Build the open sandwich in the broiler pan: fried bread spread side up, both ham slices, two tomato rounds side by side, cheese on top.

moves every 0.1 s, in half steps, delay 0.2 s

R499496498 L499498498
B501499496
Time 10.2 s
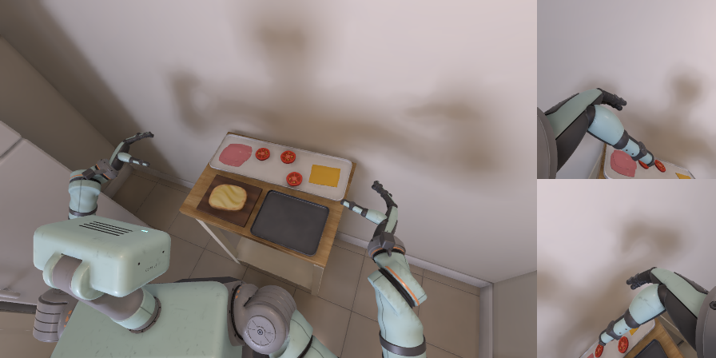C557 R536630319446510583583524551081t513490603i518589604m503590605e536663210 L389641374598516509504524403081t513510603i518411604m503411605e316692306

L499496498 B503497484
B505494469
B507492456
B509490445
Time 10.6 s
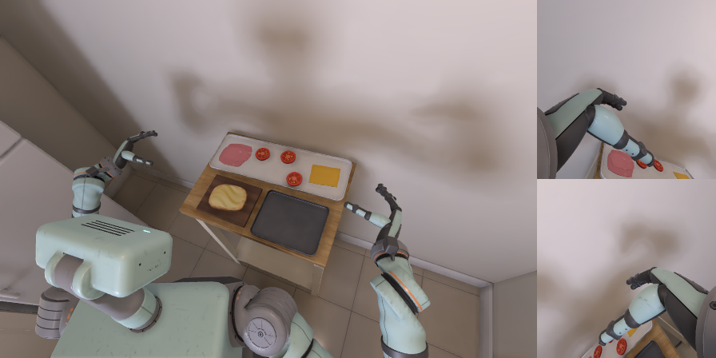C557 R540629314450511586585524547081t513490603i518589604m503590605e535663205 L396641377599516504500524403081t513510603i518411604m503411605e320692312

B511488436
B512486431
B512486430
B511487432
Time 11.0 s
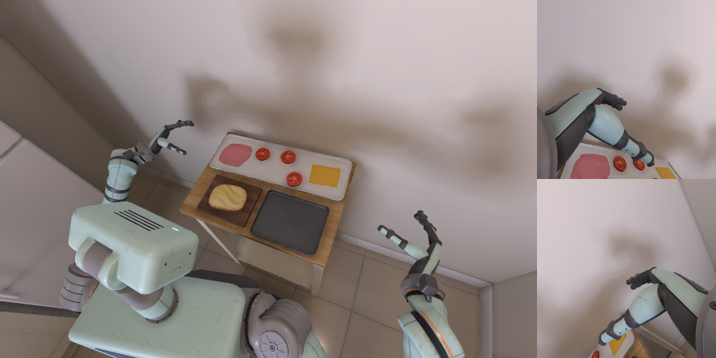C557 R555630298464511593591524532081t513490603i518589604m503590605e533663194 L423641383598516488484524404081t513510603i518411604m503411605e334692329

B510488438
B508490448
B507492459
B505495473
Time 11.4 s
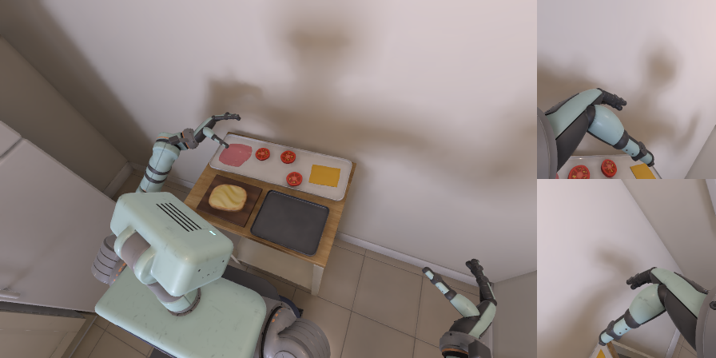C557 R570630273485511598596525512081t513490603i518589604m503590605e524663174 L460641384593516467464524410081t513510603i518411604m503411605e364692353

B502498488
hold
hold
hold
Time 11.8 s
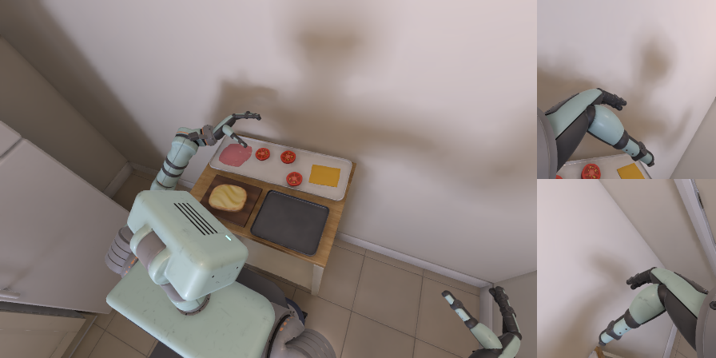C557 R572630266490511599597524507081t513490603i518589604m503590605e522663170 L468641384591516462459524412081t513510603i518411604m503411605e371692357

hold
hold
hold
hold
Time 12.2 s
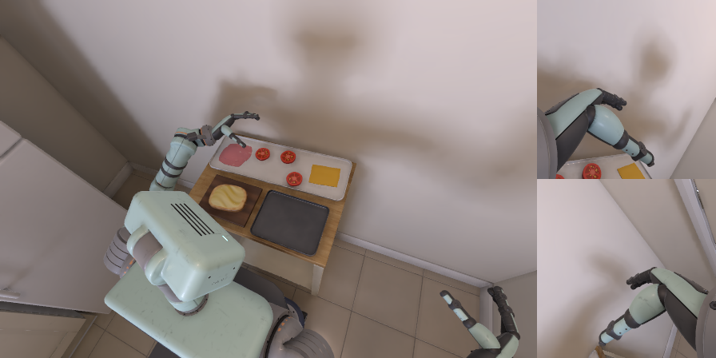C557 R572630266490511599597524507081t513490603i518589604m503590605e522663170 L468641384591516462459524412081t513510603i518411604m503411605e371692357

hold
R497488497e492474492 L497486497e483476502
R497472495e482442481 L497470495e466442503
R496458493502500499500e483422477 L495456495502500499500e461422500
R495448495e489414479 L495446495e467414500
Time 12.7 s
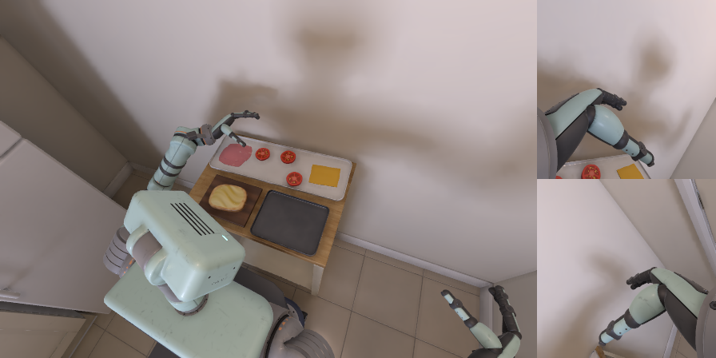C557 R572628266490511599597524507081t513490603i518589604m503590605e522661169 L468639384591516462459524412081t513510603i518411604m503411605e370690357

R497448497e496416482 L497448497e476418498
R499456498e500430485 L500458500e483430493
R500460500e501436488 L499462502e486436492
R499460502e503438488 L500460500e487438493
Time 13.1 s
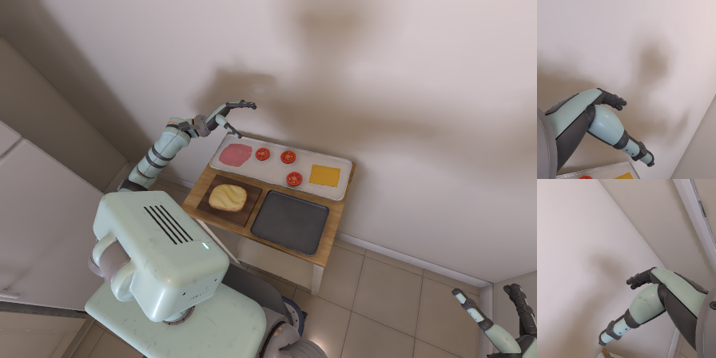C557 R572616265490510599597524507081t513490603i518589604m503590605e519639164 L467626383591516462459526412081t513510603i518411604m503411605e362668357

R498458501e504438491 L498460499e489438493
R498460499e504440491 L498460499e489438493
R500466500e506444491 L499468502498500501500e489440493
R500476500498500501500e506456493 L499480502e490450491
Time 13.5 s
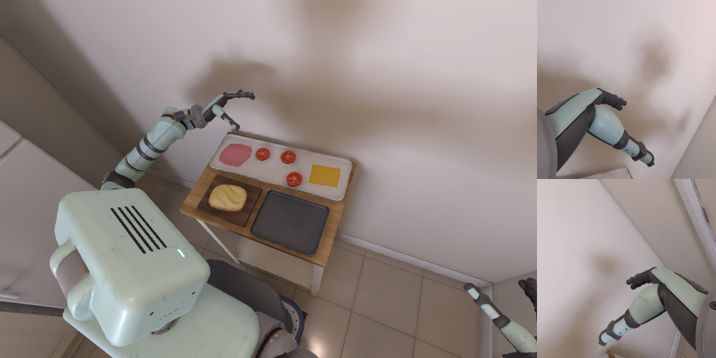C557 R572608266490510599597524507081t513490603i518589604m503590605e519629162 L467619383591516462459526412081t513510603i518411604m503411605e360658355

R499490502e505478497 L499494502e491470496
hold
hold
hold
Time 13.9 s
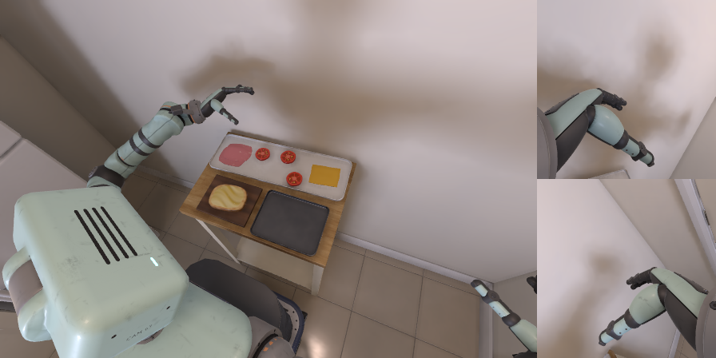C557 R572605266490511599597524507081t513490603i518589604m503590605e521619160 L468616383591516462459524412081t513510603i518411604m503411605e357647354

hold
hold
Ri499500500m500493500
Ri497500500m500474495
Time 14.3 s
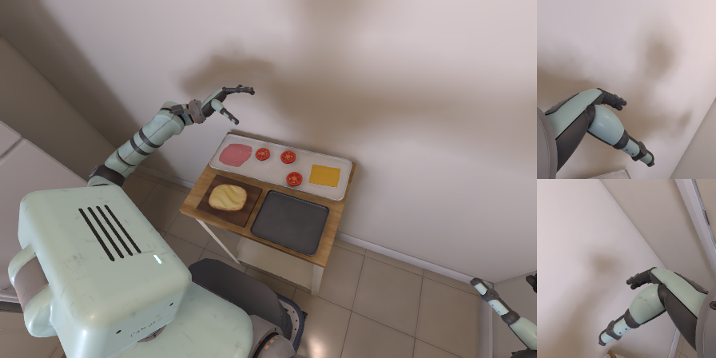C557 R572605267490511599597525507081t513490603i518589604m503590605e521620161 L468616384591516462459524412081t513510603i518411604m503411605e357647354

Ri496500500m501455478
Ri496500500m502456461
Rm501473463
Rm500491478
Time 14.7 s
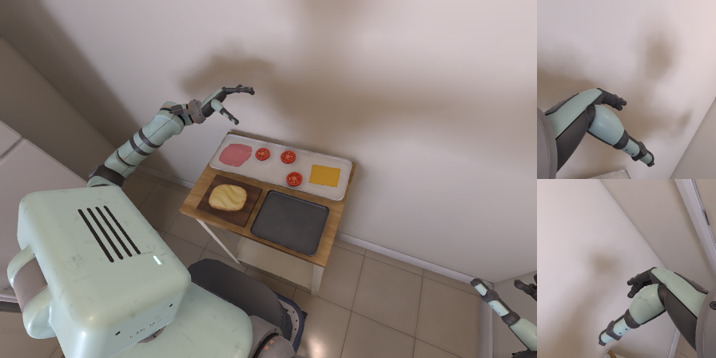C557 R572605267490511599597525507065t513490603i514589604m504546586e521620161 L468616384591516462459524412081t513510603i518411604m503411605e357647354

Rm501498494
Rm500499497
R498498501501498498500t500503501i500497501
R492500514500494494500t500508501i500491501m500500498e518518509
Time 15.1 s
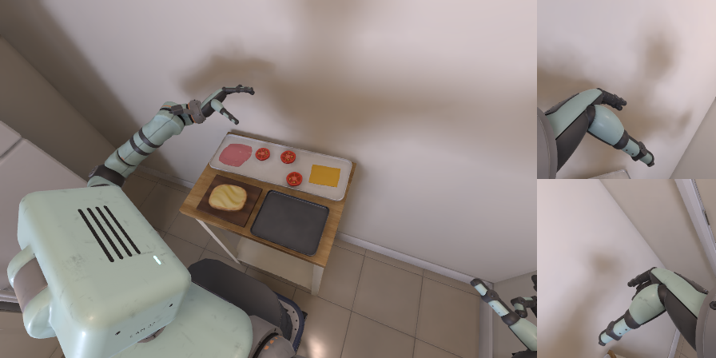C557 R572605267490511599597524507060t513489603i513588604m505537565e521620161 L468616384591516462459524412081t513510603i518411604m503411605e357647354

R492502531497488489500t500511501i500488501e540534519
R507504552494482482500t500512501i500490500e570540539
R518506571494480478500t500511500e589542555
R509514585494478478500t500511500i500494499e586524560
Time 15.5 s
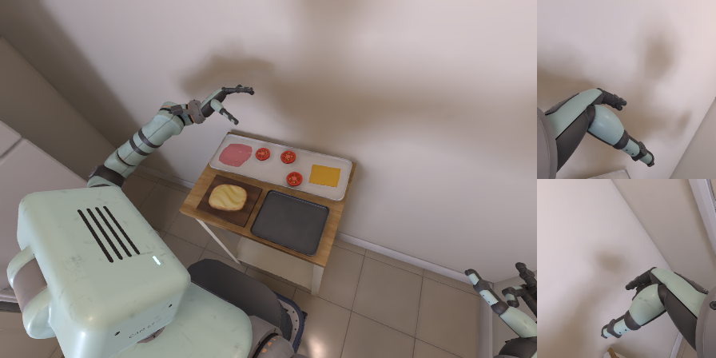C557 R572606274482514597598516515043t513500605i513575606m505537562e530626165 L467616384591516462459524412081t513510603i518411604m503411605e357647354

R491524595495480480500t500511500i500490500e574498557
R477532595494484482500t500510500i500489500e566488557
R467534593496486484500t500509500i500489500
R462538589497486487500t500509500i500494500
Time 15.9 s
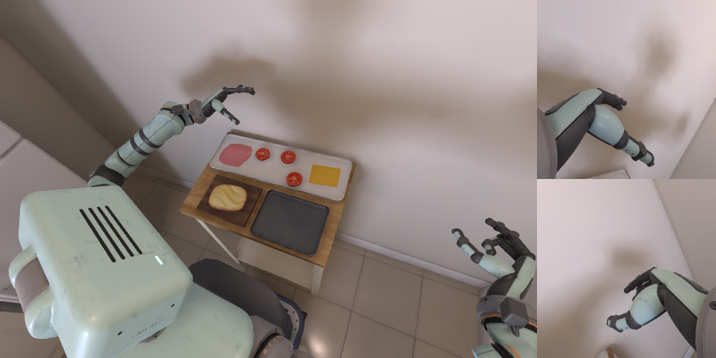C557 R572611291472521594596504528029t513511605i513568606m505537562e543628175 L468616384591516462459524412081t513510603i518411604m503411605e357647354

R459540586497488489500t500508500i500494500
R454542581497490489500t500504500i500495500
R447542577497490489500t500501499i500496499
R441544573498490491500t500510497i501488497m500500499e541510581
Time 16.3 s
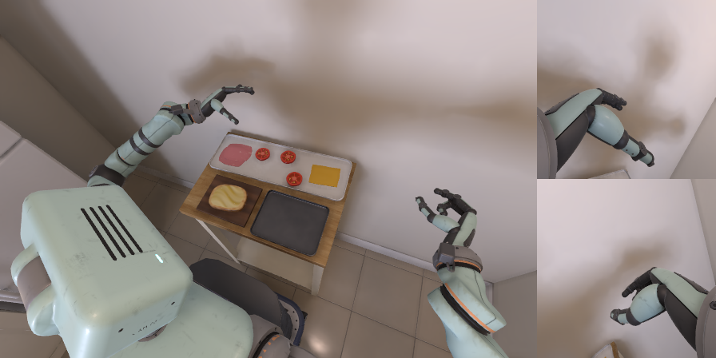C557 R563621311465527590593495538015t513521605i513559606m505537562e556627189 L468616384591516462459524412081t513510603i518411604m503411605e357647354

R436544570498492493500t500502500i500499500m500500501e537532586
R430542562496492493500m500500501e526566590
R424542559496492491500i499505501m500500501e515584591
R415542554498490491500e505580592
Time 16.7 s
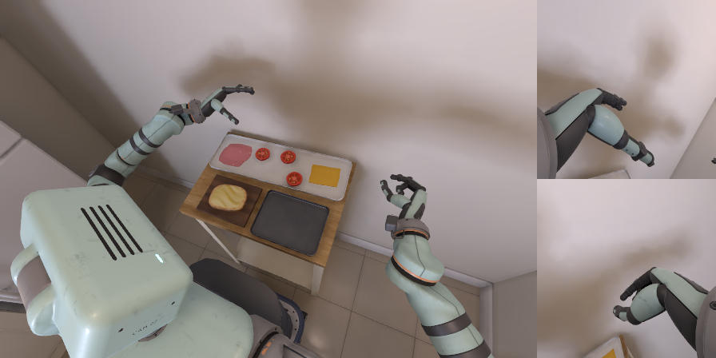C557 R550631328461531587589489544006t513526604i514552605m505537562e565630207 L468616384591516462459524412081t513510603i518411604m503411605e357647354

R411542549498490493500t500499500
R406538541496490493500m500500499
R404536535496490491500
R404534526498490491500e472558575
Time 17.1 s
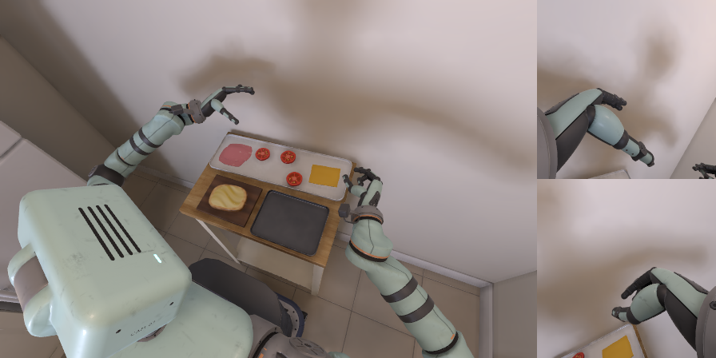C557 R529642341457536583585484551010t513523605i513555605m505537563e564653232 L468616384591516462459524412081t513510603i518411604m503411605e357647354

R402532519496488491500
R401530513496488491500
R398528508497488489500e455546560
R399526500497486489500e456538557
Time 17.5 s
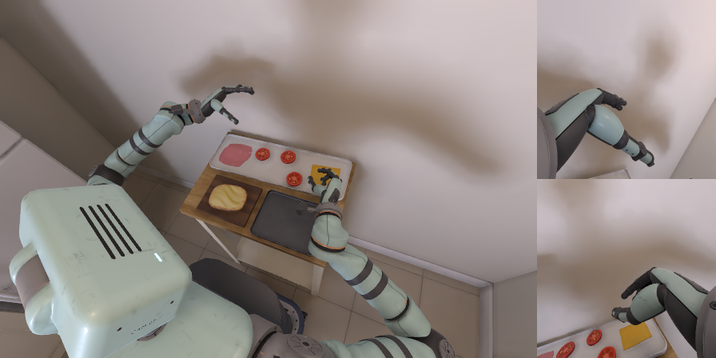C557 R510649345454541579580479557011t513523605i513556605m505537562e559662244 L468616384591516462459524412081t513510603i518411604m503411605e357647354

R398524494495484486500e455534552
R400524488496484484500e454530548
R401522484494482484500e453524543
R403524476492480481500e456518540
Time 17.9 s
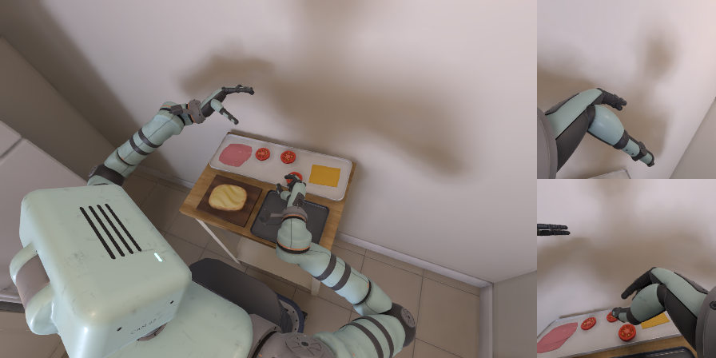C557 R485656345451548573570472566011t513523605i513556605m505537562e545674259 L468616384591516462459524412081t513510603i518411604m503411605e357647354

R404526472493478480500e461512539
R407534477494474478500e465508540
R412542487492474477500e468502541
R418552505494476478500e472494544
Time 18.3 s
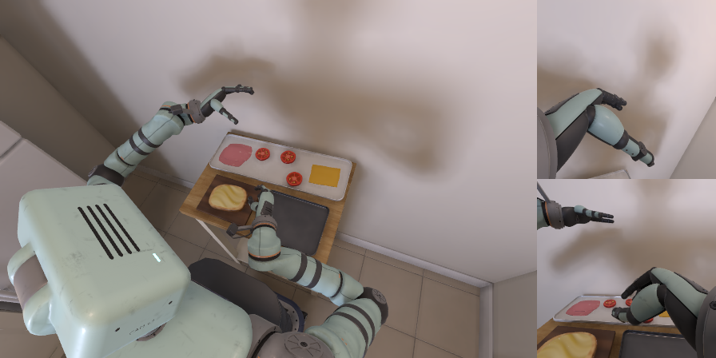C557 R463664340449560562553466578011t513523605i513556605m505537562e535678268 L467616384591516462459524412081t513510603i518411604m503411605e357647354

R425560519493478480500e474488545
R433566528494480482500e474486545
R440562530494482484500e472486542
R454550525495486488500e477488533
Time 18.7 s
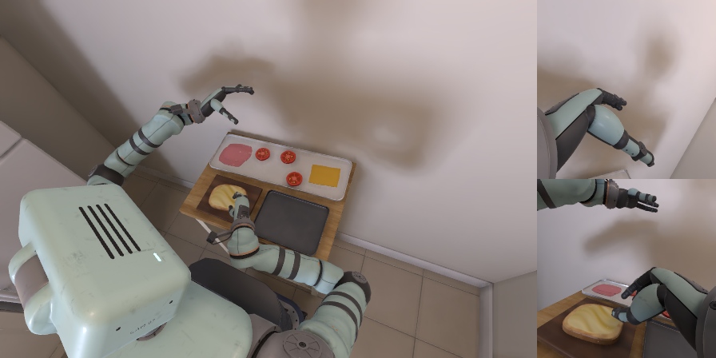C557 R447676342450570551536462586011t513523605i513556605m505537562e530677275 L467616384591516462459524412081t513510603i518411604m503411605e357647354

R467536516496490493500e483488525
R481522509497494495500
R490514506
R498504501500498500500
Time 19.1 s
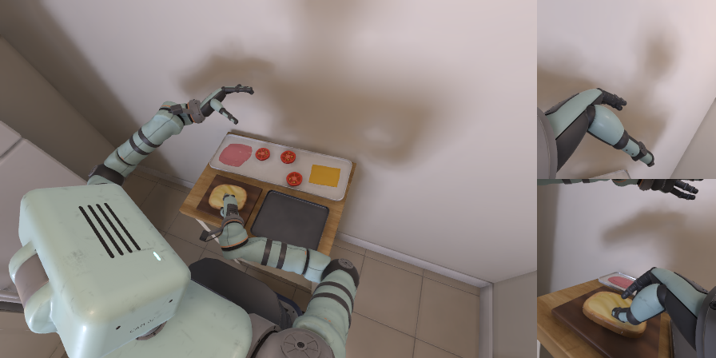C557 R437687347452576544523462590011t513523605i513556605m505537562e523675283 L467616384591516462459524412081t513510603i518411604m503411605e357647354

R501498498
R501496498500500500500
hold
hold
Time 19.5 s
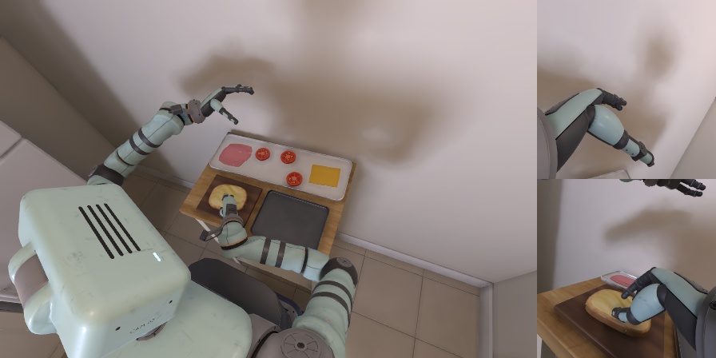C557 R436688347452576544523462590011t513523605i513556605m505537562e523675284 L467616384591516462459524412081t513510603i518411604m503411605e357647354

hold
hold
R501496496
R502494494
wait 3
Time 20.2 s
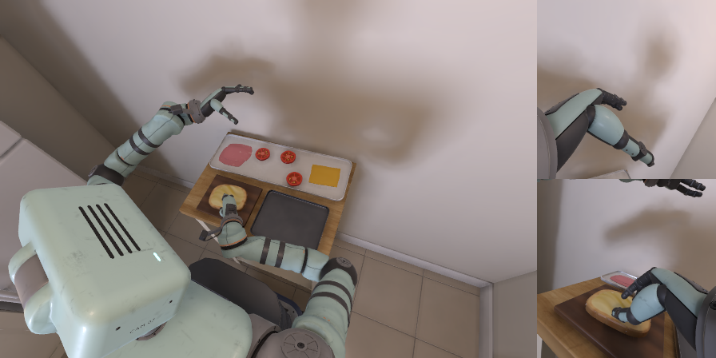C557 R436688347452576544523463590011t513523605i513556605m505537562e523675284 L467616384591516462459524412081t513510603i518411604m503411605e357647354

R499512502
R496526507500498500500
R497530505
R497530503e500498500
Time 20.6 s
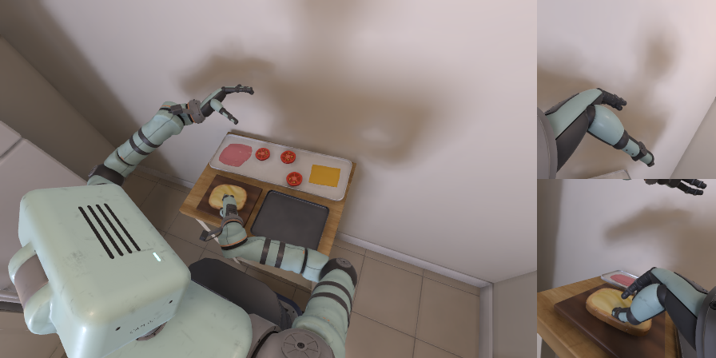C557 R436691348452576544522463590011t513523605i513556605m505537562e522675283 L467616384591516462459524412081t513510603i518411604m503411605e357647354

R500524500e501498502
R501516498t500503500i500498500e502502499
R501506498t500505500i500496500
R501500498t500505500i500496500
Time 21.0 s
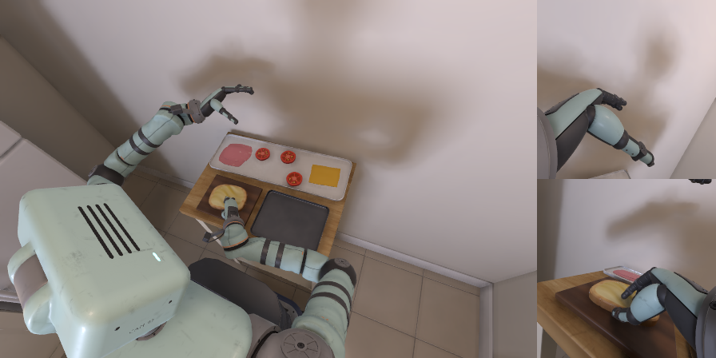C557 R435697349451576543522463590010t513523605i513555605m505537562e522676283 L467616384591516462459524412081t513510603i518411604m503411605e357647354

Rt500505500i501495500
Rt500505500i501495500
Rt500505500i501495500
Rt499506500i500494500
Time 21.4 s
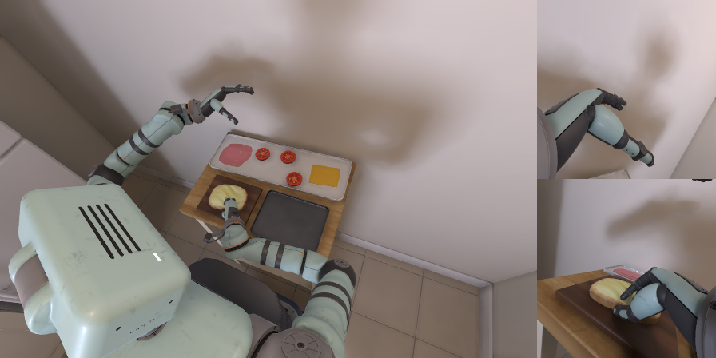C557 R435697349451576543522463590003t513528605i513551606m505537562e522676283 L467616384591516462459524412081t513510603i518411604m503411605e357647354

Rt499506500i500494500
Rt500507499i501493499
Rt500508499i501491498
Rt500509499i501491498
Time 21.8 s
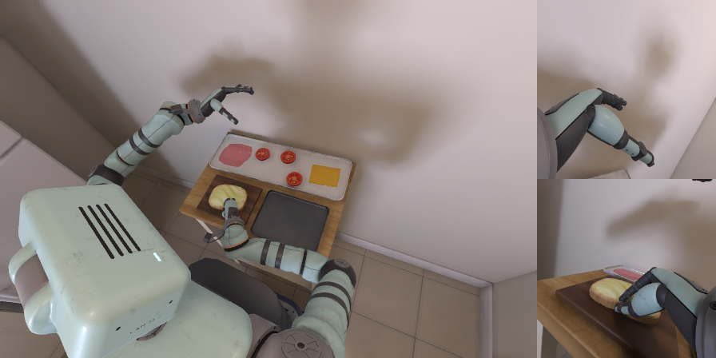C557 R435697349451576543522463590000t512532606i513548607m505537562e522676283 L467616384591516462459524412081t513510603i518411604m503411605e357647354

Rt500506498i501494498
Rt501509497i502491497m500500498
Rt501510497i502490497m500500497
hold
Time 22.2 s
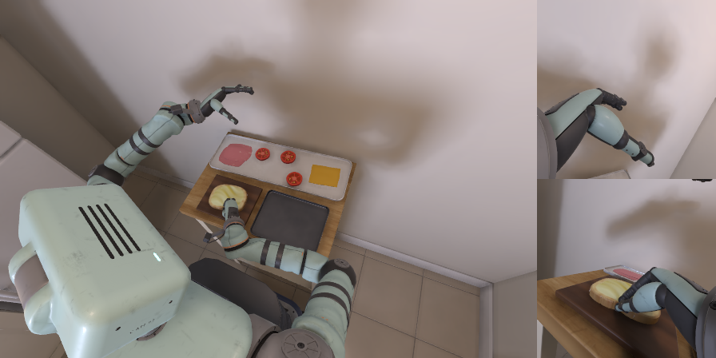C557 R435697349451576543522463590000t512533606i514546606m505537562e522676283 L467616384591516462459524412081t513510603i518411604m503411605e357647354

Rm500500497
hold
R501492498
R502484499
R502474501
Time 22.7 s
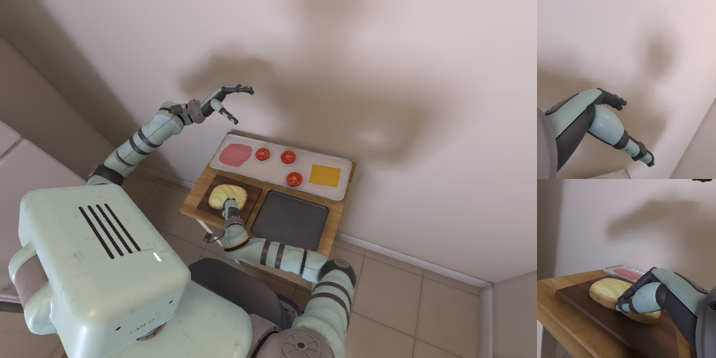C557 R435697349451576543522463590000t512533606i514545606m505537558e522676283 L467616384591516462459524412081t513510603i518411604m503411605e357647354

R501466502
R502456507e504482518
R505446514e504476524
R505440520e504474526
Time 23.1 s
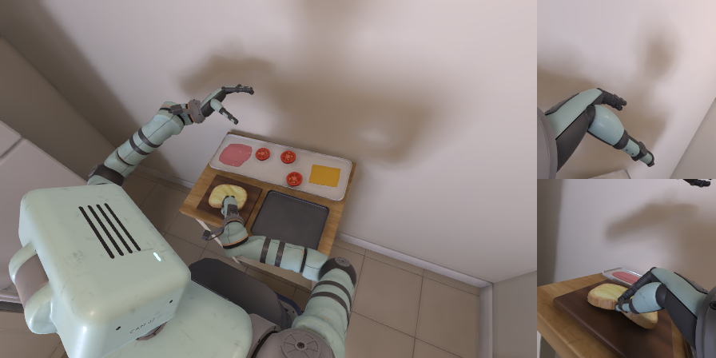C557 R436692349451576543522463590000t512533606i514545606m505537558e522675284 L467616384591516462459524412081t513510603i518411604m503411605e357647354

R508436525e503470528
R509434527e502466530
R507434527e502466530
R505442520e502470525
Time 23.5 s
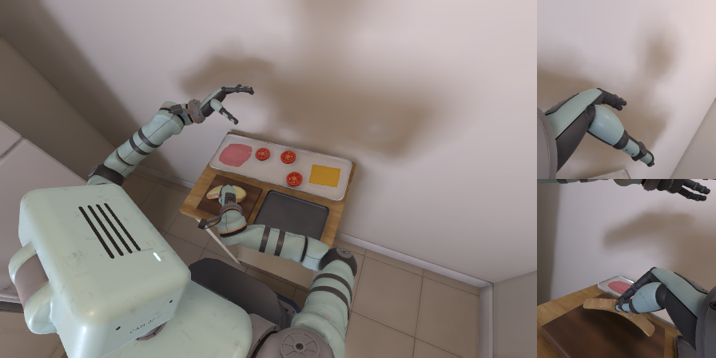C557 R437680354451576543522463590000t512533606i514545606m505537558e523669290 L467616384591516462459524412081t513510603i518411604m503411605e357647354

R505452514502500501500
R503470505
hold
hold
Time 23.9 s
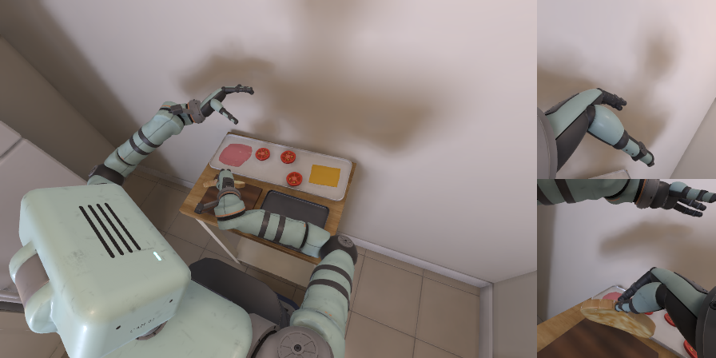C557 R438668359451576543522463590000t512533606i514545606m505537558e523663295 L467616384591516462459524412081t513510603i518411604m503411605e357647354

hold
hold
hold
hold
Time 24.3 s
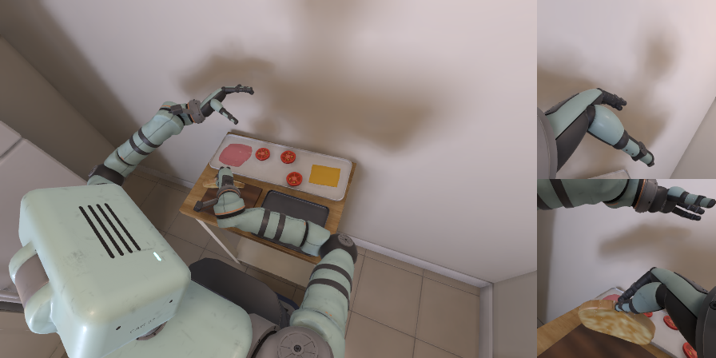C557 R438667360451576544522462590000t512533606i514545606m505537558e523662295 L467616384591516462459524412081t513510603i518411604m503411605e357647354

hold
hold
hold
hold
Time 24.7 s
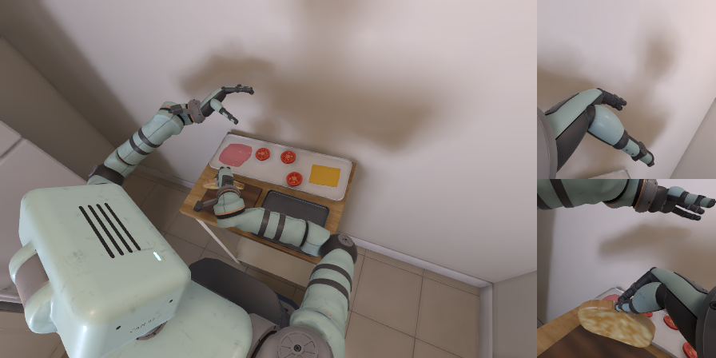C557 R438667360451576544522462590000t512533606i514545606m505537558e523662295 L467616384591516462459524412081t513510603i518411604m503411605e357647354

hold
hold
hold
hold
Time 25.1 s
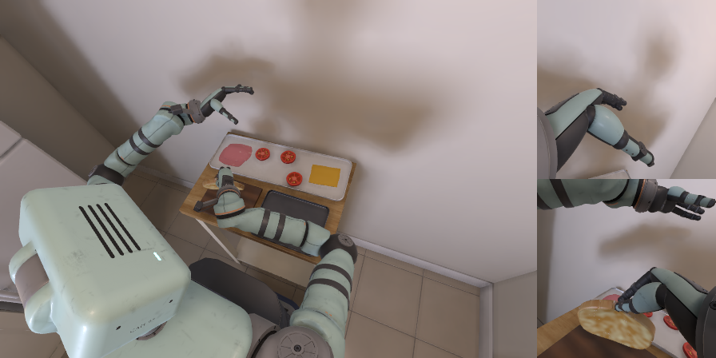C557 R438667360451576544522462590000t512533606i514545606m505537558e523662295 L467616384591516462459524412081t513510603i518411604m503411605e357647354

R521494491500502500500
R546490483500504500500
R568488477500506500500e556496469
R586488471500508500500e569492458
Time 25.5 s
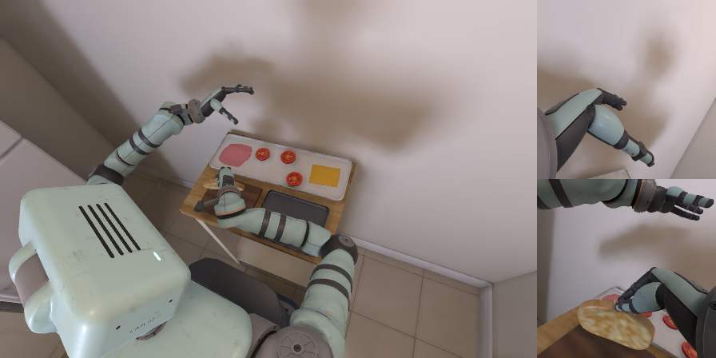C557 R440667359452576544522462590000t512533606i514545606m505537558e524663294 L467616384591516462459524412081t513510603i518411604m503411605e357647354

R597490468500510500500e574492447
R600494466500510500500e577490438
R600496466500510500500e576486431
R602498467500510500500e574480424
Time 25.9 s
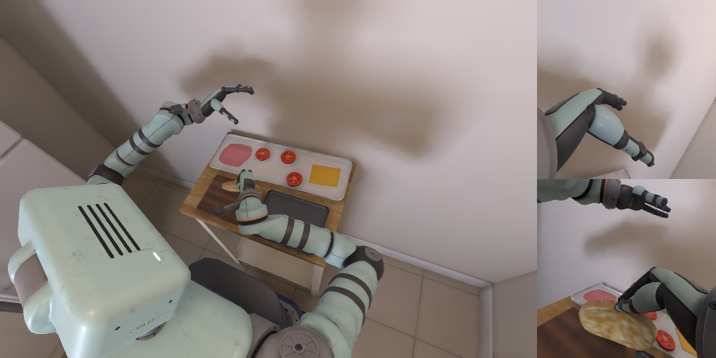C557 R461665353454576547529462588000t512533606i514545606m505537558e543661282 L467616384591516462459524412081t513510603i518411604m503411605e357647354

R602506467501508498500e570474417
R597514468501508498500e561472411
R586528471500506500500
R569544473500504500500
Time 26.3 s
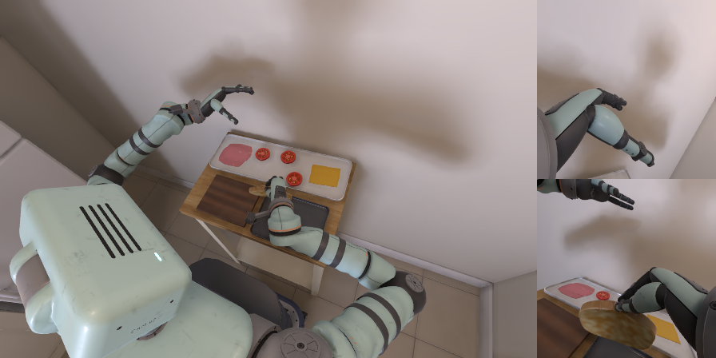C557 R483666347458576550534462586000t512533606i514545606m505537558e558656263 L467616384591516462459524412081t513510603i518411604m503411605e357647354

R534552472
R502552469
R486546461e490530466
R479540453
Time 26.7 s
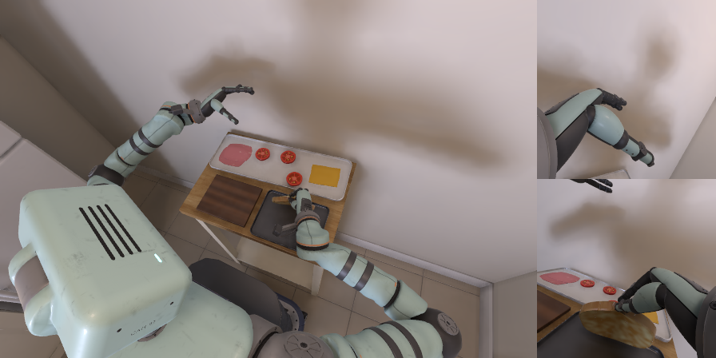C557 R495676341459576551536462585000t512533606i514545606m505537558e561658249 L468616384591516462459524412081t513510603i518411604m503411605e357647354

R481540456498500499500
R484544460
R485546469500500500500
R490544477
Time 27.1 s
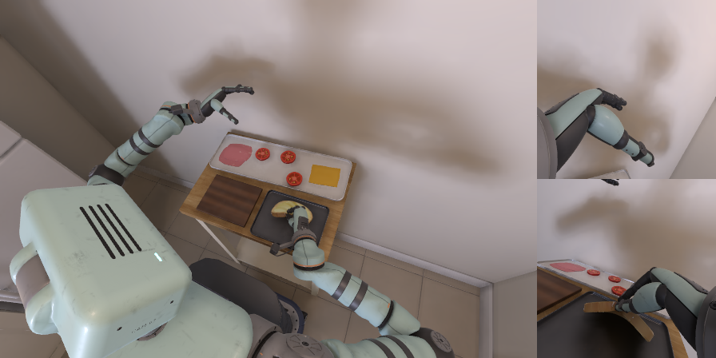C557 R491687331459576551536463585000t512533606i514545606m505537558e558665240 L468616384591516462459524412081t513510603i518411604m503411605e357647354

R492540483e490514483
R495532488
R498516493t501504499i500496499m500500501
R501504498t501494500i499506500m500500503
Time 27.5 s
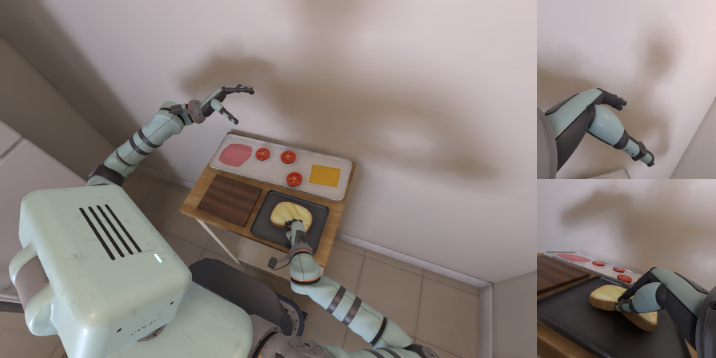C557 R489696327459576551536462585000t512533606i514545606m505537558e555669235 L468616384591516462459524412081t513510603i518411604m503411605e357647354

Rt500488499i498513500m500500505
Rt500487498i498515499
R499496498i499511498
Rt500495499i500505499
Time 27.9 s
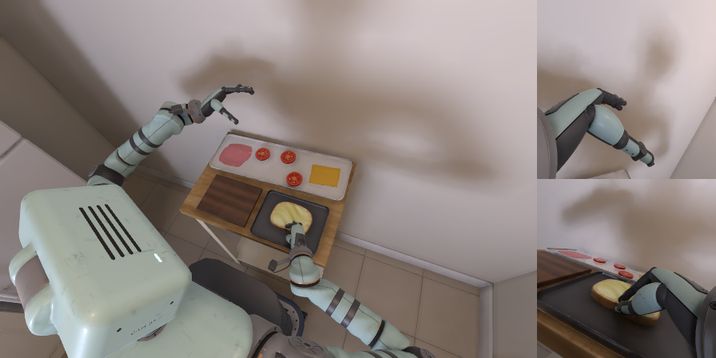C557 R489698327459576551537463585001t513529606i514549607m505537560e554670235 L468616384591516462459524412081t513510603i518411604m503411605e357647354

hold
hold
hold
hold
hold
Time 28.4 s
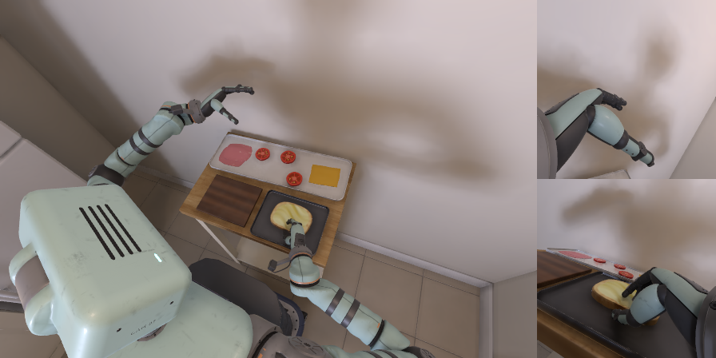C557 R489698327459576551537463585016t512520604i513559606m505537563e554670235 L468616384591516462459524412081t513510603i518411604m503411605e357647354

hold
hold
R498498499
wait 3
Lm500501500
Li498500500m500513500
Li497500500m500540488
Li496500500m501547471
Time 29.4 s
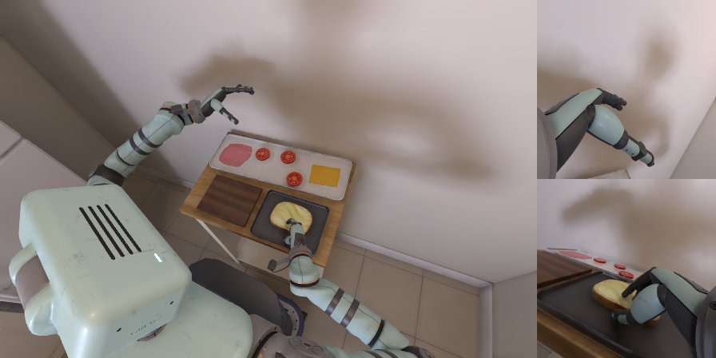C557 R489698327459576551537463585016t512520604i513559606m505537563e554670235 L468616384591516462459524412081t513510603i517411604m503413605e357647354

Li497500500m502537460
Li498500500m502517468
hold
hold
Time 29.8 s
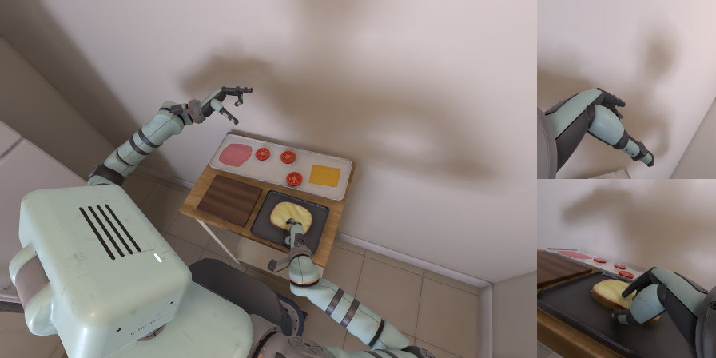C557 R489698327459576551537463585016t512520604i513559606m505537563e554670235 L468616384591516462459524412062t513510603i514411604m505461573e357647354

Lm500500498
R499486496t500498500i500502500 L498506501501498502500t500495501i500505501
R500466494 L496524509500498508500t500489501i500511501
R505446505499502502500 L490546520498496514500t500488501i500511501
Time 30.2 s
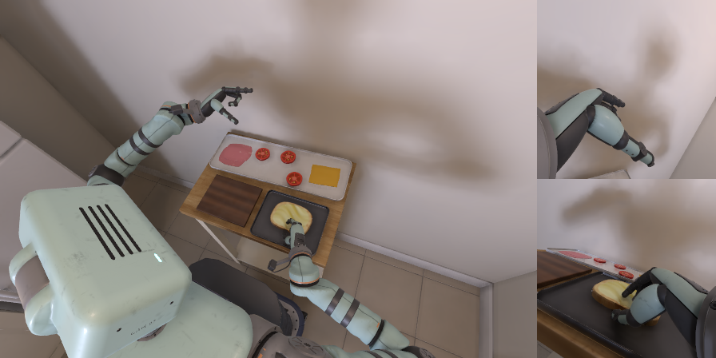C557 R489697326459576551537463585016t512520604i513559606m505537563e554669235 L467617384591517463459524412059t513510604i513412604m505463563e357647354

R514434526499504504500e519474538 L485566531499494518500t500487500i500512500
R524430542498508506500t501502500i500497499e522464549 L482576539500492523500t500488500i500513500
R533428548497510505500t500505500i500495499m500500498 L479578542499492527500t500488500i500512500
R545432547496514509500t500501500i500498500m500500499 L475580541501492527500t500487500i500512500
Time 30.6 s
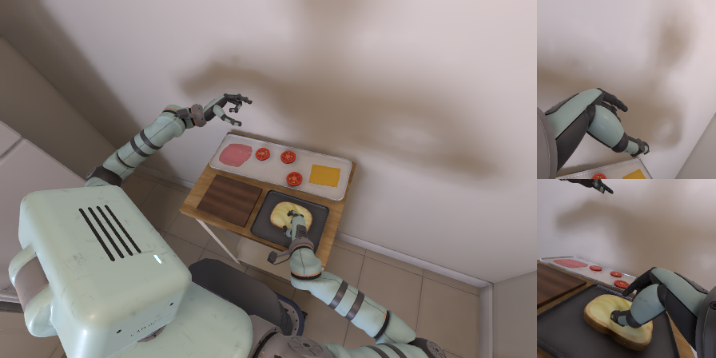C557 R491686330459576551539464585018t512518604i513561606m505537563e557666239 L465629390590526465460519410039t513496605i513426605m505463562e355648353

R562442539494520513500t500503500i500497500m500500498 L471580540501490527500t500489500i500505500
R576458526493524517500t500499500i500501500m500500501 L471578538501490527500i500505500
R581474515493528519500e520462487 L469578537499492527500t500498500i500504500
R581486505490528520500 L469578537499492527500t500499500
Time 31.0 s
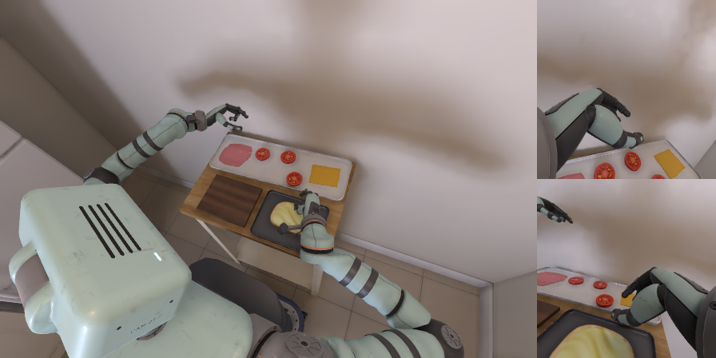C557 R503673340459574553552472580013t513521604i513557605m505537561e562657247 L459648400585544471463511408019t513482605i513438605m505463562e353648352

R582494501490528520500 L469580537500492525500t501486496i501515496m500500498
R581498501491528518500 L468580533500492523500t500495499i500505499m500500499
R579498500491528518500 L467582531500492523500t499501500i499498500m500500501
R569496504494524515500 L470582529501492521500t499507502m500500501
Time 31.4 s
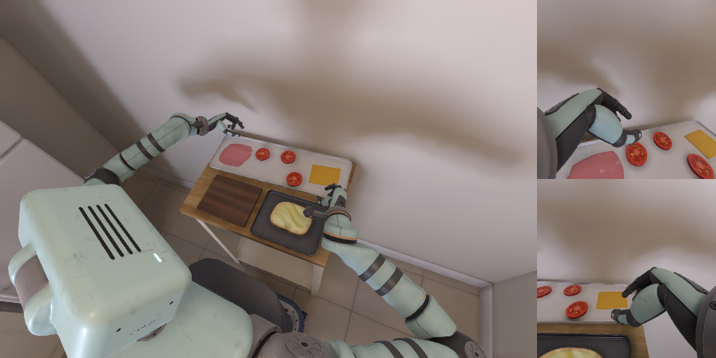C557 R521671342459572556571487569015t513520604i513558605m505537562e566649242 L452667409577559475467504406007t513475603i514447604m505463561e353649351

R554498508495516511500 L470578527501494519500i499495501
R537498508496510507500 L476566521500496515500
R524496504498506501500 L482548514501496511500
R512496501500504500500e503492505 L487532509502496509500
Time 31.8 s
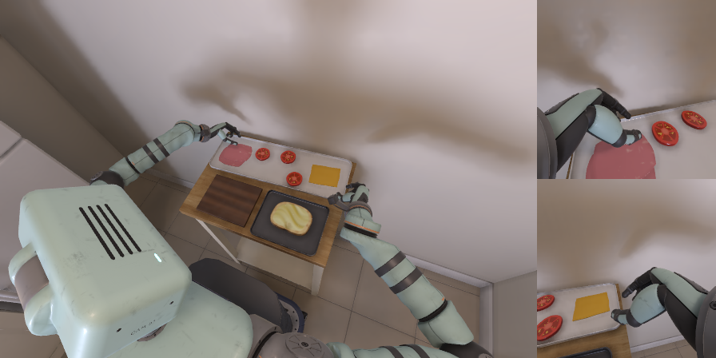C557 R535671344460571558582499558015t513520604i513558605m505537562e567645239 L445686415568570479471499404014t512480605i513442605m505463562e355652351

L491520504
L496508501
L498500499499500502500
hold
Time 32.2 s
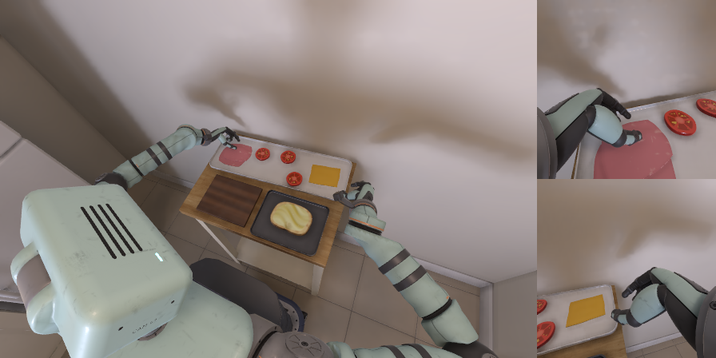C557 R538671345461571559583500555015t513520604i513558605m505537562e568643239 L443693417565573480473498404015t512480605i513442605m505463562e356654350

hold
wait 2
L501494496
L499492496
hold
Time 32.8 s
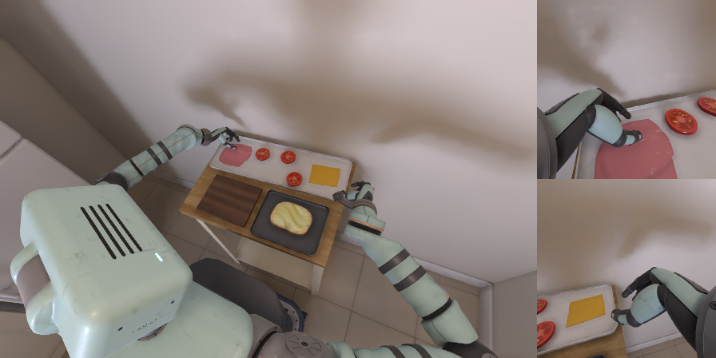C557 R538671345461571559583500555015t513520604i513558605m505537562e568643239 L443693418564574480473497404015t512480605i513442605m505463562e357654350

hold
hold
L500512500
L502524501498498499500
L502528501
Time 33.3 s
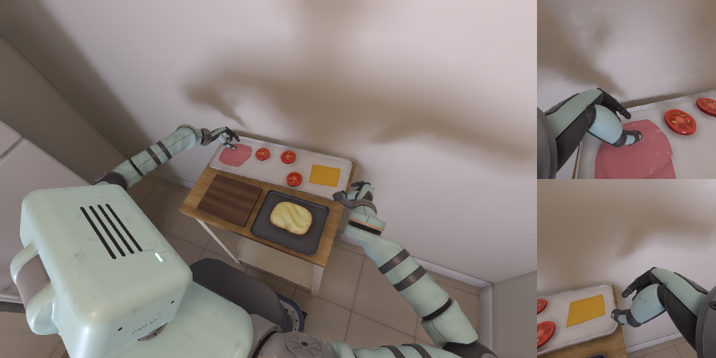C557 R538671345461571559583500555015t513520604i513558605m505537562e568643239 L442693417564574480473498404015t512480605i513442605m505463562e356654350

L500526500
L498520499
L499512498
L499504498
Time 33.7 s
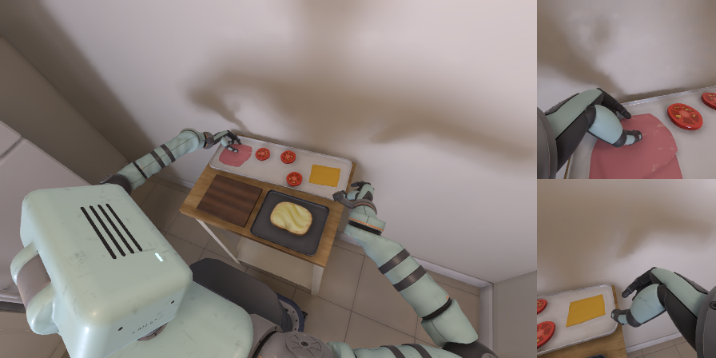C557 R538671345461571559583500555015t513520604i513558605m505537562e568643239 L443699418565573480474497404015t512480605i513442605m505463562e359657350

R500498500
hold
Lt499496499i500502500
Lt499494499i500504500
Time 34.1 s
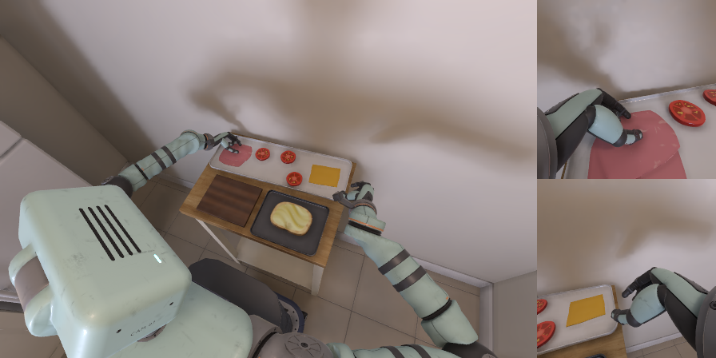C557 R538671345461571559583500556015t513520604i513558605m505537562e568643239 L443700418565573480474497404015t514480605i513442605m505463562e359658350

Lt499494500
Li500504500
Lt499496500i500505500
Lt499495500i500505500
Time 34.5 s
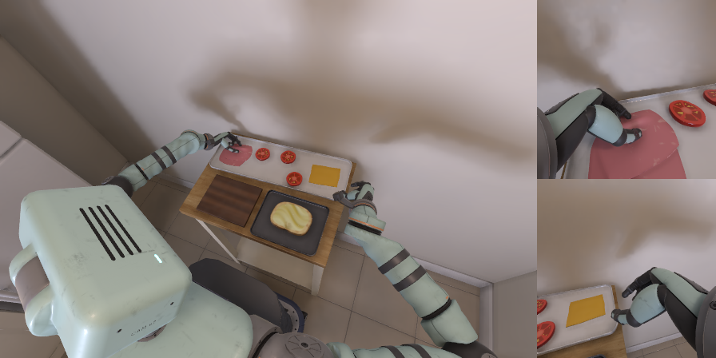C557 R538671345461571559583500556015t513520604i513558605m505537562e568643239 L443700418565573480474497404011t514477605i513444605m505463562e359658350

Lt498494500i500505500
Lt498494500i500506500
Lt498496499i500506500
Lt498498499i501507500
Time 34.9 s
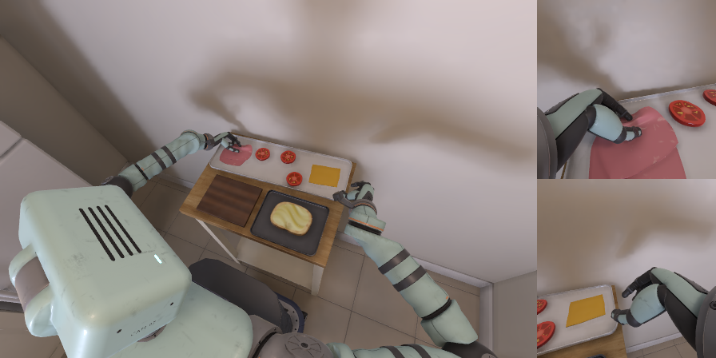C557 R538671345461571559583500556015t513520604i513558605m505537562e568643239 L443700418565573480474497404007t514475606i513448606m505463562e359658350

Li501507500
Li501507499
L501502498i501507498
Lt499494498
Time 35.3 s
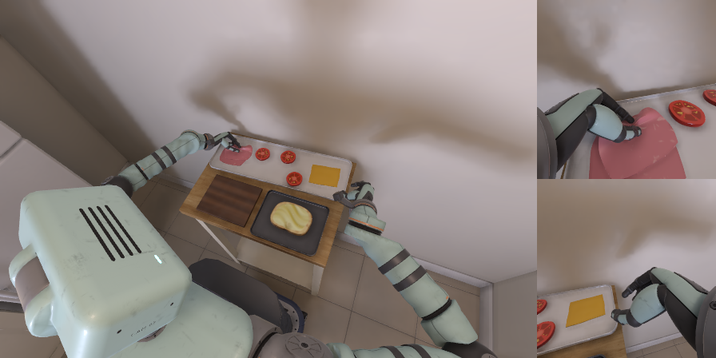C557 R538671345461571559583500555015t513520604i513558605m505537562e568643239 L443700418565573480474497404003t514475605i514455606m505463562e359658350

Lt499488497i501508497m500500498
Lt499483495i502513495m500500497
Lt499483495i502514494
Li502514494m500500497
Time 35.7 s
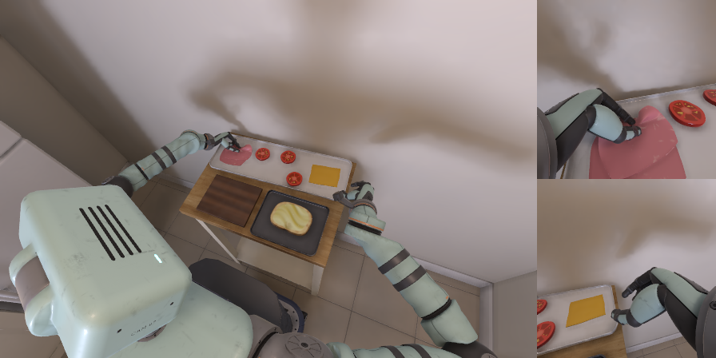C557 R538671345461571559583500556015t513520604i513558605m505537562e568643239 L443701418565573480474497404001t515474605i514458605m505463562e359658350

Lm500500497
Li500515494
Lt499485495m500500497
hold
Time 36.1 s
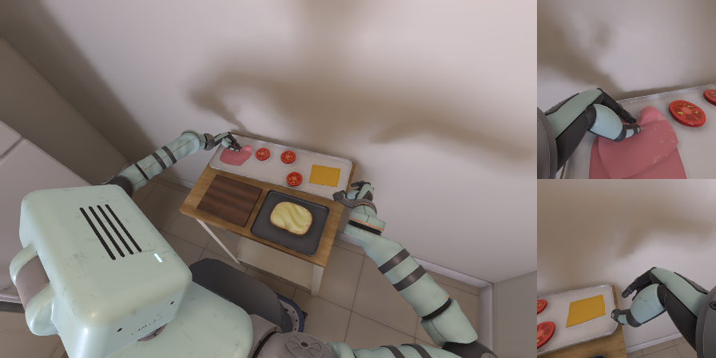C557 R538671345461571559583500555015t513520604i513558605m505537562e568643239 L443701418565573480474497404000t515471605i516458605m505463558e359658350

Lt500483494i503515493m500500498
Lm500500498
Lm500500498
L499500498t500484495i503516493m500499498
L499498498
L498492499
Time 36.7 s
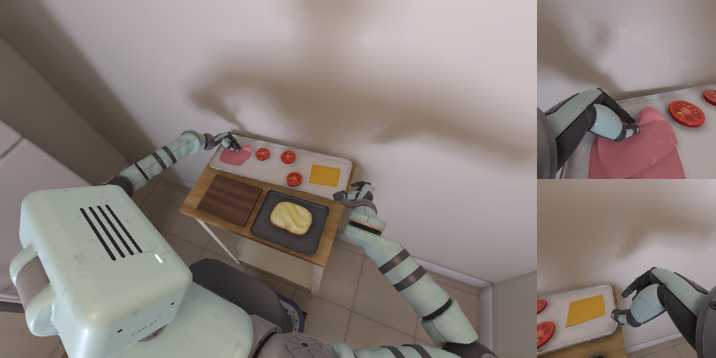C557 R538671345461571559583500555015t513520604i513558605m505537562e568643239 L443700418565573480474497404000t514470605i514457605m505463553e359658350

L499484498
L499472498
L499460498
L499448496
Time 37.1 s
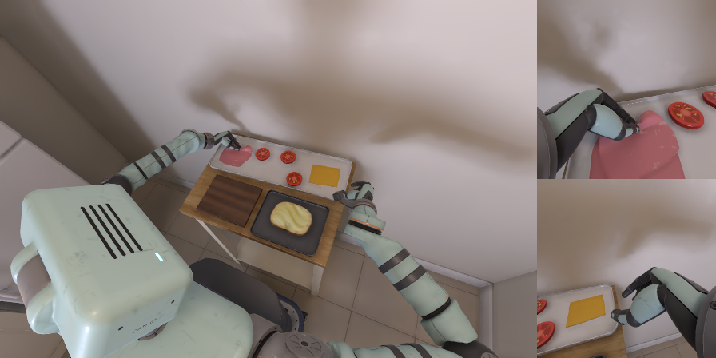C557 R538671345461571559583500556015t513520604i513558605m505537562e568643239 L443699418565573480474497404000t514470605i514457605m505462553e359657350

L498436493
L498434493
L500442494
L499466496
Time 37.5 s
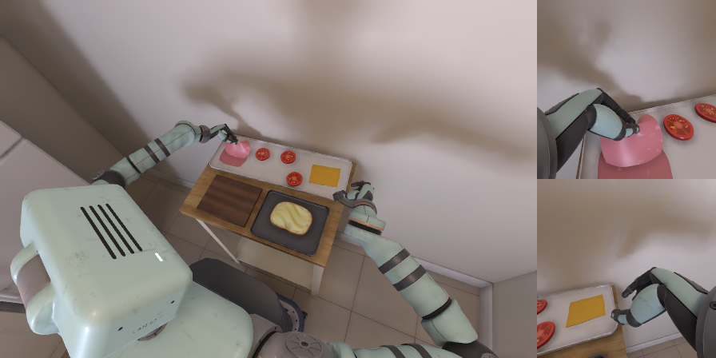C557 R538671345461571559583500556015t513520604i513558605m505537562e568643239 L443687417565574480474497404000t514470605i514457605m505462553e356652351

hold
hold
hold
hold
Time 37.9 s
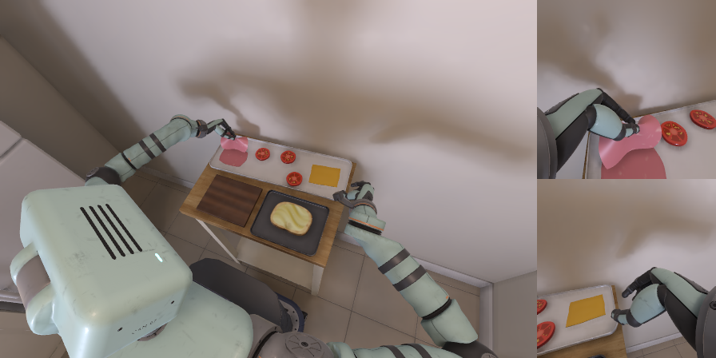C557 R538671345461571559583500555015t513520604i513558605m505537562e568643239 L442681417565574480474497404000t514470605i514457605m505462553e354648352

hold
hold
hold
hold
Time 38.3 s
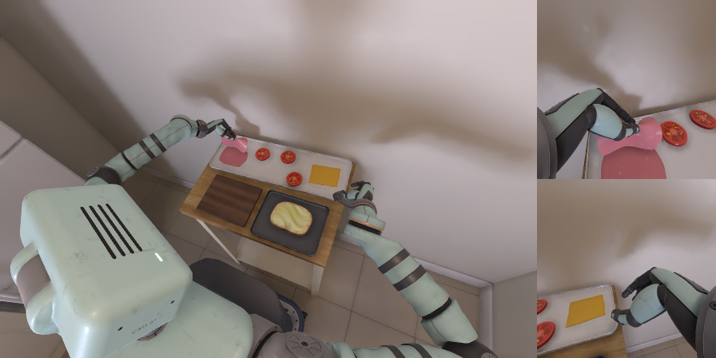C557 R538671345461571559583500556015t513520604i513558605m505537562e568643239 L442681417565573480474497404000t514470605i514457605m505462553e354648352

hold
hold
hold
hold
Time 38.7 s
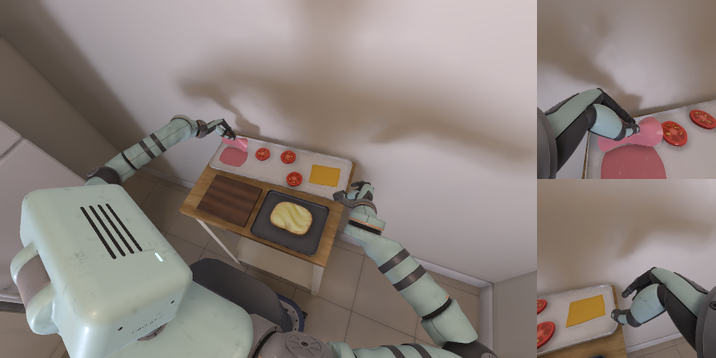C557 R538671345461571559583500555015t513520604i513558605m505537562e568643239 L442681417565573480474497404000t514470605i514457605m505462553e354648352

hold
hold
hold
hold
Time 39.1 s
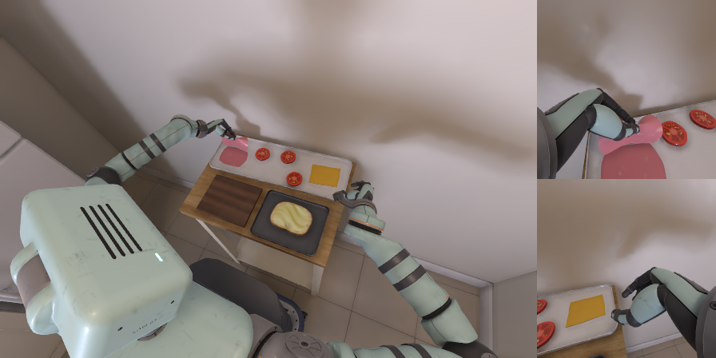C557 R538671345461571559583500555015t513520604i513558605m505537562e568643239 L442681417565573480474497404000t514470605i514457605m505462553e354648352

hold
L510494480500502500500
L520492458
L530490435500504500500
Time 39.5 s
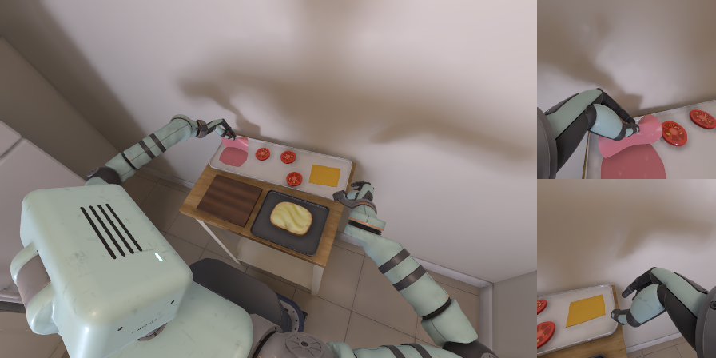C557 R538671345461571559583500555015t513520604i513558605m505537562e568643239 L443681416565573480474497404000t514470605i514457605m505462553e354648352

L540488420500506500500
L544490410500506500500
L545492407500506500500
L546494405500506500500
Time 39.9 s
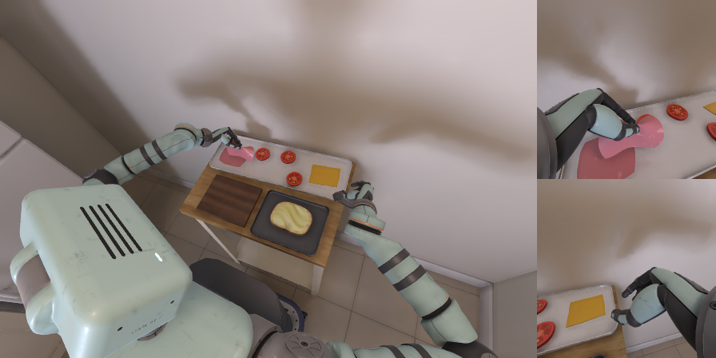C557 R538671345461571559583500556015t513520604i513558605m505537562e568643239 L450680402564574478471497404000t514470605i514457605m505462553e352649351

L548496405500506500500
L545496407500506500500
L545498407499506498500
L546498405501506498500
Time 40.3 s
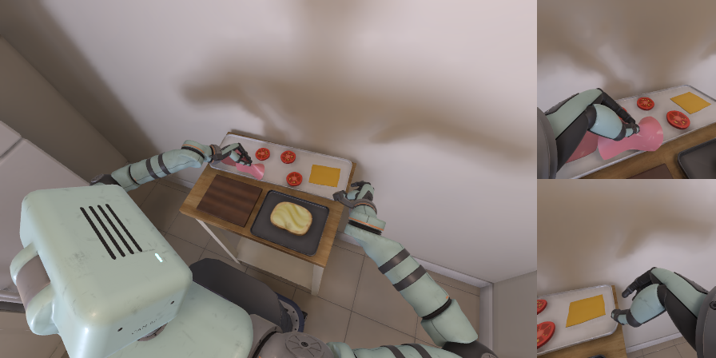C557 R538671345461571559583500555015t513520604i513558605m505537562e568643239 L462679378563574476467497406000t514470605i514457605m505462553e355656349

L546498405500506500500
L545496407500506500500
L545496407500506500500
L545498407500506500500
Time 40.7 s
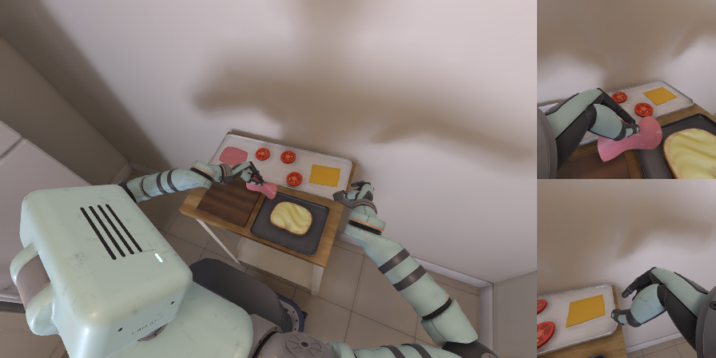C557 R538671345461571559583500555015t513520604i513558605m505537562e568643239 L472679360562574474463498407000t514470605i514457605m505462553e361663347

L545498408
L544498412500504500500
L540504418
L529522437
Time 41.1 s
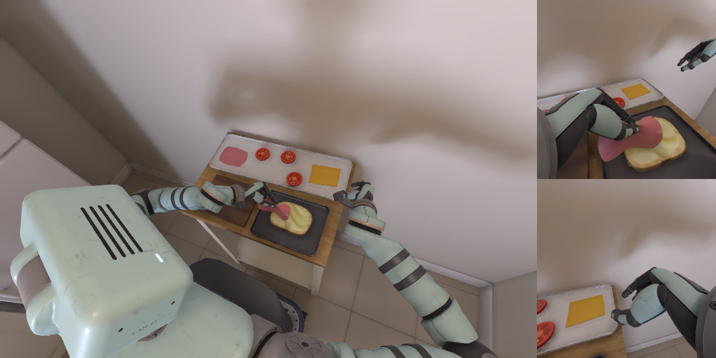C557 R538671345461571559583500555015t513520604i513558605m505537562e568643239 L482679340561574472460498408000t514470605i514457605m505462553e375673344

L518540463498502499500
L515544500
R496496499 L517536531
L519522546e501482521
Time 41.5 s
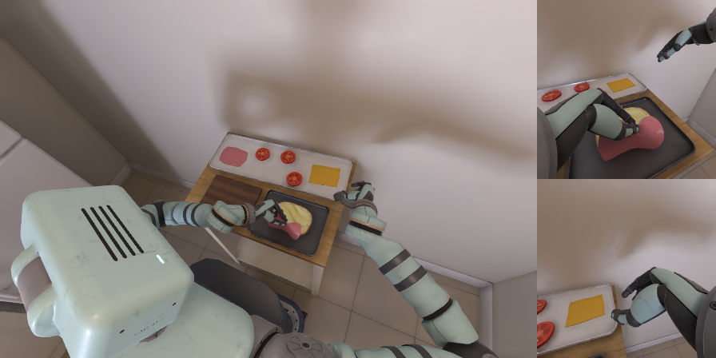C557 R538671345461571559583500555015t513520604i513558605m505537562e568643239 L489686329561574470459497409000t514470605i514457605m505462553e385680338

L522512551e507476527
L519508546
L515504537
L506508518
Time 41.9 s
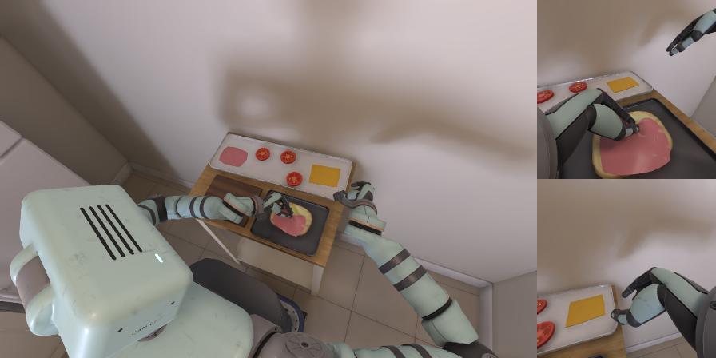C557 R538671345461571559583500555015t513520604i513558605m505537562e568643239 L494691339561573470459497409000t514470605i514457605m505462553e385677341

L498514499
L492516490
L493514488i503516493
L494508490t499492497i501509497m500501502
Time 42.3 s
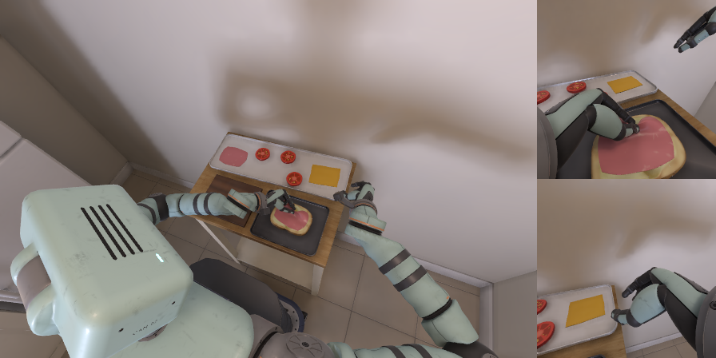C557 R538671345461571559583500555015t513520604i513558605m505537562e568643239 L495695342561573470459497409000t514470605i514457605m505462553e385677341

L497502497t499503499i500494500m500500505
Lt499511500i499484500m500501508
Lt499512500i499480500m500501507
Lm500500505
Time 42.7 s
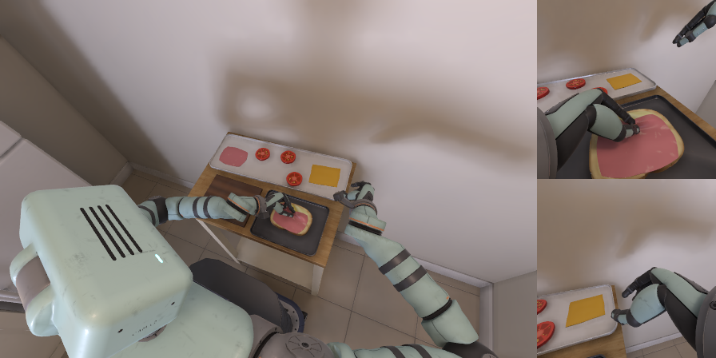C557 R538671345461571559583500556015t513520604i513558605m505537562e568643239 L494696341561573470459497409000t514471604i514456606m505463556e385678340

Li499492499m500500502
Lt500501500i500499500m500500501
Li500501500
hold
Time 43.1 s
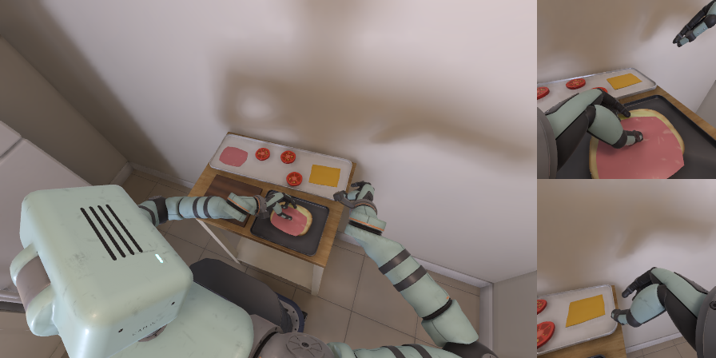C557 R538671345461571559583500556015t513520604i513558605m505537562e568643239 L494696341561573470459497409019t513482605i513439605m505463562e385678340

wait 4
L496498499
hold
hold
hold
L496476501t500503500i500497500
L490456508
L477446525502500501500e484468531
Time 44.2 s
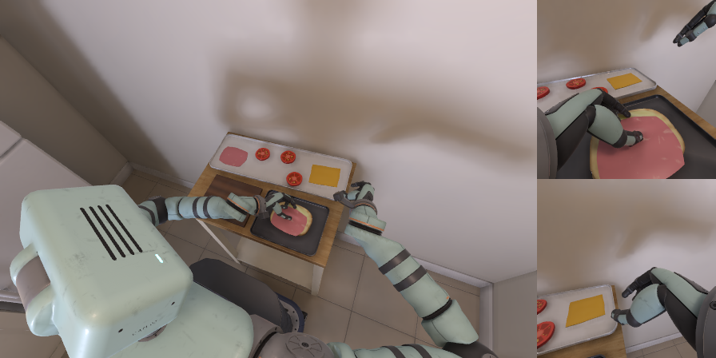C557 R538671345461571559583500556015t513520604i513558605m505537562e568643239 L494696341561573470459497409018t513482605i513439606m505464562e385678340

L460446541t500498500i500501500e465456538
L446460556t500493499i500506499m500500499
L439476567501502498500t500498500i500503500m499500500
L435486572m500500501
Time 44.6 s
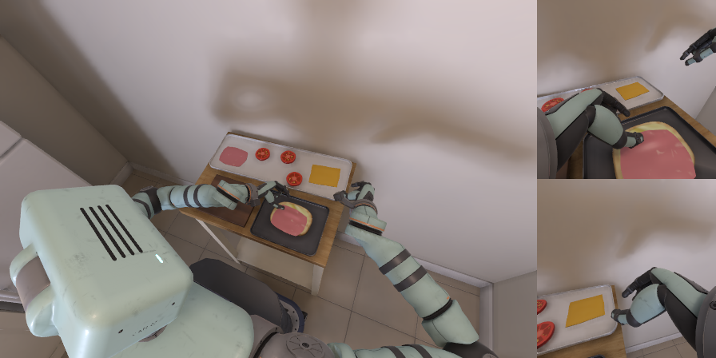C557 R538671345461571559583500556015t513520604i513558605m505537562e568643239 L488685348561574471459498409021t513483605i513437606m505464562e381672346

L433492573m500500501
L431498573502500501500
L434500571
L433500573
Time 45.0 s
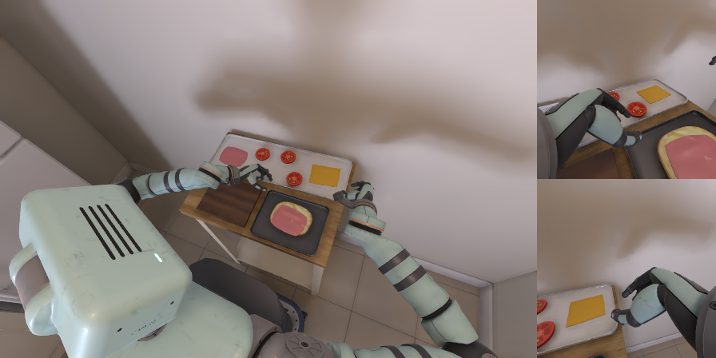C557 R538671345461571559583500556015t513520604i513558605m505537562e568643239 L472683366561574471458499409018t513482605i513439606m505464563e361659350

L433502573
L433504573502502501500
L433508573
L434510571
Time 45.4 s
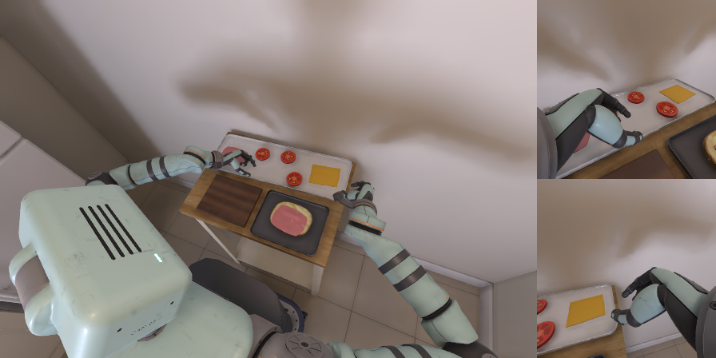C557 R538671345461571559583500556015t513520604i513558605m505537562e568643239 L457684383561574471457499410018t513482605i513439606m505464563e350648350

L436512570
L439520565502500501500
L448526557
L460524541
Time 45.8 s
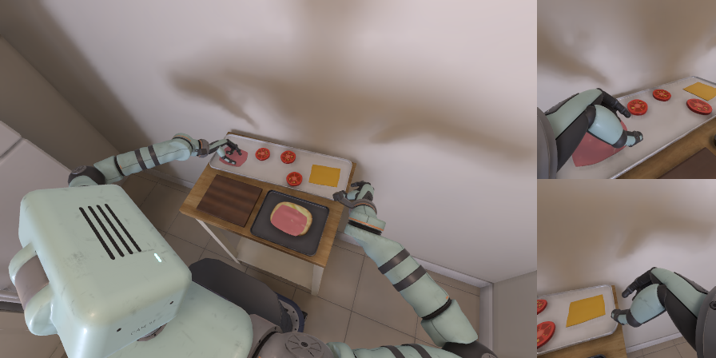C557 R538671345461571559583500556015t513520604i513558605m505537562e568643239 L444687397561574471457500410018t513482605i513439606m505464563e346642349

L472520528
L484514514
L492506508
hold
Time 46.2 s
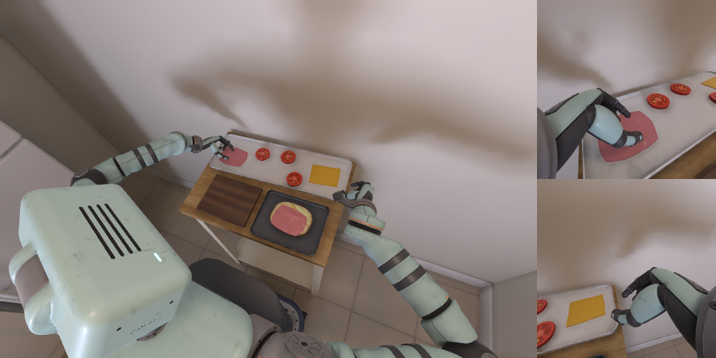C557 R538671345461571559583500556015t513520604i513558605m505537562e568643239 L436693406561574471457500410018t513482605i513439606m505464563e346645348

hold
hold
hold
hold
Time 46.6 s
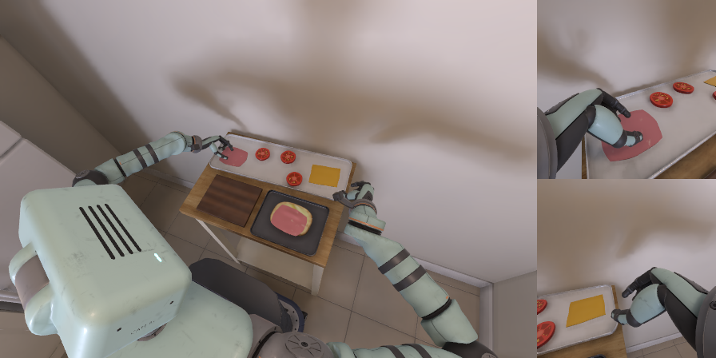C557 R538671345461571559583500556015t513520604i513558605m505537562e568643239 L435693406560574471457500410018t513482605i513439606m505464563e347646348

L501496496
hold
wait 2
L501510498
L501524498502500499500
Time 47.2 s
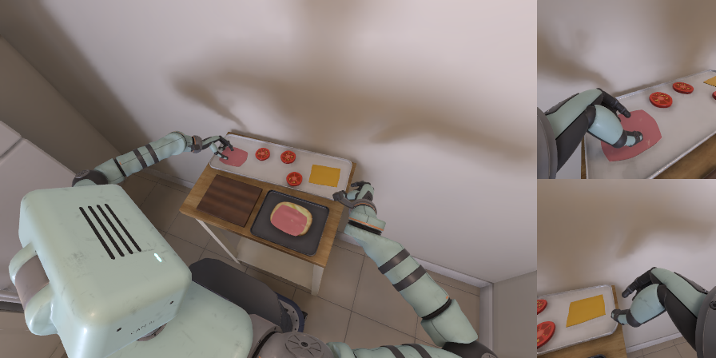C557 R538671345461571559583500556015t513520604i513558605m505537562e568643239 L436693406560574471457500410018t513482605i513439606m505464563e347646348

L501526498
L501522498
L501518498
L499512498
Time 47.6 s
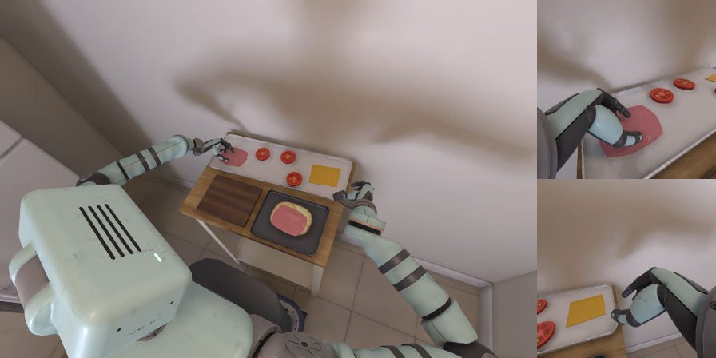C557 R538671345461571559583500555015t513520604i513558605m505537562e568643239 L436699406561574472457501410018t513482605i513439606m505464563e348650347

L499504498
hold
hold
Lt498497500i499503500
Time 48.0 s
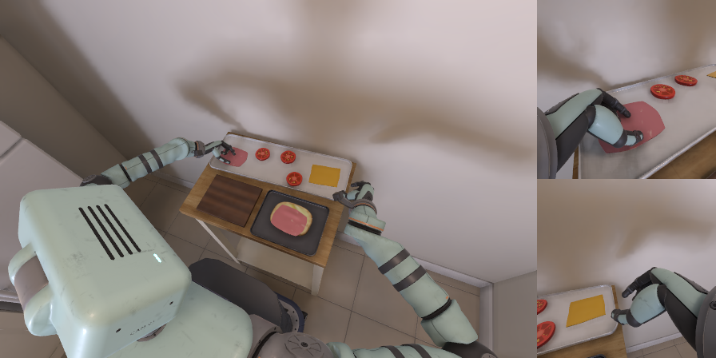C557 R538671345461571559583500556015t513520604i513558605m505537562e568643239 L436701406561574472457501410018t514482605i513439606m505464563e349651347

Lt499495500i500506500
hold
Lt499494500i500507500
Lt499495500i500507500
Lt498495499i500508499
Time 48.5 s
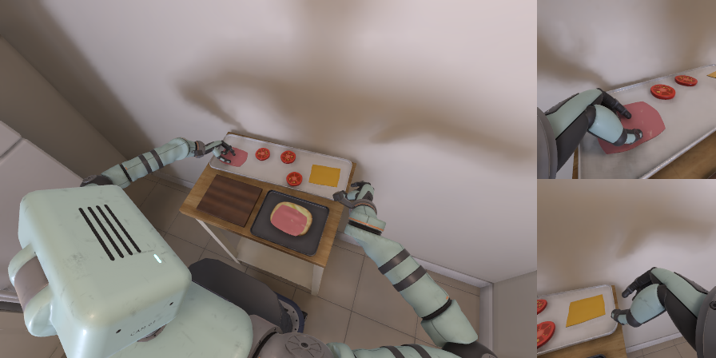C557 R538671345461571559583500555015t513520604i513558605m505537562e568643239 L436701406561574472457501410013t514479605i513442606m505464563e349651347

Lt498494499i500509499
Lt499494500i501509499
Lt499496500i501508499
Lt499496500i501508499
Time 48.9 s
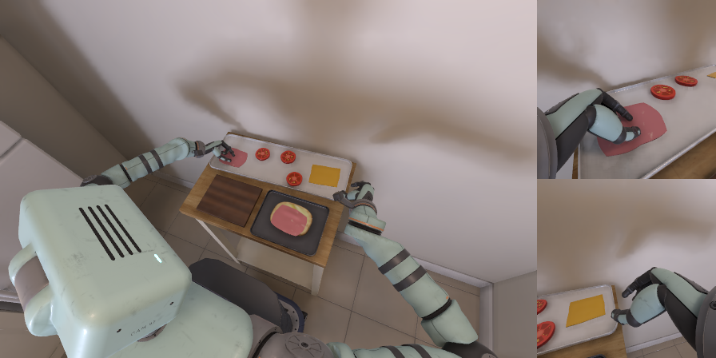C557 R538671345461571559583500555015t513520604i513558605m505537562e568643239 L436701406561574472457502410005t514473604i513447606m505464563e349651347

Lt498495499i500506499
Lt498495499i500506499
Lt498494500
hold
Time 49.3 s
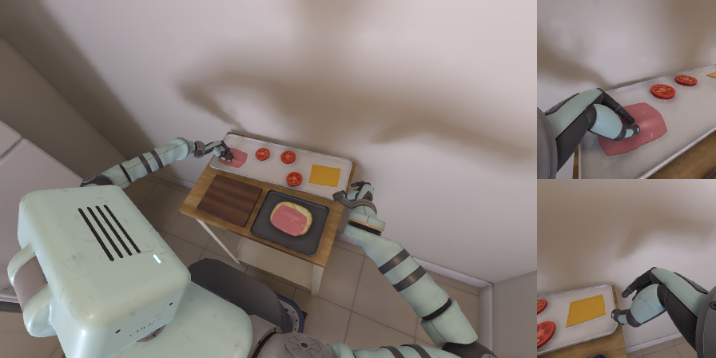C557 R538671345461571559583500556015t513520604i513558605m505537562e568643239 L436701406561574472457501410000t514470605i514454606m505464563e349651347

Lt498493500i500501500
Lt498492499
Lt498492499i500501500
Lt498491496i501508497m500500499
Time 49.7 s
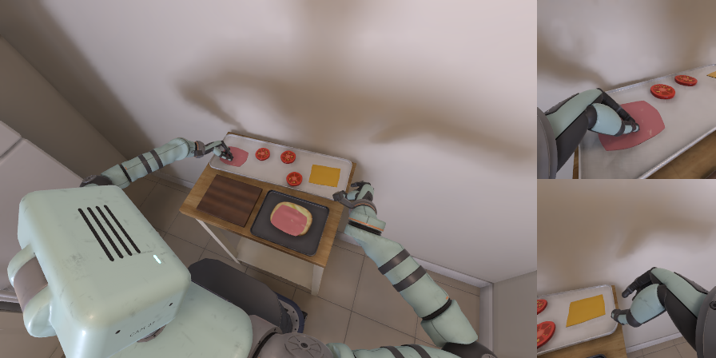C557 R538671345461571559583500556015t513520604i513558605m505537562e568643239 L436701406561574472457501410000t515467606i514456606m505464563e349651347

Lt499485494i503515494m500500497
Lt499482493i503517493
Lm500500497
Lm500500497
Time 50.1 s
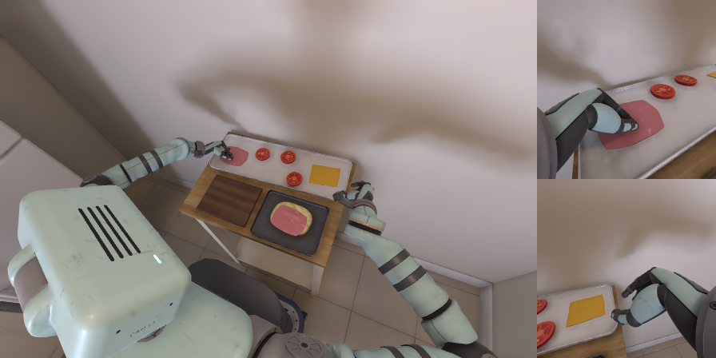C557 R538671345461571559583500556015t513520604i513558605m505537562e568643239 L436701406561574472457501410000t515464605i514457605m505464561e349651347

hold
Lm500500497
hold
Lm500500497
hold
Lm500500498
Lm500499498
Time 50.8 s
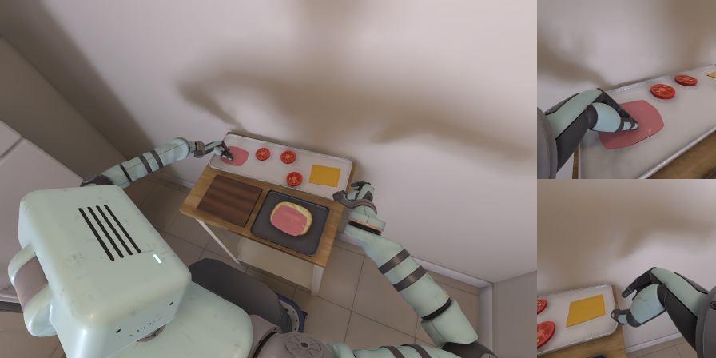C557 R538671345461571559583500555015t513520604i513558605m505537562e568643239 L436701406561574472457501410000t515464606i514457605m505463554e349651347

hold
L501498498
L501492498
L501482498
L501470498
L499462498
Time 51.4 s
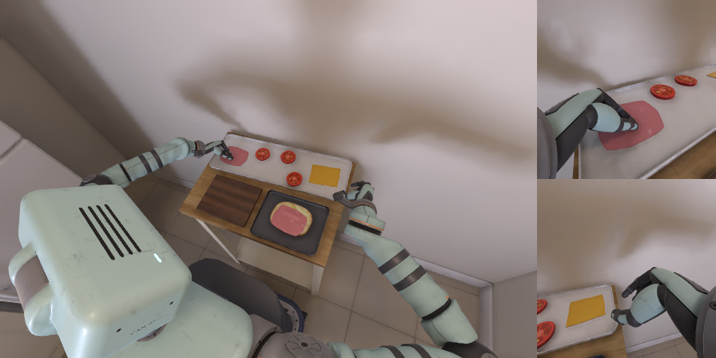C557 R538671345461571559583500555015t513520604i513558605m505537562e568643239 L436700406561574472457501410000t514464606i514457605m505462553e349651347

L501448498
L502436501t499498498i500502499m500500501
L501436502t499499499i500501500m500501504
L501442502t499498498m500501506
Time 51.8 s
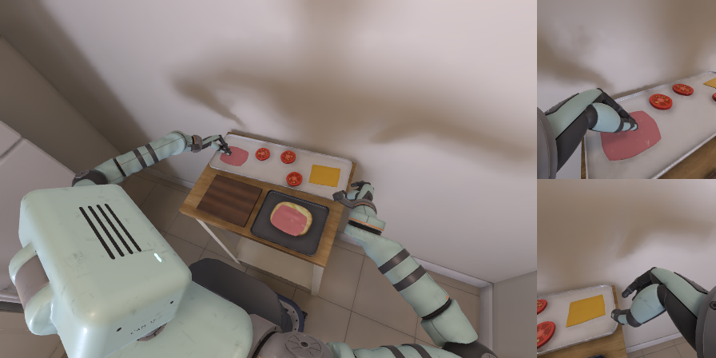C557 R538671345461571559583500555015t513520604i513558605m505537562e568643239 L436691406561574472457501410000t514464606i514457605m505462553e347646348

L500466500t500496498i501504499
Lt500495498
L499496498t500495498i501505498
Lm500500499
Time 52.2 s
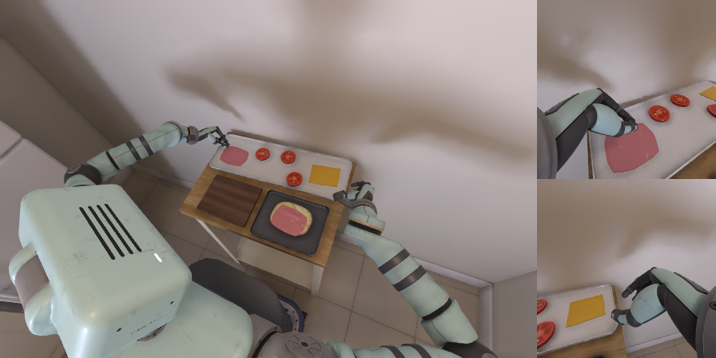C557 R538671345461571559583500555015t513520604i513558605m505537562e568643239 L436682407561574472457501410000t513465605i515456606m505464559e345640349

L501500498
L501520498t499501499i499499500m500500501
L501540496t499511500i499489501m500500503e510522501
L501546498t499518500i498482500m500500504e513526499
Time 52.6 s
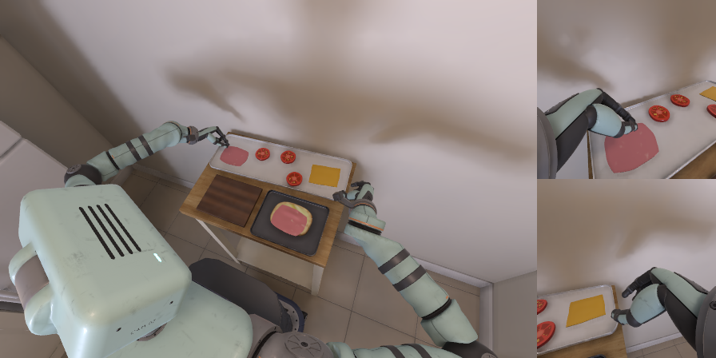C557 R538671345461571559583500556015t513520604i513558605m505537562e568643239 L436684407561574472457501410000t513466604i514456605m505464558e346641349

L499544498498502499500e515528500
L499530498498502501500t500510500e512520501
L501512498498502501500
Lt500501500
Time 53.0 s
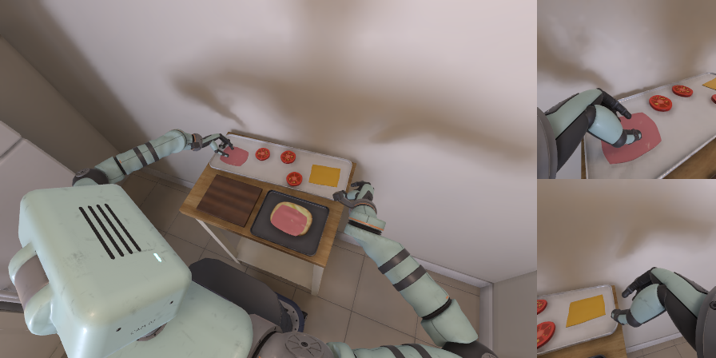C557 R538671345461571559583500555015t513520604i513558605m505537562e568643239 L436693407560574470456500410018t512482604i513439606m505464562e348646349

hold
hold
Li500501500
L501500498t500499500
L501512498
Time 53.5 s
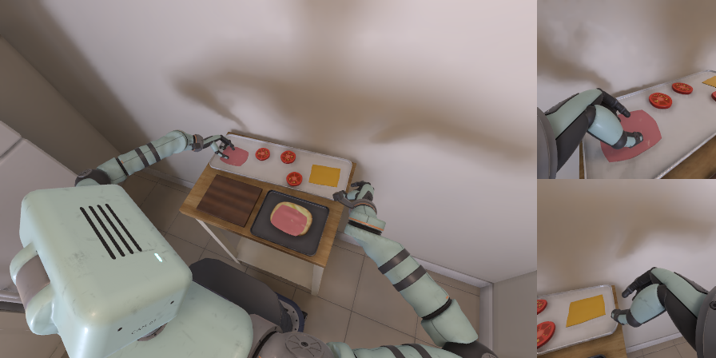C557 R538671345461571559583500555015t513520604i513558605m505537562e568643239 L436693407560574469455499410020t512483604i513438606m505464562e348646349

L499522498502500501500
L499526498
L501524498
L501518498
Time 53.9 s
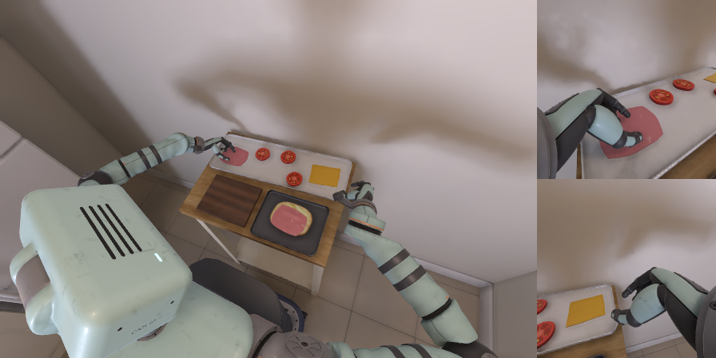C557 R538671345461571559583500555015t513520604i513558605m505537562e568643239 L436697407560574470455500411019t513482604i513439606m505464562e349648349

L501512498
L499506498
Lt499498500i499503500
Lt499496500i499505500
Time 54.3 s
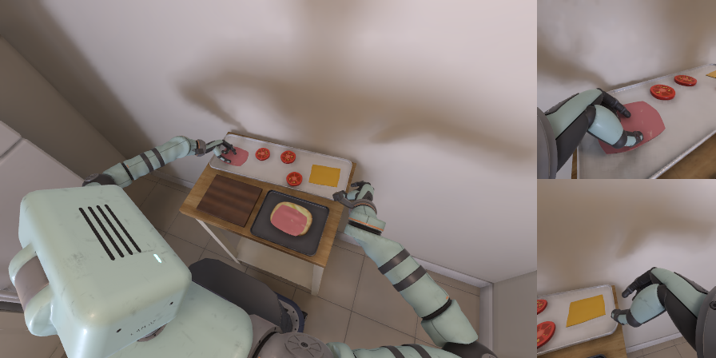C557 R538671345461571559583500556015t513520604i513558605m505537562e568643239 L436701407560574470455500410018t514482604i513439605m505464562e350651348

hold
Lt499495500i500506500
Lt499495500i500507499
Li500508499
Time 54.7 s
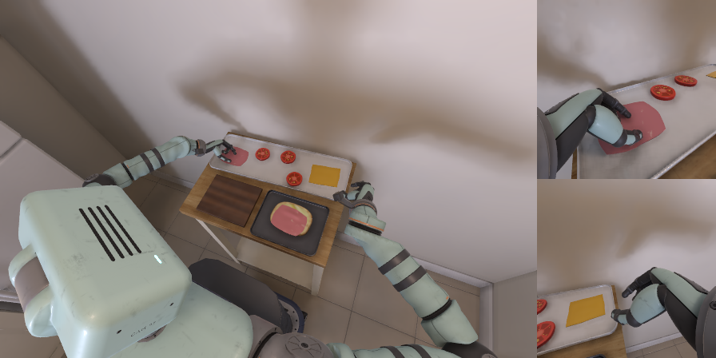C557 R538671345461571559583500556015t513520604i513558605m505537562e568643239 L437701407560574470456500410015t514480605i513440606m505464562e350652348

Lt499495500i500508499
Lt499495500
Lt498494500i499502500
Lt498493499i499501499
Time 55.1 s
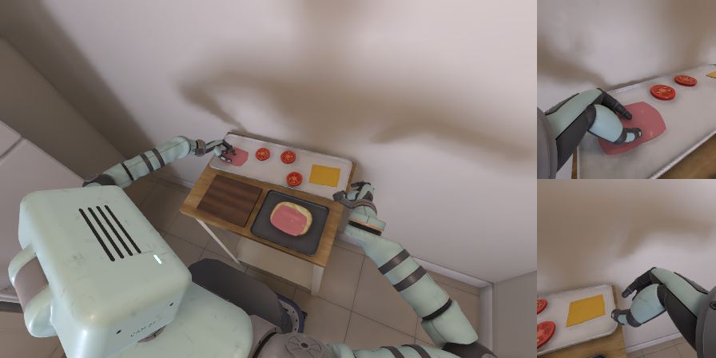C557 R538671345461571559583500556015t513520604i513558605m505537562e568643239 L437701407560574470456500410010t514477605i513444606m505464562e350652348

Lt498492499
Lt498493499
Lt498494500
Lt498495500i499500500
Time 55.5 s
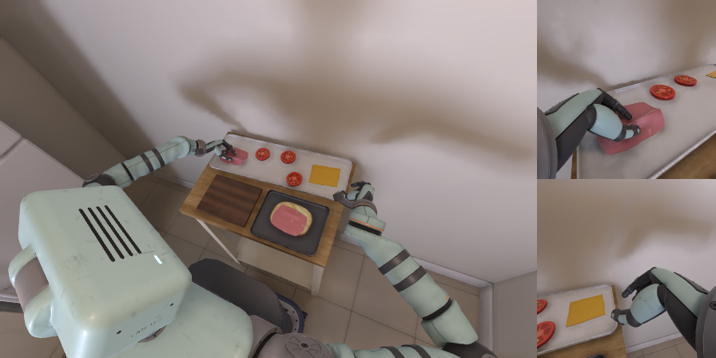C557 R538671345461571559583500555015t513520604i513558605m505537562e568643239 L437701407560574470456500410005t514471605i513444605m505464562e350652348

Lt498494499
Lt498493499
Lt498493499
hold
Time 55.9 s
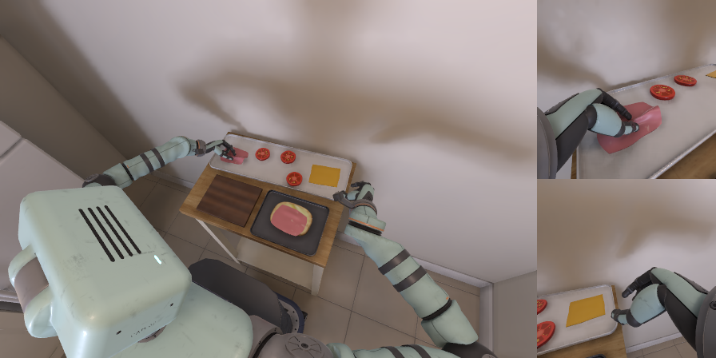C557 R538671345461571559583500555015t513520604i513558605m505537562e568643239 L437701407560574470455500410000t514465605i513444605m505464562e350652348

Li500503500
Lt499493497i500508498m500500499
Lt500489495i502513496m500500497
Lt500488495i501514496
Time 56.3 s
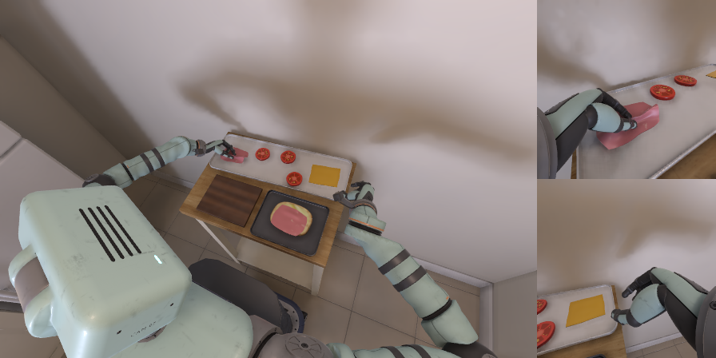C557 R538671345461571559583500555015t513520604i513558605m505537562e568643239 L437701407560574470456500410000t514461605i513444606m505464562e350652348

Lm500500497
Li501512496m500500497
hold
Lm500500497
hold
Lm500500497
hold
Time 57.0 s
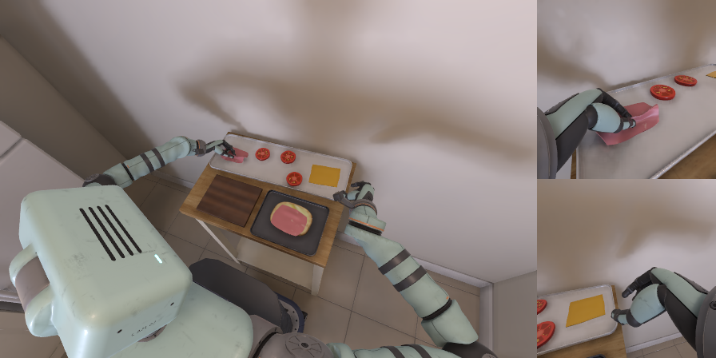C557 R538671345461571559583500555015t513520604i513558605m505537562e568643239 L437701407560574470456500410000t514459604i513446605m505463556e350652348

Lm500500498
Lm500499498
L499502496
hold
L499494498
L499486498
L499472498t500492496i501511497
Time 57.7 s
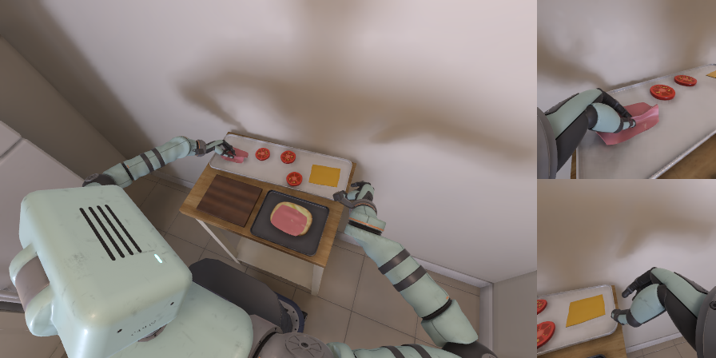C557 R538671345461571559583500556015t513520604i513558605m505537562e568643239 L437701407560574470456500410000t514459604i513446605m505462553e350652348

L499462498t500496498i501506498
L501448498t500497499i501505499m500500501
L502436501
L501436502m500500502
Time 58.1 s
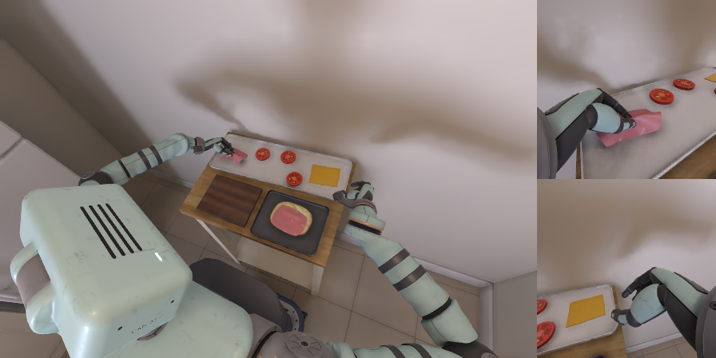C557 R538671345461571559583500555015t513520604i513558605m505537562e568643239 L436695407560574470456500410000t513460604i513447605m505462553e348646349

L501442502
L500464500
hold
hold
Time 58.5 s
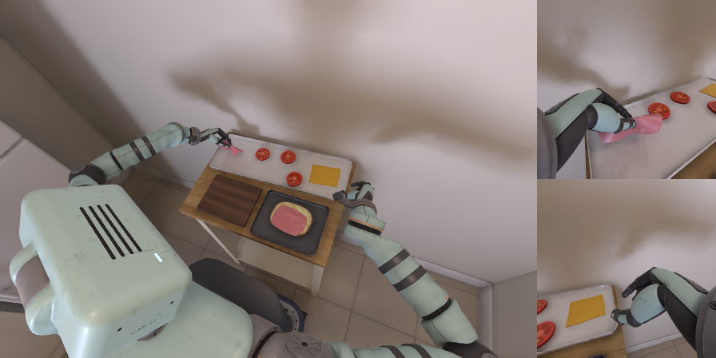C557 R538671345461571559583500555015t513520604i513558605m505537562e568643239 L437683408560574470456500410000t513460604i513446605m506462554e347641350

hold
hold
hold
hold
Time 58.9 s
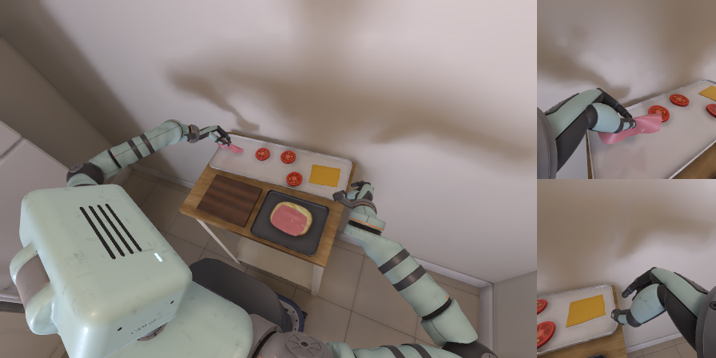C557 R538671345461571559583500556015t513520604i513558605m505537562e568643239 L437682408560574470455500410000t513460604i513446605m506462554e346640350

hold
hold
hold
hold
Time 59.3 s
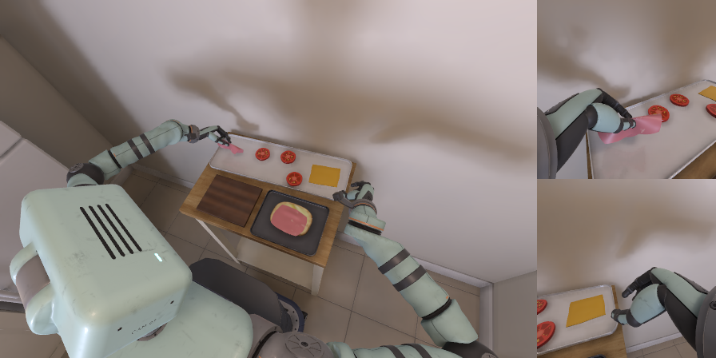C557 R538671345461571559583500556015t513520604i513558605m505537562e568643239 L437682408560574470455500410000t513460604i513446605m506462554e347640350

hold
hold
hold
hold
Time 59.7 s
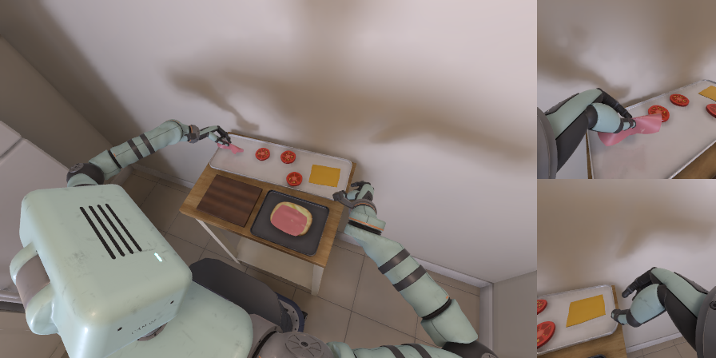C557 R538671345461571559583500555015t513520604i513558605m505537562e568643239 L437682408560574470455500410000t513460604i513446605m506462554e347640350

hold
hold
hold
hold
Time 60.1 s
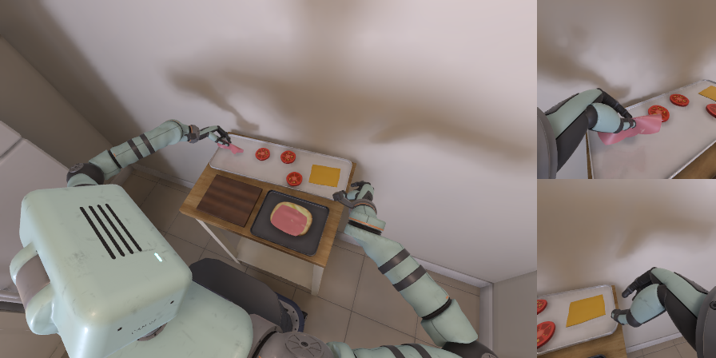C557 R538671345461571559583500555015t513520604i513558605m505537562e568643239 L437682408560574470455500410000t513460604i513446605m506462554e347640350

hold
hold
hold
hold
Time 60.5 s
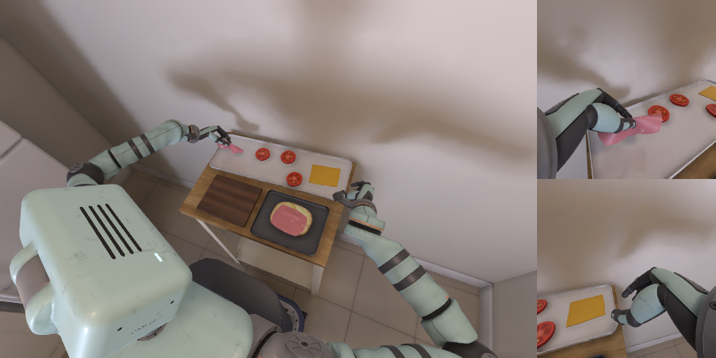C557 R538671345461571559583500555015t513520604i513558605m505537562e568643239 L437682408560574470455500410000t513460604i513446605m506462554e347640350

hold
hold
hold
hold
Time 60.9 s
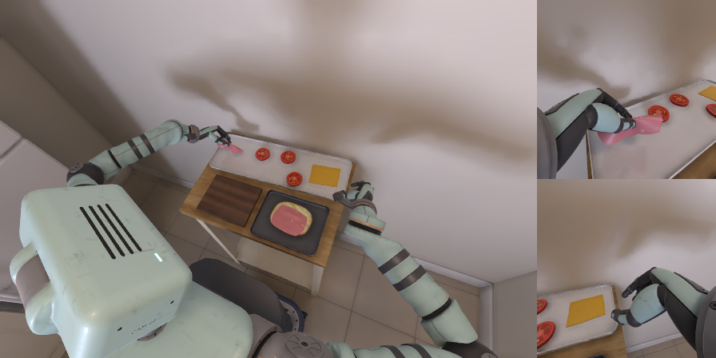C557 R538671345461571559583500556015t513520604i513558605m505537562e568643239 L437682408560574470455500410000t513460604i513446605m506462554e347640350

hold
hold
hold
hold
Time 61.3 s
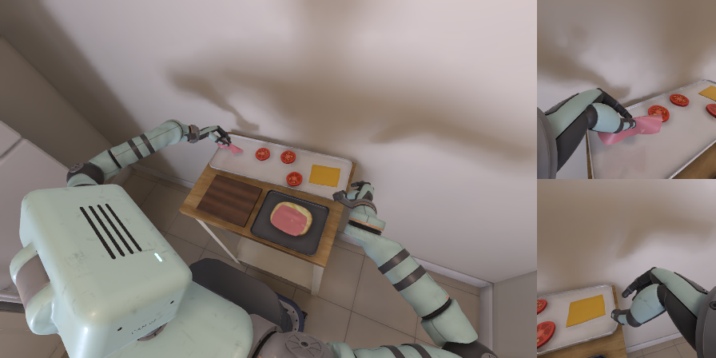C557 R538671345461571559583500555015t513520604i513558605m505537562e568643239 L437682408560574470455500410000t513460604i513446605m506462554e347640350

hold
hold
hold
hold
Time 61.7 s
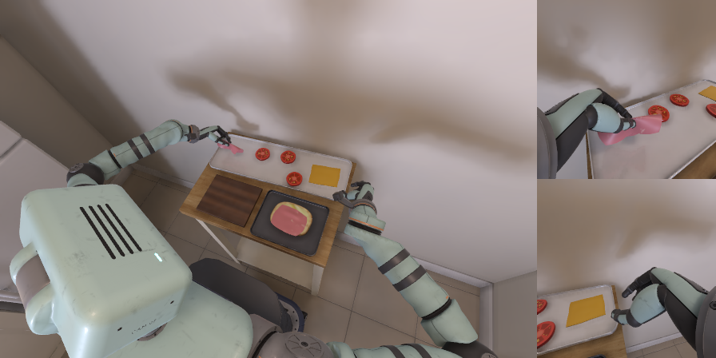C557 R538671345461571559583500555015t513520604i513558605m505537562e568643239 L437682408560574470455500410000t513460604i513446605m506462554e347640350

L503496495
L517494484
L533490467
L553488450
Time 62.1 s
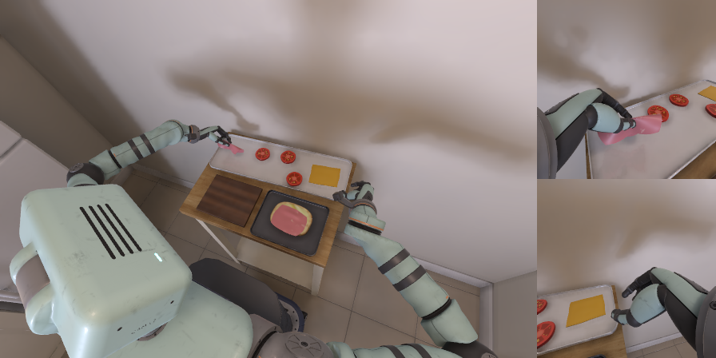C557 R538671345461571559583500555015t513520604i513558605m505537562e568643239 L438682407560574470455500410000t513460604i513446605m506462554e347640350

L570484438
L579486430500498500500t500496498i501506498
L580492426t500494498i501507498
L580494426t500493497i501509498m500500499
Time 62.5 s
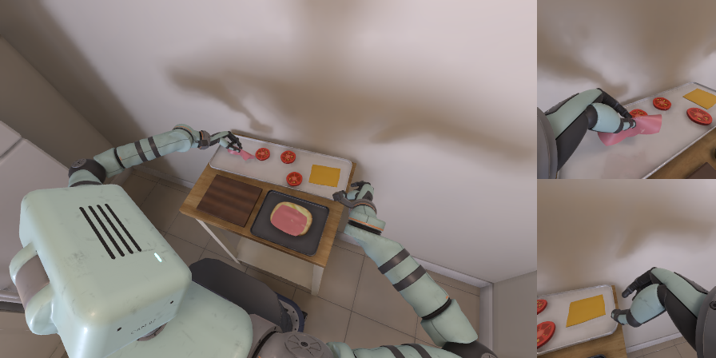C557 R538671345461571559583500555015t513520604i513558605m505537562e568643239 L451680396560574470456500410000t513460604i513446605m506462554e349638352

L580496426498498499500t500491496i501510497
L582496426t501490496i502511497
L581496428500498500500t501488495i502512496m500500499
L582496426t501491496i502510497
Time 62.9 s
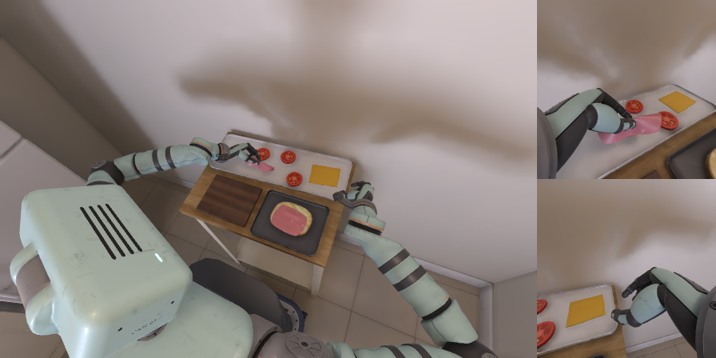C557 R538671345461571559583500555015t513520604i513558605m505537562e568643239 L471679378560574471457499410000t513460604i513447605m506462554e362648356

L580496426t500495498i501506498
L577498427500498500500t500496499i501505499
L573500428m500500501
L554514428t500495498
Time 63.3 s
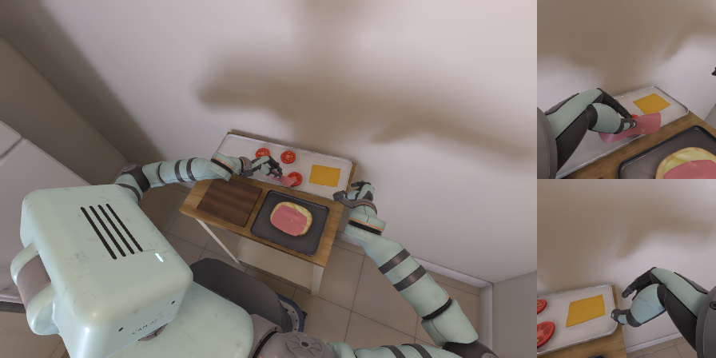C557 R538671345461571559583500555015t513520604i513558605m505537562e568643239 L490679362560575471458499409000t514460604i513447605m506462553e379658356

L530528427t500494498i501507498
L501534432t500495498i501506498e510538472
L479532439t499496498i500505498e489534472
L472524443e482532475
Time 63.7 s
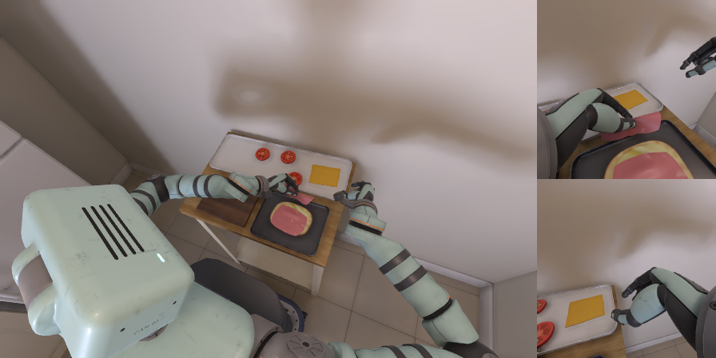C557 R538671345461571559583500555015t513520604i513558605m505537562e568643239 L497685347560575472459499409000t514460604i513447605m506462554e389667351

L474516452m500500501e483528477
L481516464t500496499e487522480
L488518476i501505499e490514485
L496520493e493506494
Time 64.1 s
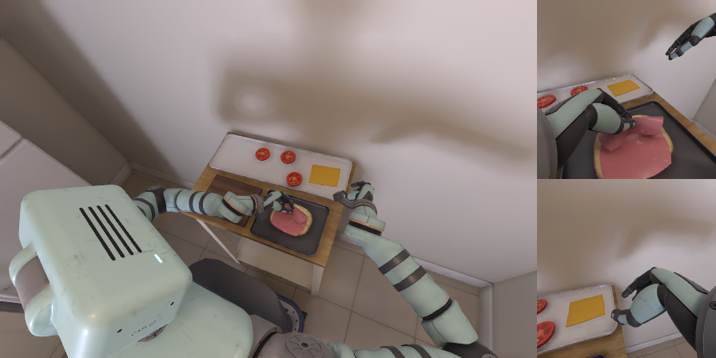C557 R538671345461571559583500556015t513520604i513558605m505537562e568643239 L493689337561574472458499409000t513460604i513447605m506462554e386672346

L502518509
L504516516
L503514513
L500508506t499503500i500502499m500500502
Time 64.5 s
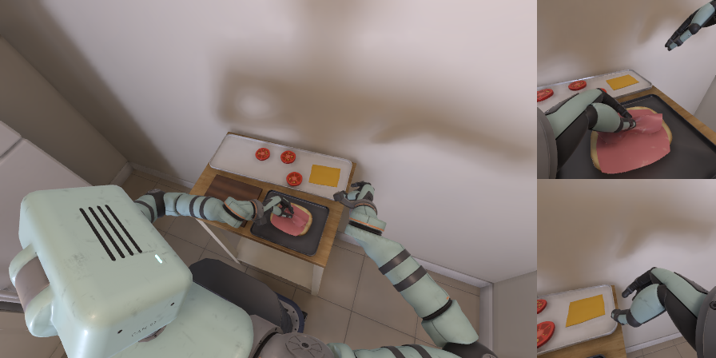C557 R538671345461571559583500556015t513520604i513558605m505537562e568643239 L493694337560574471458499409000t513460604i513446605m506462555e385674344

L499502502t499515501i500496500m500501503
Lt499523500i499491500m500501507
Lt499522500
Lt500518499
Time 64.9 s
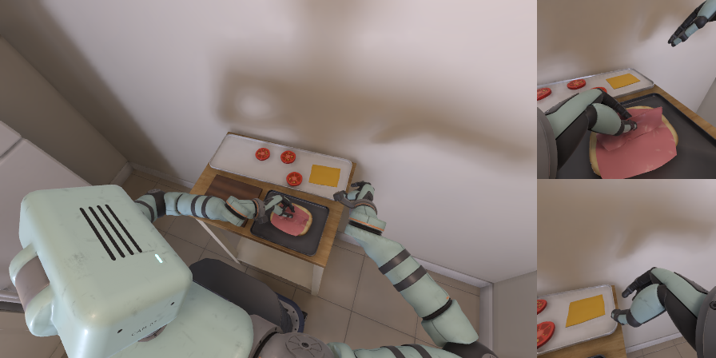C557 R538671345461571559583500556015t513520604i513558605m505537562e568643239 L493696338560574472458499409000t513467605i513445605m506463557e385674344

Lt500507499i500498500
Lt500501500
hold
hold
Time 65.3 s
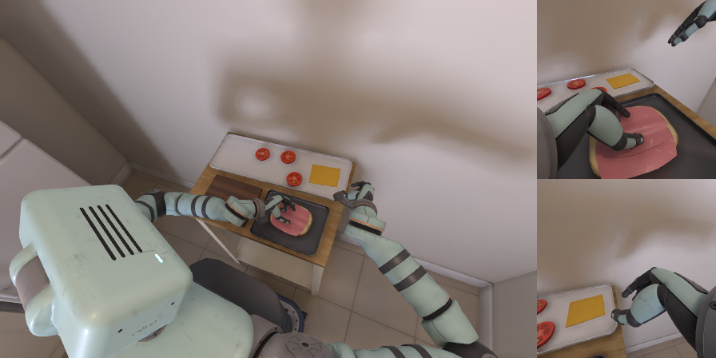C557 R538671345461571559583500555015t513520604i513558605m505537562e568643239 L493696338560574472458499409022t513486604i512438605m506464562e385674344

hold
hold
L496498499
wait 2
L495476503500498500500t500502500i500498500
L494454509501494498500t500503500i500497500
L487446526501484498500t500508500i500491500m500500501e503488511
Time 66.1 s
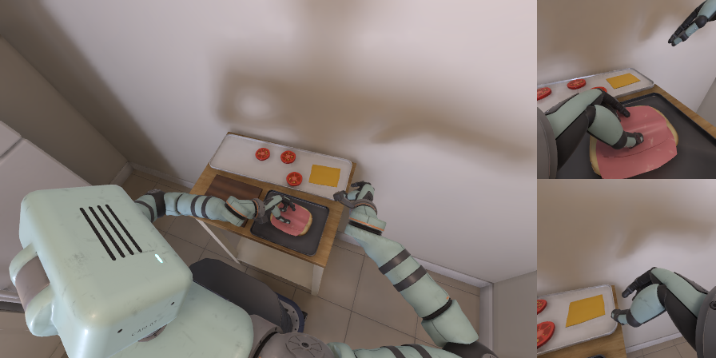C557 R538671345461571559583500555015t513520604i513558605m505537562e568643239 L493694339561574472459499409021t513484605i513437605m506464562e384674345

L480448544501474498500t500513500i500487500e500492508
L475462555501468498500t500514500i500486500e496500501
L473478561501466498500e493506494
L472490565501464498500e494508492
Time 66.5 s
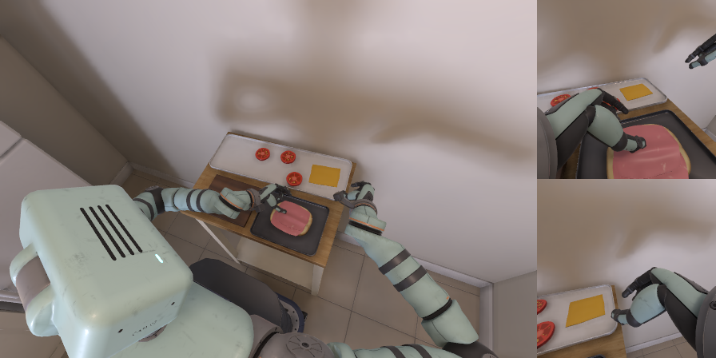C557 R538671345461571559583500556015t513520604i513558605m505537562e568643239 L490685346565574481472500404036t513493605i512427605m506464563e384672346

L472494567501464496500e496508493
L472498567501464496500e498510491
L471500569501464498500e503510490
L471500569502464499500e506508491
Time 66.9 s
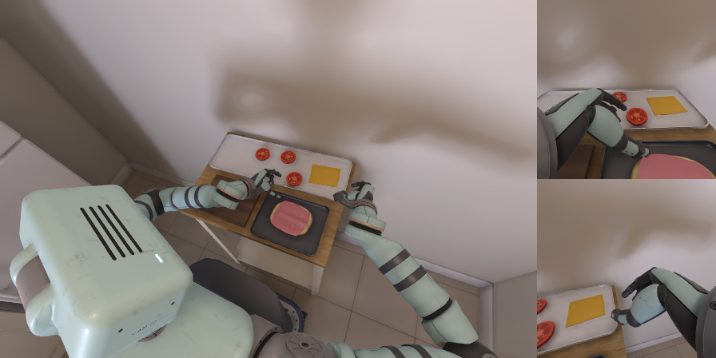C557 R538671345461571559583500555015t513520604i513558605m505537562e568643239 L484683362569572499499500400047t513501605i512421605m506464563e383674345

L471504569502462499500e508506494
L471504569501462498500
L473504569501464496500
L473508571503464497500e523516483
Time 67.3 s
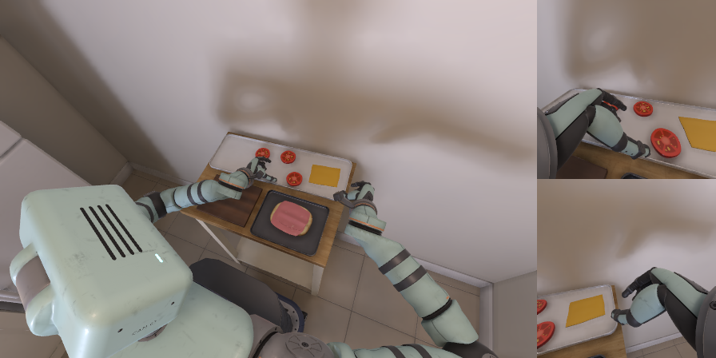C557 R538671345461571559583500555015t513520604i513558605m505537562e568643239 L477684380567571521530500405047t513501605i512421605m506464563e384676343

L472510573502464499500e530520481
L473516571501466498500e532518480
L474524568501470498500e528512487
L480524553502478499500e519502497
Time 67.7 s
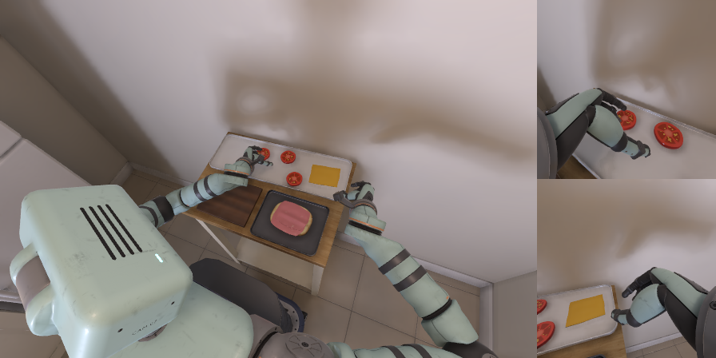C557 R538671345461571559583500555015t513520604i513558605m505537562e568643239 L472686395562570536551500414047t513501605i512421605m506464563e388678340

L484522537502486499500e516502496
L490514522500492500500e513504491
L493508511500494500500e512506493
L497504505e507504496
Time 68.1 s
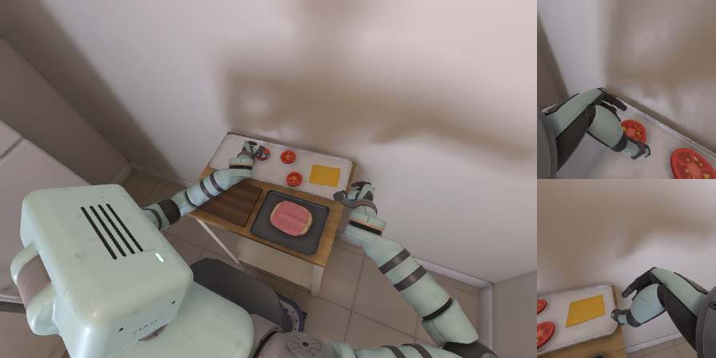C557 R538671345461571559583500555015t513520604i513558605m505537562e568643239 L468692406556569545563499423047t513501605i512421605m506464563e392680338

hold
hold
hold
L496508499
L496522499502500501500
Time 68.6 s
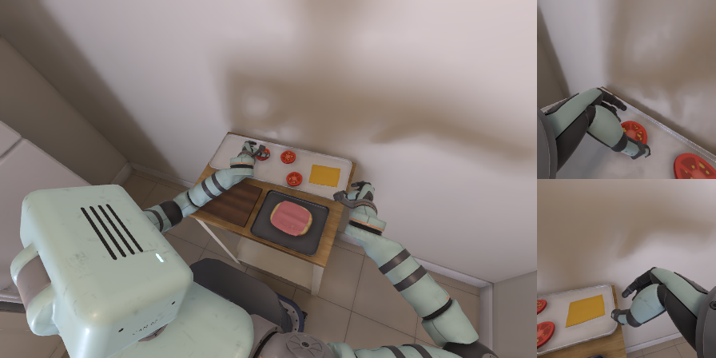C557 R538671345461571559583500555015t513520604i513558605m505537562e568643239 L468693407555569546565499424047t513501605i512421605m506464563e394681337

L498526499
L498522499
L498518499
L498512499t500498500i500504500
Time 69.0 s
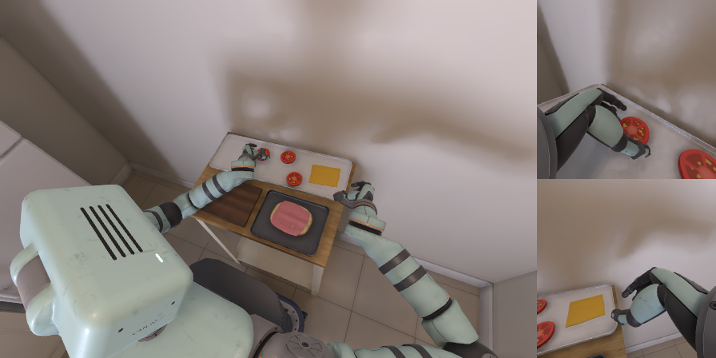C557 R538671345461571559583500555015t513520604i513558605m505537562e568643239 L468698407555569547565500424047t513501605i512421605m506464563e393682336

Lt500496500i500506500
L499500498t500496500
Lt500496500
Lt500498500i500504500m500500499
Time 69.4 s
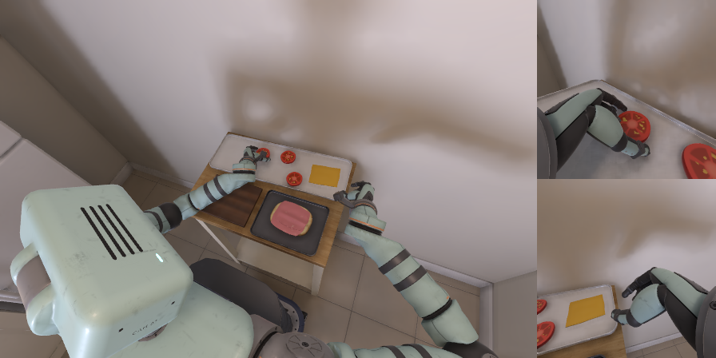C557 R538671345461571559583500556015t513520604i513558605m505537562e568643239 L468701408555569547565500424042t513499605i512425605m506464563e393682336

Lt500497500i500505500m500500498
Lm500500497
Lt500497500i500505500
Lt500497500m500500498
L498496499
hold
Lt500498500i501503500
L496496499m500500501
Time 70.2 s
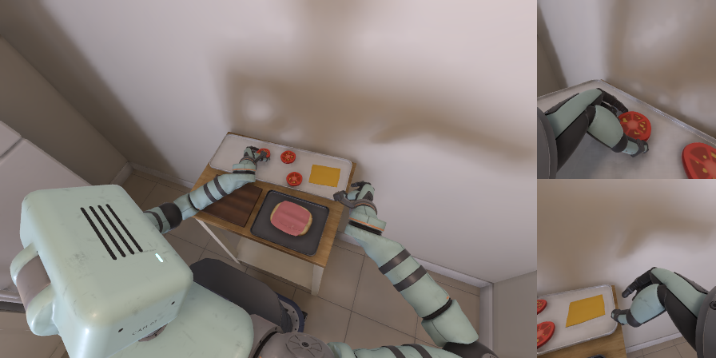C557 R538671345461571559583500555015t513520604i513558605m505537562e568643239 L468701408555569547565500424038t513496604i512429605m506463559e393682336

L496490499i500502500
L498484499
L499476498e502492509
L499468498m500500501
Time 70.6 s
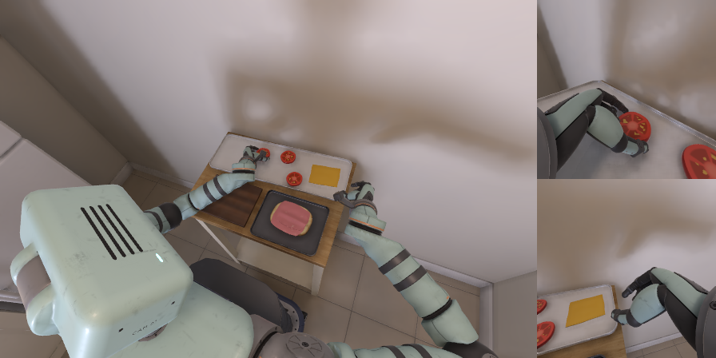C557 R538671345461571559583500556015t513520604i513558605m505537562e568643239 L467700408555569547565500424038t513497604i513429605m506463560e393682336

L498460499
L498460499
L498474499
hold
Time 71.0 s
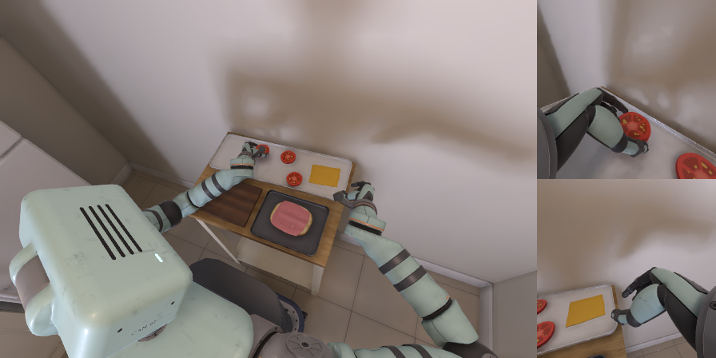C557 R538671345461571559583500556015t513520604i513558605m505537562e568643239 L468693408555569547565500424038t513497604i512429605m506463561e393681337

hold
hold
L506492479500506500500
L516486457500512500500
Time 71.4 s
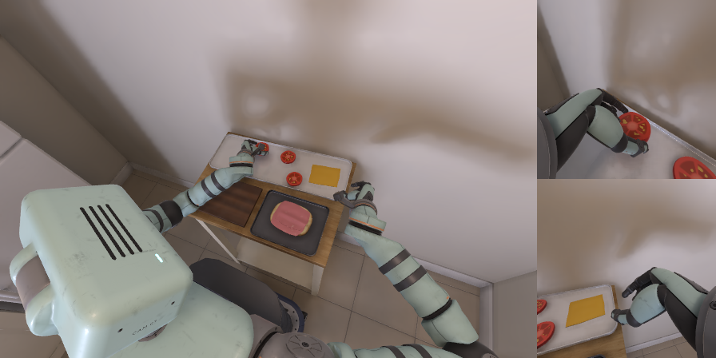C557 R538671345461571559583500556015t513520604i513558605m505537562e568643239 L468691408555569547565500424038t513497604i512429605m506463561e394680337

L525480436500520500500e495510488
L532476419500526500500e493510488
L537482408500528500500e496514482
L540488405498530499500e499514481
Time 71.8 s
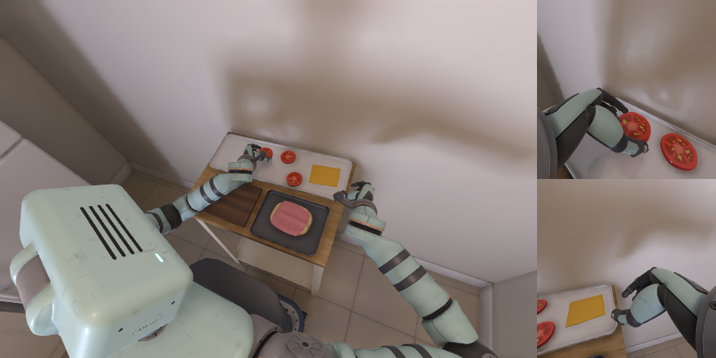C557 R538671345461571559583500556015t513520604i513558605m505537562e568643239 L472688397560569540555500417038t513497604i512429605m506463561e393682335

L540492403498530499500e501512482
L540496403500530500500e501510482
L540498403500532500500e504510485
L540498403498532499500e507508487
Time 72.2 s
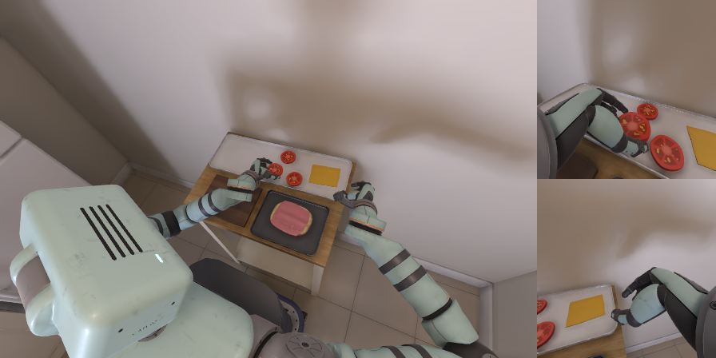C557 R538671345461571559583500556015t513520604i513558605m505537562e568643239 L483686373568569524533500406038t513497604i512429605m506463561e393686329

L540498403498530499500e512508487
L540496405498528499500e519506484
L539496407499524498500e524508479
L536502412501518498500e527508478
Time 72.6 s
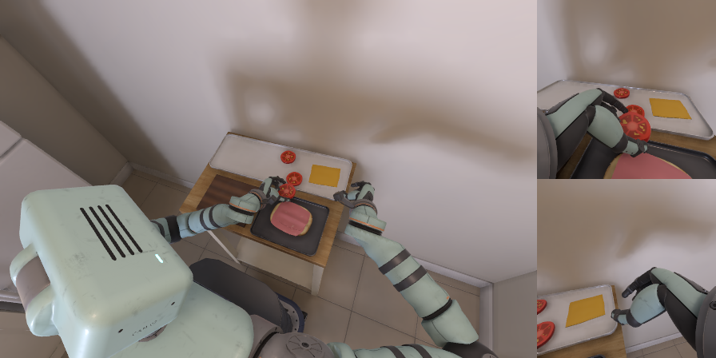C557 R538671345461571559583500555015t513520604i513558605m505537562e568643239 L491686353571569510514500401038t513497604i512429605m506463561e395687327

L527518429500512500500e519506482
L519532453498508499500
L508536477
L500530494
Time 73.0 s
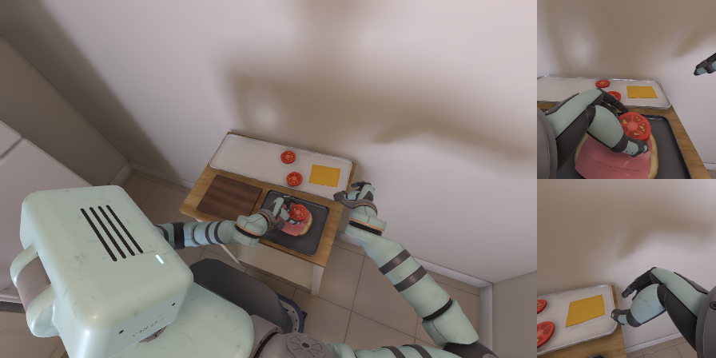C557 R538671345461571559583500555015t513520604i513558605m505537562e568643239 L500690335572569501501500400038t513497604i512429605m506463561e400690321

L496516499t500500501i500499500m500500501
Lt500502500i500495500
Lt500504500i500492500m500500501
hold
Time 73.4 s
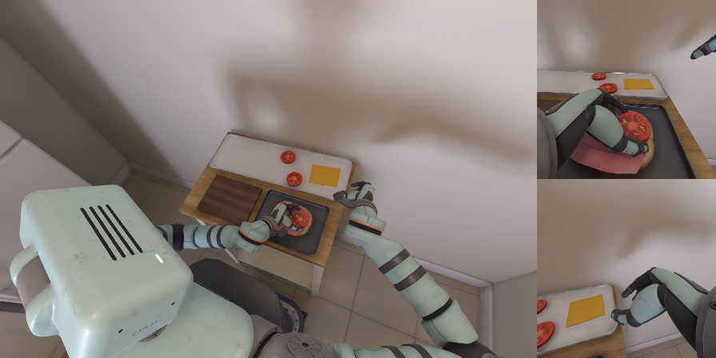C557 R538671345461571559583500556015t513520604i513558605m505537562e568643239 L500695334573569500501499400040t513498605i512427605m506464561e399690321

hold
hold
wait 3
L497476503
L496454509500498500500e516496502
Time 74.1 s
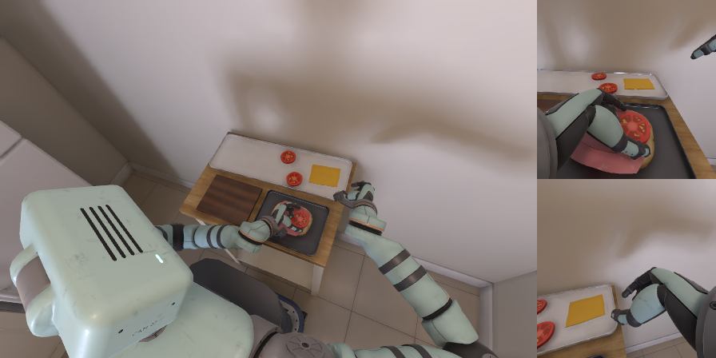C557 R538671345461571559583500556015t513520604i513558605m505537562e568643239 L500695334573569500501499400046t513501604i512421605m506463562e399690321

L494446531500490500500e524494504
L493448556500482500500e528492505
L490462576501476498500e522490510
L489480590502472499500e516486519
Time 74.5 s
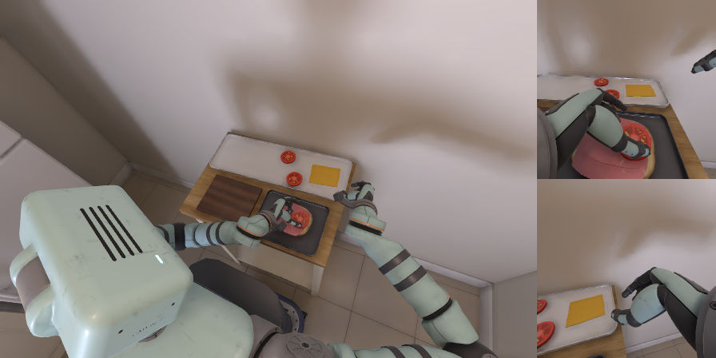C557 R538671345461571559583500555015t513520604i513558605m505537562e568643239 L499686340572569503506499400046t513501604i512421605m506463562e403689322

L487492596502472499500e513484522
L487498596501472498500e512484524
L489502596501472498500e514482526
L488504598502472499500e515478529
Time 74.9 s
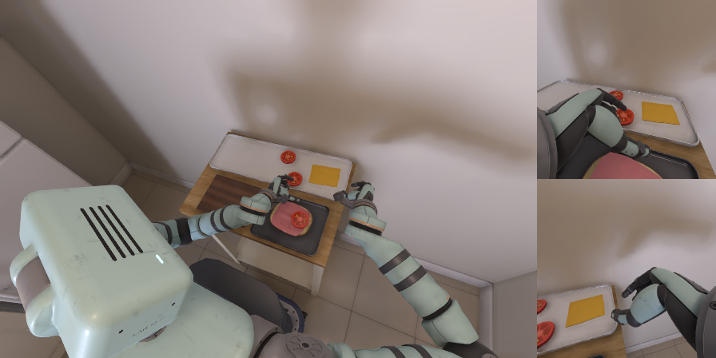C557 R538671345461571559583500555015t513520604i513558605m505537562e568643239 L497683360571568518526499403046t513501604i512421605m506463562e406686326

L488506598502472501500e517476529
L487512596502472501500e517474529
L489520590501476498500e513474528
L489526580501480498500e512476526
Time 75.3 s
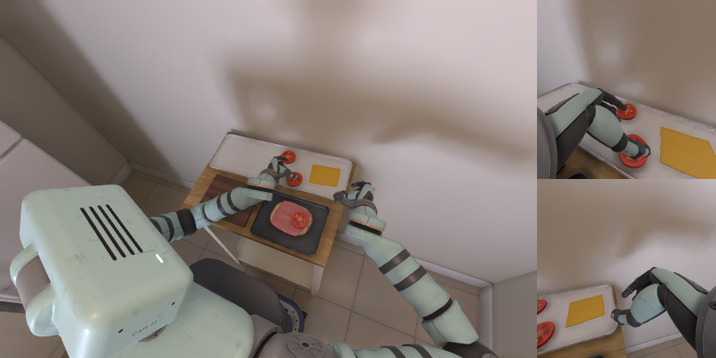C557 R538671345461571559583500555015t513520604i513558605m505537562e568643239 L495684380566568531543499410046t513501604i512421605m506463562e409682331

L490526560502486499500
L492524539502492501500
L494516523500496500500
L497508512
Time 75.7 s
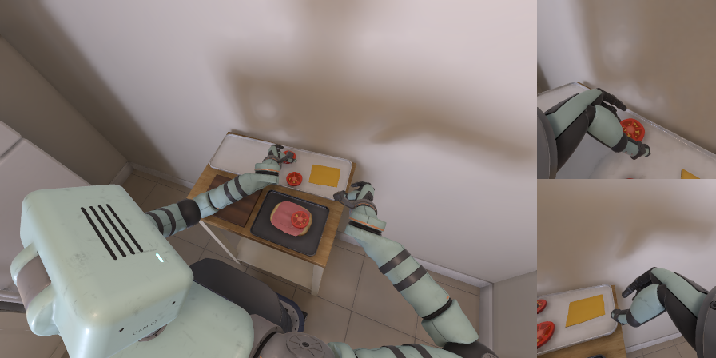C557 R538671345461571559583500555015t513520604i513558605m505537562e568643239 L493690397561568541556499417046t513501604i512421605m506463562e411677336

L497502503
hold
hold
L496510499502498501500
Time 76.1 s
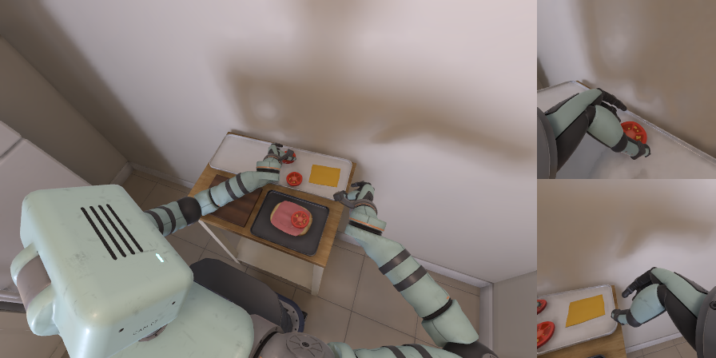C557 R538671345461571559583500555015t513520604i513558605m505537562e568643239 L493693401561568542557499418046t513501604i512421605m506463562e411676337

L496522501
L498526501
L496524499
L497518497
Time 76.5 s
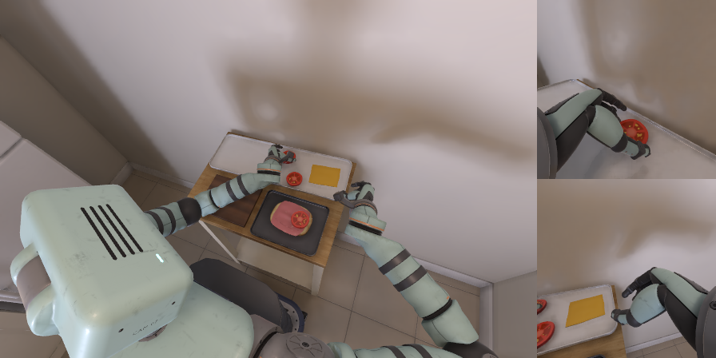C557 R538671345461571559583500555015t513520604i513558605m505537562e568643239 L493695401560568543558500419046t513501604i512421605m506463562e411677337

L498512499t500497500i500504500
L498504499t500495500i500506500
L498500499
Lt500498500
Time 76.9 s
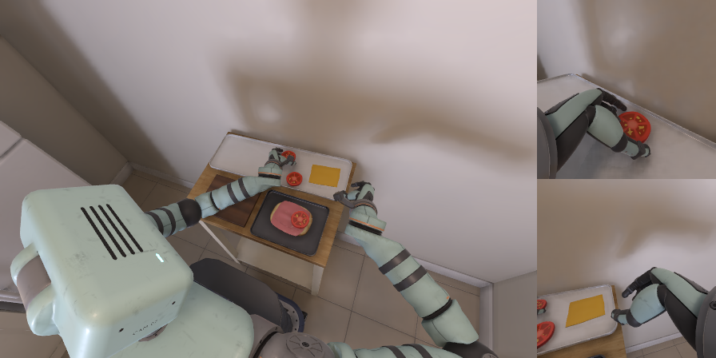C557 R538671345461571559583500556015t513520604i513558605m505537562e568643239 L493701401560568543558500419044t513500604i512423605m506463562e411678336

Lt500496500i501505500m500500499
Lm500500498
hold
L496496499m500500498
hold
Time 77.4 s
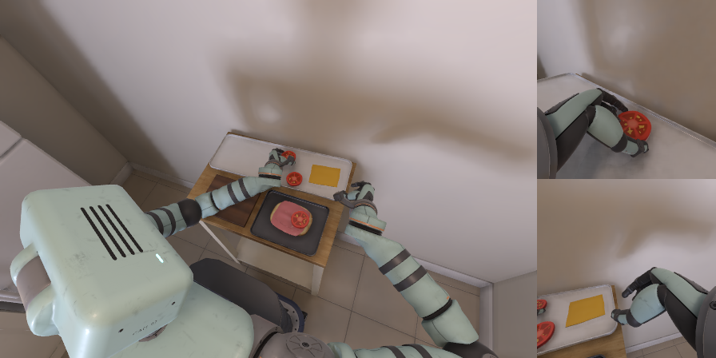C557 R538671345461571559583500555015t513520604i513558605m505537562e568643239 L493701401560568543558500419038t513496604i513427605m506463561e411677336

hold
L498496499
Lt500498500m500500501
L498494499i500502500
L499490498
L497484497e498494508
L496476499m500500501
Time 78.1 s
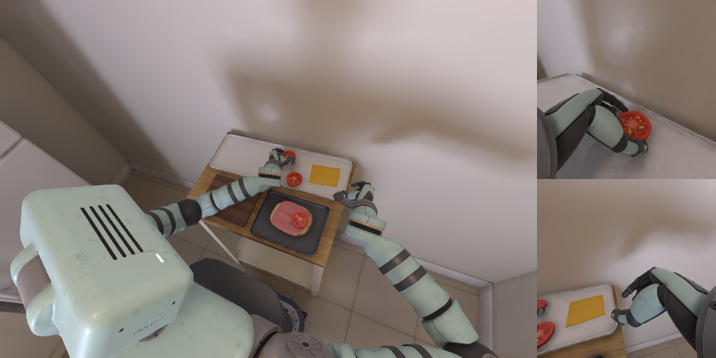C557 R538671345461571559583500555015t513520604i513558605m505537562e568643239 L493700401560568543558500419038t513496604i513428605m506463560e411677336

L498468499
L498462499
L498460499
L496474499
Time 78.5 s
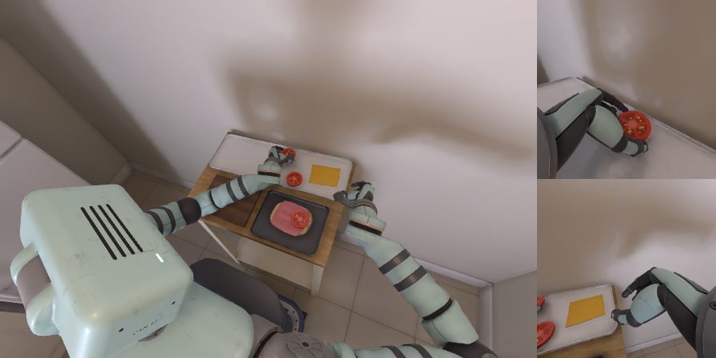C557 R538671345461571559583500556015t513520604i513558605m505537562e568643239 L493696401560568543558500419038t513496604i513428605m506463561e411677337

hold
hold
hold
L497490481500506500500
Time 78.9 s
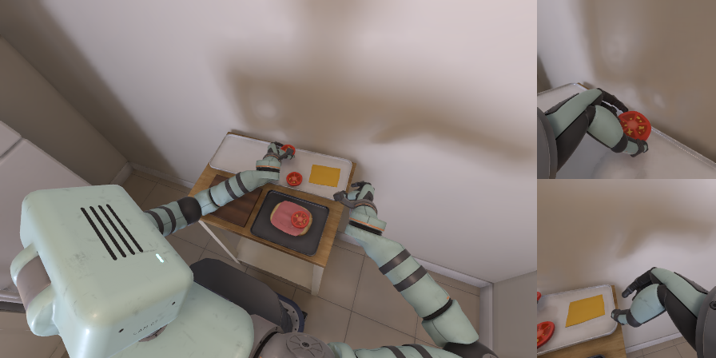C557 R538671345461571559583500555015t513520604i513558605m505537562e568643239 L493691401560568543558500419038t513496604i513428605m506463561e412676337

L492482461500512500500
L489478439500516500500e470520488
L486476422500522500500e463524484
L484482413500526500500e458528479
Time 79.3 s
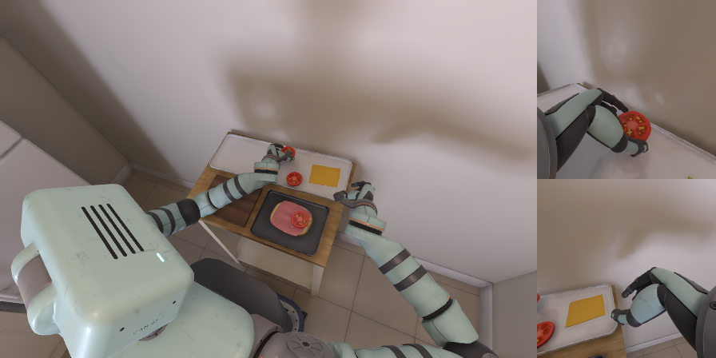C557 R538671345461571559583500556015t513520604i513558605m505537562e568643239 L492689395562568539553500415038t513496604i513428605m506463561e408679335

L485490407501526498500e459528475
L486494403498526499500e459524475
L484496403498528499500e461520475
L484498403500528500500e461518475
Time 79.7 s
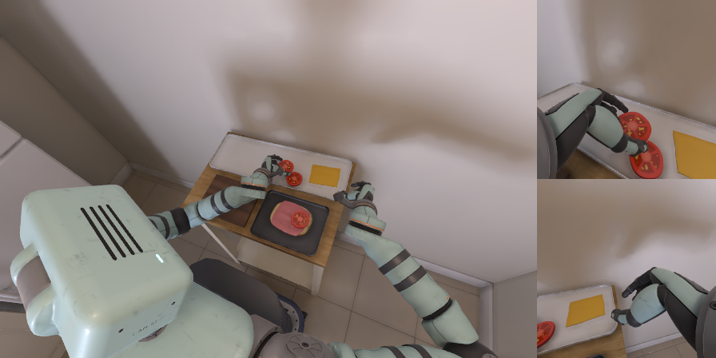C557 R538671345461571559583500556015t513520604i513558605m505537562e568643239 L489686375569567527536500407038t513496604i513428605m506463561e399686329

L486500405500526500500e465516476
L488498406498522499500e474516474
L486502412498518499500e479516472
L489520433500512500500e477512477
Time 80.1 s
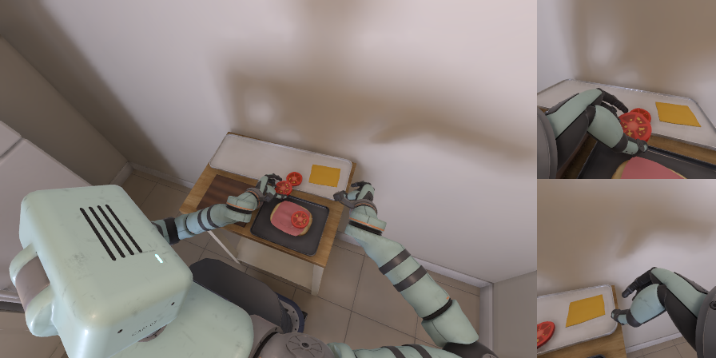C557 R538671345461571559583500556015t513520604i513558605m505537562e568643239 L487686356572568514519500402038t513496604i513428605m506463561e392689325

L494536459500506500500e476506488
L496538482
L497528495498502499500t500499500
L498514499t500500501i500500501m500500501
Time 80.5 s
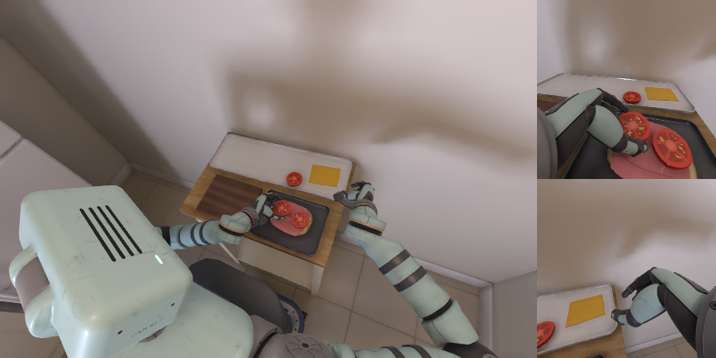C557 R538671345461571559583500556015t513520604i513558605m505537562e568643239 L485690341573568507510500401038t513496604i513428605m506463561e388691320

L498504499t500503500i500496500
Lt500504500i500493500m500500501
Lt500504500
hold
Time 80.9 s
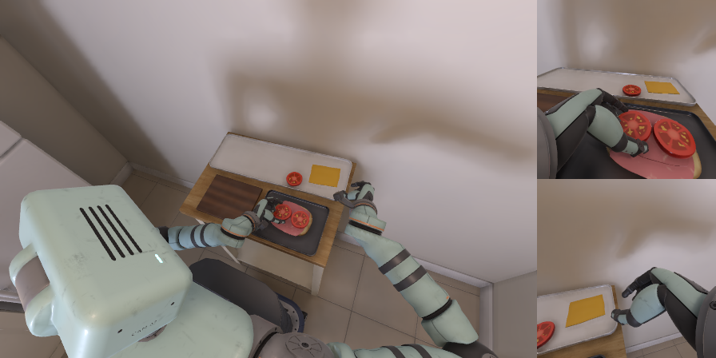C557 R538671345461571559583500556015t513520604i513558605m505537562e568643239 L485695341573568506509499400040t513498605i513426605m506463562e386691319

hold
hold
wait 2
L498476499
L503456505500502500500t500498500i500504500
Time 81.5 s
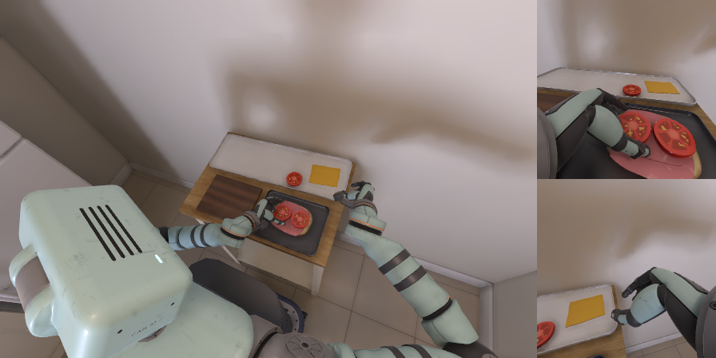C557 R538671345461571559583500555015t513520604i513558605m505537562e568643239 L485695341573568506509499400047t513501605i513421605m506463562e386691319

L520446520502508501500t500493500i500510500e534486530
L540444535502514501500t500489500i500513500e544474551
L557460552499518502500t500490500i500513500e545462564
L566482563499520502500t500490500i500505500e541452571
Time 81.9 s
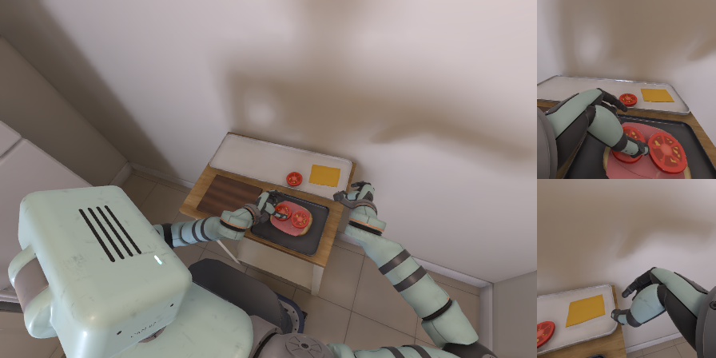C557 R538671345461571559583500555015t513520604i513558605m505537562e568643239 L489686344573568503505500400040t513498605i513427605m506463562e390690322

L569494566501520502500t500491500i500505500e535446569
L571500568501522502500t500502500i500502500e537442564
L571506566500522500500t500501500i500505500m500500499e539442556
L569514566500520500500t500498500i500502500m500500501e543444547
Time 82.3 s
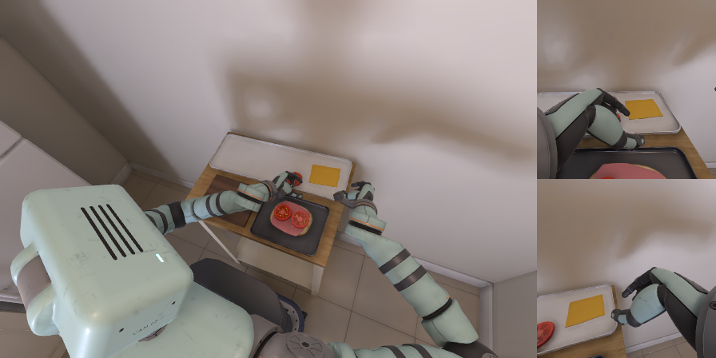C557 R538671345461571559583500555015t513520604i513558605m505537562e568643239 L504683357571570492490499401024t513486605i513436605m506463562e400681336

L562522562502516501500t500497500m499500500e545450533
L554530554502514501500t500495499i500502499m500500499
L535532538500510500500t500497500i500499500m500500501
L519528522500506500500t500496499i500503500m500500499
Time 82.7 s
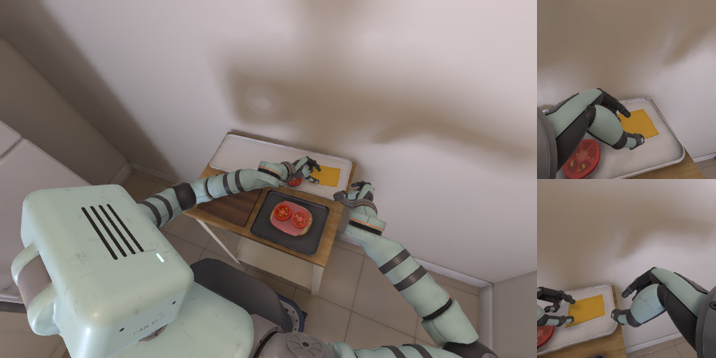C557 R538671345461571559583500555015t513520604i513558605m505537562e568643239 L520687371569571482476499403022t513486605i513439605m505464562e409668346

L509520513t500499500i500498501m500500501
L504512507
L501504502
hold
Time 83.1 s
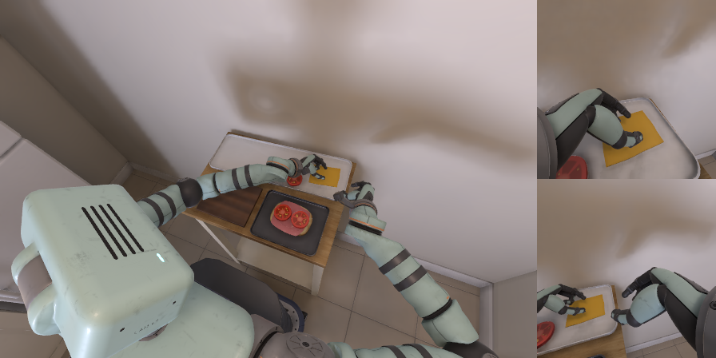C557 R538671345461571559583500555015t513520604i513558605m505537562e568643239 L525693376568571479472499404018t513482604i513440605m505464562e415665347

hold
hold
L496510499
L496524501
L496528501
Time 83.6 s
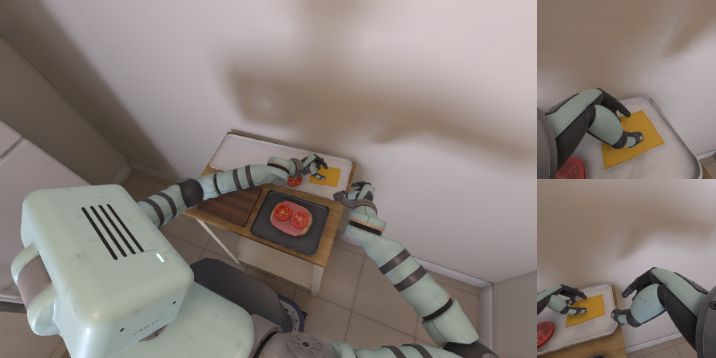C557 R538671345461571559583500555015t513520604i513558605m505537562e568643239 L525694376568571480472499404019t513483604i513438606m505464562e416665346

L496524499
L499518498
L499512498502500499500
Li499500500
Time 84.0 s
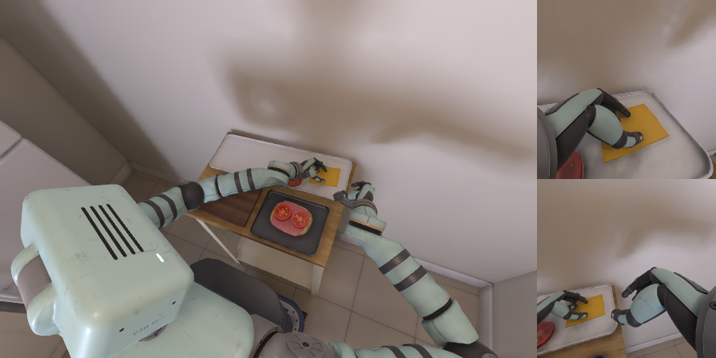C557 R538671345461571559583500555015t513520604i513558605m505537562e568643239 L525700377568571480472499404019t513483604i513438606m505464562e416666345

Lt499498500i499504500
Lt499496500i499506499
hold
Li499502499
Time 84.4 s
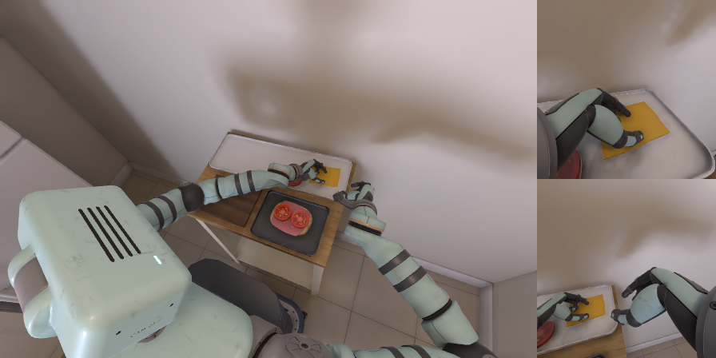C557 R538671345461571559583500556015t513520604i513558605m505537562e568643239 L525701376568570480472501404019t514482604i514438606m505464562e416667344

Lt498496500i499501500
Lt498495500i499500500
Li499500500
Lt498495500
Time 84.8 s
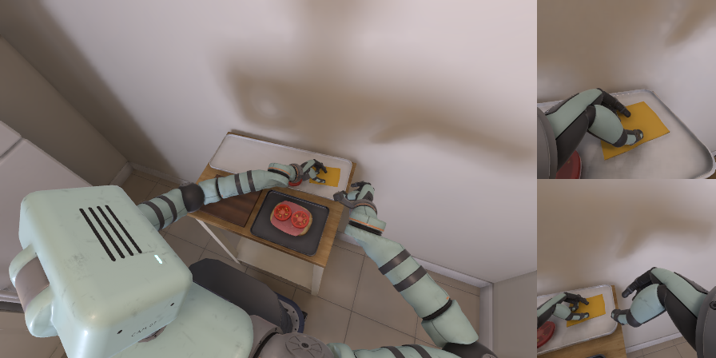C557 R538671345461571559583500556015t513520604i513558605m505537562e568643239 L525701376568570480472501404017t515480605i513438606m505464562e416667344

Lt498494500
hold
Lt498497499
Lt498491498i500508499m500500499
Lt499485495i501514497m500500497
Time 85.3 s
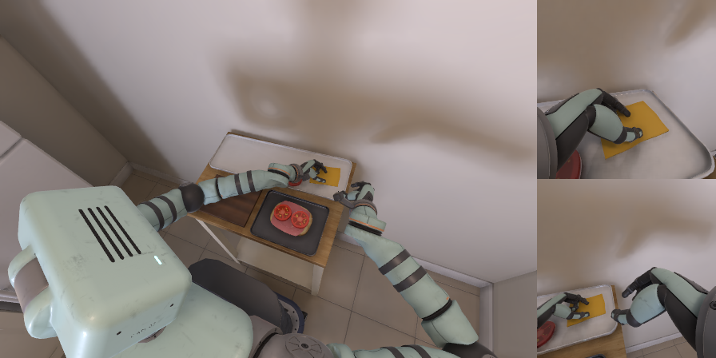C557 R538671345461571559583500555015t513520604i513558605m505537562e568643239 L525701376568570480472501404014t515477606i513437606m505464562e416667344

Lt499482494i501518496
L498504499m500500497
Lm500500497
Lt499493498i501511497
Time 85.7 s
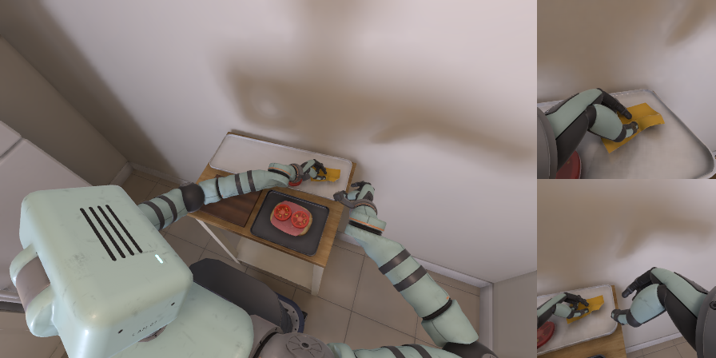C557 R538671345461571559583500556015t513520604i513558605m505537562e568643239 L525701377568570481472501404000t515464601i514446604m505463559e416667344

Lm500500497
Lt499493498i501510497
Li501511497m500500497
Lt499493497i501511496
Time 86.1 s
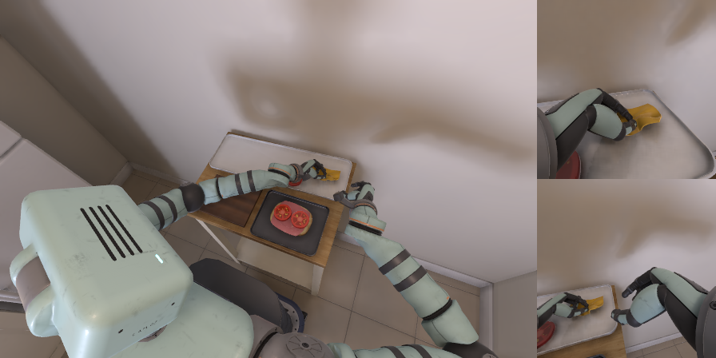C557 R538671345461571559583500555015t513520604i513558605m505537562e568643239 L525701377568570481472501404000t516463602i514448604m505463556e416667344

Lt499492497m500500498
Li501512496m500499498
Li501511496
hold
L498500499
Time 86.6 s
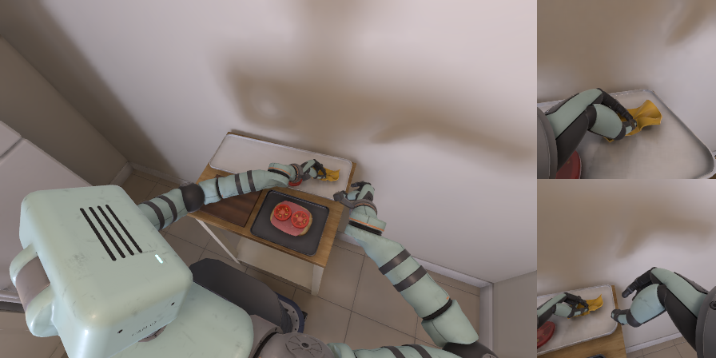C557 R538671345461571559583500556015t513520604i513558605m505537562e568643239 L525701377568570481472501404000t516462602i514449604m505463554e416667344

hold
L499494498
L497486497
L496476499
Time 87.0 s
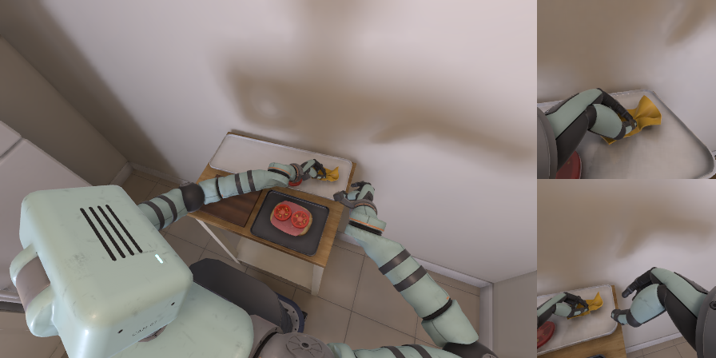C557 R538671345461571559583500555015t513520604i513558605m505537562e568643239 L525701377568571480472501404000t516462602i514450604m505462553e416667344

L498466499
L498452499e500478516
L498442499t499493497
L498442501t498504503i499497502m500501510
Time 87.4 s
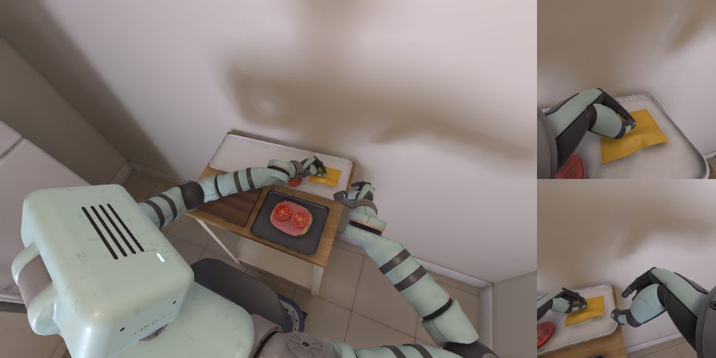C557 R538671345461571559583500555015t513520604i513558605m505537562e568643239 L525695377568571480472500404000t515460601i514453603m505462553e416666345

L498448501
L498468499i499499502
Lt499500501i500502501
L496496499i500504500
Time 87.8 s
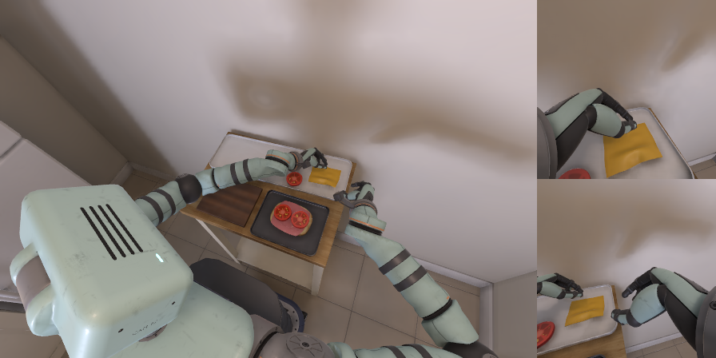C557 R538671345461571559583500556015t513520604i513558605m505537562e568643239 L525684377568571480472500404000t514464604i513450605m506464561e415662349

Li501505500
Li501505500
Lt500501500
L496506499t500509500i499496500
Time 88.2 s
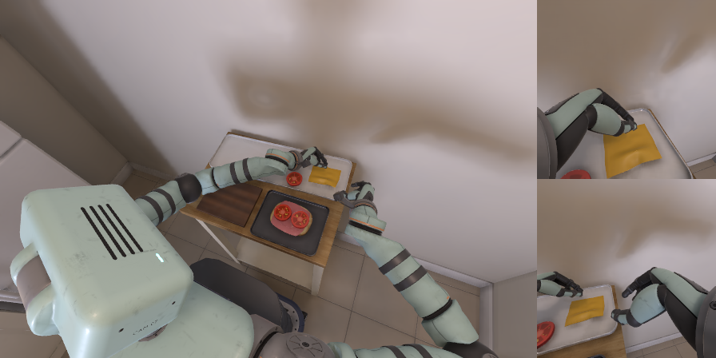C557 R538671345461571559583500556015t513520604i513558605m505537562e568643239 L525684377568571480472500404000t513464605i514453606m505463562e415661349

L496522499500502500500t500514500i499489499
L497534497500504500500t500517500i499484500
L497542497498506499500i499487500
L495532497498508499500
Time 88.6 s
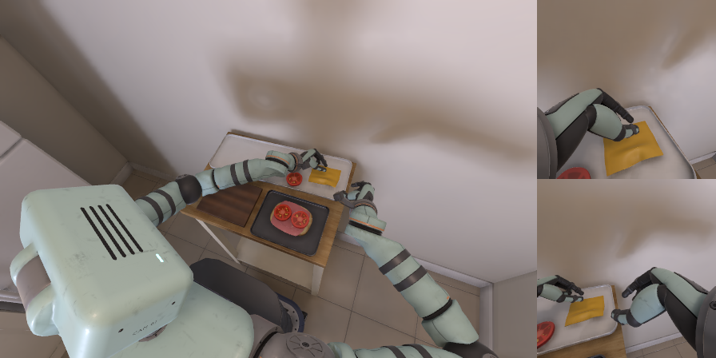C557 R538671345461571559583500555015t513520604i513558605m505537562e568643239 L525688377568571480471500404005t513473605i513448605m505463562e415662349

L495514497498508501500
L494500498498506501500
L496496499500504500500
L496496499500504500500
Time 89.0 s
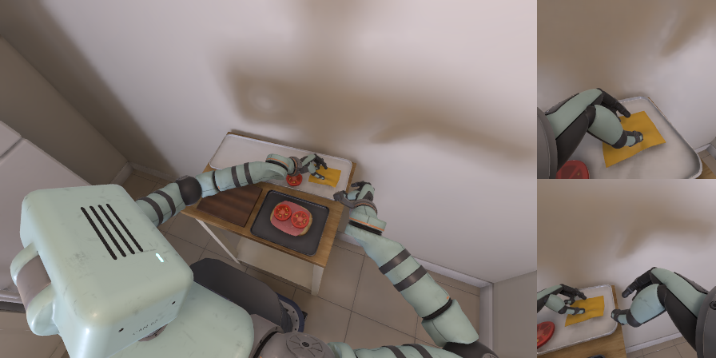C557 R538671345461571559583500555015t513520604i513558605m505537562e568643239 L524694376566571475466499406019t513483605i512438606m505463562e415663348

hold
hold
L499498498
L499510498502498499500
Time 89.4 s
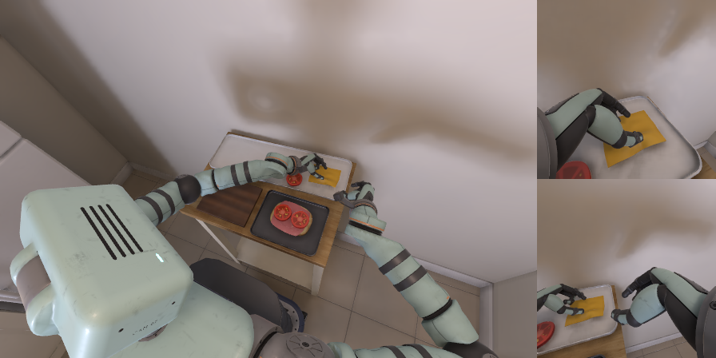C557 R538671345461571559583500555015t513520604i513558605m505537562e568643239 L524694376565571473464498407020t513483605i512438606m505463562e414662349

L499522498
L499526498
L498524499
L498518499
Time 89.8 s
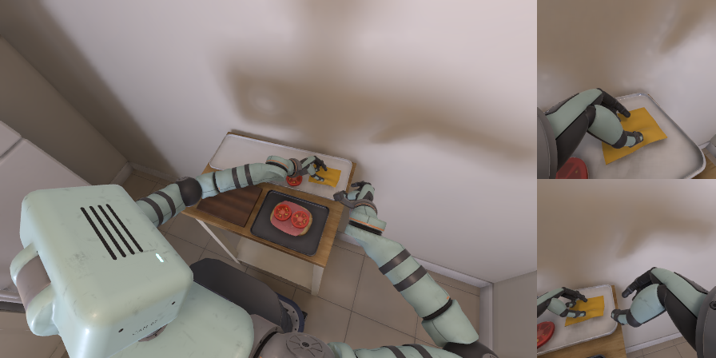C557 R538671345461571559583500555015t513520604i513558605m505537562e568643239 L524698376566571474464499407020t513483605i512438606m505463562e415664347

L496512499
L496506499
hold
Lt499494500i499506500
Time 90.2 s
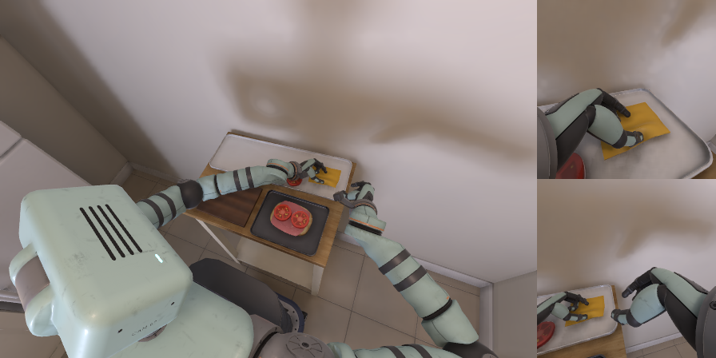C557 R538671345461571559583500556015t513520604i513558605m505537562e568643239 L524701376566570475464500407019t514483605i513438606m505463562e415665346

hold
Lt499494500i500507500
Lt499494499i500502499
Lt499495500
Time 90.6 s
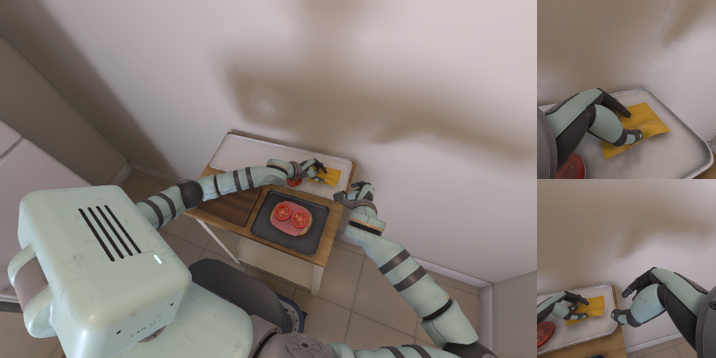C557 R538671345461571559583500556015t513520604i513558605m505537562e568643239 L524701376566570475464500407015t514479605i513439606m505463562e415665346

Lt499495500
Lt498495500
Lt498494500i499501500
Lt498494500i499501500
Lt498493499
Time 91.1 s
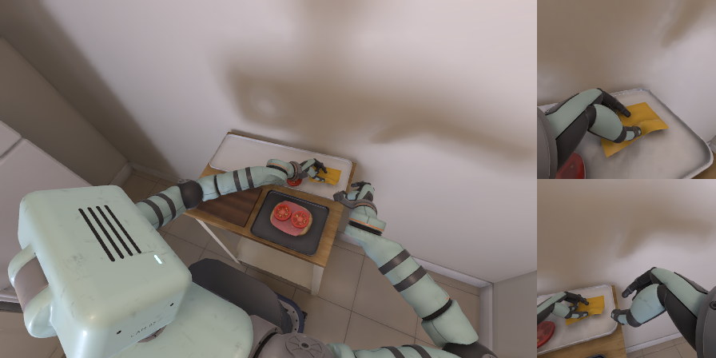C557 R538671345461571559583500556015t513520604i513558605m505537562e568643239 L524701376566570475464500407011t514474605i513438606m505463562e415665346

Lt498493499
Lt498493499
hold
Lt498494500
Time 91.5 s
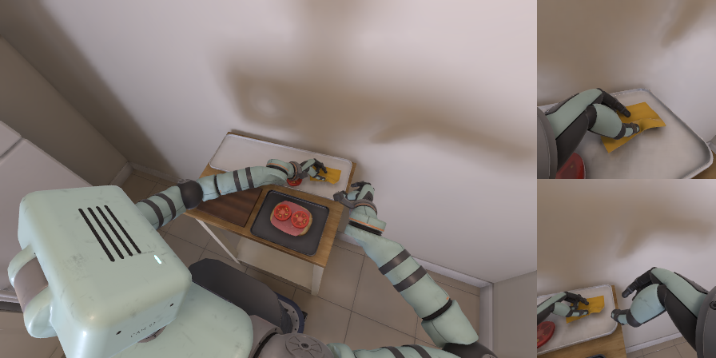C557 R538671345461571559583500555015t513520604i513558605m505537562e568643239 L524701376566570475464500407005t514468605i513438606m505463562e415665346

Lt498494499
Lt498493499
L498504499t499490497i500509499m500500499
Lt499485495i501516497m500500497
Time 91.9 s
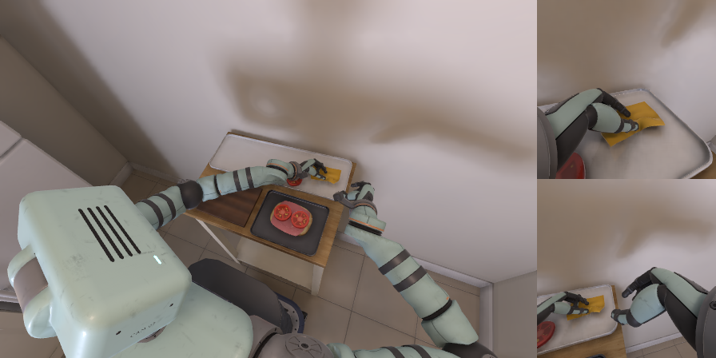C557 R538671345461571559583500556015t513520604i513558605m505537562e568643239 L524701376566570475464500407002t515465606i513438606m505463562e415665346

Lt500481492i502520495
Lt500484493i502519494m500500497
Lm500500497
hold
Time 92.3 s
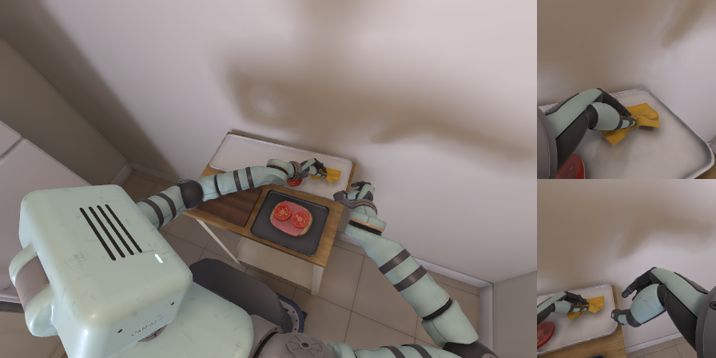C557 R538671345461571559583500556015t513520604i513558605m505537562e568643239 L525701377566570475464500407000t514457604i514442605m505463560e415665346

Lm500500497
L497502497500500500500t500486494
Lm500500497
hold
Lm500500498
Lm500500498
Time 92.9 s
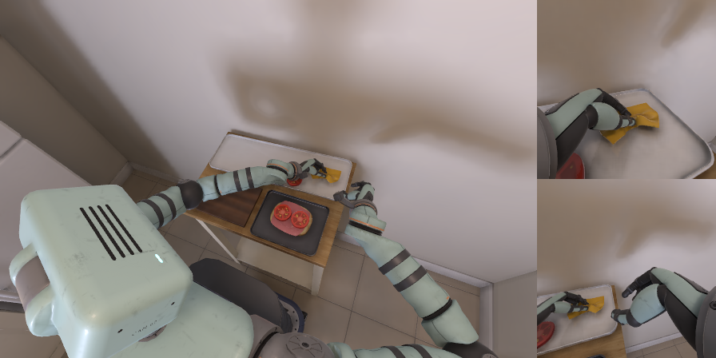C557 R538671345461571559583500556015t513520604i513558605m505537562e568643239 L524701376567570475464501407000t515457604i514442605m505462555e415665346

Lm500500498
Lm500500498
Lm500500498
L497500497
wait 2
L496496499
L496490499
L499480498
L499470498e499484512
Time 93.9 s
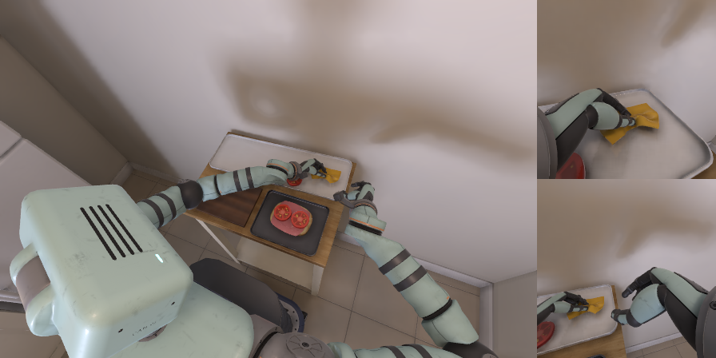C557 R538671345461571559583500555015t513520604i513558605m505537562e568643239 L524700376566571475464500407000t514457604i513442605m505462554e415665346

L498458499
L498446499
L496442501
L498444501
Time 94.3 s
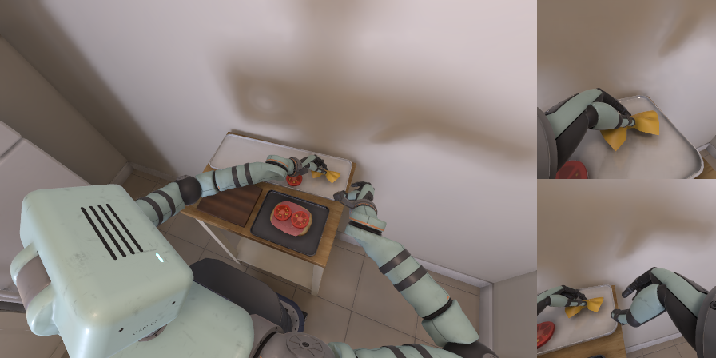C557 R538671345461571559583500556015t513520604i513558605m505537562e568643239 L525692376566571475464500407000t514457604i513442605m505462554e414662349

L498458499
L498478499
hold
hold
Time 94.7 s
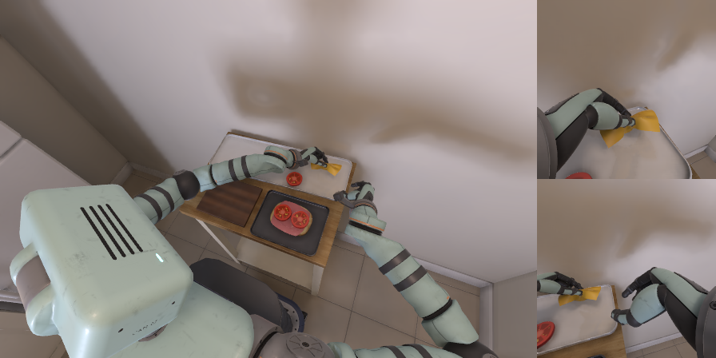C557 R538671345461571559583500556015t513520604i513558605m505537562e568643239 L525684377566571475464500407000t514457604i513442605m505462554e414659351

hold
hold
hold
hold
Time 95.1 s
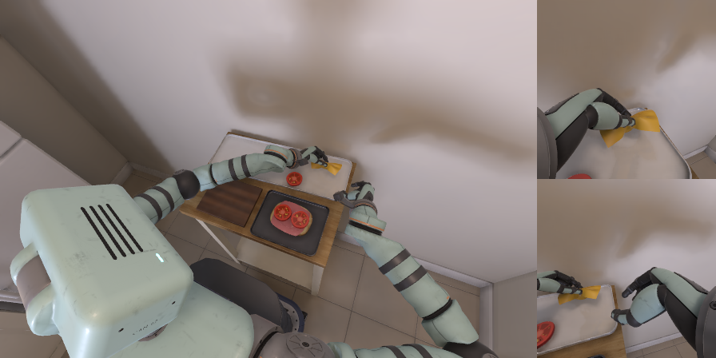C557 R538671345461571559583500556015t513520604i513558605m505537562e568643239 L525684377566571475464500407000t514457604i513442605m505462554e414659351

hold
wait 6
L495494497
L487482488
L474470474500502500500
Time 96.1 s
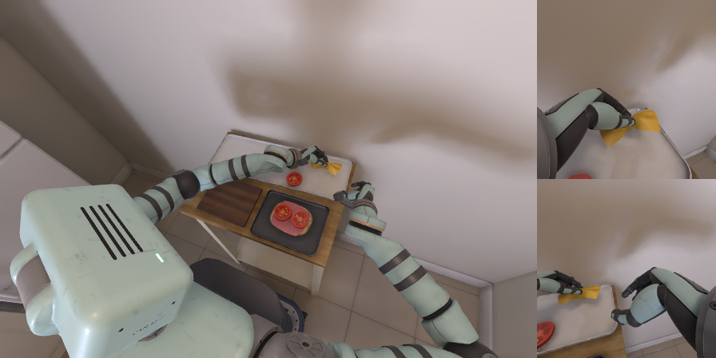C557 R538671345461571559583500556015t513520604i513558605m505537562e568643239 L525684377566571475464500407000t514457604i513442605m505462554e414659351

L458462456
L443462441498504501500e450510509
L434474431498506501500e441514505
L427490425e439524496
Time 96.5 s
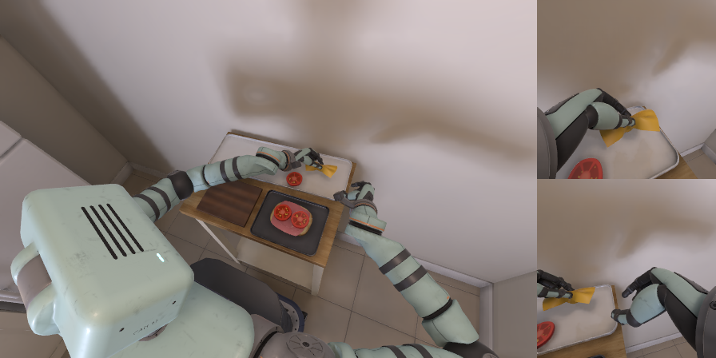C557 R538671345461571559583500556015t513520604i513558605m505537562e568643239 L516676368566571474463500407000t514457604i513442605m505462554e406661353

L425498422498506499500
L429502423
L440518428499504502500i502517495
L453536434
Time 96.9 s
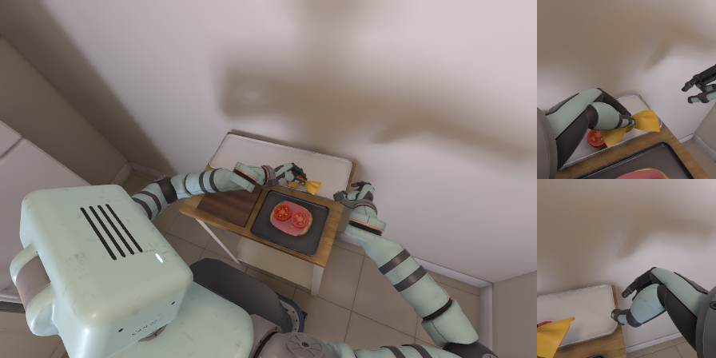C557 R538671345461571559583500556015t513520604i513558605m505537562e568643239 L503676353565570471460499408000t514457604i513442605m505462553e395666351

L467538444
L475536452e478526473
L481530462
L485526469
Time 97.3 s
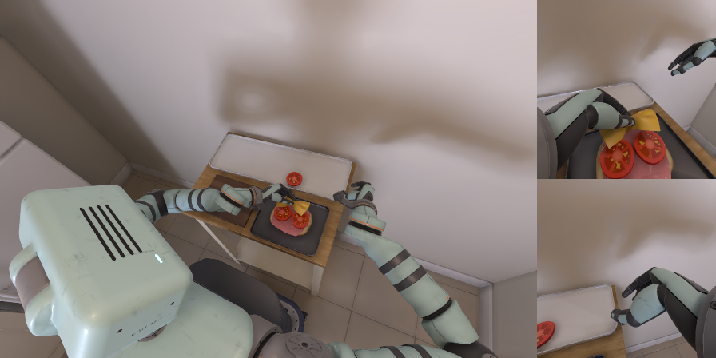C557 R538671345461571559583500556015t513520604i513558605m505537562e568643239 L494683340564571471459499409000t514457604i513442605m505462553e386674344

L490524483
L495524495
L499522502
L502518507
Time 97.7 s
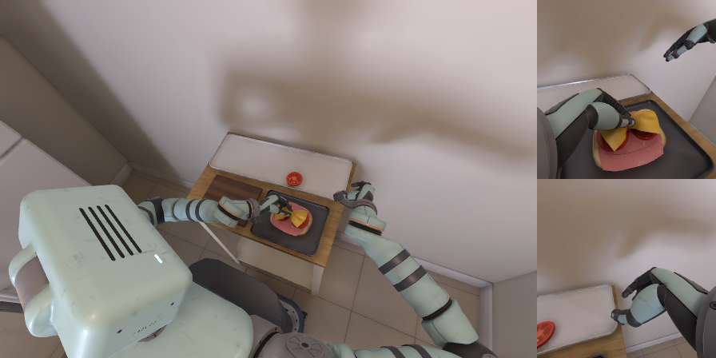C557 R538671345461571559583500556015t513520604i513558605m505537562e568643239 L491690335564571470459499409000t514457604i513442605m505462553e383679339

L501510504t500496498i502512497m500501501
Lt499514501i501502499m500501503
L498500499t499525501i500495500m500501505
Lt499523500i499493500m500500505
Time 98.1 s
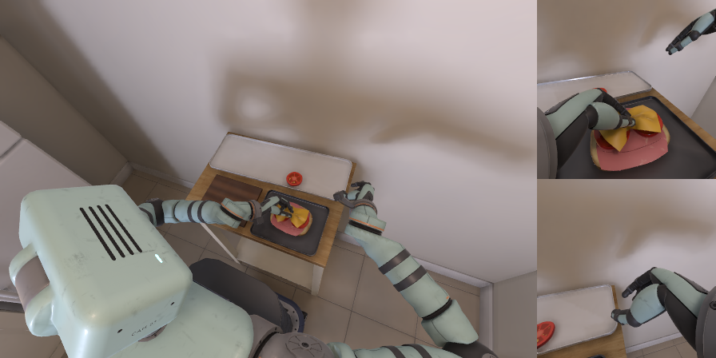C557 R538671345461571559583500556015t513520604i513558605m505537562e568643239 L492693336564571470459499409000t514458604i513443605m505462554e382679339

Lt499523499i499492501m500500505
Lt500511499i500497500m500500504
Lt499504500
Lt500499500m500500502
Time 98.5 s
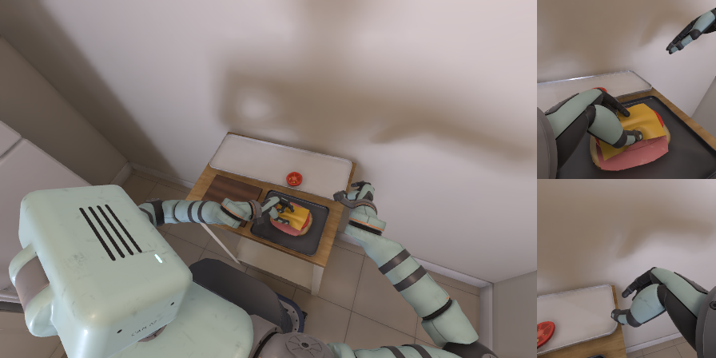C557 R538671345461571559583500556015t513520604i513558605m505537562e568643239 L492693336564571470459499409022t513484604i512436605m505463560e382679339

hold
hold
L496476499
L494454500t500503500i500497500e506484518
L486438507t500509500i500491500e503474528
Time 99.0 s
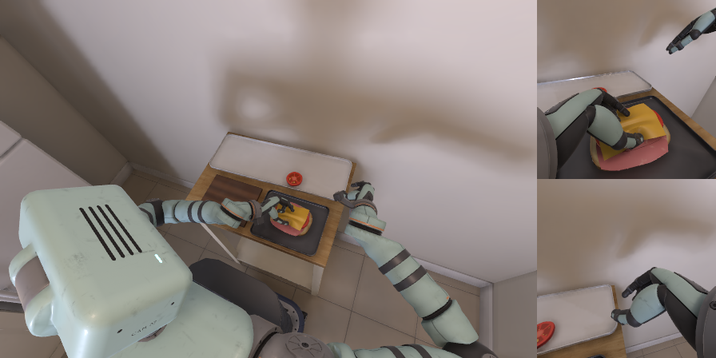C557 R538671345461571559583500555015t513520604i513558605m505537562e568643239 L492691336564571470459499409023t513485604i513436605m505463562e383679339

L477428515t500512500i500489500e496468532
L467424522i500491500e484462535
L455428528e470456535
L441444536
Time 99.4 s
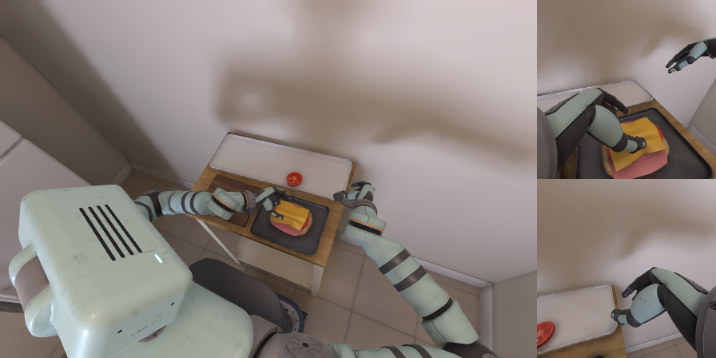C557 R538671345461571559583500556015t513520604i513558605m505537562e568643239 L488679338564571470459499409036t513494604i513427605m505463562e382674344

L430460546
L425476548
L431486544
L445490535
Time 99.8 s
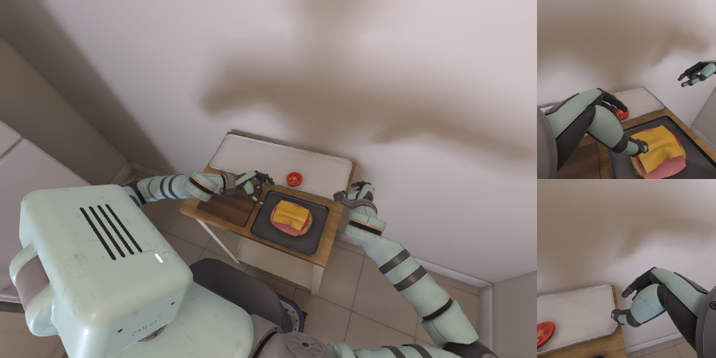C557 R538671345461571559583500556015t513520604i513558605m505537562e568643239 L475668347564571470459499409041t513497604i513425605m505463562e371664350

L463494523
L480498511
L495498503
hold
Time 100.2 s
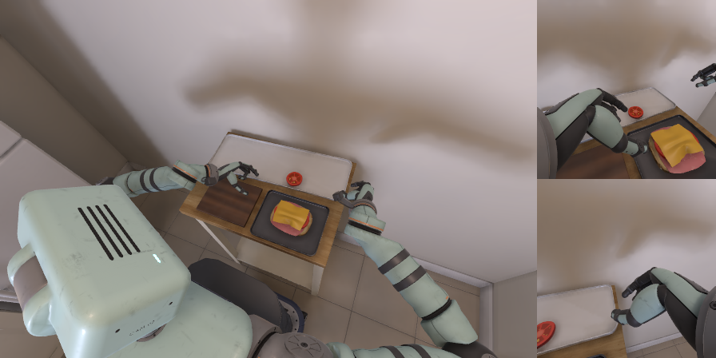C557 R538671345461571559583500556015t513520604i513558605m505537562e568643239 L464667354564571470459499409041t513497604i513424605m505463562e355657348

hold
hold
hold
hold
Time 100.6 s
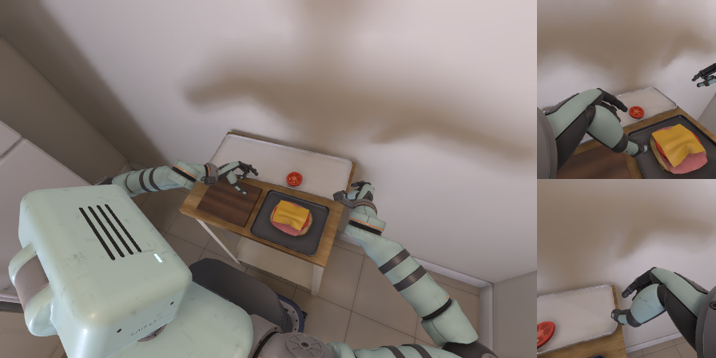C557 R538671345461571559583500556015t513520604i513558605m505537562e568643239 L464667354564571470459499409041t513497604i513425605m505463562e355657348

hold
hold
hold
hold
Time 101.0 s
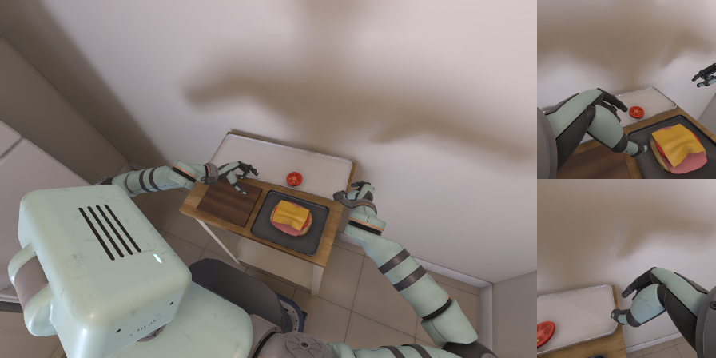C557 R538671345461571559583500556015t513520604i513558605m505537562e568643239 L464667354564571470459499409041t513497604i513425605m505463562e355657348

hold
hold
hold
hold
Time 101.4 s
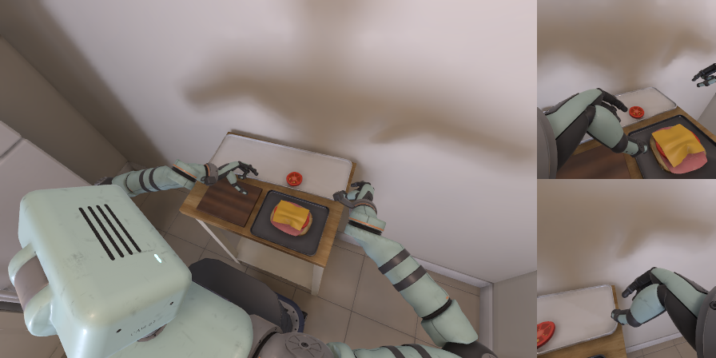C557 R538671345461571559583500556015t513520604i513558605m505537562e568643239 L464667354564571470459499409041t513497604i513424605m505463562e355657348

done
